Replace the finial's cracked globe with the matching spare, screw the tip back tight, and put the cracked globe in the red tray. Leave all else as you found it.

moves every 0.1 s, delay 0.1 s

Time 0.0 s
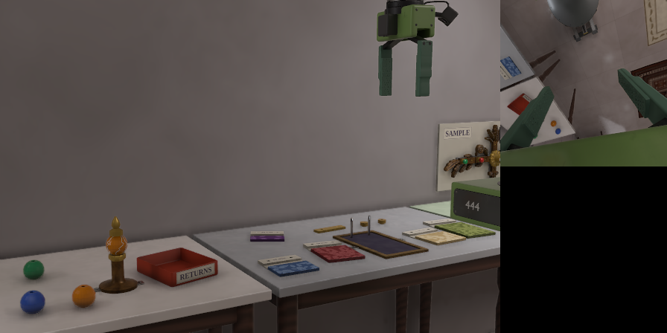C507 R568499508500600500533500406104e638346532

hold
B500500496
B500500487
B500500474
B500500460
B500500448
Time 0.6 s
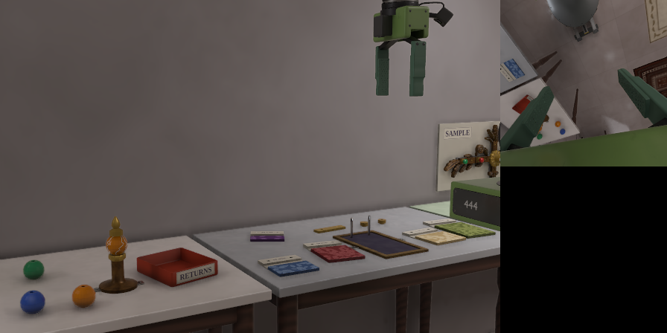C507 R567499513500600500528500404104e638346533

B500500439
B500500432
B500500426
B500500423
B500500423
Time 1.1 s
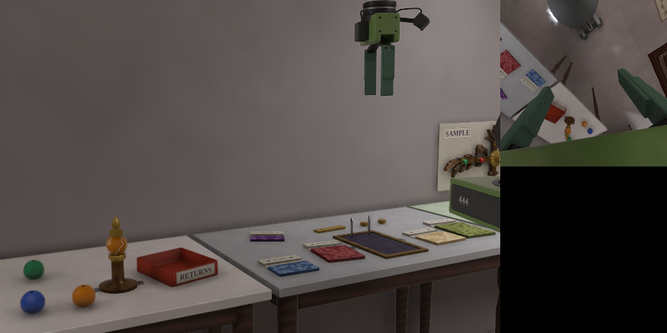C507 R563499537500600500504500400104e636346538

B500500425
B500500429
B500500436
B500500446
B500500457
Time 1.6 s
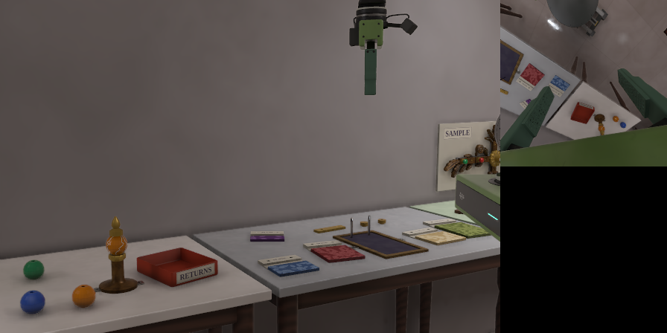C507 R565499563500600500478500403104e636346545

B500500468
B500500481
hold
hold
hold
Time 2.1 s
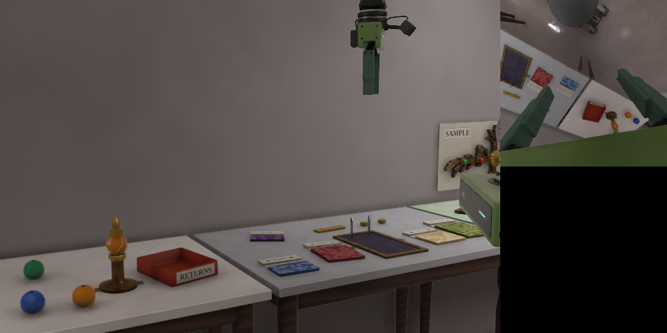C507 R567499570500600500470500405104e637346548

hold
hold
R500502500
R500506500e500506500
R500510500e501511500
R500514500e502516499
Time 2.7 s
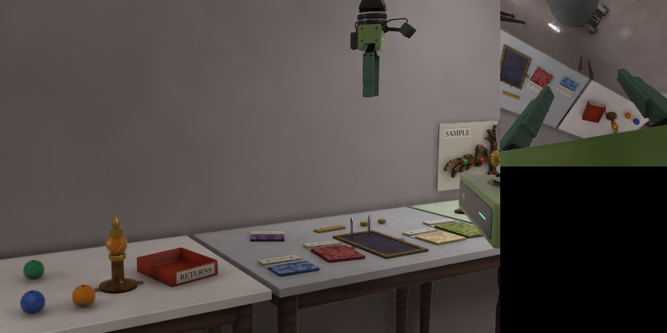C507 R567501570500600500470500405104e636347548

R500518500e501519500
R500523500e498522501
R500526500e495522502
R500525500e495522502
R499522500e499521500
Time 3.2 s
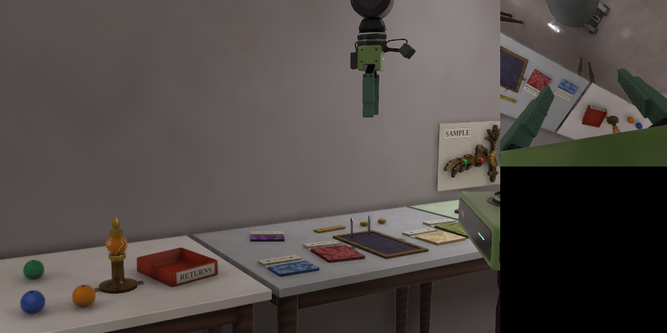C507 R567512570500600500470500405104e635357548

R500520500e501521500
R500521500e501521500
R500522500e500521500
R500522500e499521500
R500520500e501521500
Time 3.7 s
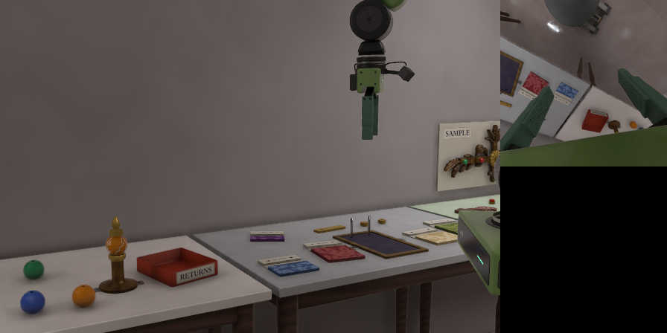C507 R567524570500600500470500405104e635368548

R500521500e500521500
R500521500e501521500
R500522500e500521500
R500520500e501521500
R500521500e500521500
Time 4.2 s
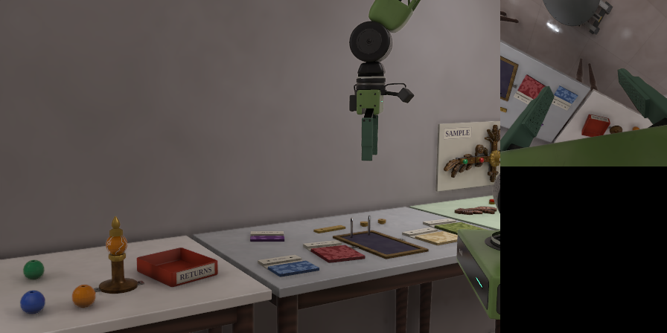C507 R567535570500600500470500405104e635380548

R500520500e502521500
R500520500e501521500
R500520500e500521500
R500521500e500521500
R500522500e500521500
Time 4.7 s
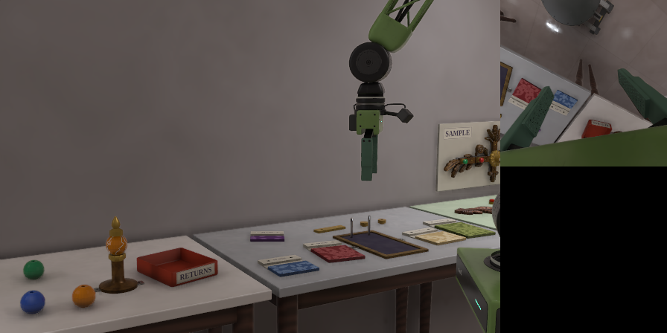C507 R567546570500600500470500405104e635391548

R500521500e500521500
R500520500e501521500
R500520500e501521500
R500521500e501521500
R500520500e502521499
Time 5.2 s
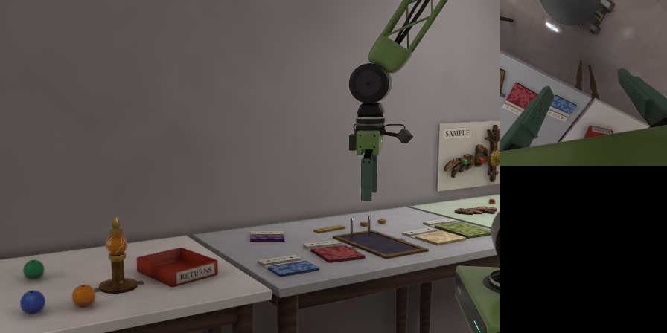C507 R567557570500600500470500405104e635402548

R500516500e506521498
R500511500e506516498
R500506500e503509499
hold
hold
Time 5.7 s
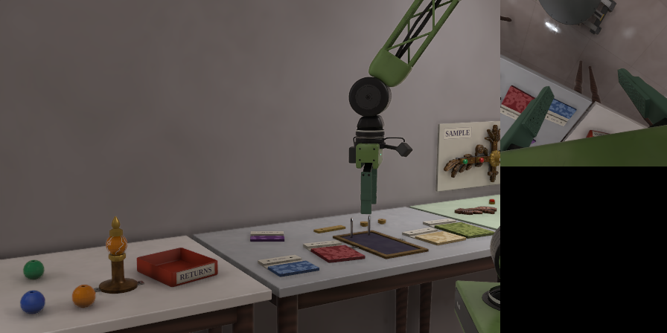C507 R567563570500600500470500405104e637411547

R493502501500504500500
R484502503500508500496
R473502505500513500500
R465502506500519500494
R457503507500522500500
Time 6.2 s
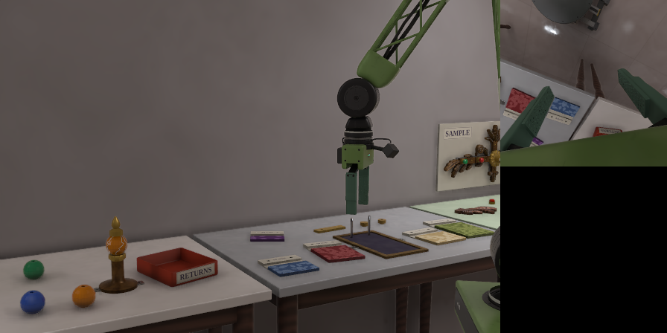C507 R559564572500600500456500410104e631412549

R454503508500523500500
R454502508500524501496
R455503508500524501494
R455503508500524501500
R454503508501524500497
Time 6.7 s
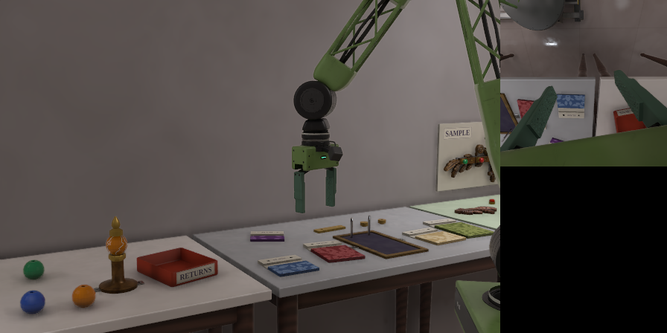C507 R535565575501600500422500437092e610415555

R454502508501525500500
R454503508500525501497
R455503508500524501500
R455503507500524501500
R455503507500525500500
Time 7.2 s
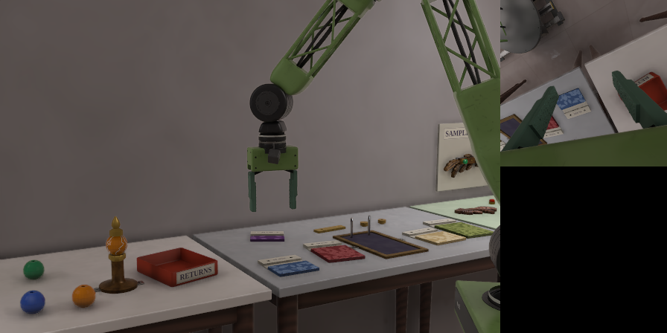C507 R510567579501600500402501478086e591421559

R454502508500525500495
R454502508501525501500
R455503508501525501497
R455503508500524501500
R454503508500524501497
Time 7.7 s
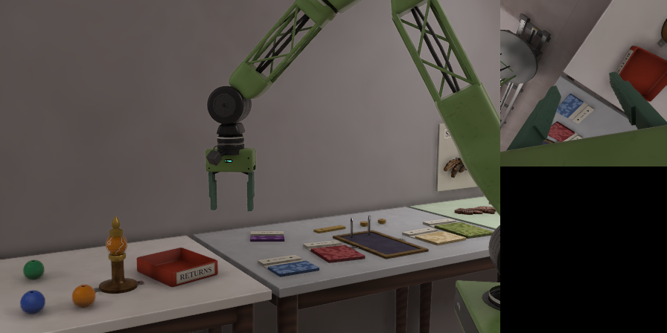C507 R486568583501600500403501525078e573428562

R455502508500525501500
R454503508500525500497
R454503508500525500500
R454503508501525501500
R455502508501525501500
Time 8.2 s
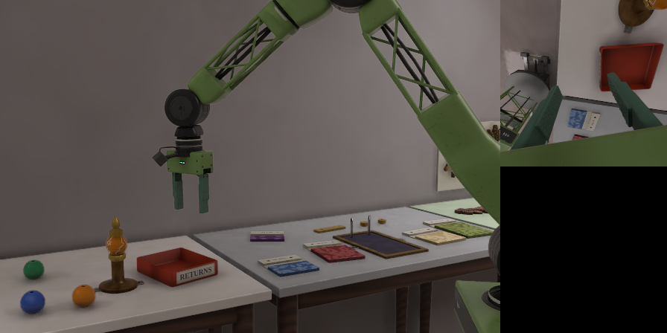C507 R461569587501600500424501565072e555439566

R455503508500525500495
R455503507500525500500
R454503508500525501497
R454503508500525501500
R455503508500525501497
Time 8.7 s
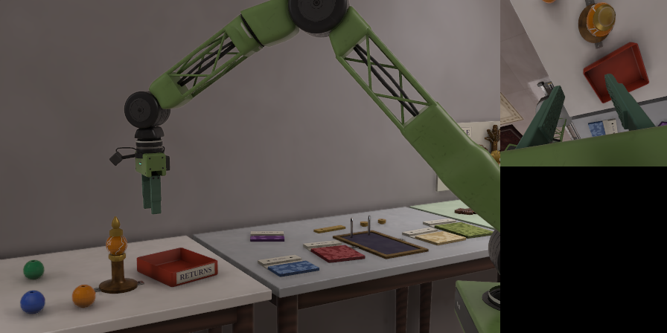C507 R437570591501600500462500592064e538451569

R457503507501524501500
R460502506501522500500
R469502505500517500500
R479502504500512501500
R490500502500506501500
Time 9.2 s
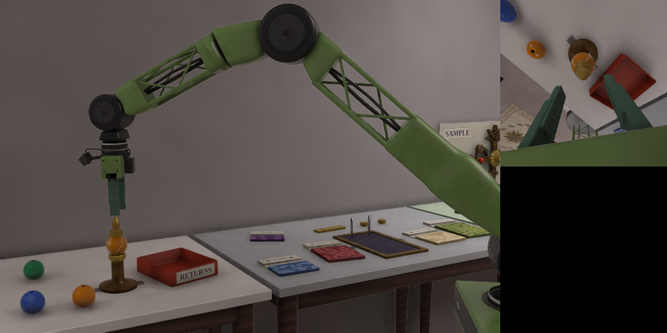C507 R417572595501600500499500600061e523466571

hold
hold
hold
R501505500500500500497
R501511500500500500492
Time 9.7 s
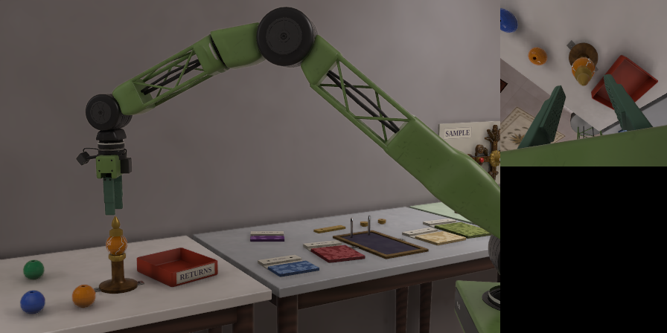C507 R415572595500600500503500600061e521468572

R501520499
R502525499500500500496
R501524499
R501519500
R500514500
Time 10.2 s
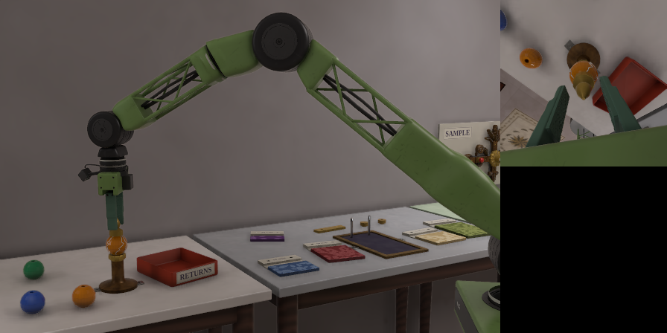C507 R416582594500600500503500600049e519470572

R500511500500500500497
R500507500
R500505500
hold
hold
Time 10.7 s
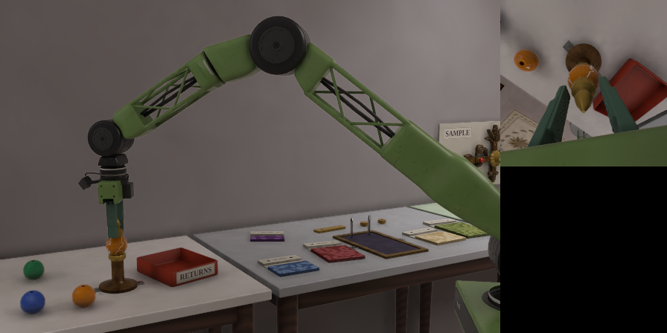C507 R416587595500600500503500600046e517472572

R500500500500500500473
hold
hold
hold
hold
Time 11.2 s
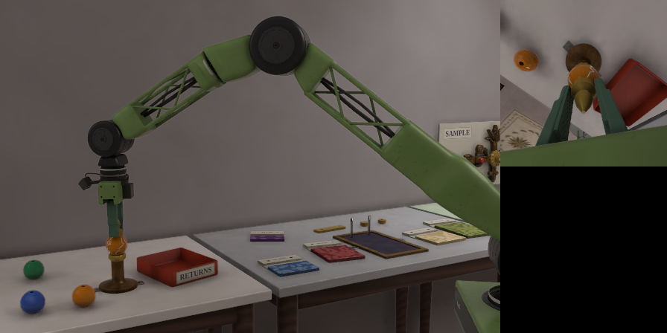C507 R416587595500600500503500600033e517472572

hold
R500500500500483500500
R500500500500466500500
R500500500500459500500
R500500500500459500500
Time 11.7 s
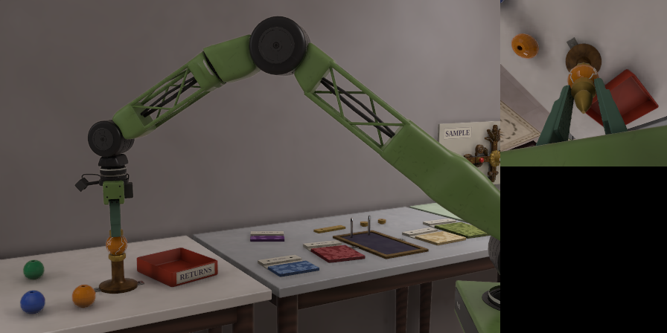C507 R416587595500600500472500596033e517472572

R500500500500459500500
R500500500500459500500
R500500500500459500500
R500500500500459500500
R500500500500459500500
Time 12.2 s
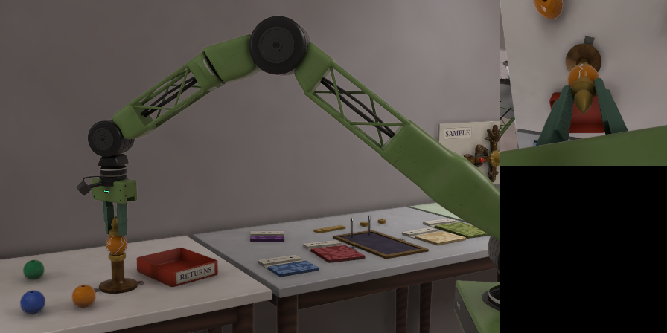C507 R416587595500600500413500550033e517472572

R500500500499459500500
R500500500499459500500
R501500500500459500500
R501500500500459500500
R501500500500459500500
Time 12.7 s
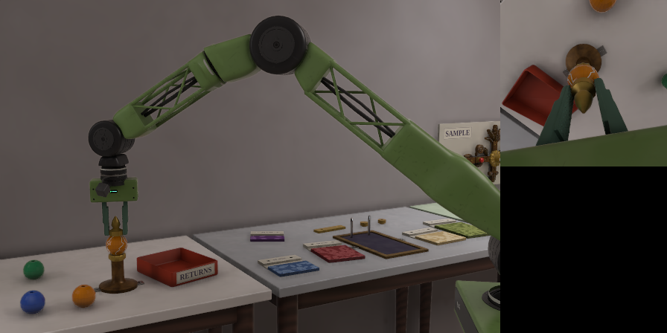C507 R416587595500600500403500477033e517472572

R500500500500459500500
R501500500500459500500
R501500500500459500500
R501500500500459500500
R501500500500459500500
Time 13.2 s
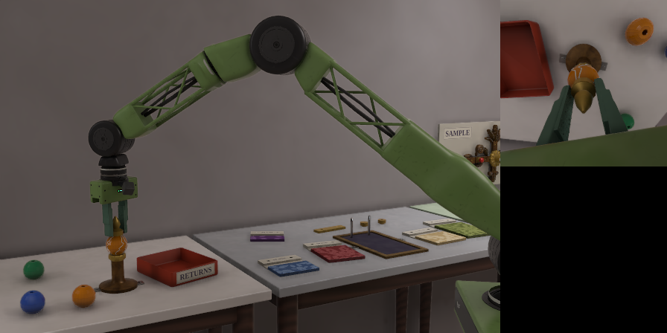C507 R416587595500600500445500416033e517472572

R501500500500459500500
R501500500500459500500
R501500500500459500500
R501500500500459500500
R501500500500459500500
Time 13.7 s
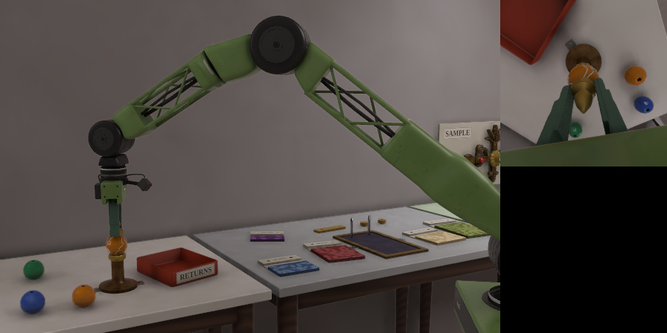C507 R416587595500600500518500402033e517472572

R501500500500459500500
R501499500500459500500
R501499500500459500500
R501499500500459500500
R501499500500459500500
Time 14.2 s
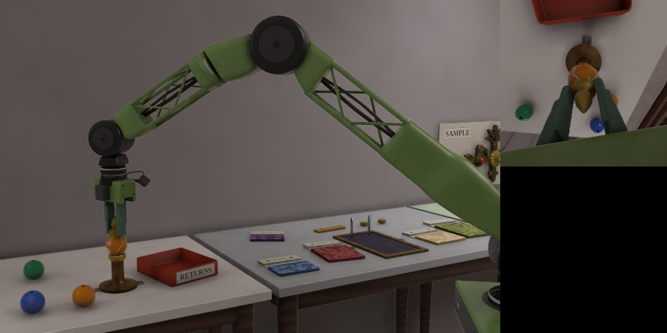C507 R416587595500600500581500441033e517472572

R501499500500459500500
R501499500500459500500
R501499500500460500500
R501499500500460500500
R501499500500459500500
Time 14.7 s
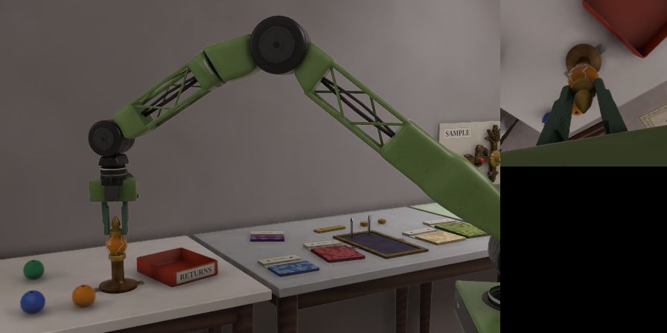C507 R416587595500600500599500512033e517472572

R501499500500459500500
R501499500500459500500
R501499500500459500500
R500499500500459500500
R500499500500462500500
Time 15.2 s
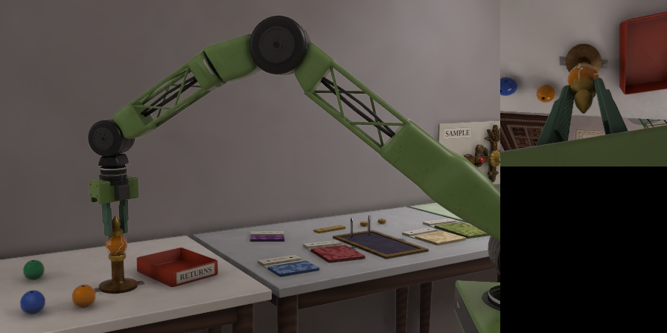C507 R416587595500600500564500577033e517472572

R500499500500476500500
R501499500500491500500
R501499500500498500500
hold
hold
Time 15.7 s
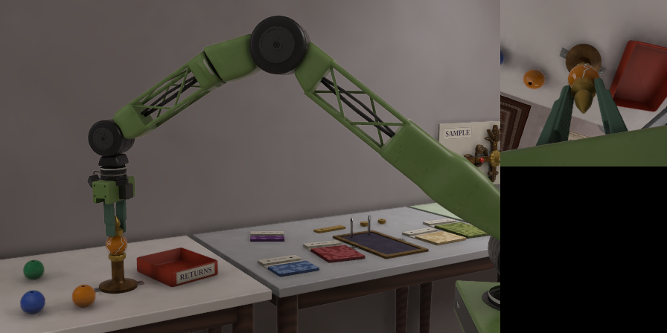C507 R416587595500600500538500592033e517472572

R500500500500500500500
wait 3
R500500500500503500511
R500499500500509500500
R500499500500522500500
R500500500500535500500
R500501500500541500500
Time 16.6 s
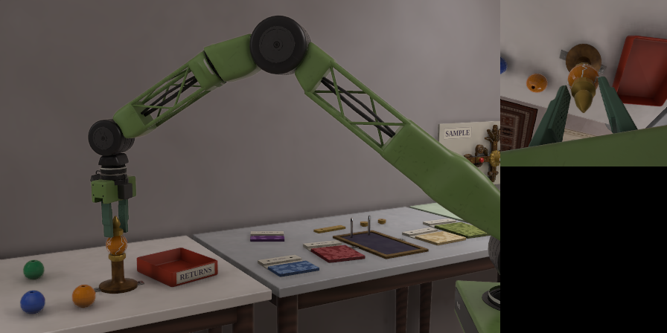C507 R416586595500600500552500585044e518472572

R500500500500542500500
R500500500500542500500
R500500500500542500500
R500500500500541500500
R500500500500541500500
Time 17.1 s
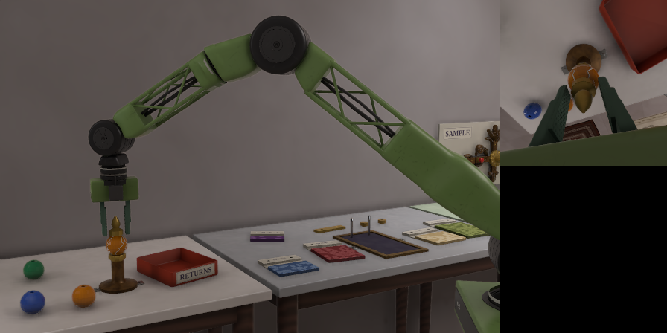C507 R416587595500600500597500525044e518472572

R500500500500542500500
R500500500500542500500
R501500500500542500500
R500500500500542500500
R500500500500542500500
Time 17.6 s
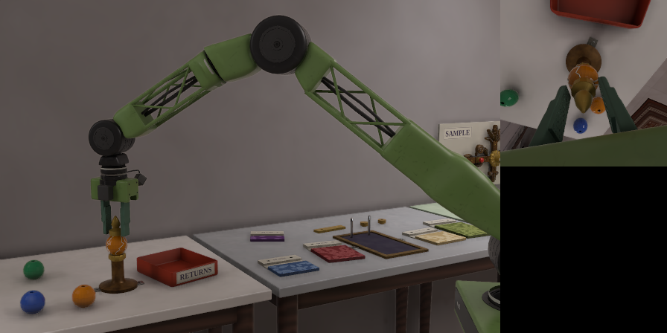C507 R416587595500600500587500450044e518472572

R500500500500542500500
R500500500500542500500
R500500500500542500500
R500500500500541500500
R500500500500541500500
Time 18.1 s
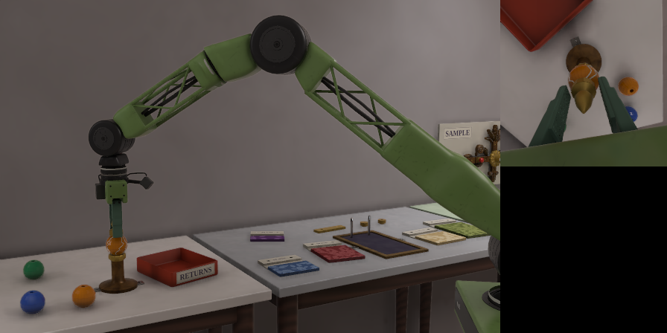C507 R416587595500600500527500404044e518472572

R500500500500542500500
R500500500500542500500
R500500500500542500500
R500500500500542500500
R500500500500542500500
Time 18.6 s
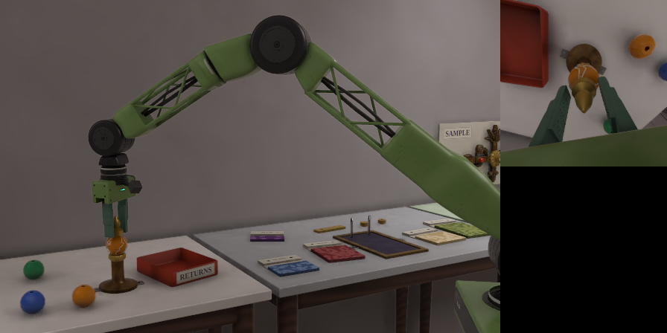C507 R416587595500600500452500412044e518472572

R500500500500542500500
R500500500500542500500
R500500500500542500500
R500500500500542500500
R500500500500542500500
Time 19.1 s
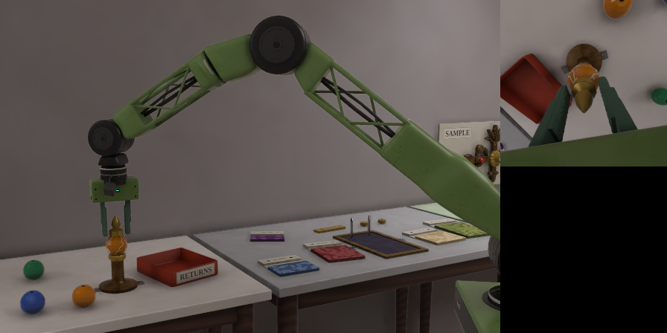C507 R416586595500600500404500471044e517472572

R500500500500541501500
R500500500500541501500
R500500500500542500500
R500500500500542500500
R500500500500542500500
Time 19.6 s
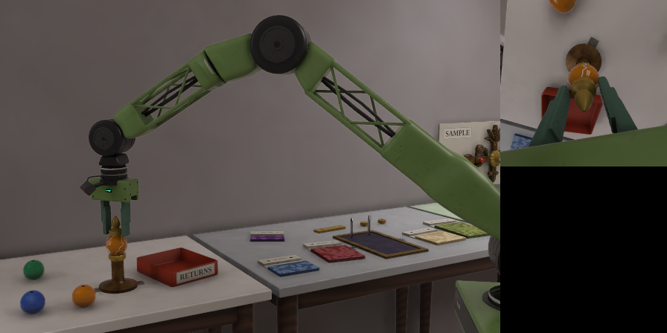C507 R416587595500600500411500546044e518472572

R500500500500542500500
R500501500500542500500
R500500500500542500500
R500499500500542500500
R500500500500536500475
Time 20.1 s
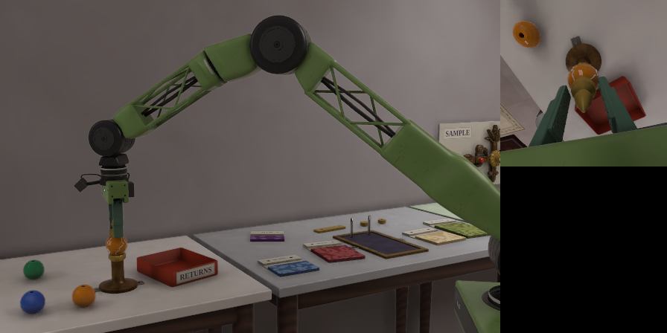C507 R416587595500600500469500595044e518472572

hold
R500500500500496500500
R500500500500476500500
R500500500500464500500
R500500500500459500500
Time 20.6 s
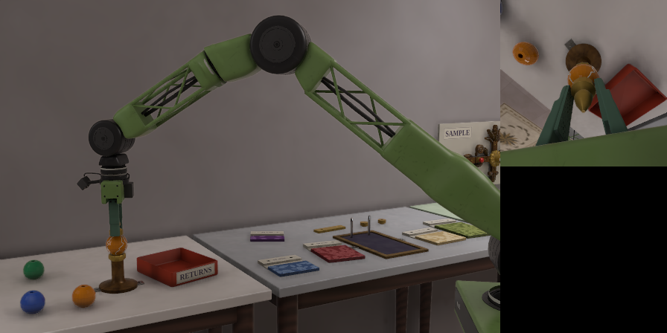C507 R416587595500600500485500599033e518472572

R500500500500458500500
R500500500500458500500
R500500500500458500500
R500500500500458500500
R500500499500458500500
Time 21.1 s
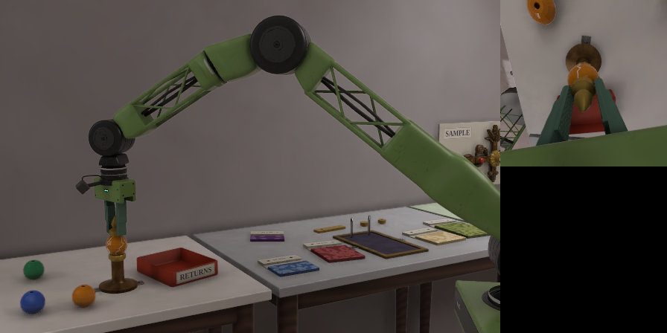C507 R416587595500600500421500561033e518472572

R500500499500458500500
R500500499500458500500
R500500499500458500500
R501500499500458500500
R501500499500458500500
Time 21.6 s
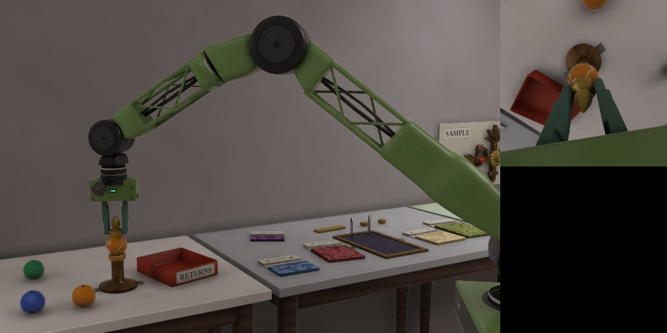C507 R416587595500600500401500488033e518472573

R501500499500458500500
R501500499500458500500
R501500499500458500500
R501500499500458500500
R501500499500458500500
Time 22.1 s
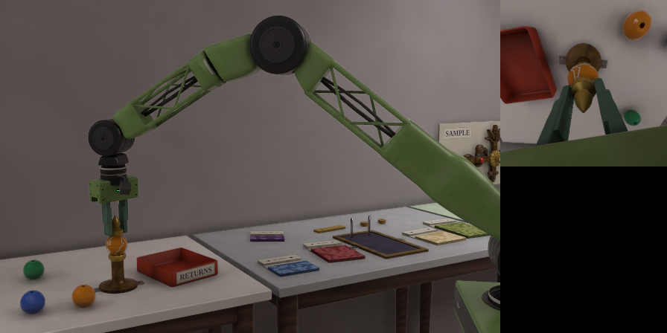C507 R416587595500600500438500422033e518472572

R501500499500458500500
R501500500500458500500
R501500500500458499500
R501500500500458499500
R501500500500458500500
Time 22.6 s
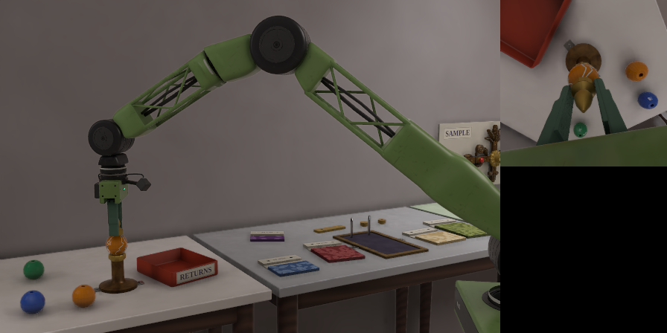C507 R416586595500600500511500401033e517472572

R501499500500458500500
R501499500500458500500
R501499500500458500500
R501499500500458500500
R501499501500458500500
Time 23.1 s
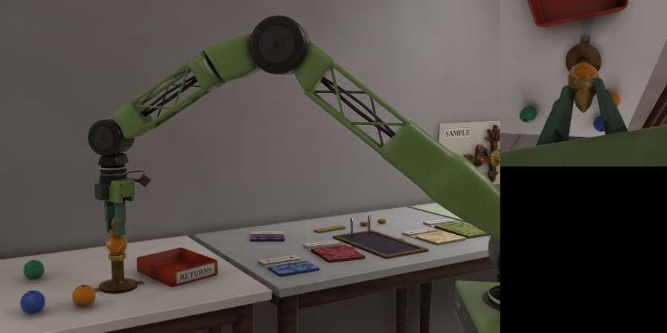C507 R416586594500600500572500431033e518472572

R501499501500458500500
R501499501500459500500
R501499501500459500500
R501499501500458500500
R500499501500458500500
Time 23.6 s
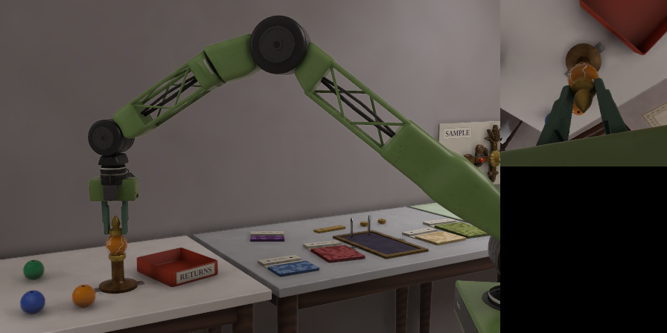C507 R416586594500600500600500508033e518472572

R500499501500458500500
R500499501500458500500
R500499501500458500500
R500499501500458500500
R500499501500466500500
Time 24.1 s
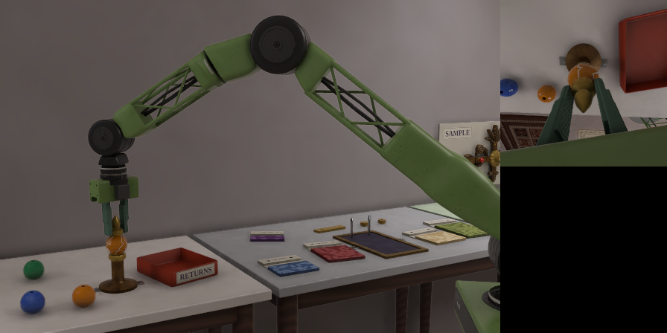C507 R416586594500600500565500576033e518472572

R500499501500482500500
hold
hold
R500499500500503500511
R500499500500509500500
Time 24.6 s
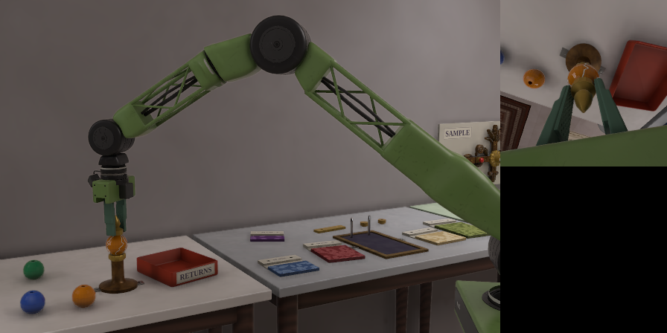C507 R416586594500600500539500592033e518472572

R500500500500522500500
R500501500500534500500
R500500500500541500500
R500499500500542500500
R500500500500542500500
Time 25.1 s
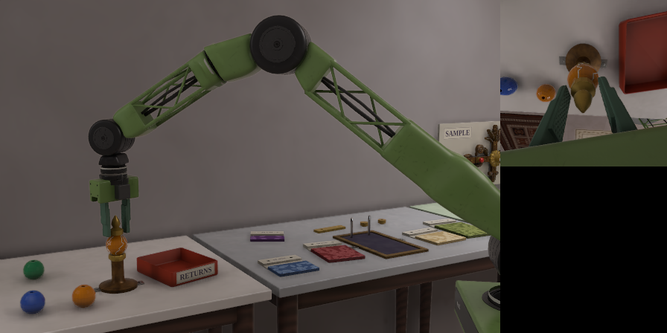C507 R416586595500600500575500566044e518472572

R500501500500542500500
R500500500500542500500
R500500500500542500500
R500500500500542500500
R500500500500542500500
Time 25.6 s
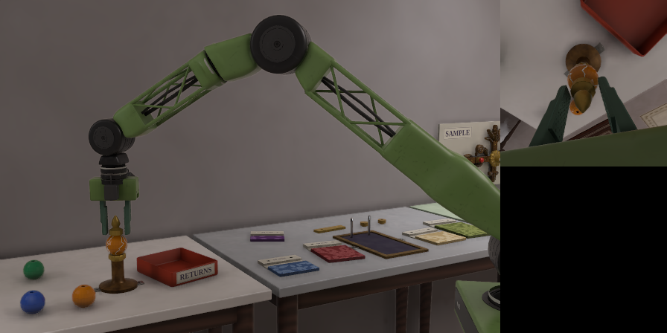C507 R416586595500600500600500494044e518472572

R500500500500541500500
R500500500500541500500
R500500500500542500500
R500500500500542500500
R500500500500542500500
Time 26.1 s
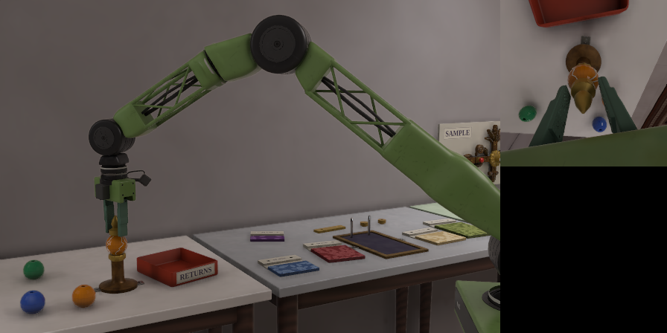C507 R416586595500600500568500426044e518472572

R500500500500542500500
R500500500500542500500
R500500500500542500500
R500500500500542500500
R500500500500542500500
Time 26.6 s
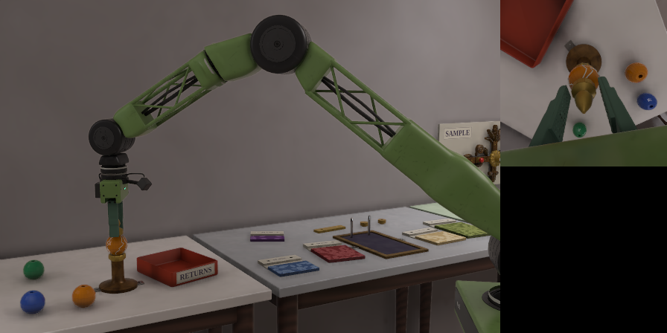C507 R416586595500600500496500400044e518472572

R500500500500542500500
R500500500500541500500
R500500500500541500500
R500500500500542500500
R500500500500542500500
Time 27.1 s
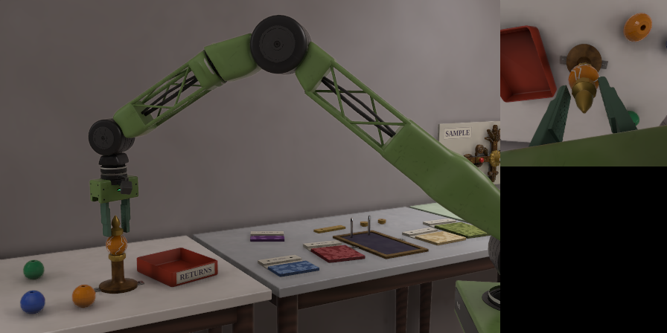C507 R416586595500600500428500431044e518472572

R500500500500542500500
R500500500500542500500
R500500500500542500500
R500500500500542500500
R500500500500542500500
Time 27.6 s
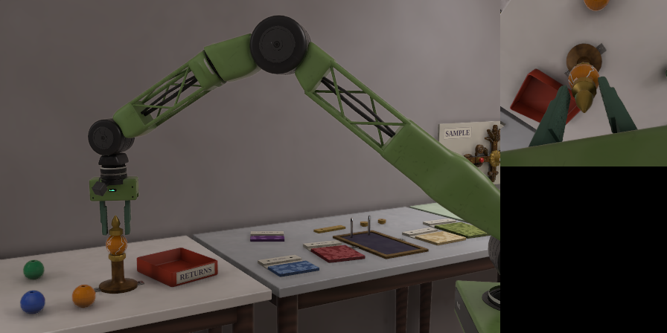C507 R416586595500600500400500501044e518472572

R500500500500542500500
R500500500500542500500
R500500500500541500500
R500500500500541500500
R500500500500542500500
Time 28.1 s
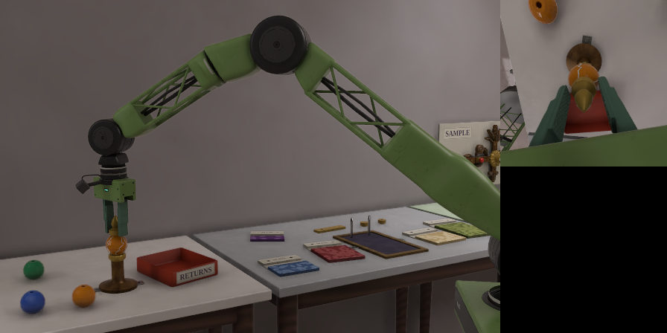C507 R416586595500600500429500571044e518472573

R500500500501542500500
R500500500501542500500
R500500499500536500475
R500500500
R500500500500497500500
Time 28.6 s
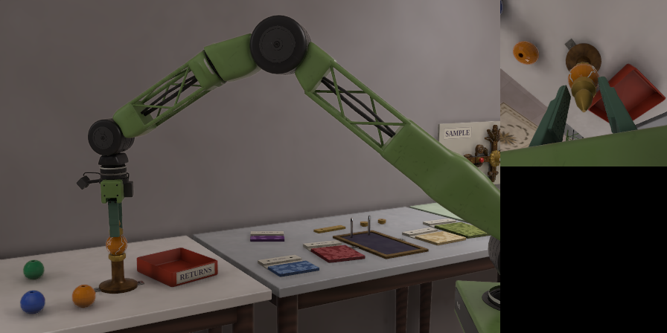C507 R416586594500600500496500600044e518472572

R500500500500476500500
R500500500500463500500
R500500500500459500500
R500500500500458500500
R500500500500458500500
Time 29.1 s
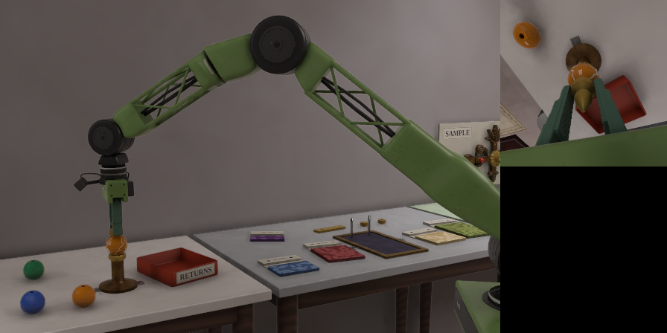C507 R416586595500600500456500590032e518472572

R500500500500458500500
R500500500500458500500
R500500499500458500500
R500500499500458500500
R500500499499458500500
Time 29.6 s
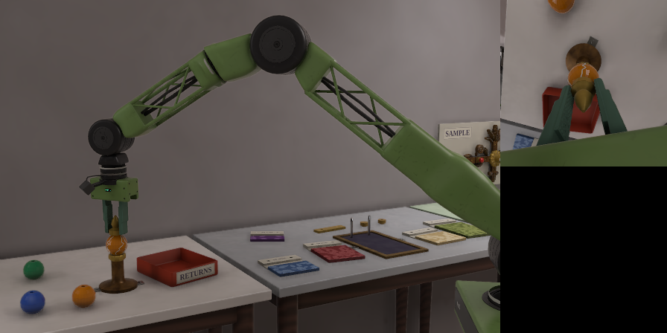C507 R416586595500600500406500533032e518472572

R500500499499458500500
R501500499500458500500
R501500499500458500500
R501500499500458500500
R501500499500458500500
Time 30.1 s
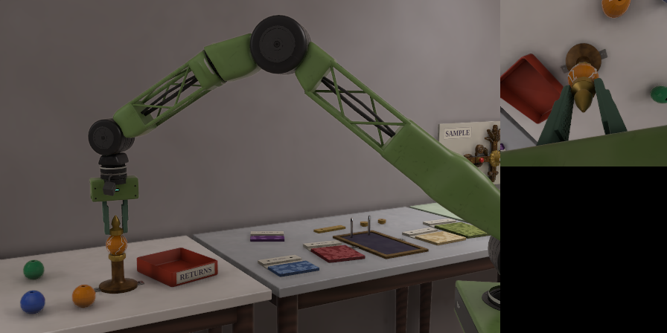C507 R416586595500600500409500458032e518472572

R501500499500458499500
R501500499500458499500
R501500499499458500500
R501500500500458499500
R501500500500459499500
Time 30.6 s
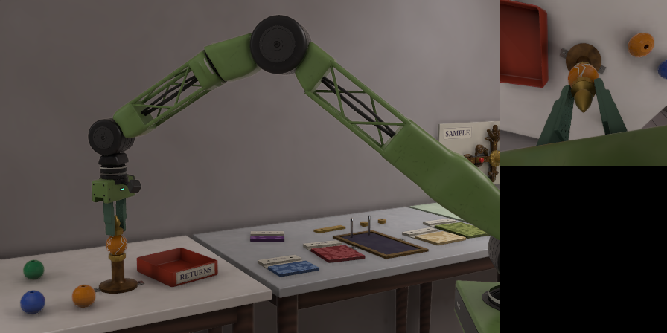C507 R416586595499600500465500406032e518472572

R501500499500459500500
R501500500500458500500
R501500500500458499500
R501500500500458499500
R501500500500458500500
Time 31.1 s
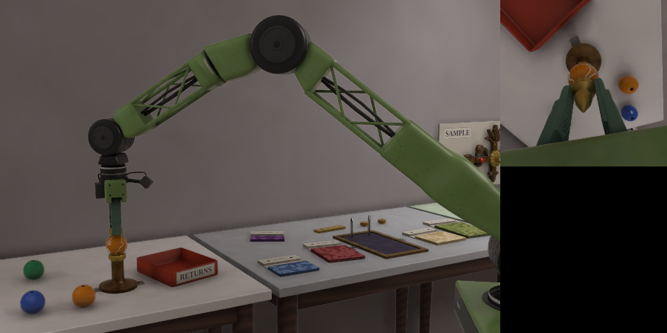C507 R416586594500600500540500408032e518472572

R501499500500458500500
R501499500500458499500
R501499500500458500500
R501499501500458500500
R501498501500458499500
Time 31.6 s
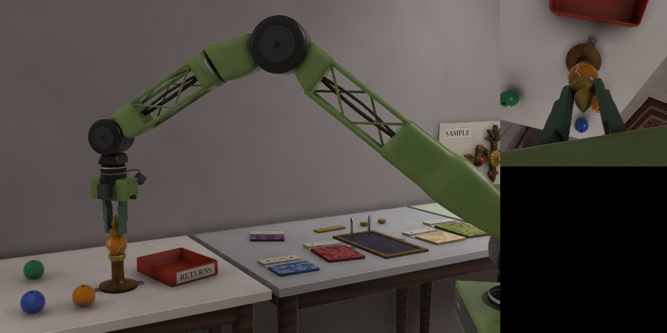C507 R416586594500600500593500463032e518472572

R501498501500458500500
R501498500500458500500
R501498501500458500500
R500497501500458500500
R500497501501458500500
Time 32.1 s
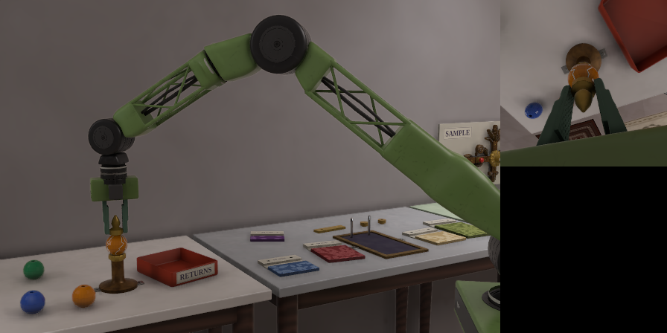C507 R416586594500600500592500538032e518472572

R500497501500458500500
R500497501500458500500
R500497501500466500500
R500497500500482500500
hold
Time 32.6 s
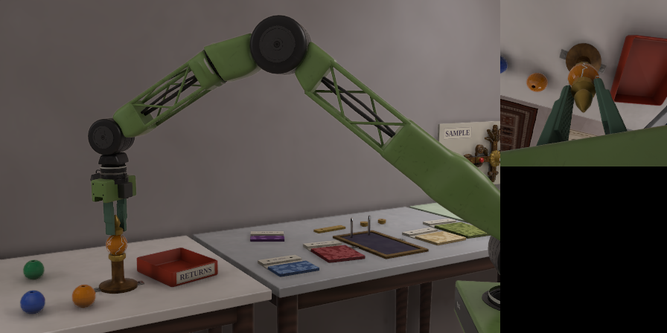C507 R416586594500600500543500590032e518472572

hold
R500500500500500500500
hold
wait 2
R500498500500503500512
R500497500500509500500
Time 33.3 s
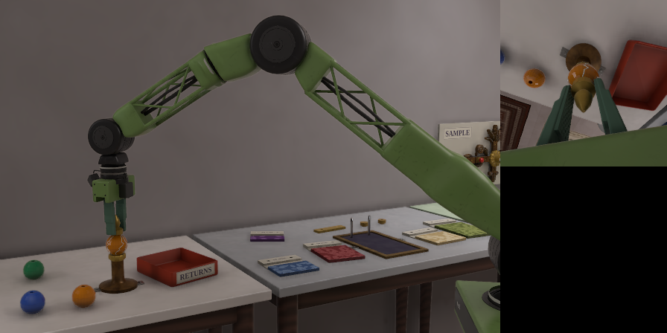C507 R416586594500600500539500592032e518472572

R500498500500522500500
R500500500500534500500
R500500500500540500500
R500500500501542500500
R500500500501542500500
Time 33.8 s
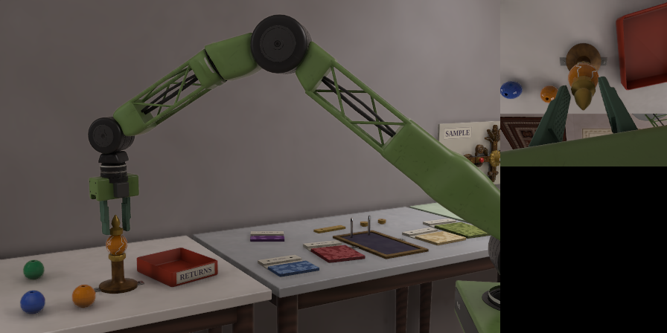C507 R416585594500600500580500560044e518472572

R500501500500542500500
R500500500500542500500
R500500500500542500500
R500500500500542500500
R500500500500542500500
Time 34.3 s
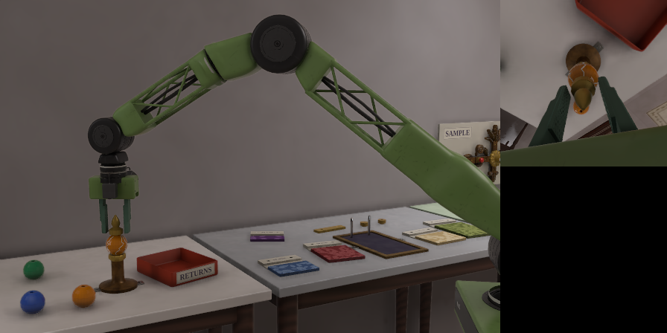C507 R416585594500600500599500487044e518472572

R500501500500542500500
R500500500500542500500
R500500500500542500500
R500500500500541500500
R500500500500541500500
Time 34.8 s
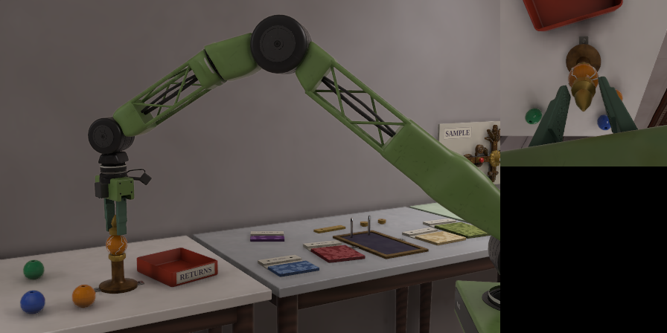C507 R416585594500600500561500421044e518472572

R500500500500542500500
R500500500500542500500
R500500500500542500500
R500500500500542500500
R500501500500542500500
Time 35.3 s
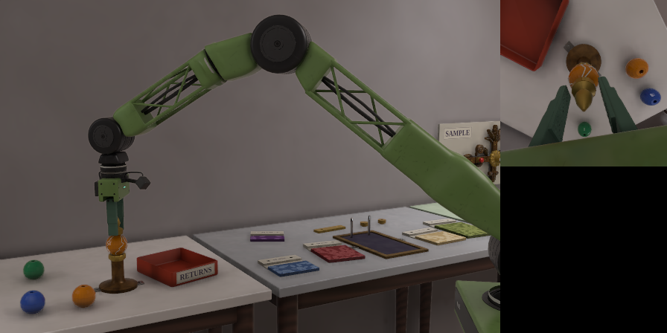C507 R416585595500600500489500401044e518472572

R500501500500542500500
R500500500500542500500
R500500500500542500500
R500500500500541500500
R500500500500541500500
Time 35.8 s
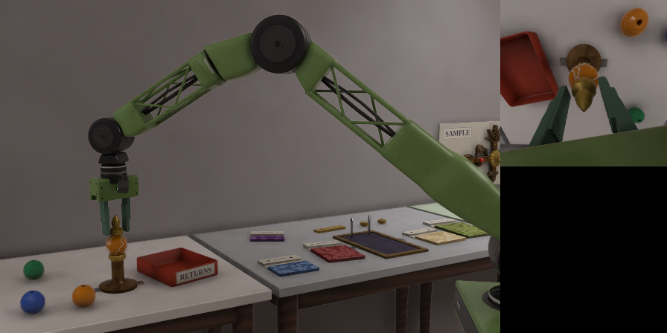C507 R416586595500600500422500437044e518472572

R500500500500542500500
R500500500500542500500
R500501500500542500500
R500500500500542500500
R500500500500542500500
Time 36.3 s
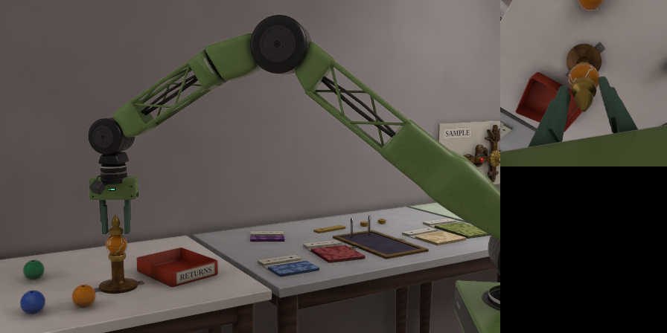C507 R416586595500600500400500501044e518472572

R500500500500542500500
R500500500500542500500
R500500500500542500500
R500500500500542500500
R500500500500541500500
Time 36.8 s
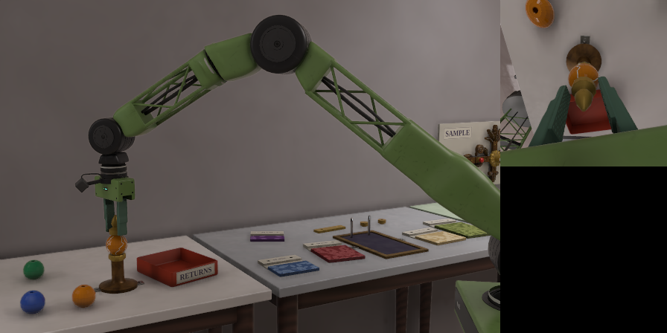C507 R416586595500600500430500571044e518472572

R500501500500541500500
R500501500501542500500
R500500500500536500475
R500500499500518500500
R500500500500497500500
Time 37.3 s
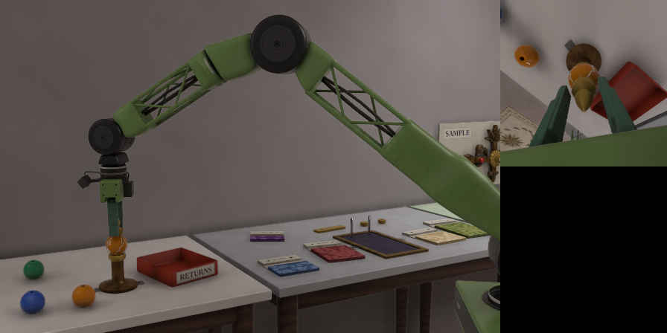C507 R416586594500600500499500600039e518472572

R500500500500477500500
R500500500500463500500
R500500500500458500500
R500500500500458500500
R500500500500458500500
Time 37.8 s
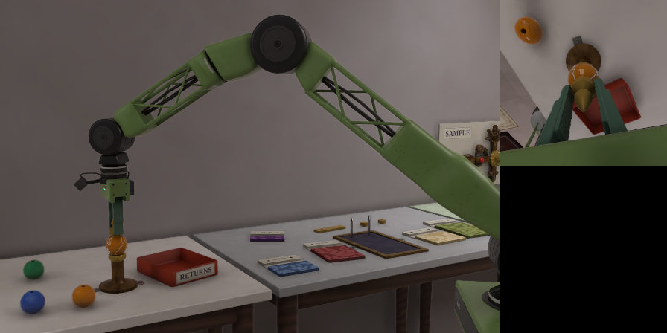C507 R416586595500600500449500586032e518472572

R500500499500458500500
R500500499500458500500
R500500499500458500500
R500500499500458500500
R500500499500458500500
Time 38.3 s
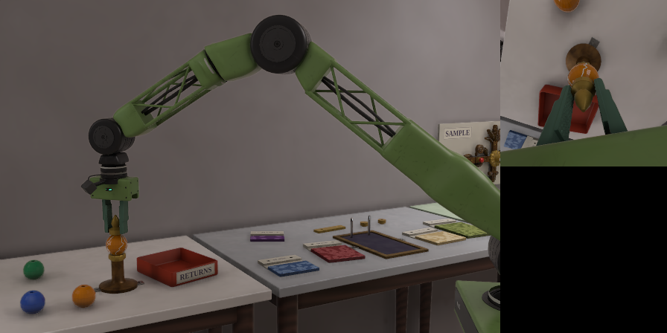C507 R416586595500600500403500526032e518472572

R500500499500458500500
R500500499500458500500
R501500499500458500500
R501500499500458500500
R501500499500458500500
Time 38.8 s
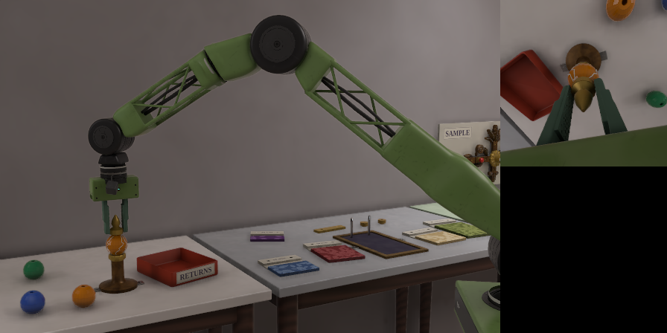C507 R416586595500600500413500451032e518472572

R501500499500458500500
R501500499500458500500
R501500499500458499500
R501500499500458499500
R501500499500458500500
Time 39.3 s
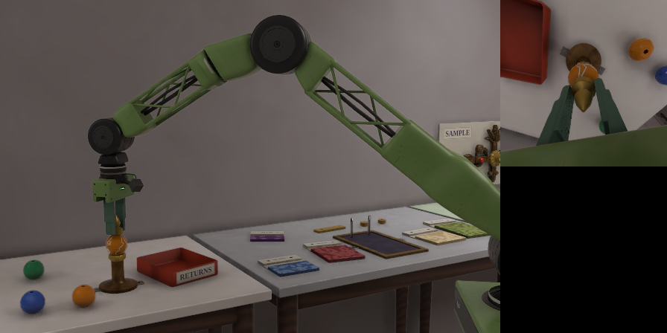C507 R416586595500600500472500404032e518472572

R501500500500458500500
R501500500500458499500
R501500500500459499500
R501500500500459500500
R501499500500458500500
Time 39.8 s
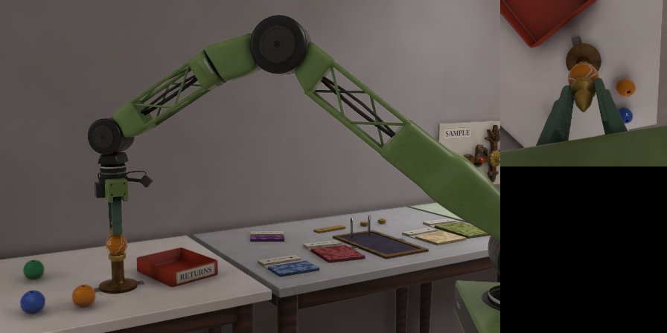C507 R416586594500600500540500408032e518472572

R501499500500458499500
R501499500500458500500
R501499500500458500500
R501499500500458500500
R501498500500458500500
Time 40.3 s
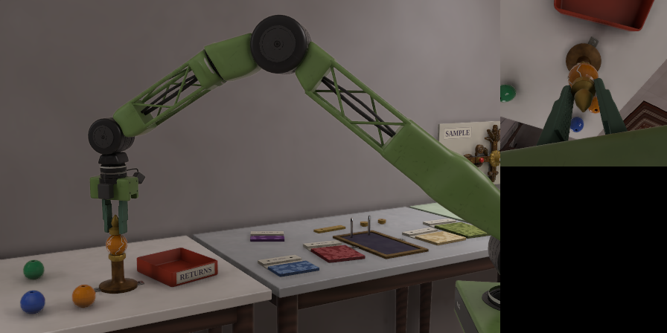C507 R416586594500600500593500463032e518472572

R501498501500458500500
R501498501500458500500
R500498501500458500500
R500497500500458500500
R500497500500458500500
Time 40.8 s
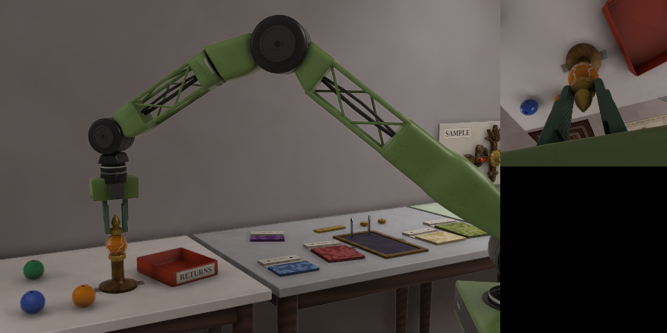C507 R416586594500600500589500545032e518472572

R500497501500458500500
R500497501500458500500
R500497501500466500500
R500497500501482500500
hold
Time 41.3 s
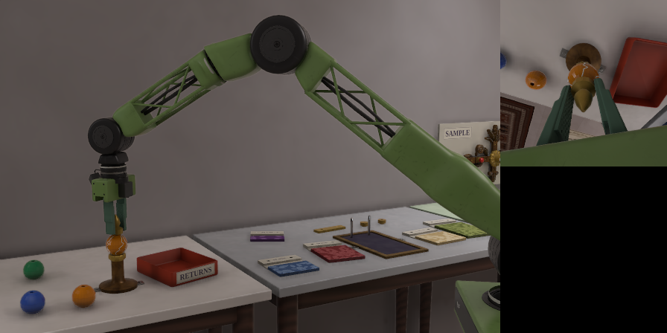C507 R416586594500600500540500592032e518472572

hold
R500500500500500500500
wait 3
R500498500500503500512
R500497500500509500500
R500498500500521500500
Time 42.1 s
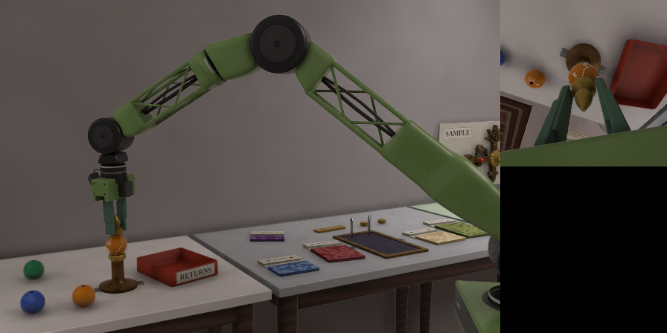C507 R416585594500600500541500591042e518472572

R500500500500534500500
R500500500500540500500
R500500500500541500500
R500500500500541500500
R500501500500541500500
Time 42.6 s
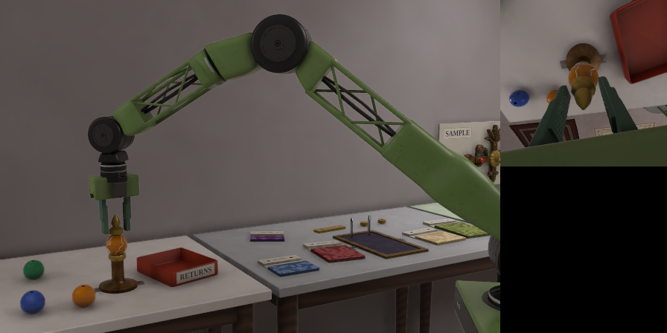C507 R416585594500600500588500548044e518471572

R500500500500541500500
R500500500500541500500
R500500500500541500500
R500501500500541500500
R500501500500541500500
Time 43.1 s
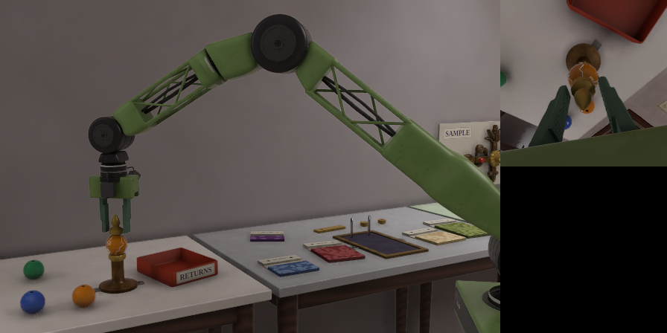C507 R416585594500600500597500474044e518471572

R500500500500541500500
R500500500500541500500
R500500500500541500500
R500500500500541500500
R500500500500541500500
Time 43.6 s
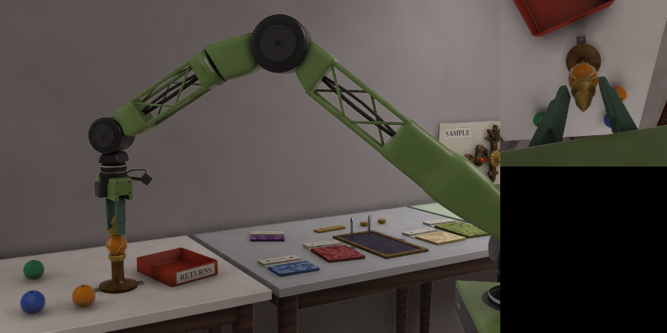C507 R416585595500600500552500415044e518471572

R500501500500541500500
R500501500500541500500
R500500500500541500500
R500500500500541500500
R500500500500541500500
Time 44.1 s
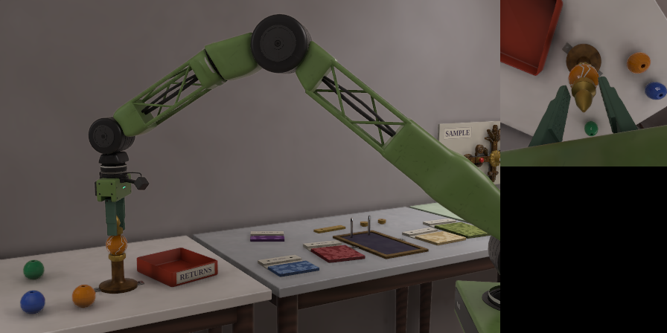C507 R416585595500600500479500402044e518471572

R500500500500541500500
R500500500500541500500
R500500500500541500500
R500501500500541500500
R500501500500541500500
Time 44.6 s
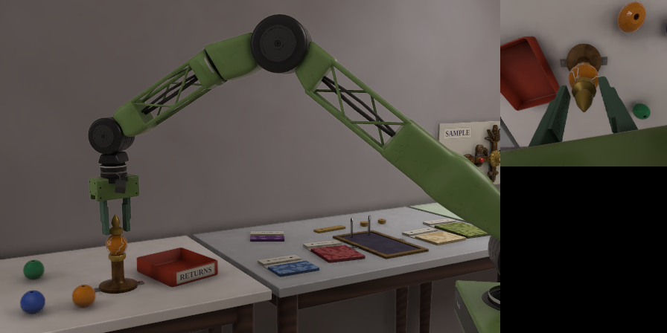C507 R416585595500600500418500443044e518471572

R500500500500541500500
R500500500500541500500
R500500500500541500500
R500500500500541500500
R500500500500541500500
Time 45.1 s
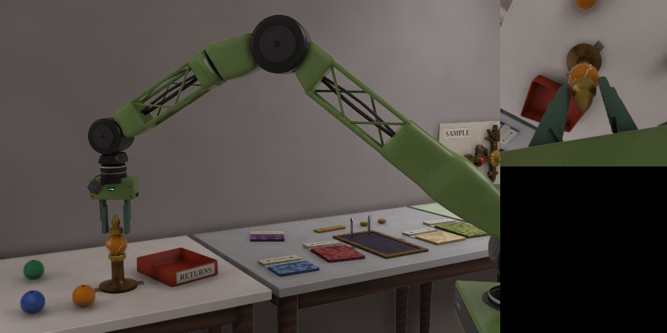C507 R416586595500600500401500516044e518472572

R500500500500541500475
R500501500500528500500
R500500500500509500500
R500500500500488500500
R500500500500471500500
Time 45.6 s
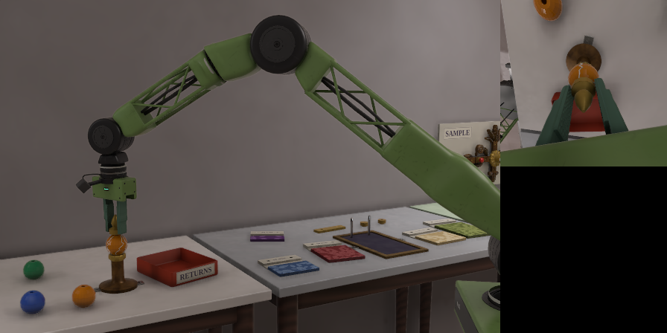C507 R416586595500600500418500557033e518472572

R500500500500462500500
R500500500500459500500
R500500500500459500500
R500500500500459500500
R500500500500459500500
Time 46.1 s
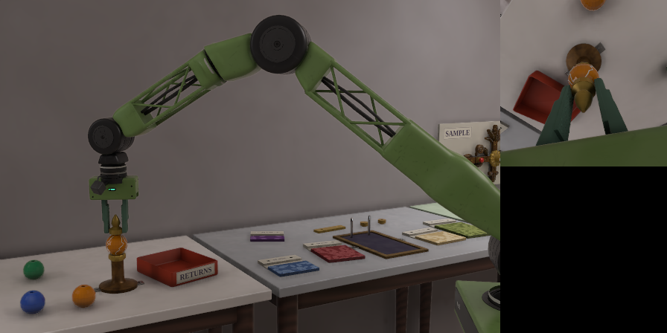C507 R416586595500600500400500490033e518472572

R500500500500459500500
R500500500500459500500
R500500500500459500500
R500500500500459500500
R500500500500459500500
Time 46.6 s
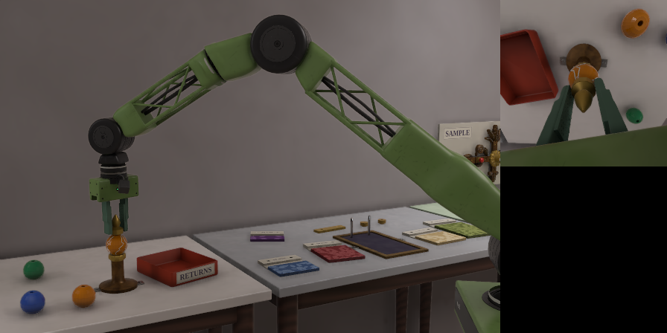C507 R416586595500600500435500424033e518472572

R500500500500459500500
R500500500500459500500
R500500500500459500500
R500499500500459500500
R500499500500459500500
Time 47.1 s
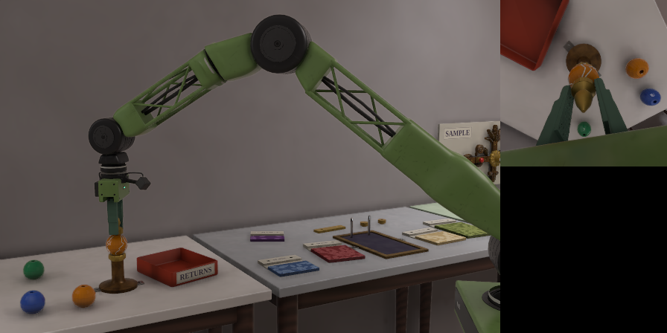C507 R416586595500600500505500400033e518472572

R500500500500459500500
R500500500500459499500
R500500500500459499500
R500500500500459500500
R501499500500459500500
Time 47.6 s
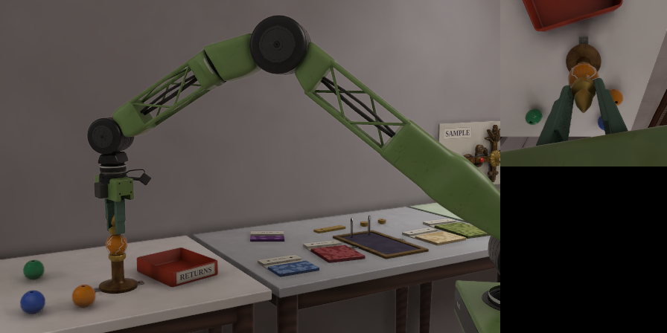C507 R416585595500600500572500431033e518472572

R501499500500459500500
R500499500500459500500
R500499500500459500500
R500499500500459500500
R500500500500459500500
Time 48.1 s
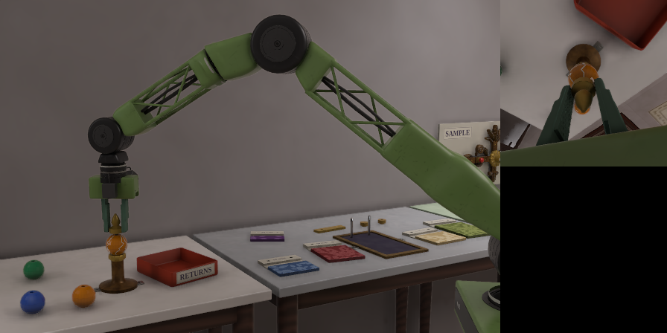C507 R416585595500600500600500500033e518472572

R500500500500459500500
R500499500500459500500
R500499500500459500500
R500499500500459500500
R500499500500459500500
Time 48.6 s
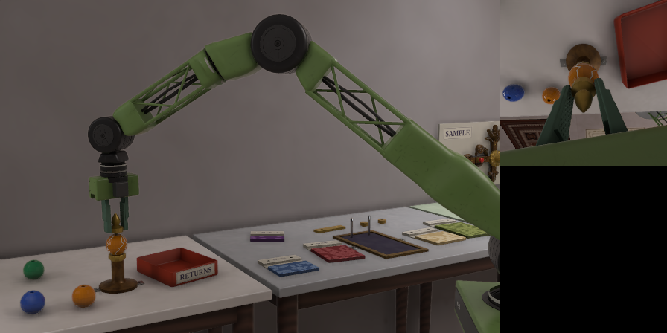C507 R416585595500600500573500569033e518471572

R500499500500464500500
R500500500500479500500
hold
hold
R500494500500500500500
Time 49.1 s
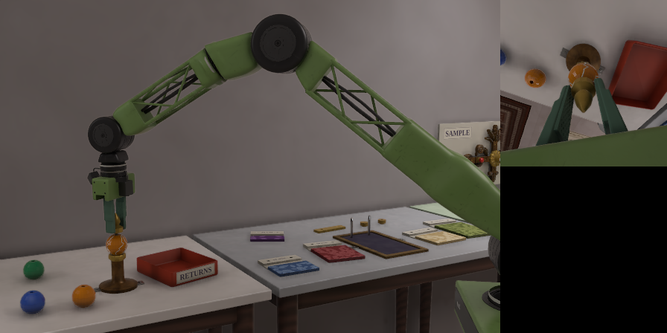C507 R416585595500600500539500592033e518471572

R498489500
R490490500
R480497501
R469508503
R461516504500501500500
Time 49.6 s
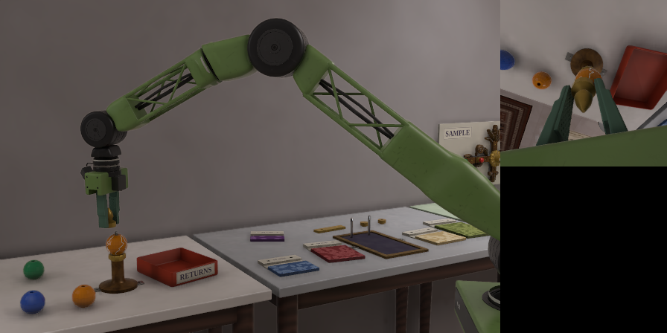C507 R412581595500600500539500592033e516473572

R458526503
R460532503
R467537503500501501500
R474542502
R483544501
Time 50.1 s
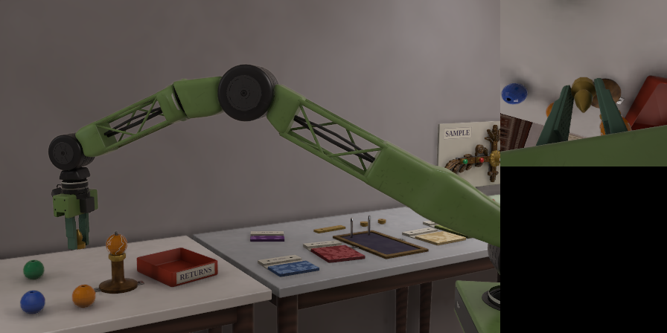C507 R391597596501600500540500592033e500497574

R489544501
R494537501
R497529500
R500521500
R500514500
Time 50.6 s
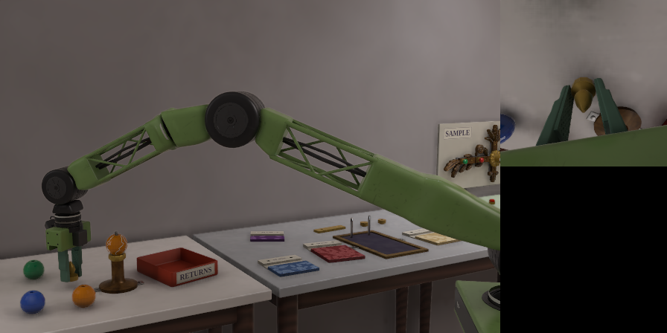C507 R386617596500600500540500591033e492512575

R500509500
R500506500500500500510
R500502500500500500509
hold
R500501500
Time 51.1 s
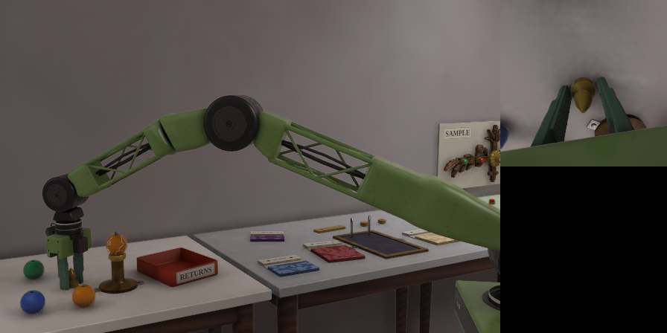C507 R386620597500600500540500591042e491514575

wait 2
R500494500
R500486500500500500505
R501473500
R502464500500500500509
R505456500501501502500
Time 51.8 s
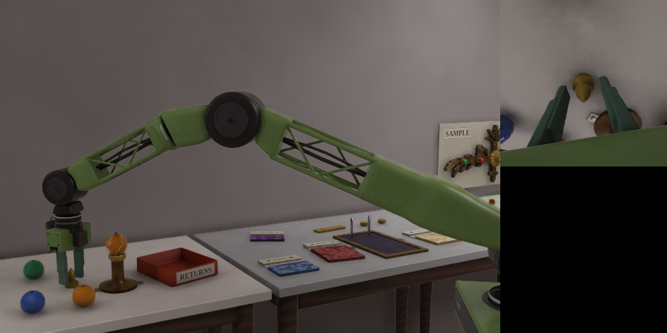C507 R386615596500600500540500591047e493511575

R510455499501501504506
R517456498501501507500
R522460498502501509507
R527464498502501511500
R530471498502501512500
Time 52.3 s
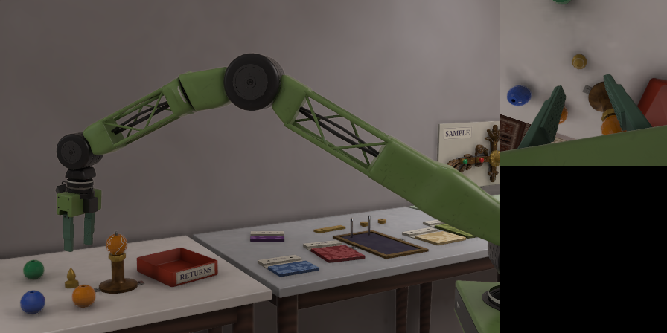C507 R393592596490599502542502591065e505488573

R534475498503502514507
R537476496503502515500
R536480496503502515504
R531487498503502513500
R523496498502501509500
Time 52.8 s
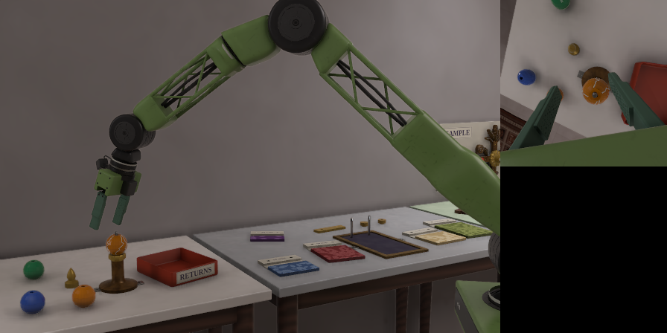C507 R409580595467594507543508590074e529459569

R513504499
R504508500500500502500
R500506500
hold
hold
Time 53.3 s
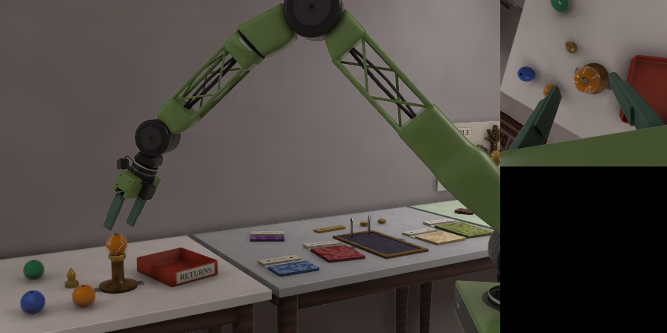C507 R417579594456589509543512590076e536453569

hold
R498505500
R496511500500500500497
R494519501
R493523502500500500496
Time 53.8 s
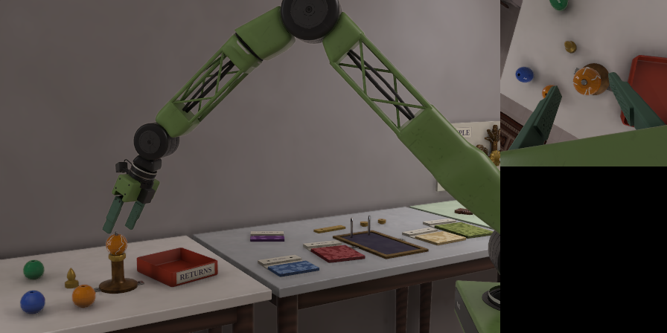C507 R416583594456590509543512590073e534455569

R494523502
R496520501
R498513500
R499510500500500500497
R500507500
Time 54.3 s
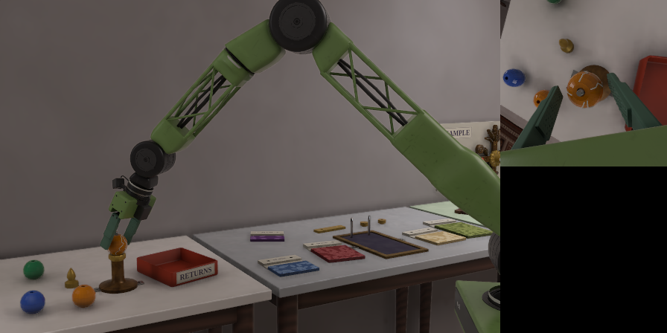C507 R414593595456590509543512590069e528461570

R500504500
hold
hold
R500500500500500500475
hold
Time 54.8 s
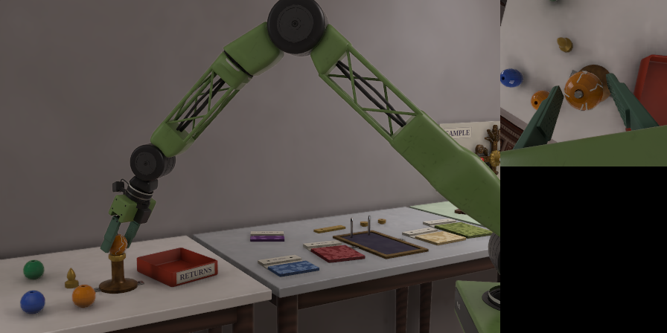C507 R414594595456590509543512590066e527462570

hold
hold
hold
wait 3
R500493500
R500486500
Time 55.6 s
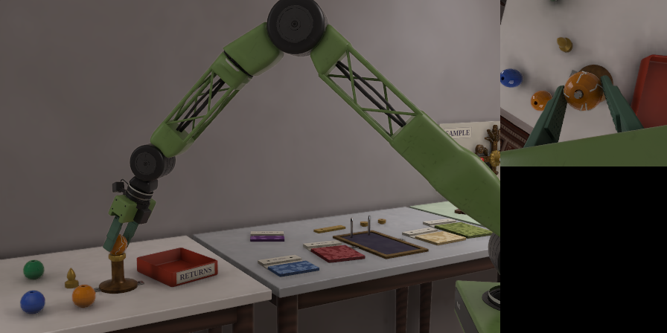C507 R414594595457590509543512589051e527462570

R501476500
R500471500
R500468500
R501471500
R507480504500501500500
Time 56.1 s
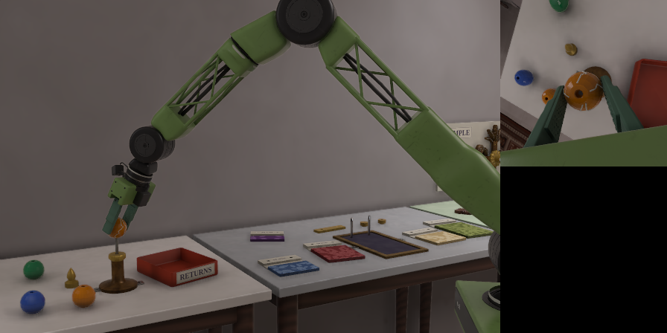C507 R414582595456590509543512589051e532456569

R513488510500502500500
R522497518500503499500
R530505524500504499500
R535511528500504499500
R538514529499504498500
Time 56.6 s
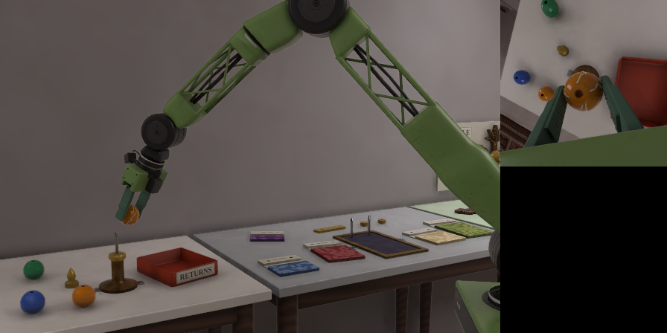C507 R423577602458590511547511588051e539451572

R538518529499505498500
R536523527500505499500
R532528524500505499500
R527533520500504499500
R519536515500503499500
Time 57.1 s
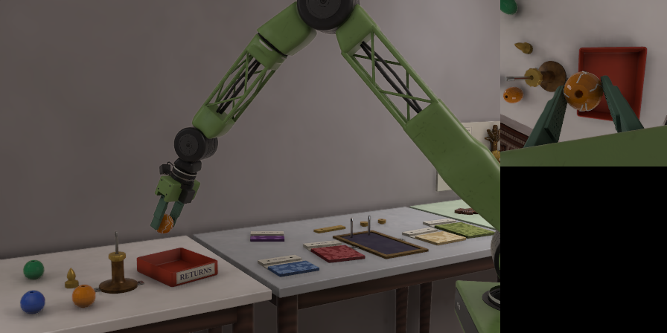C507 R442588616460591514554511583051e544449580

R512534508
R505527504
R502518502
R500508500
R500502500
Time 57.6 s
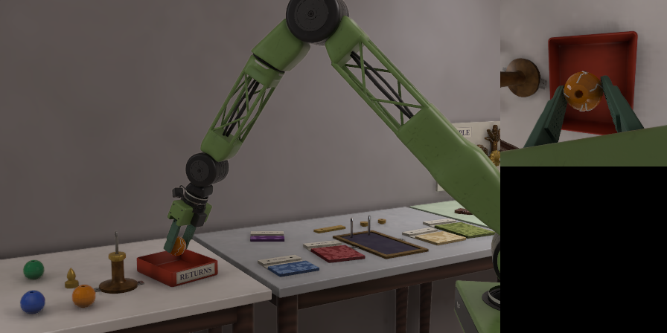C507 R448604621461591515557511582051e539455586

hold
hold
R500506500
R500512500
R500518500
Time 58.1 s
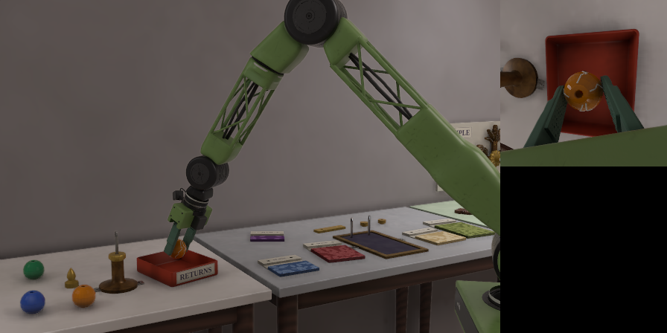C507 R448606621461591515557511582051e538456586

R500520499
R500517500
R500512500
R501508500
R500506500500500500513
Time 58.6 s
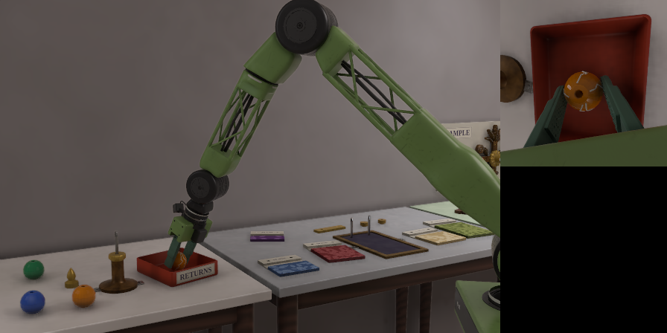C507 R448614621461591515557511582051e533461588

hold
hold
hold
R500500500
hold
hold
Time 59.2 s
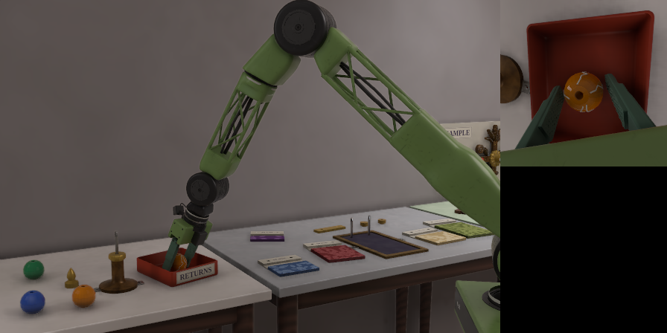C507 R448615621461591515557511582064e532462588

hold
R500493500
R500484499500500500503
R498471497
R496464494500499500500
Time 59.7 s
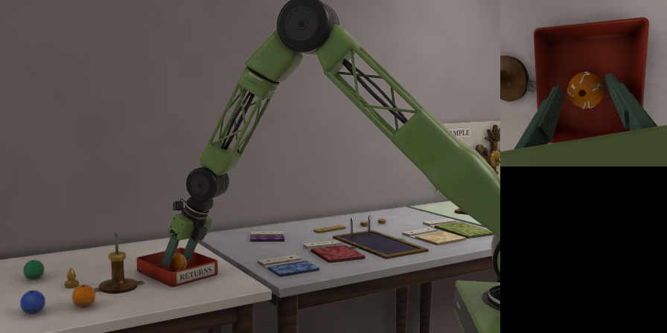C507 R448611621461591515557511582067e534460588

R491459487500498500500
R485460480500497500500
R479465472500496500500
R475471467500495501504
R472475463500494501500
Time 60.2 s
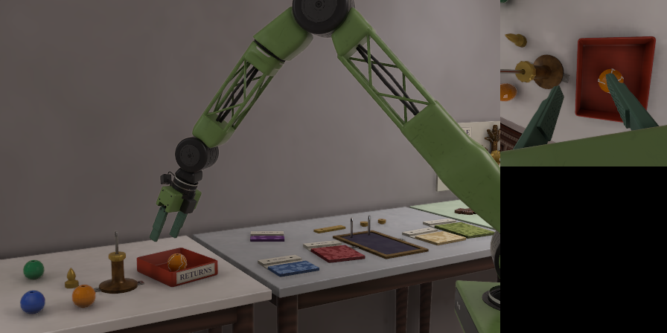C507 R440591611460591513552511585067e542451579

R470479460500493501505
R469483457500493501500
R468486457500494501500
R468489456500494501500
R467493456500494502503
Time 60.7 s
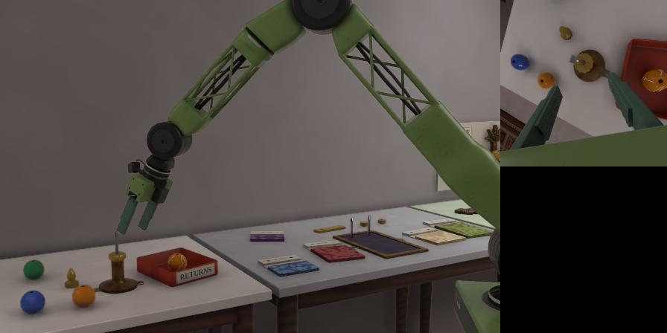C507 R424581589458590509542511590072e539450567

R468500457500494502500
R470508459500494501500
R473521463500495501500
R478530470500496501500
R485537480
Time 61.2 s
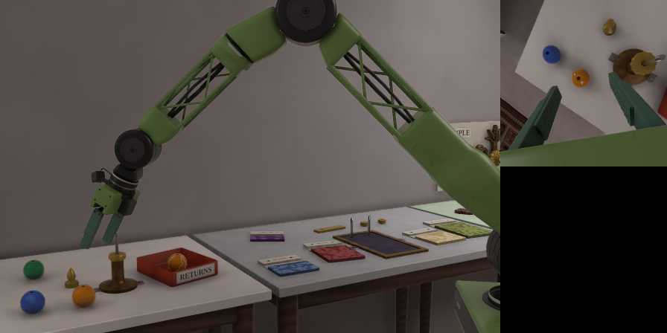C507 R409586567456589505532511594075e529457556

R491538488500498501500
R496531495
R500521499
R501510500
hold
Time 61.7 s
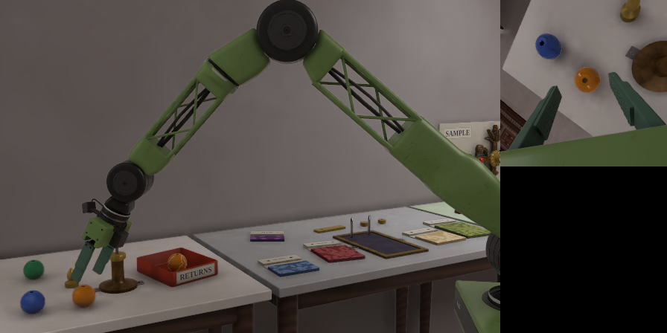C507 R406601562455589504530511595075e520467554

hold
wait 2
R498505500
R496510500500500500497
R494519501
R493523501
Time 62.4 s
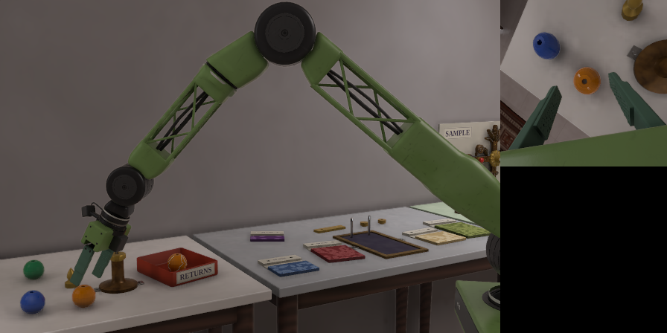C507 R405603562455589504530512595073e518468554

R493523501
R496519500500500500497
R498513500
R499509500
R500506500
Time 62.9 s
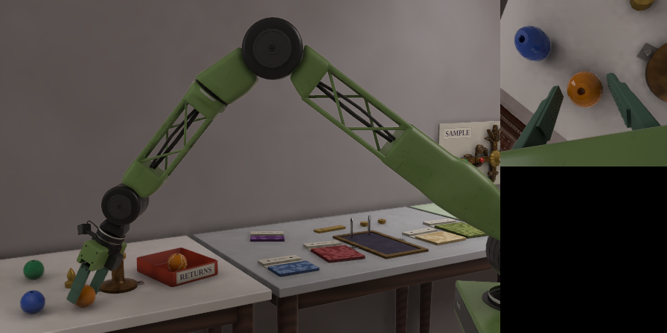C507 R402614563455589504530512595069e512475554

R500505500
R500503500
hold
R500500500500500500472
hold
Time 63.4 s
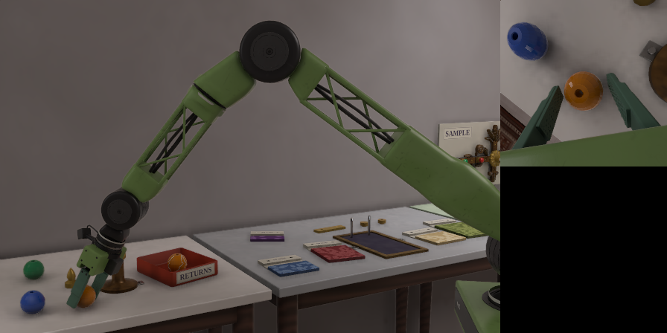C507 R402616563455589504530512595069e511477554

hold
hold
hold
hold
hold
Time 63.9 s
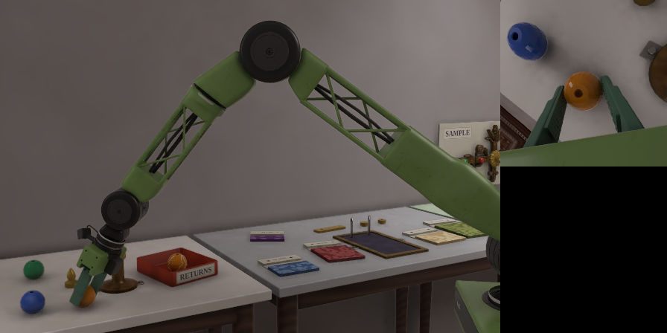C507 R402616563455589503530512595051e511477554

hold
R500493500
R500485500
R501474501
R501466502
R502457505500501500500
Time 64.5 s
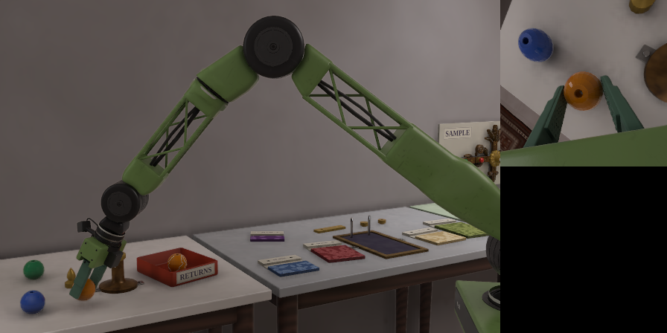C507 R402612563455589504530512595051e514473554

R503455508
R505456514500502500500
R508458519500503500500
R511462527500504500500
R513467535500504500500
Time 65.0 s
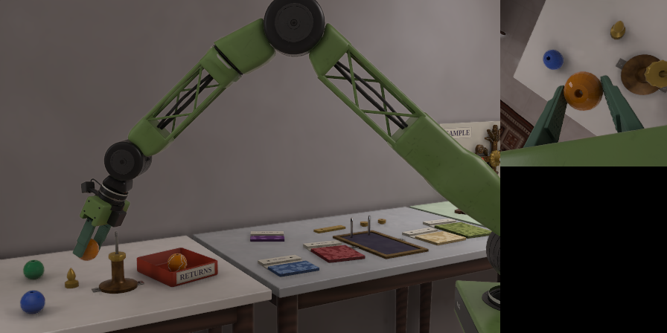C507 R404587569455589505533512594051e525462556

R515475542500505500500
R516482543500505500500
R516490539500505500500
R513497533500504500500
R508504520500503500500
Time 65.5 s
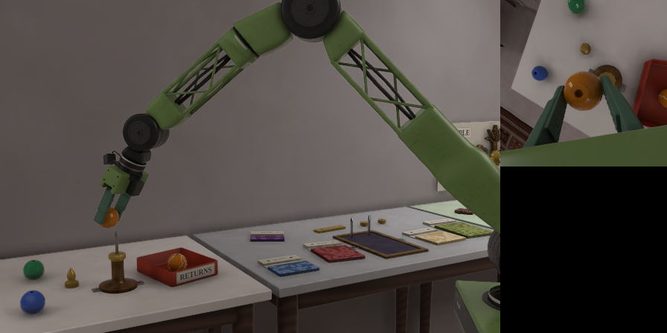C507 R412575589455589508541512590051e534454566

R503509510
R501507503
hold
hold
hold
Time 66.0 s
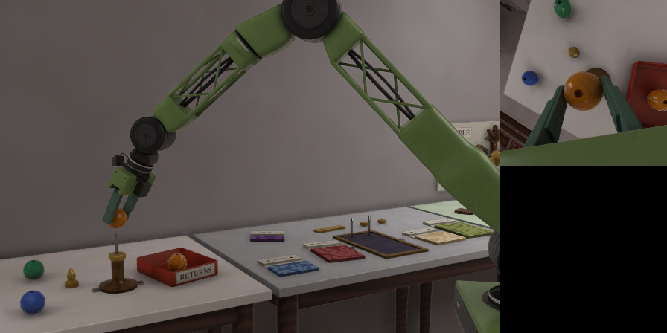C507 R414578595455589510543512589051e534454569

R499504499
R499507499
R499510499
R500511500
R500515500
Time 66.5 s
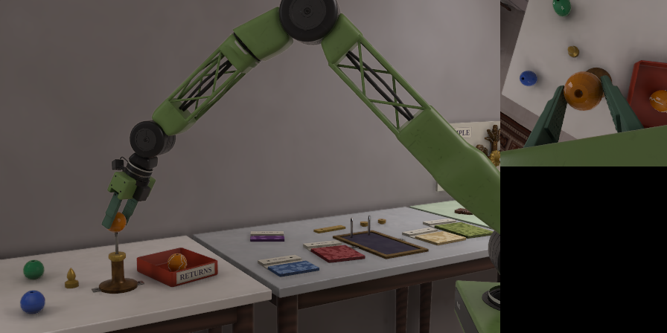C507 R414580595455589510543512589051e533455569

R500520500
R500522500
R500521500
R500516500
R500513500
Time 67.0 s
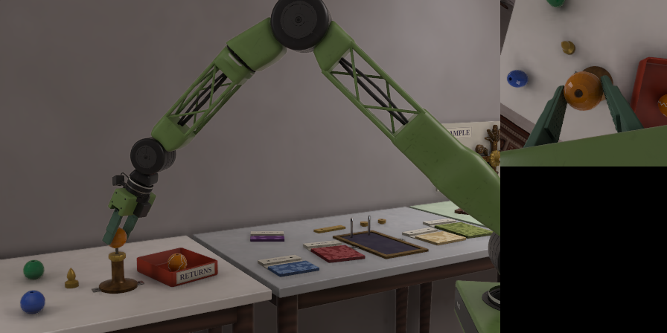C507 R414591595455589510543512589051e529460570

R500509500
R500506500500500500515
hold
hold
hold
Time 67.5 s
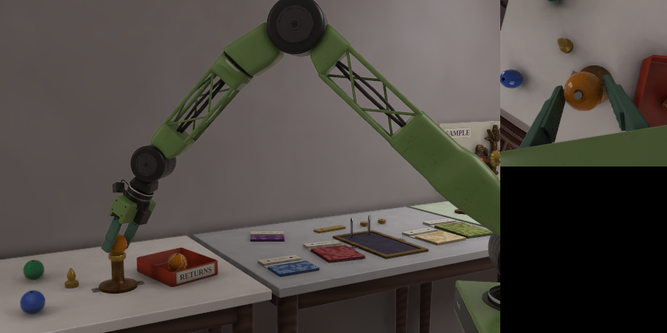C507 R414595595455589510543512589065e527462570

hold
hold
R500493500
R500486500
R499476500500500499497
R496472500500500498500
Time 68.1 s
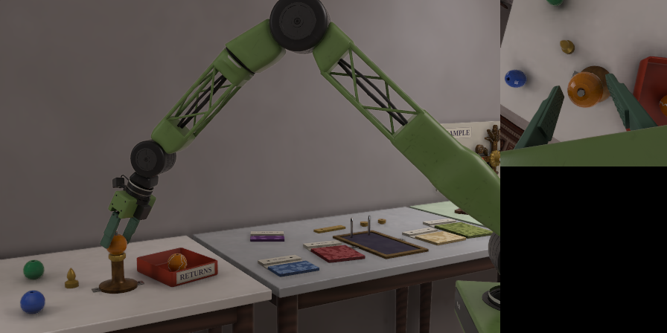C507 R414590595456589510543512589066e528460570

R489475501499499494500
R480483501498498490500
R470495502497498486500
R466503502497498484496
R466510503497498484500
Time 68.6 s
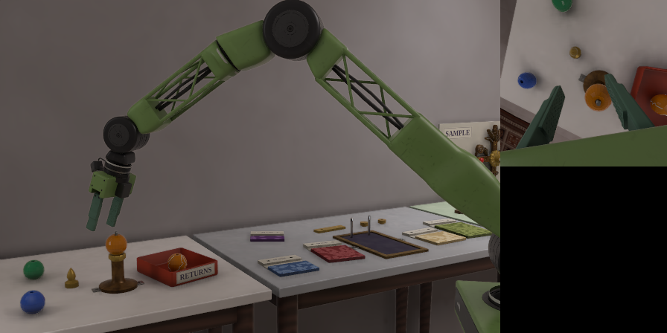C507 R404581595471596506543507590061e524464570

R468514502497498486500
R472521502498498487500
R475531502498498488500
R480538502498498491500
R487541501499499494500
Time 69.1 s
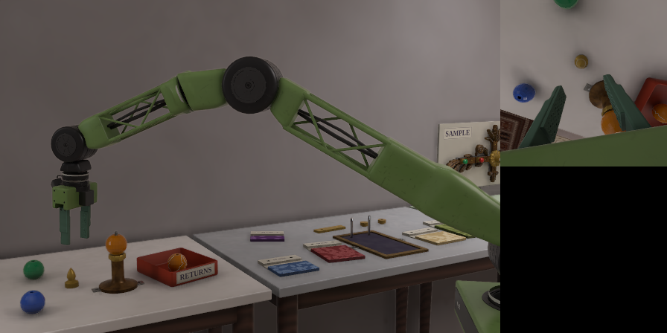C507 R389592596496600501540501592059e502493573

R493535501
R497526500500500499500
R500515500
R500507500
hold
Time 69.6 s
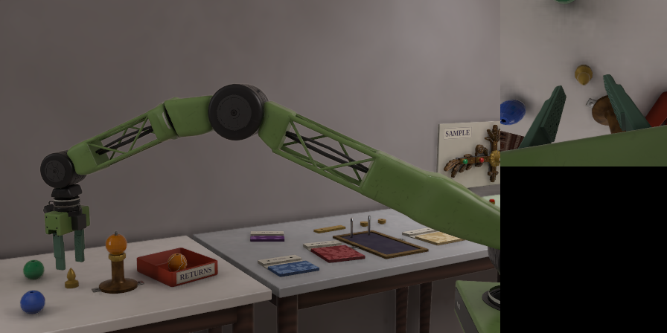C507 R386606596500600500539500592059e494508575

hold
hold
R500507500500500500496
R500515500500500500490
R500523500
R501526500500499500497
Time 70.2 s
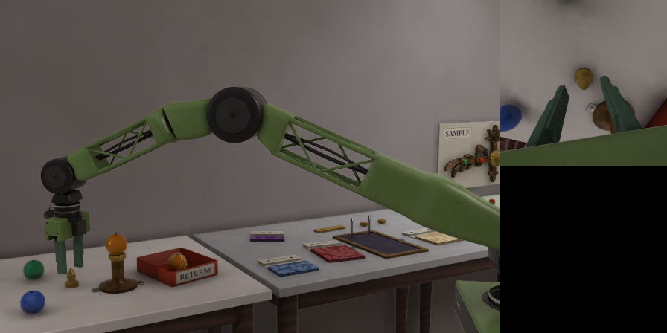C507 R386611596500600500539500592049e493509575

R501522500
R500516500
R500509500
R500507500
hold
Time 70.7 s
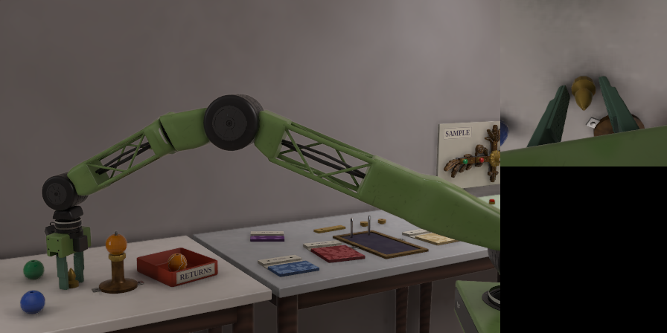C507 R386620596500600500539500592046e492513575

hold
R500501500500500500477
hold
hold
hold
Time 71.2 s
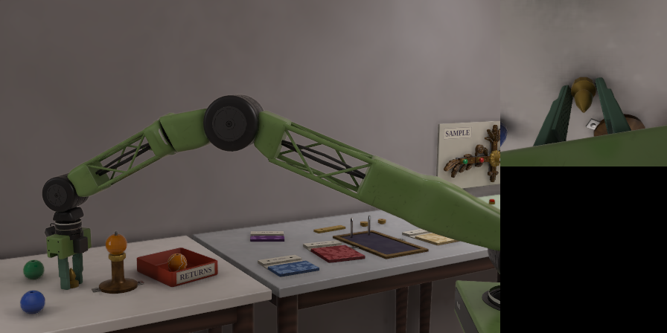C507 R386620596500600500539500592034e491514575

hold
hold
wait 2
R500493500
R500486500
R501475500
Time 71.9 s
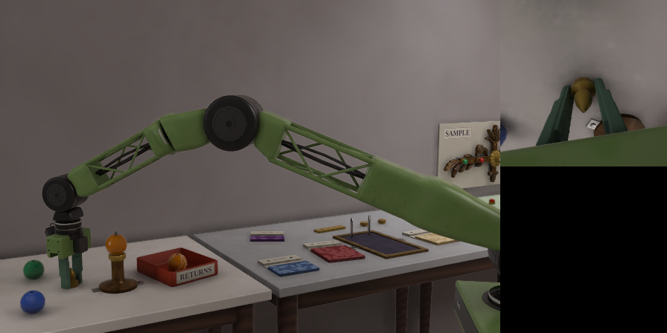C507 R386620596500600500539500592033e492513575

R501468500
R504460500
R507457499
R512457499
R517458499
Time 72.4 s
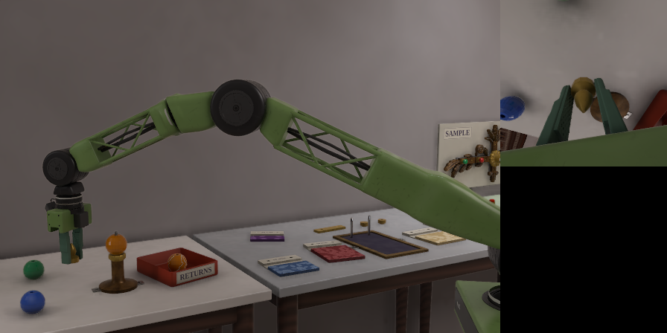C507 R388602596500600500539500592033e496504574

R525461499
R533466498
R540472497
R542480497
R538489497
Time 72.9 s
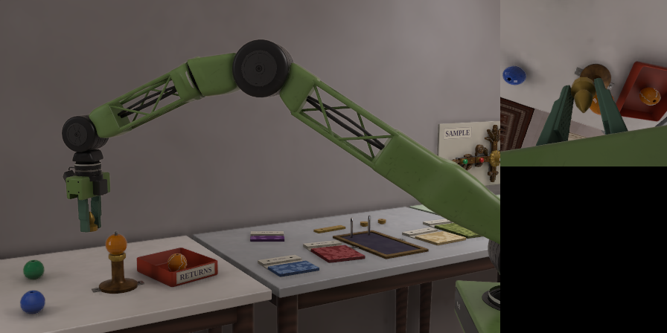C507 R403583595500600500539500592033e510482573

R530496498
R518504499
R508508499
R502508499
hold
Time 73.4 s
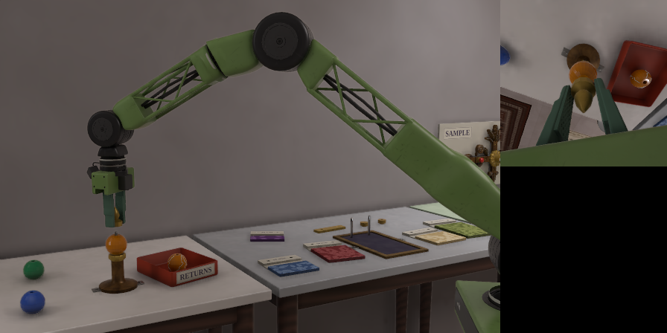C507 R416582595500600500539500592033e519471572

hold
hold
R500502500
R499505500
R499507501
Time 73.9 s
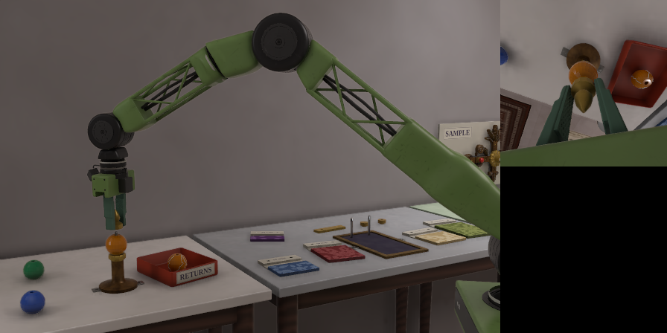C507 R416583595500600500539500592033e519471572

R500506500
R501505500
R500504500500503500500
R500503500500517500500
R499501500500532500500
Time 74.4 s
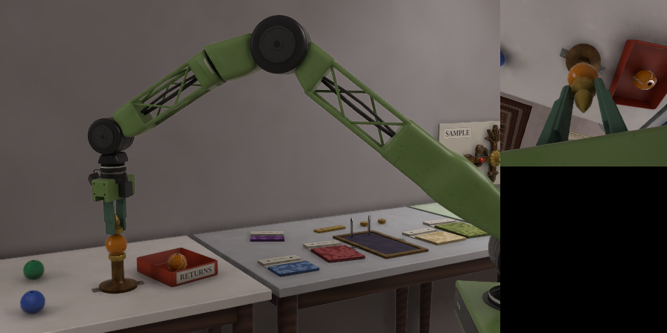C507 R416586595500600500543500590033e518472572

R499500500500540500500
R499500501500541501500
R499500501500541500500
R499500501500541500500
R499500501500542501500
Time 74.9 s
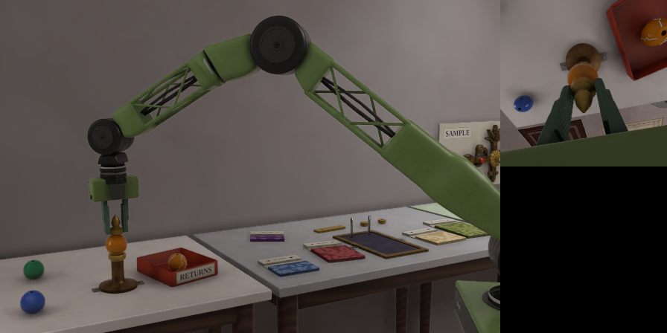C507 R416586594501600500592500540033e517472572

R499500501501542500500
R499500501501541500500
R500500501500541500500
R500500501500542500500
R500500501501542500500
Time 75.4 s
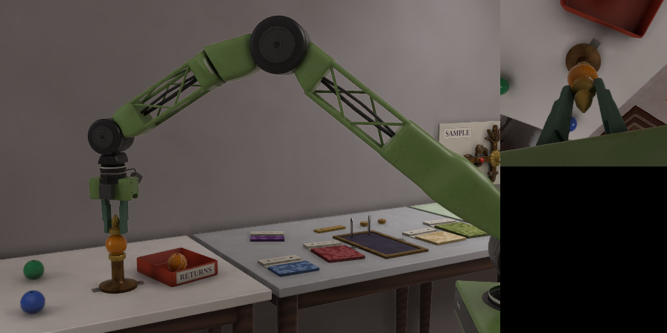C507 R416586594500600499594500466033e518472572

R500500501501541500500
R500500501500541500500
R500500501500541500500
R500500501501541500500
R500500501500541500500
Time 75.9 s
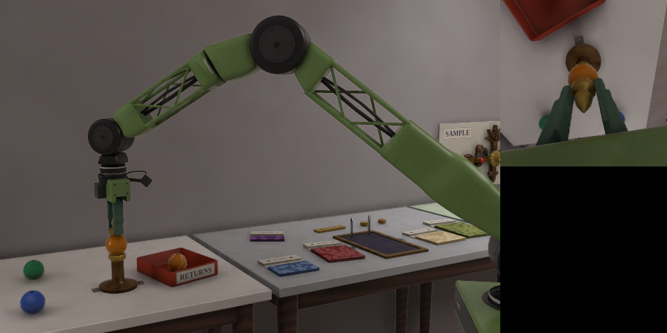C507 R416586594500600500544500410033e518472572

R500500500500541500500
R500500501501541500500
R500500500500541500500
R500500501500541500500
R500500501500541500500
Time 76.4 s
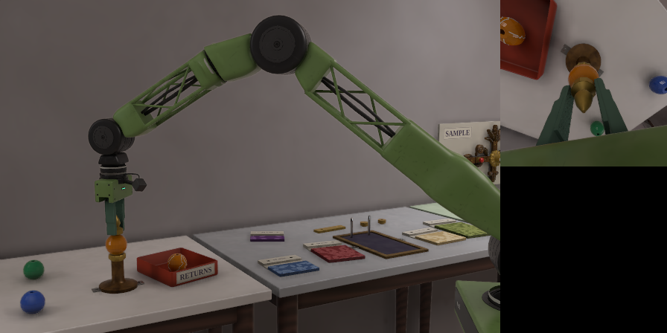C507 R416586595500600500470499405033e518472573

R500500500500541500500
R500500500500541500500
R500500500500541500500
R500500500500541499500
R500500500500541499500
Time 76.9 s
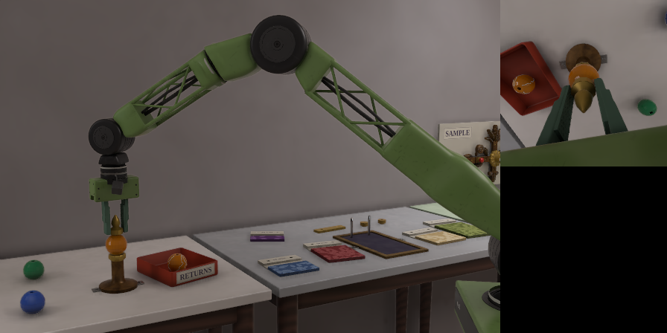C507 R416586595500600500413500451033e518472572

R500500500500541500500
R500500500500541500500
R500500500500541500500
R500500500500541500500
R500500500500541500500
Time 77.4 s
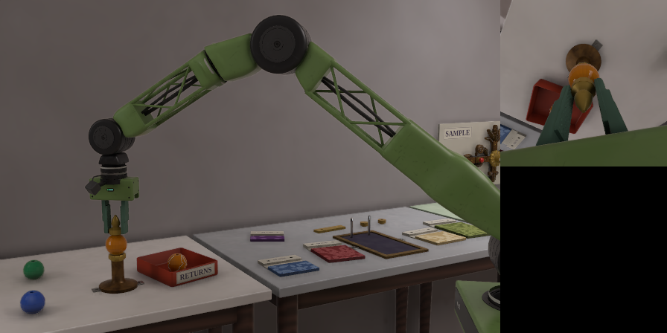C507 R416586595500600500403500524033e518472572

R500500500500541500500
R499500500500541499500
R499500500500541500500
R499500500500541500500
R499500500500541500500
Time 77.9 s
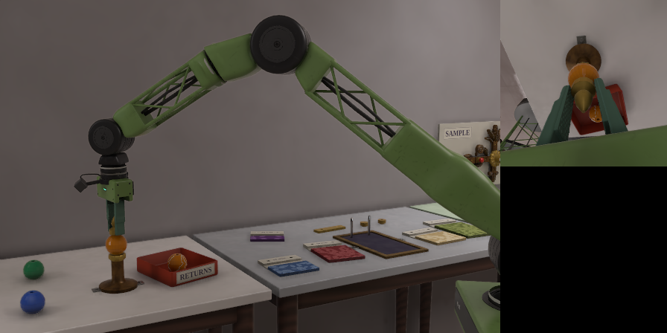C507 R416586595500600500446500584033e518472572

R499500500500541500500
R499500500500538500500
R499500500500524500500
hold
hold
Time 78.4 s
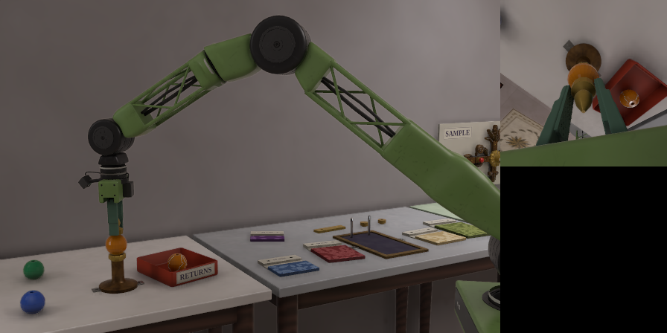C507 R416586595500600500503500600033e518472572

hold
R500500500500500500500
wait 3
R499500500500497500511
R499500500500491500500
R499500500500478500500
R500500501500466500500
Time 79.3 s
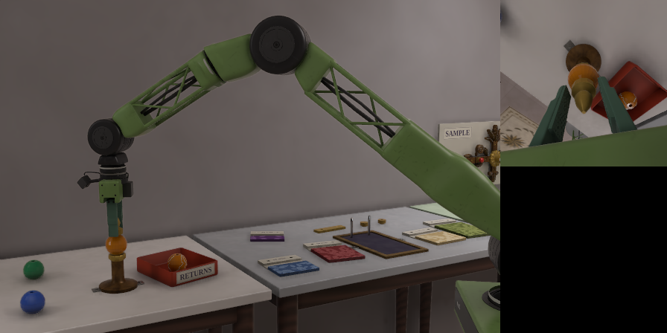C507 R416586595500600500493500600044e517472572

R500500500500460500500
R500500500500458500500
R500500500500458500500
R500500500500458500500
R500500500500458500500
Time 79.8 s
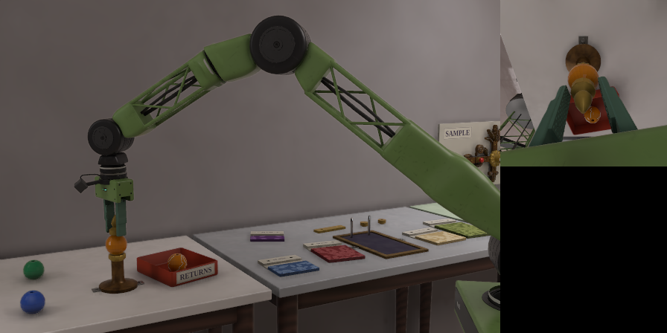C507 R416586595500600500428500569044e517472572

R500500500500458500500
R500500500500458500500
R500500500500458500500
R500500500500458500500
R500500500500458500500
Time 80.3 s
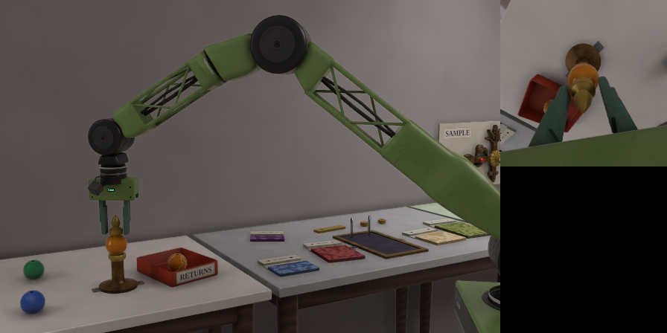C507 R416586595500600500400500498044e518472572

R500500500500459499500
R500500500500459499500
R500500500500458500500
R501500500499458500500
R500500500500458500500
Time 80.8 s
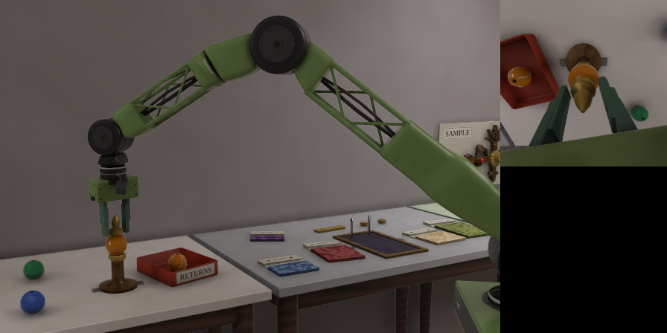C507 R416586595500600500430500429044e518472572

R499501500500458500500
R500499499500458500500
R500500500500458500500
R500500500500458500500
R500500500500458500500
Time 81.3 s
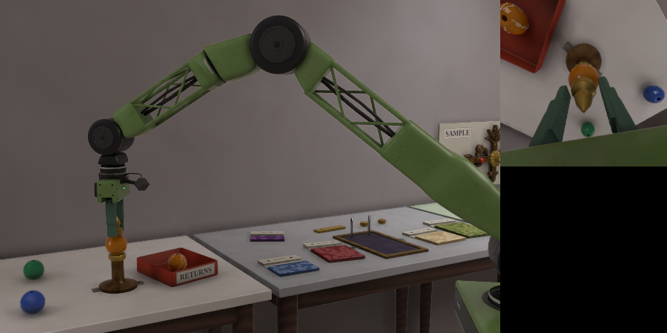C507 R416586595500600500500500400044e518472572

R500500500500458500500
R500500500500459500500
R500500500500459500500
R500500500500458500500
R500500500500458500500
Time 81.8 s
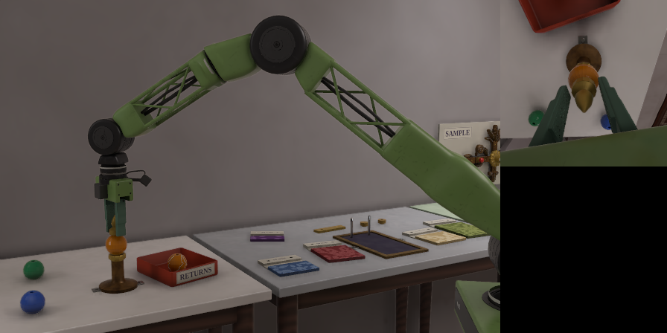C507 R416586595500600500569500428044e518472572

R500500500500458500500
R500500500500458500500
R500500500500458500500
R500500500500458500500
R500500500500458500500
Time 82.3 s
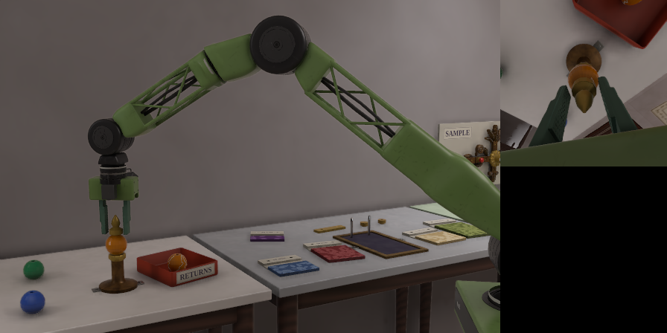C507 R416586595500600500600500497044e518472572

R500500500500458500500
R500500500500458500500
R500500500500459500500
R500500500500459500500
R500500500500458500500
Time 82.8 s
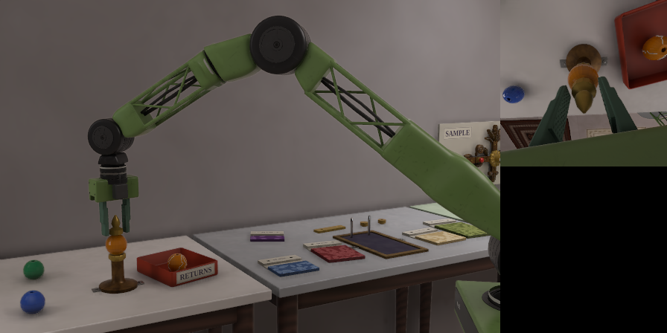C507 R416586595500600500574500568044e517472572

R500499500500464500480
hold
R500500500500503500500
R500501500500523500500
R500500500500536500500
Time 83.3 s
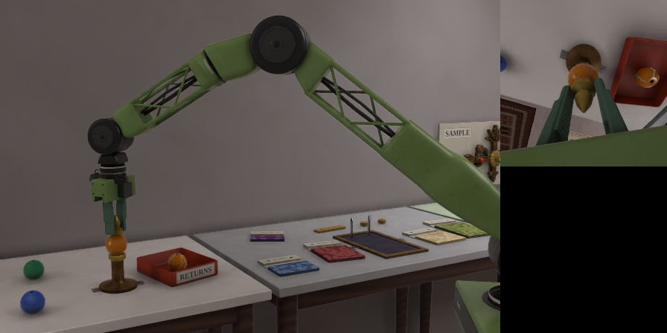C507 R416586595500600500549500587033e518472572

R500500500500542500500
R500500500500543500500
R500500500500542500500
R500500500500542500500
R500500500500542500500
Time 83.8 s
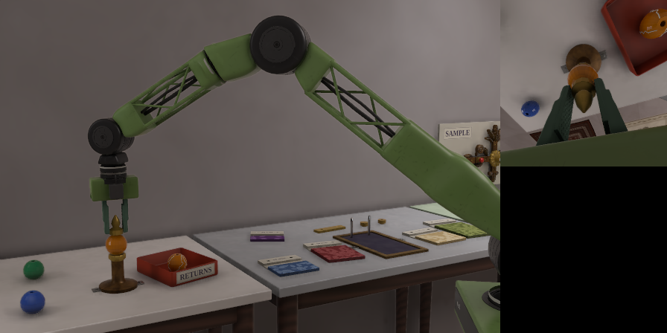C507 R416586595500600500596500529033e518472573

R500500500500542500500
R500500500500542500500
R500500500500542500500
R499500500500541500500
R499500500500541500500
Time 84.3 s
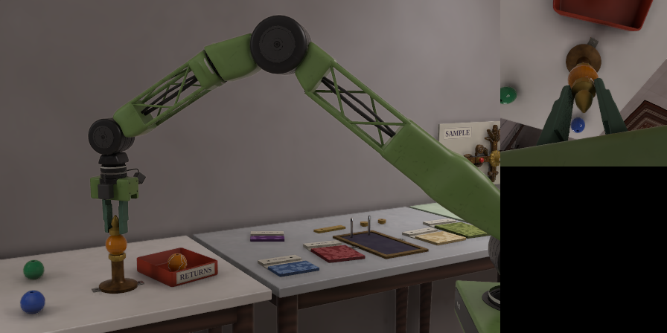C507 R416586595500600500589500454033e518472573

R499500500500542500500
R499500500500542500500
R499500500500542500500
R499500500500542500500
R499500500500542500500
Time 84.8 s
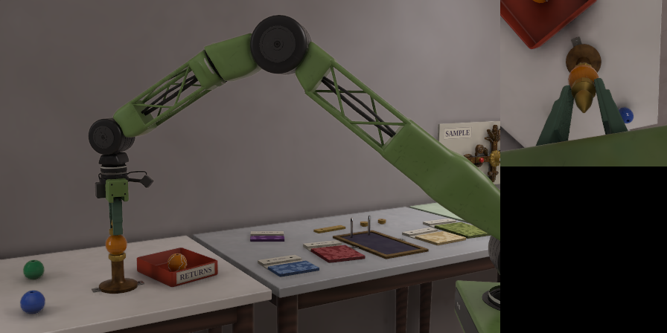C507 R416586595500600500532500405033e518472573

R499501500500542500500
R499501500500542500500
R499501501500542500500
R499501501500542500500
R499501501500542500500
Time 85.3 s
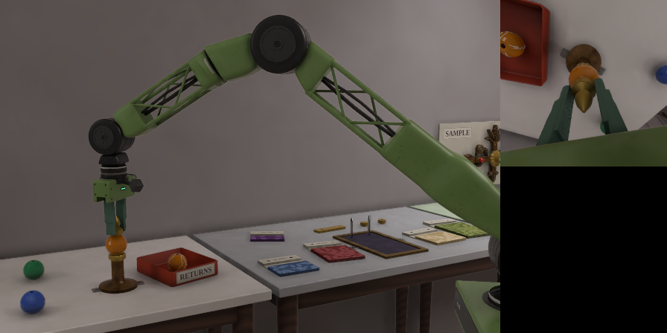C507 R416586594500600500456500410033e518472572

R499501501500542500500
R499501501500542500500
R499501501500542500500
R499501501500542500500
R499501501500542500500
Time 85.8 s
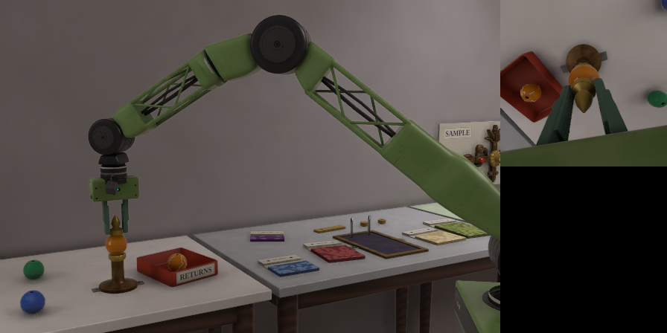C507 R416586594500600500406500467033e518472572

R499501501500542500500
R500501501500542500500
R500501501500542500500
R500501501500542500500
R500501501500542500500
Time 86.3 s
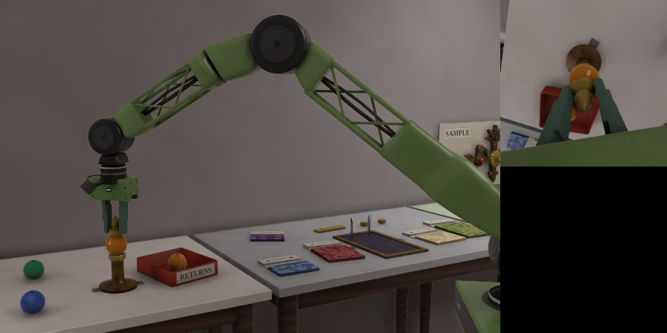C507 R416586594500600500406500535033e518472572

R500501501500542499500
R500501501500542499500
R500501501500541500500
R500501501500541500500
R500501501500542500500
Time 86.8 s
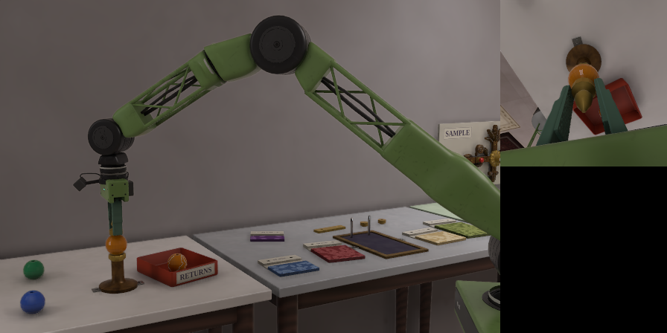C507 R416586594500600500464500593033e518472572

R500501501500535500500
R500501501500518500500
R500501501500505500500
hold
hold
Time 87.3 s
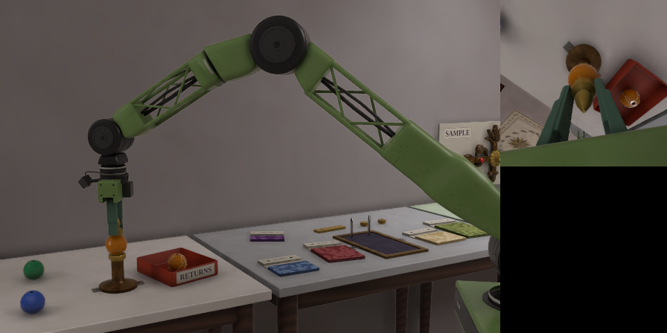C507 R416586595500600500503500600033e517472572

R500501500500497500511
R500501500500491500500
R500501501500478500500
R500500500500465500500
R500499500500459500500
R500499500500458500500
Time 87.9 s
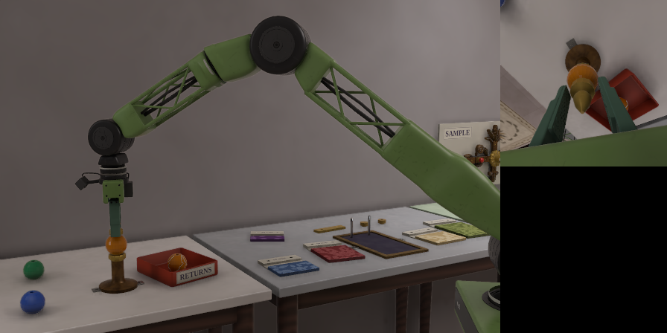C507 R416586595500600500473500596044e517472573

R500500500500458500500
R500500500500458500500
R500500500500458500500
R500500500500459500500
R500500500500459500500
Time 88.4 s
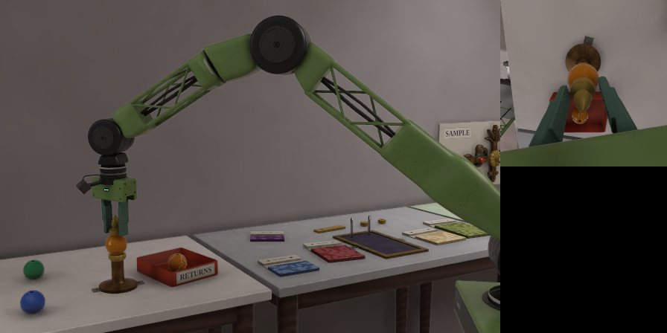C507 R416586595500600500413500550044e518472572

R500500500500458500500
R500500500500458500500
R500500500500458500500
R500500500500458500500
R500500500500458500500
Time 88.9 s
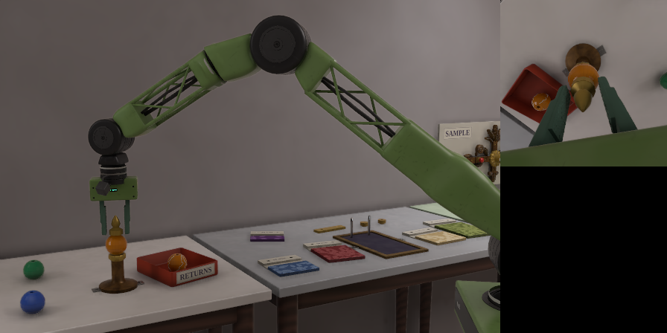C507 R416586595500600500403500475044e518472572

R500501500500458499500
R500500500500458499500
R500500500500458500500
R501500500500459500500
R500500500500459500500
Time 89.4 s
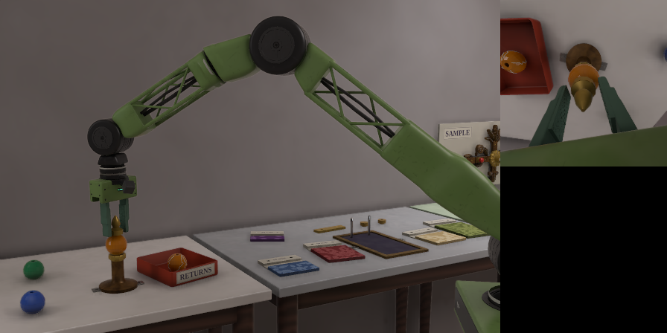C507 R416586595500600500448500414044e517472572

R500501499500458500500
R500500500500458500500
R500500500500458500500
R500500500500458500500
R500499500500458500500
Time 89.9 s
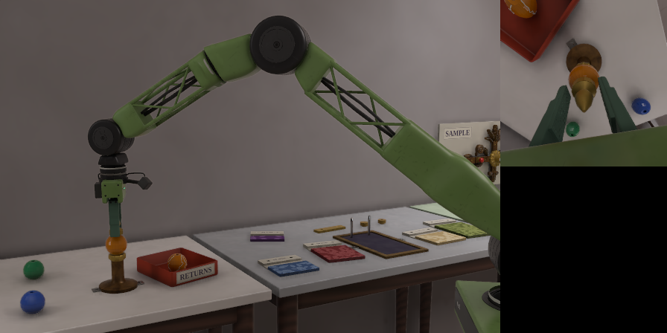C507 R416586595500600500522500403044e517472572

R500500500500458500500
R500501500500458500500
R500500500500458500500
R500500500500458500500
R500500500500459500500
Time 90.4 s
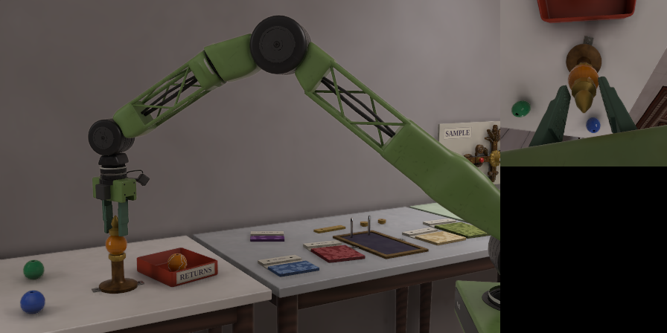C507 R416586595500600500584500446044e518472572

R500500500500459500500
R500500500500458500500
R500500500500458500500
R500500500500458500500
R500500500500458500500
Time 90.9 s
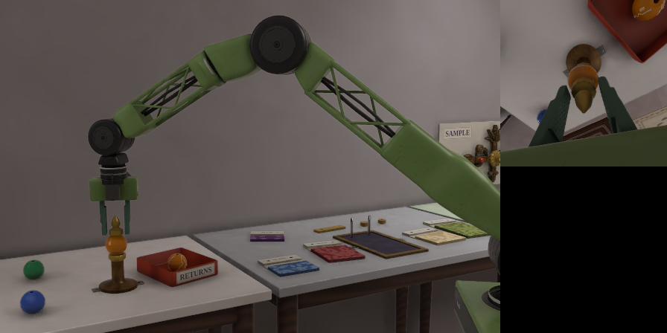C507 R416586595500600500598500520044e518472572

R500500500500458500500
R500500500500458500500
R500500500500458500500
R500500500500464500480
hold
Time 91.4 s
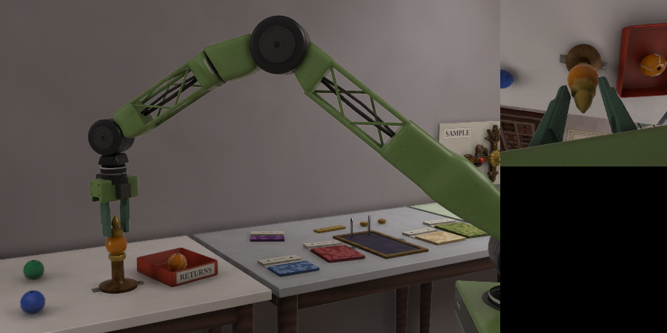C507 R416586595500600500556500583044e518472573

R500500500500503500500
R500500500500524500500
R500500500500537500500
R500500500500542500500
R500500500500542500500
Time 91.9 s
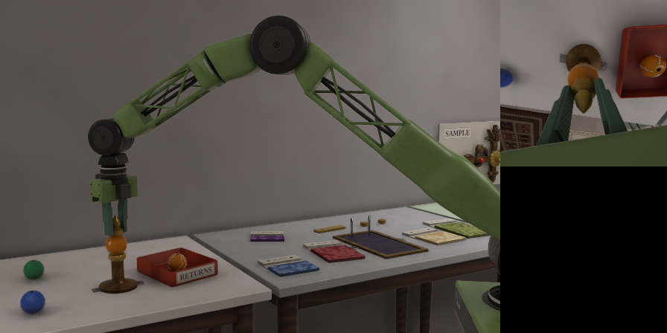C507 R416586595500600500566500575032e518472572

R500500500500542500500
R500500500500542500500
R500500500500542500500
R500500500500542500500
R500500500500542500500
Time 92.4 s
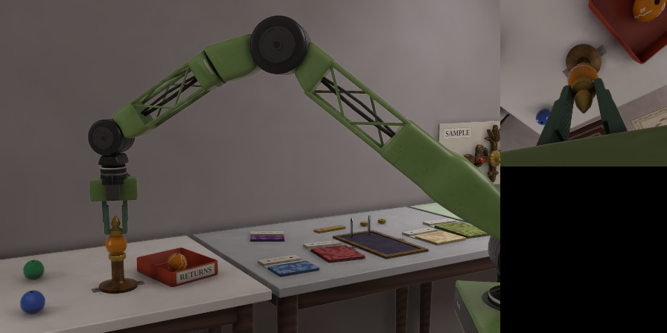C507 R416586595500600500599500514032e518472572

R500500500500542500500
R500500500500542500500
R500500500500542500500
R499500500500542500500
R499500500500542500500
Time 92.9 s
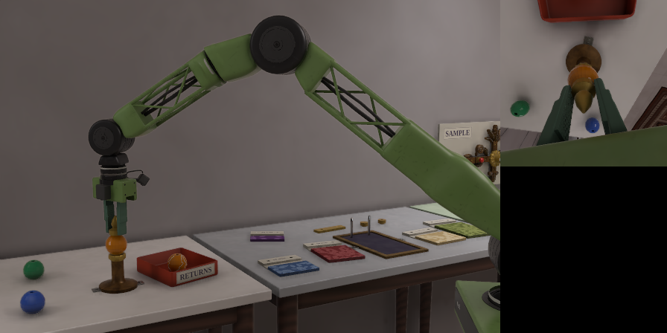C507 R416586595500600500576500435032e518472572

R499500500500542500500
R499500500500541500500
R499500500500541500500
R499500500500542500500
R499500501500542500500
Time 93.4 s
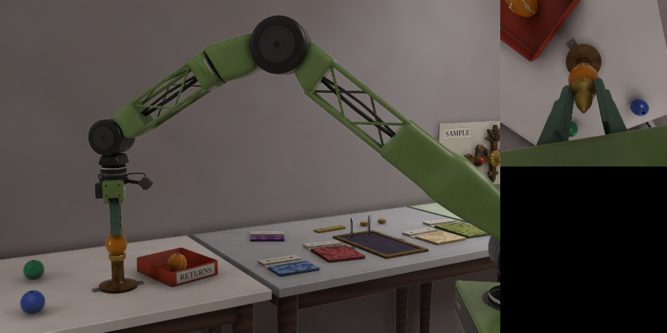C507 R416586595500600500509500400032e518472572

R499500501500542500500
R499500501500542500500
R499500500500542500500
R499500500500542500500
R499500501500542500500
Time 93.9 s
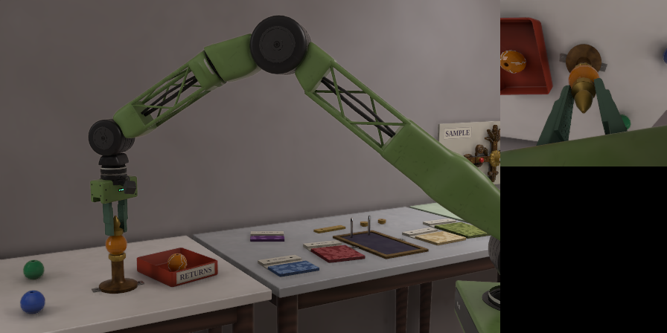C507 R416586594500600500437500423032e518472572

R499500501500542500500
R499500501500542500500
R499500501500542500500
R500500501500542500500
R500500501500542500500
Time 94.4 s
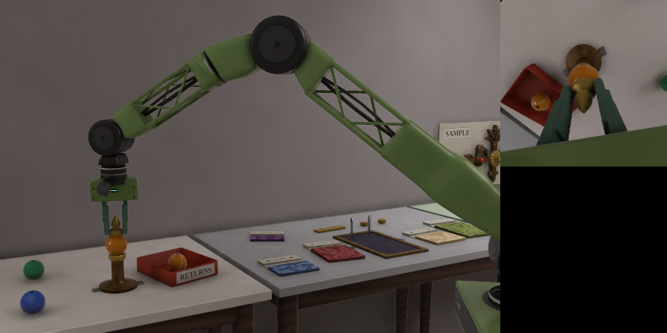C507 R416586594500600500401500489032e518472572

R500500501500542500500
R500500501500542500500
R500500501500542500500
R500500501500542500500
R500500501500542500500
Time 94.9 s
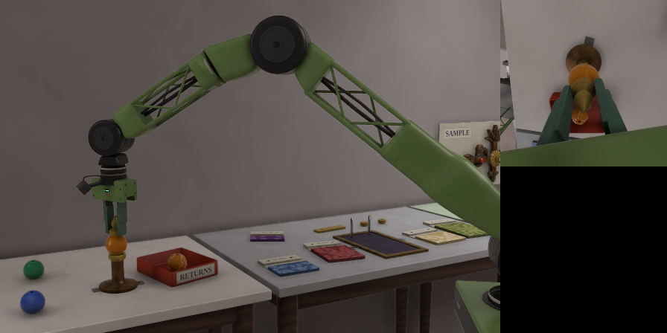C507 R416586594500600500421500562032e518472572

R500500501500542500500
R500500501500542500500
R500500501500542500500
R500500501500534500500
R500500501500518500500
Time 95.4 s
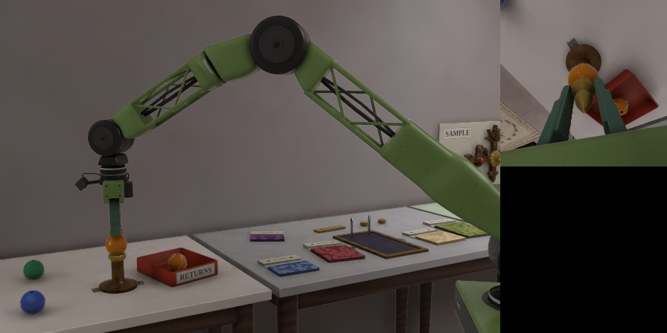C507 R416587595500600500487500599032e517472572

hold
hold
R500500500500496500512
R500500500500491500500
R500500500500478500500
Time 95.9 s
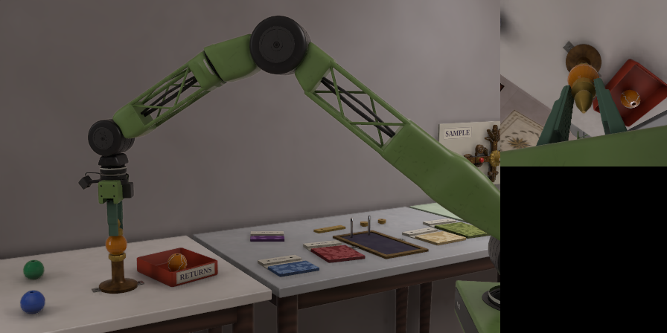C507 R416587595500600500503500600032e517472572

R500500500500466500500
R500500500500459500500
R500500500500458500500
R500500500500458500500
R500500500500458500500
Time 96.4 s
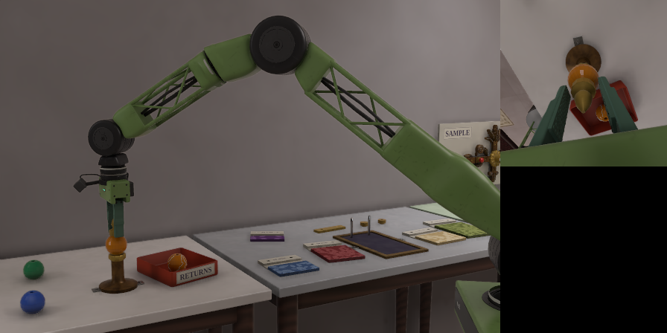C507 R416586595500600500445500584044e517472572

R500500500500458500500
R500500500500458500500
R500500500500458500500
R500500500500459500500
R500500500500459500500
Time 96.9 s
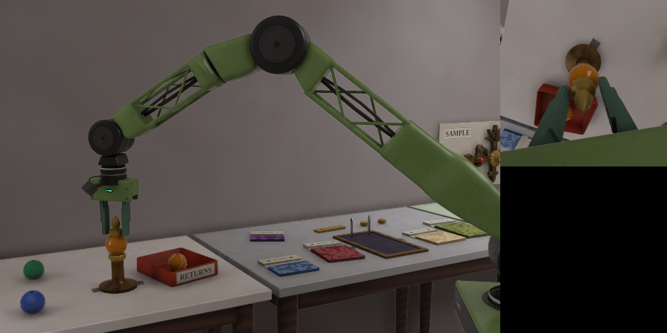C507 R416586595500600500404500529044e518472572

R500500500500458499500
R500500500500458499500
R500501500500458500500
R500500500500458500500
R500500500500458500500
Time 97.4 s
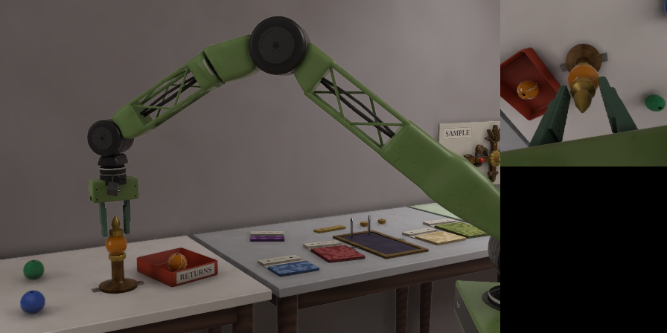C507 R416587595500600500415500447044e517472572

R500500500500458500500
R500500500500458500500
R500500500500458500500
R500500500500458500500
R500499500500459500500
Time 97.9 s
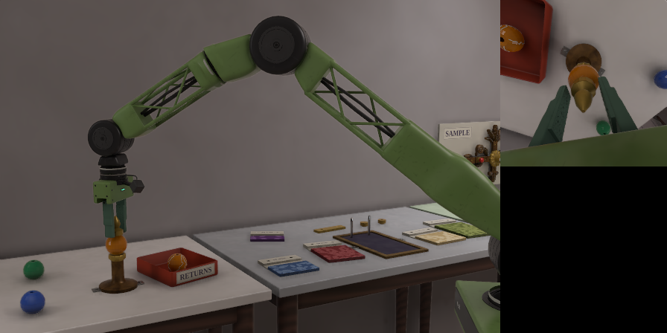C507 R416587595500600500477500403044e517472572

R500500500500459500500
R500501500500458500500
R500500500500458500500
R500500500500458500500
R500500500500458500500
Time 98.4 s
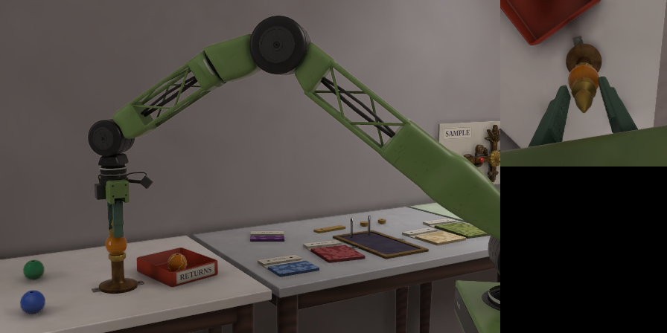C507 R416587595500600500551500414044e517472572

R500500500500458500500
R500500500500458500500
R500500500500458500500
R500500500500458500500
R500500500500458500500
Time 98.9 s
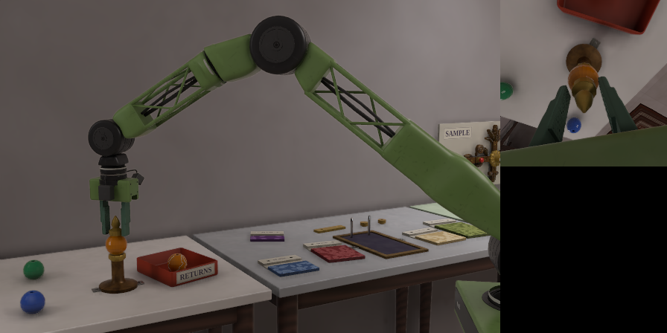C507 R416587595500600500597500475044e517472572

R500500500500459500500
R500500500500459500500
R500500500500458500500
R500500500500458500500
R500500500500458500500
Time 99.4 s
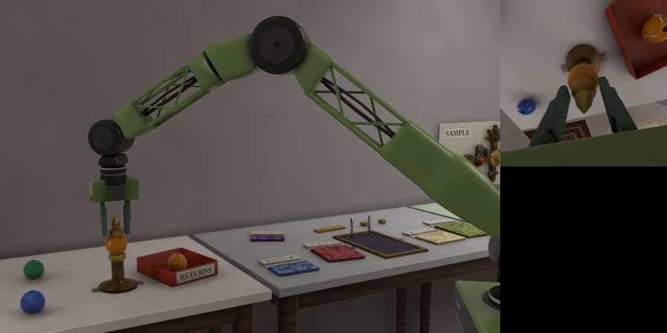C507 R416587595500600500587500549044e517472573

R500500500500458500500
R500500500500464500479
hold
R500500500500503500500
R500500500500524500500
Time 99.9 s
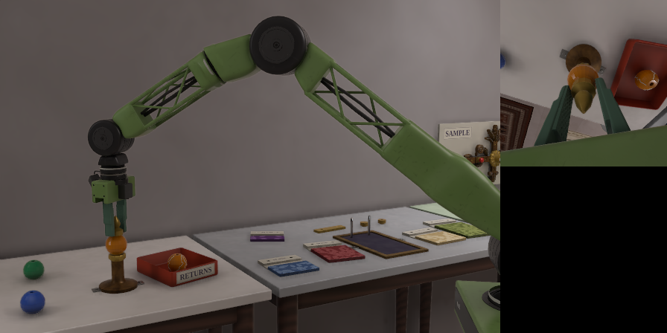C507 R416587595500600500541500591033e517472572

R500500500500537500500
R500500500500541500500
R500500500500542500500
R500500500500542500500
R500500500500542500500
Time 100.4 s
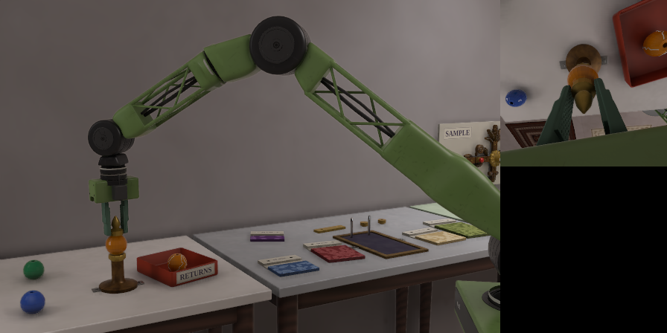C507 R416587595500600500586500551032e517472573

R500500500500542500500
R500500500500542500500
R500500500500542500500
R500500500500542500500
R500500500500542500500
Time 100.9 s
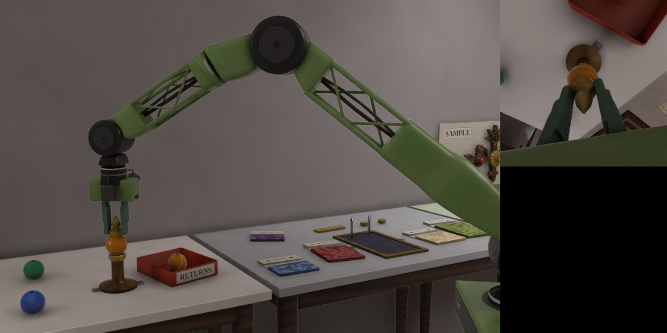C507 R416587595500600500597500476032e517472573

R499500500500542500500
R499500500500542500500
R499500500500542500500
R499500500500542500500
R499500500500542500500
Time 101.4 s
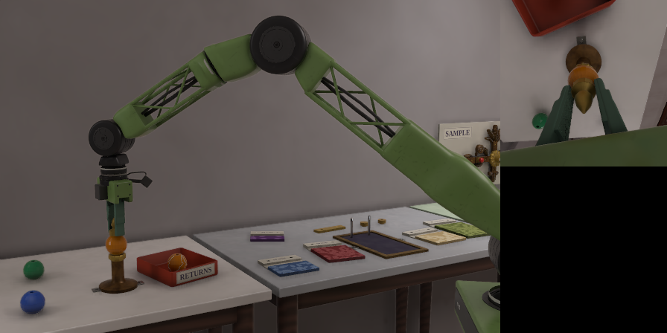C507 R416587595500600500552500415032e517472573

R499500500500542500500
R499500500500542500500
R499500500500541500500
R499500501500541500500
R499500501500542500500
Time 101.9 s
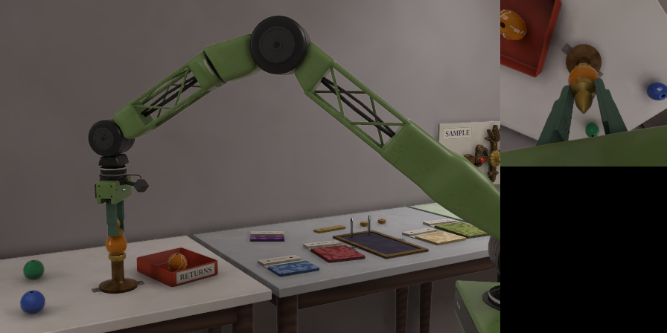C507 R416587595500600500478500402032e517472572

R499500501500542500500
R499500501500542500500
R499500501500542500500
R499500501501542500500
R499500501501542500500
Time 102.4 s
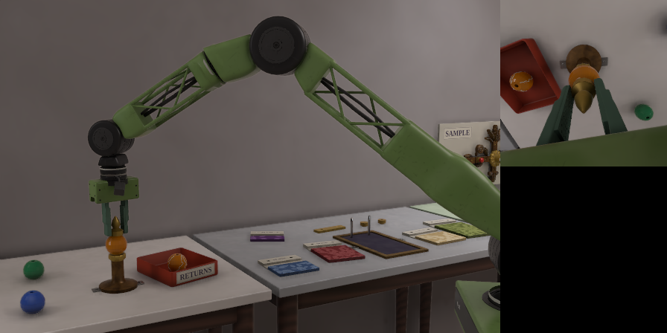C507 R416587594500600499416500445032e517472573

R499500501501542500500
R499500501500542500500
R500500501500542500500
R500500501501542500500
R500500501501542500500
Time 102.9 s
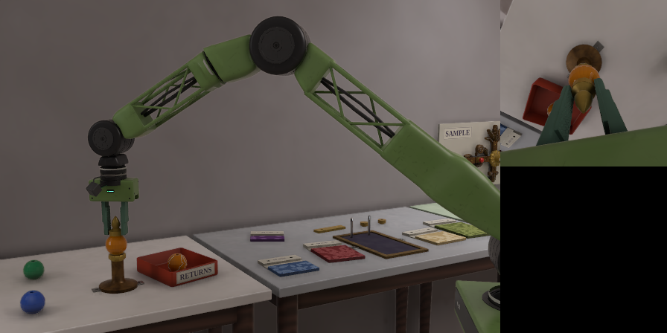C507 R416587594500600499402500520032e517472573

R500500501500542500500
R500500501500542500500
R500500501500542500500
R500500501501542500500
R500500501501542500500
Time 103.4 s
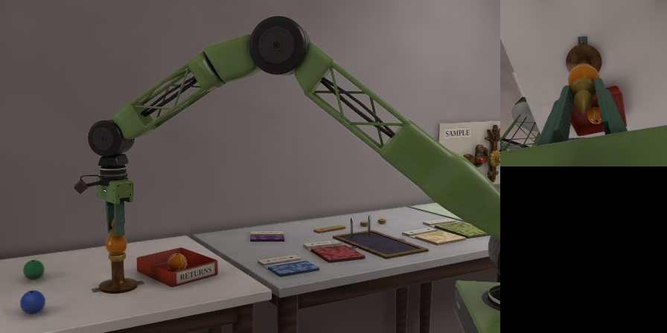C507 R416587594500600500444500583032e517472573

R500500501500542500500
R500500501500534500500
R500500501500518500500
hold
hold
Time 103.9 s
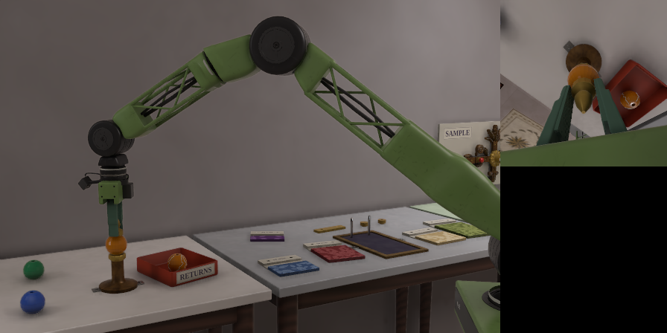C507 R416587595500600500503500600032e517472573

R500500500500497500512
R500500500500491500500
R500500501500478500500
R500500500500465500500
R500500500500459500500
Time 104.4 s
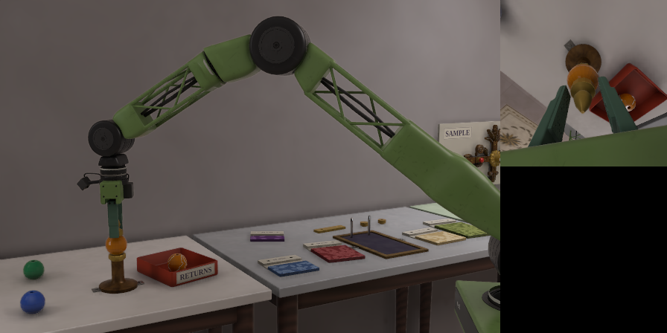C507 R416587595500600500488500599044e517472573

R500500500500458500500
R500500500500458500500
R500500500500458500500
R500500500500458500500
R500500500500458500500
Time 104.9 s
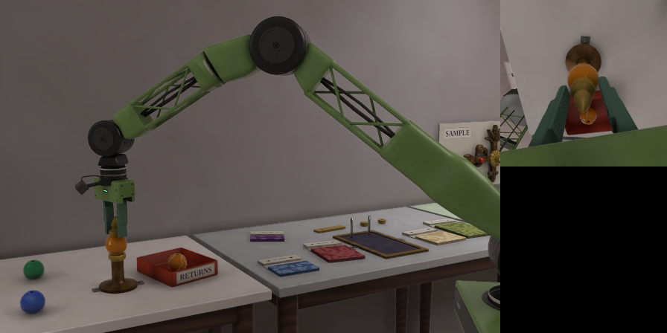C507 R416587595500600500422500563044e517472573

R500500500500458500500
R500500500500458500500
R500500500500458500500
R500500500500458500500
R500500500500458500500
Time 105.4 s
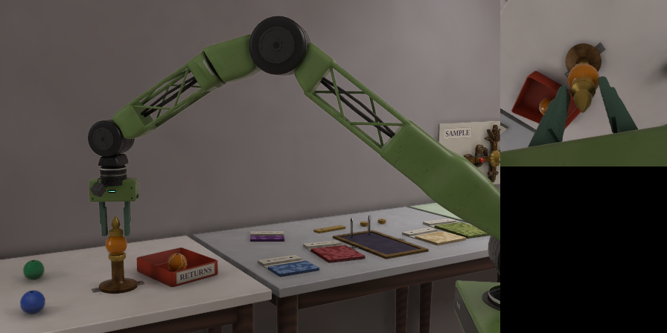C507 R416587595500600500400500490044e517472572

R500500500500458500500
R500499500500458500500
R500499500500458500500
R500500500500464500479
hold
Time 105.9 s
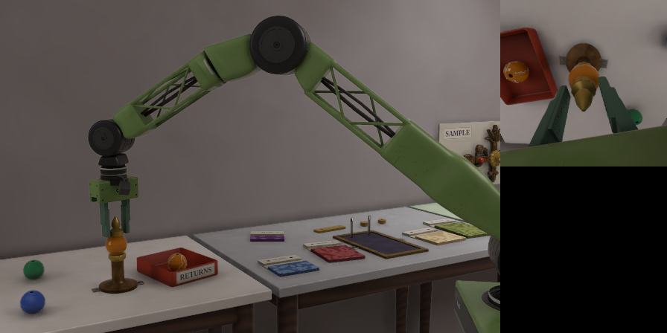C507 R416587595500600500436500423044e517472573

R500500500500503500500
R500500500500523500500
R500500500500536500500
R500500500500541500500
R500500500500541500500
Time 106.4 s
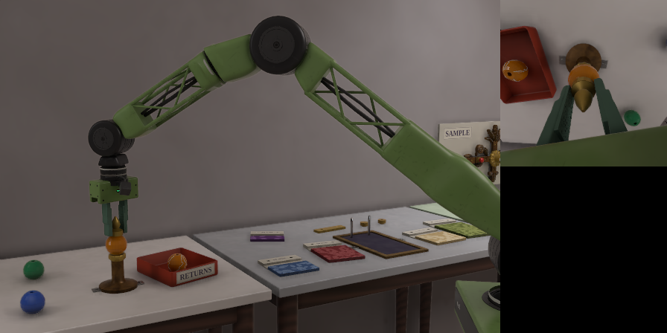C507 R416587595500600500427500432032e517472572

R500500500500542500500
R500500500500543500500
R500500500500541500500
R500500500500531500500
R500500500500521500500
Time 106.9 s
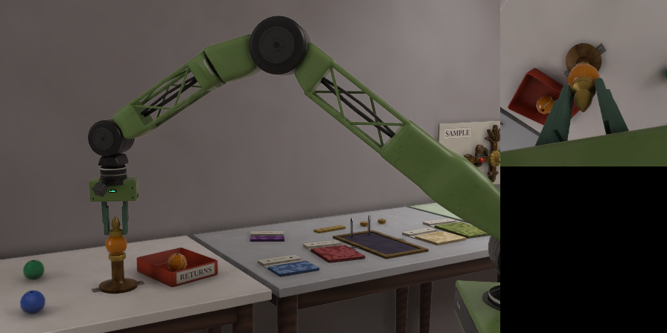C507 R416587595500600500400500499033e517472572

R500500499500516500500
R499500500500516500500
R499500500500516500500
R500500500500516500500
R499500500500516501500
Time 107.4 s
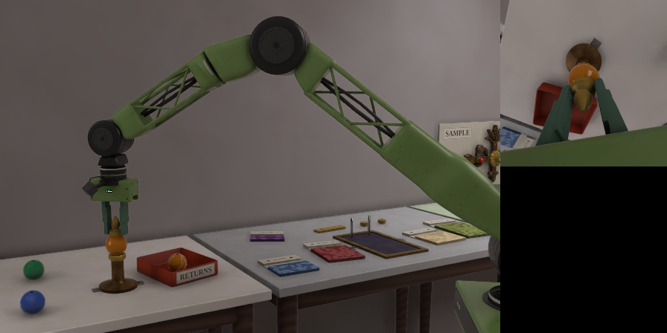C507 R416587595500600500404500529033e517472572

R499500500500525501500
R499500500500536500500
R499500500500541500500
R499500500500542500500
R500500501500539500500
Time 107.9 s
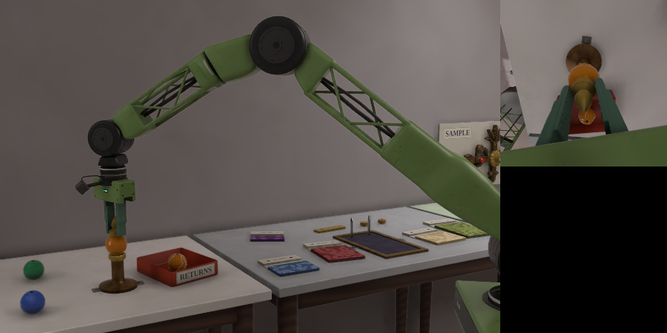C507 R416587594500600500430500571034e517472572

R500501501500524500500
hold
hold
R499500500500503500500
R499500500500514500500
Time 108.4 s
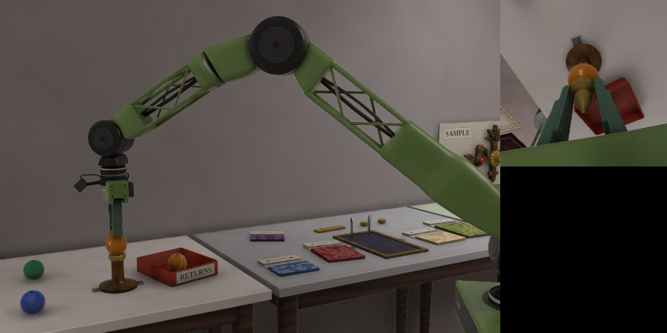C507 R416587595500600500459500591032e517472573

R500500501501523500500
R500500501501519500500
hold
hold
hold
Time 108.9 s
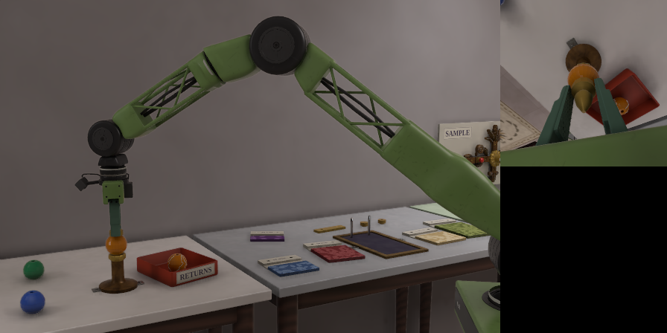C507 R416587595500600500481500598033e517472572

R500500501500501500513
hold
hold
hold
R500497499
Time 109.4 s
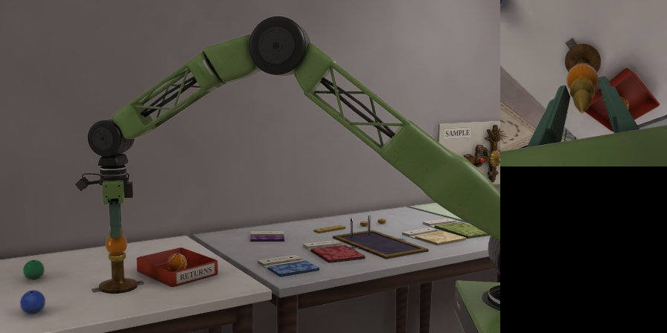C507 R416587595500600500482500598046e517472573

R500492499
R500483500500500500504
R500474500
R501466500500499502509
R504462499501498504500
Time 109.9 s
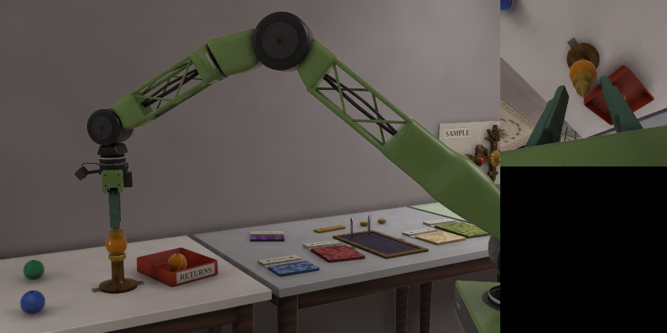C507 R416580595500600500482500598050e519470572

R508464498502496507504
R511470497503495511500
R512476497503494512503
R512481498503494511500
R509488498503495509500
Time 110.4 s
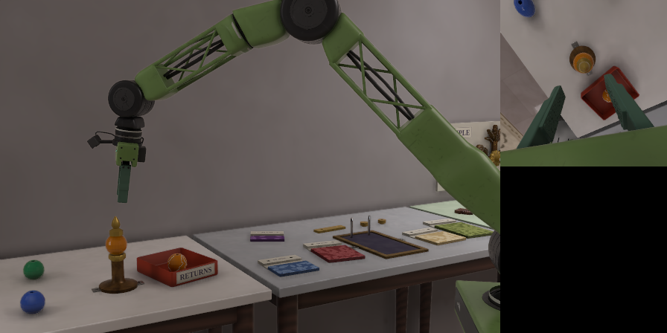C507 R421562594483599504474492596062e533455569

R507492498502497507500
R503495499501498504500
hold
hold
hold
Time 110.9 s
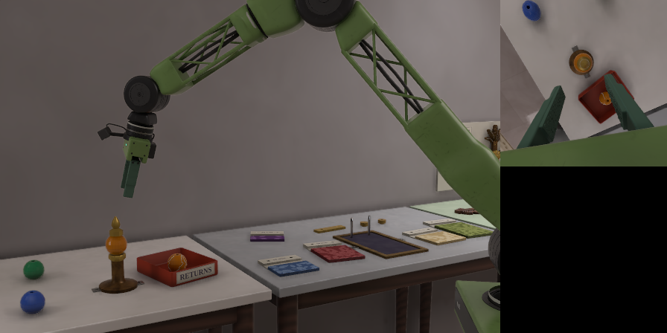C507 R423559593475597505471487595062e541448567

hold
hold
hold
hold
hold
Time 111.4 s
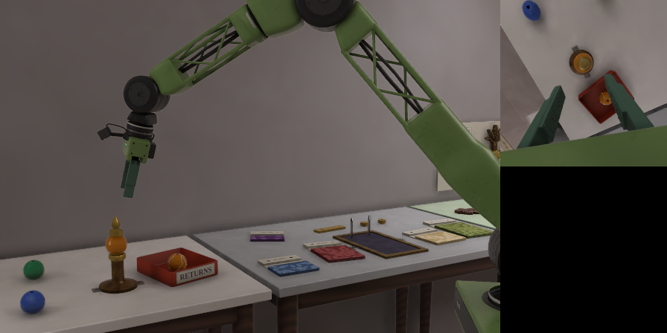C507 R423559593475597505471487595062e541448567

hold
hold
hold
hold
hold
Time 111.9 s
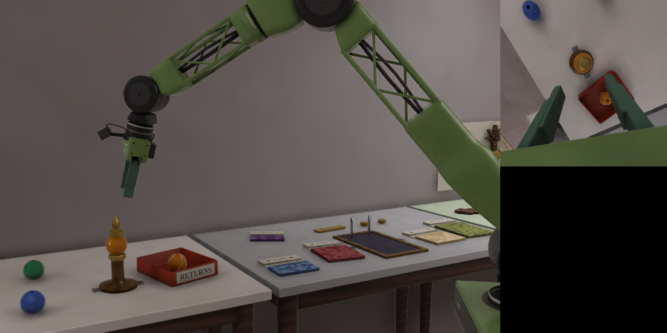C507 R423559593475597505471487595062e541448567

done
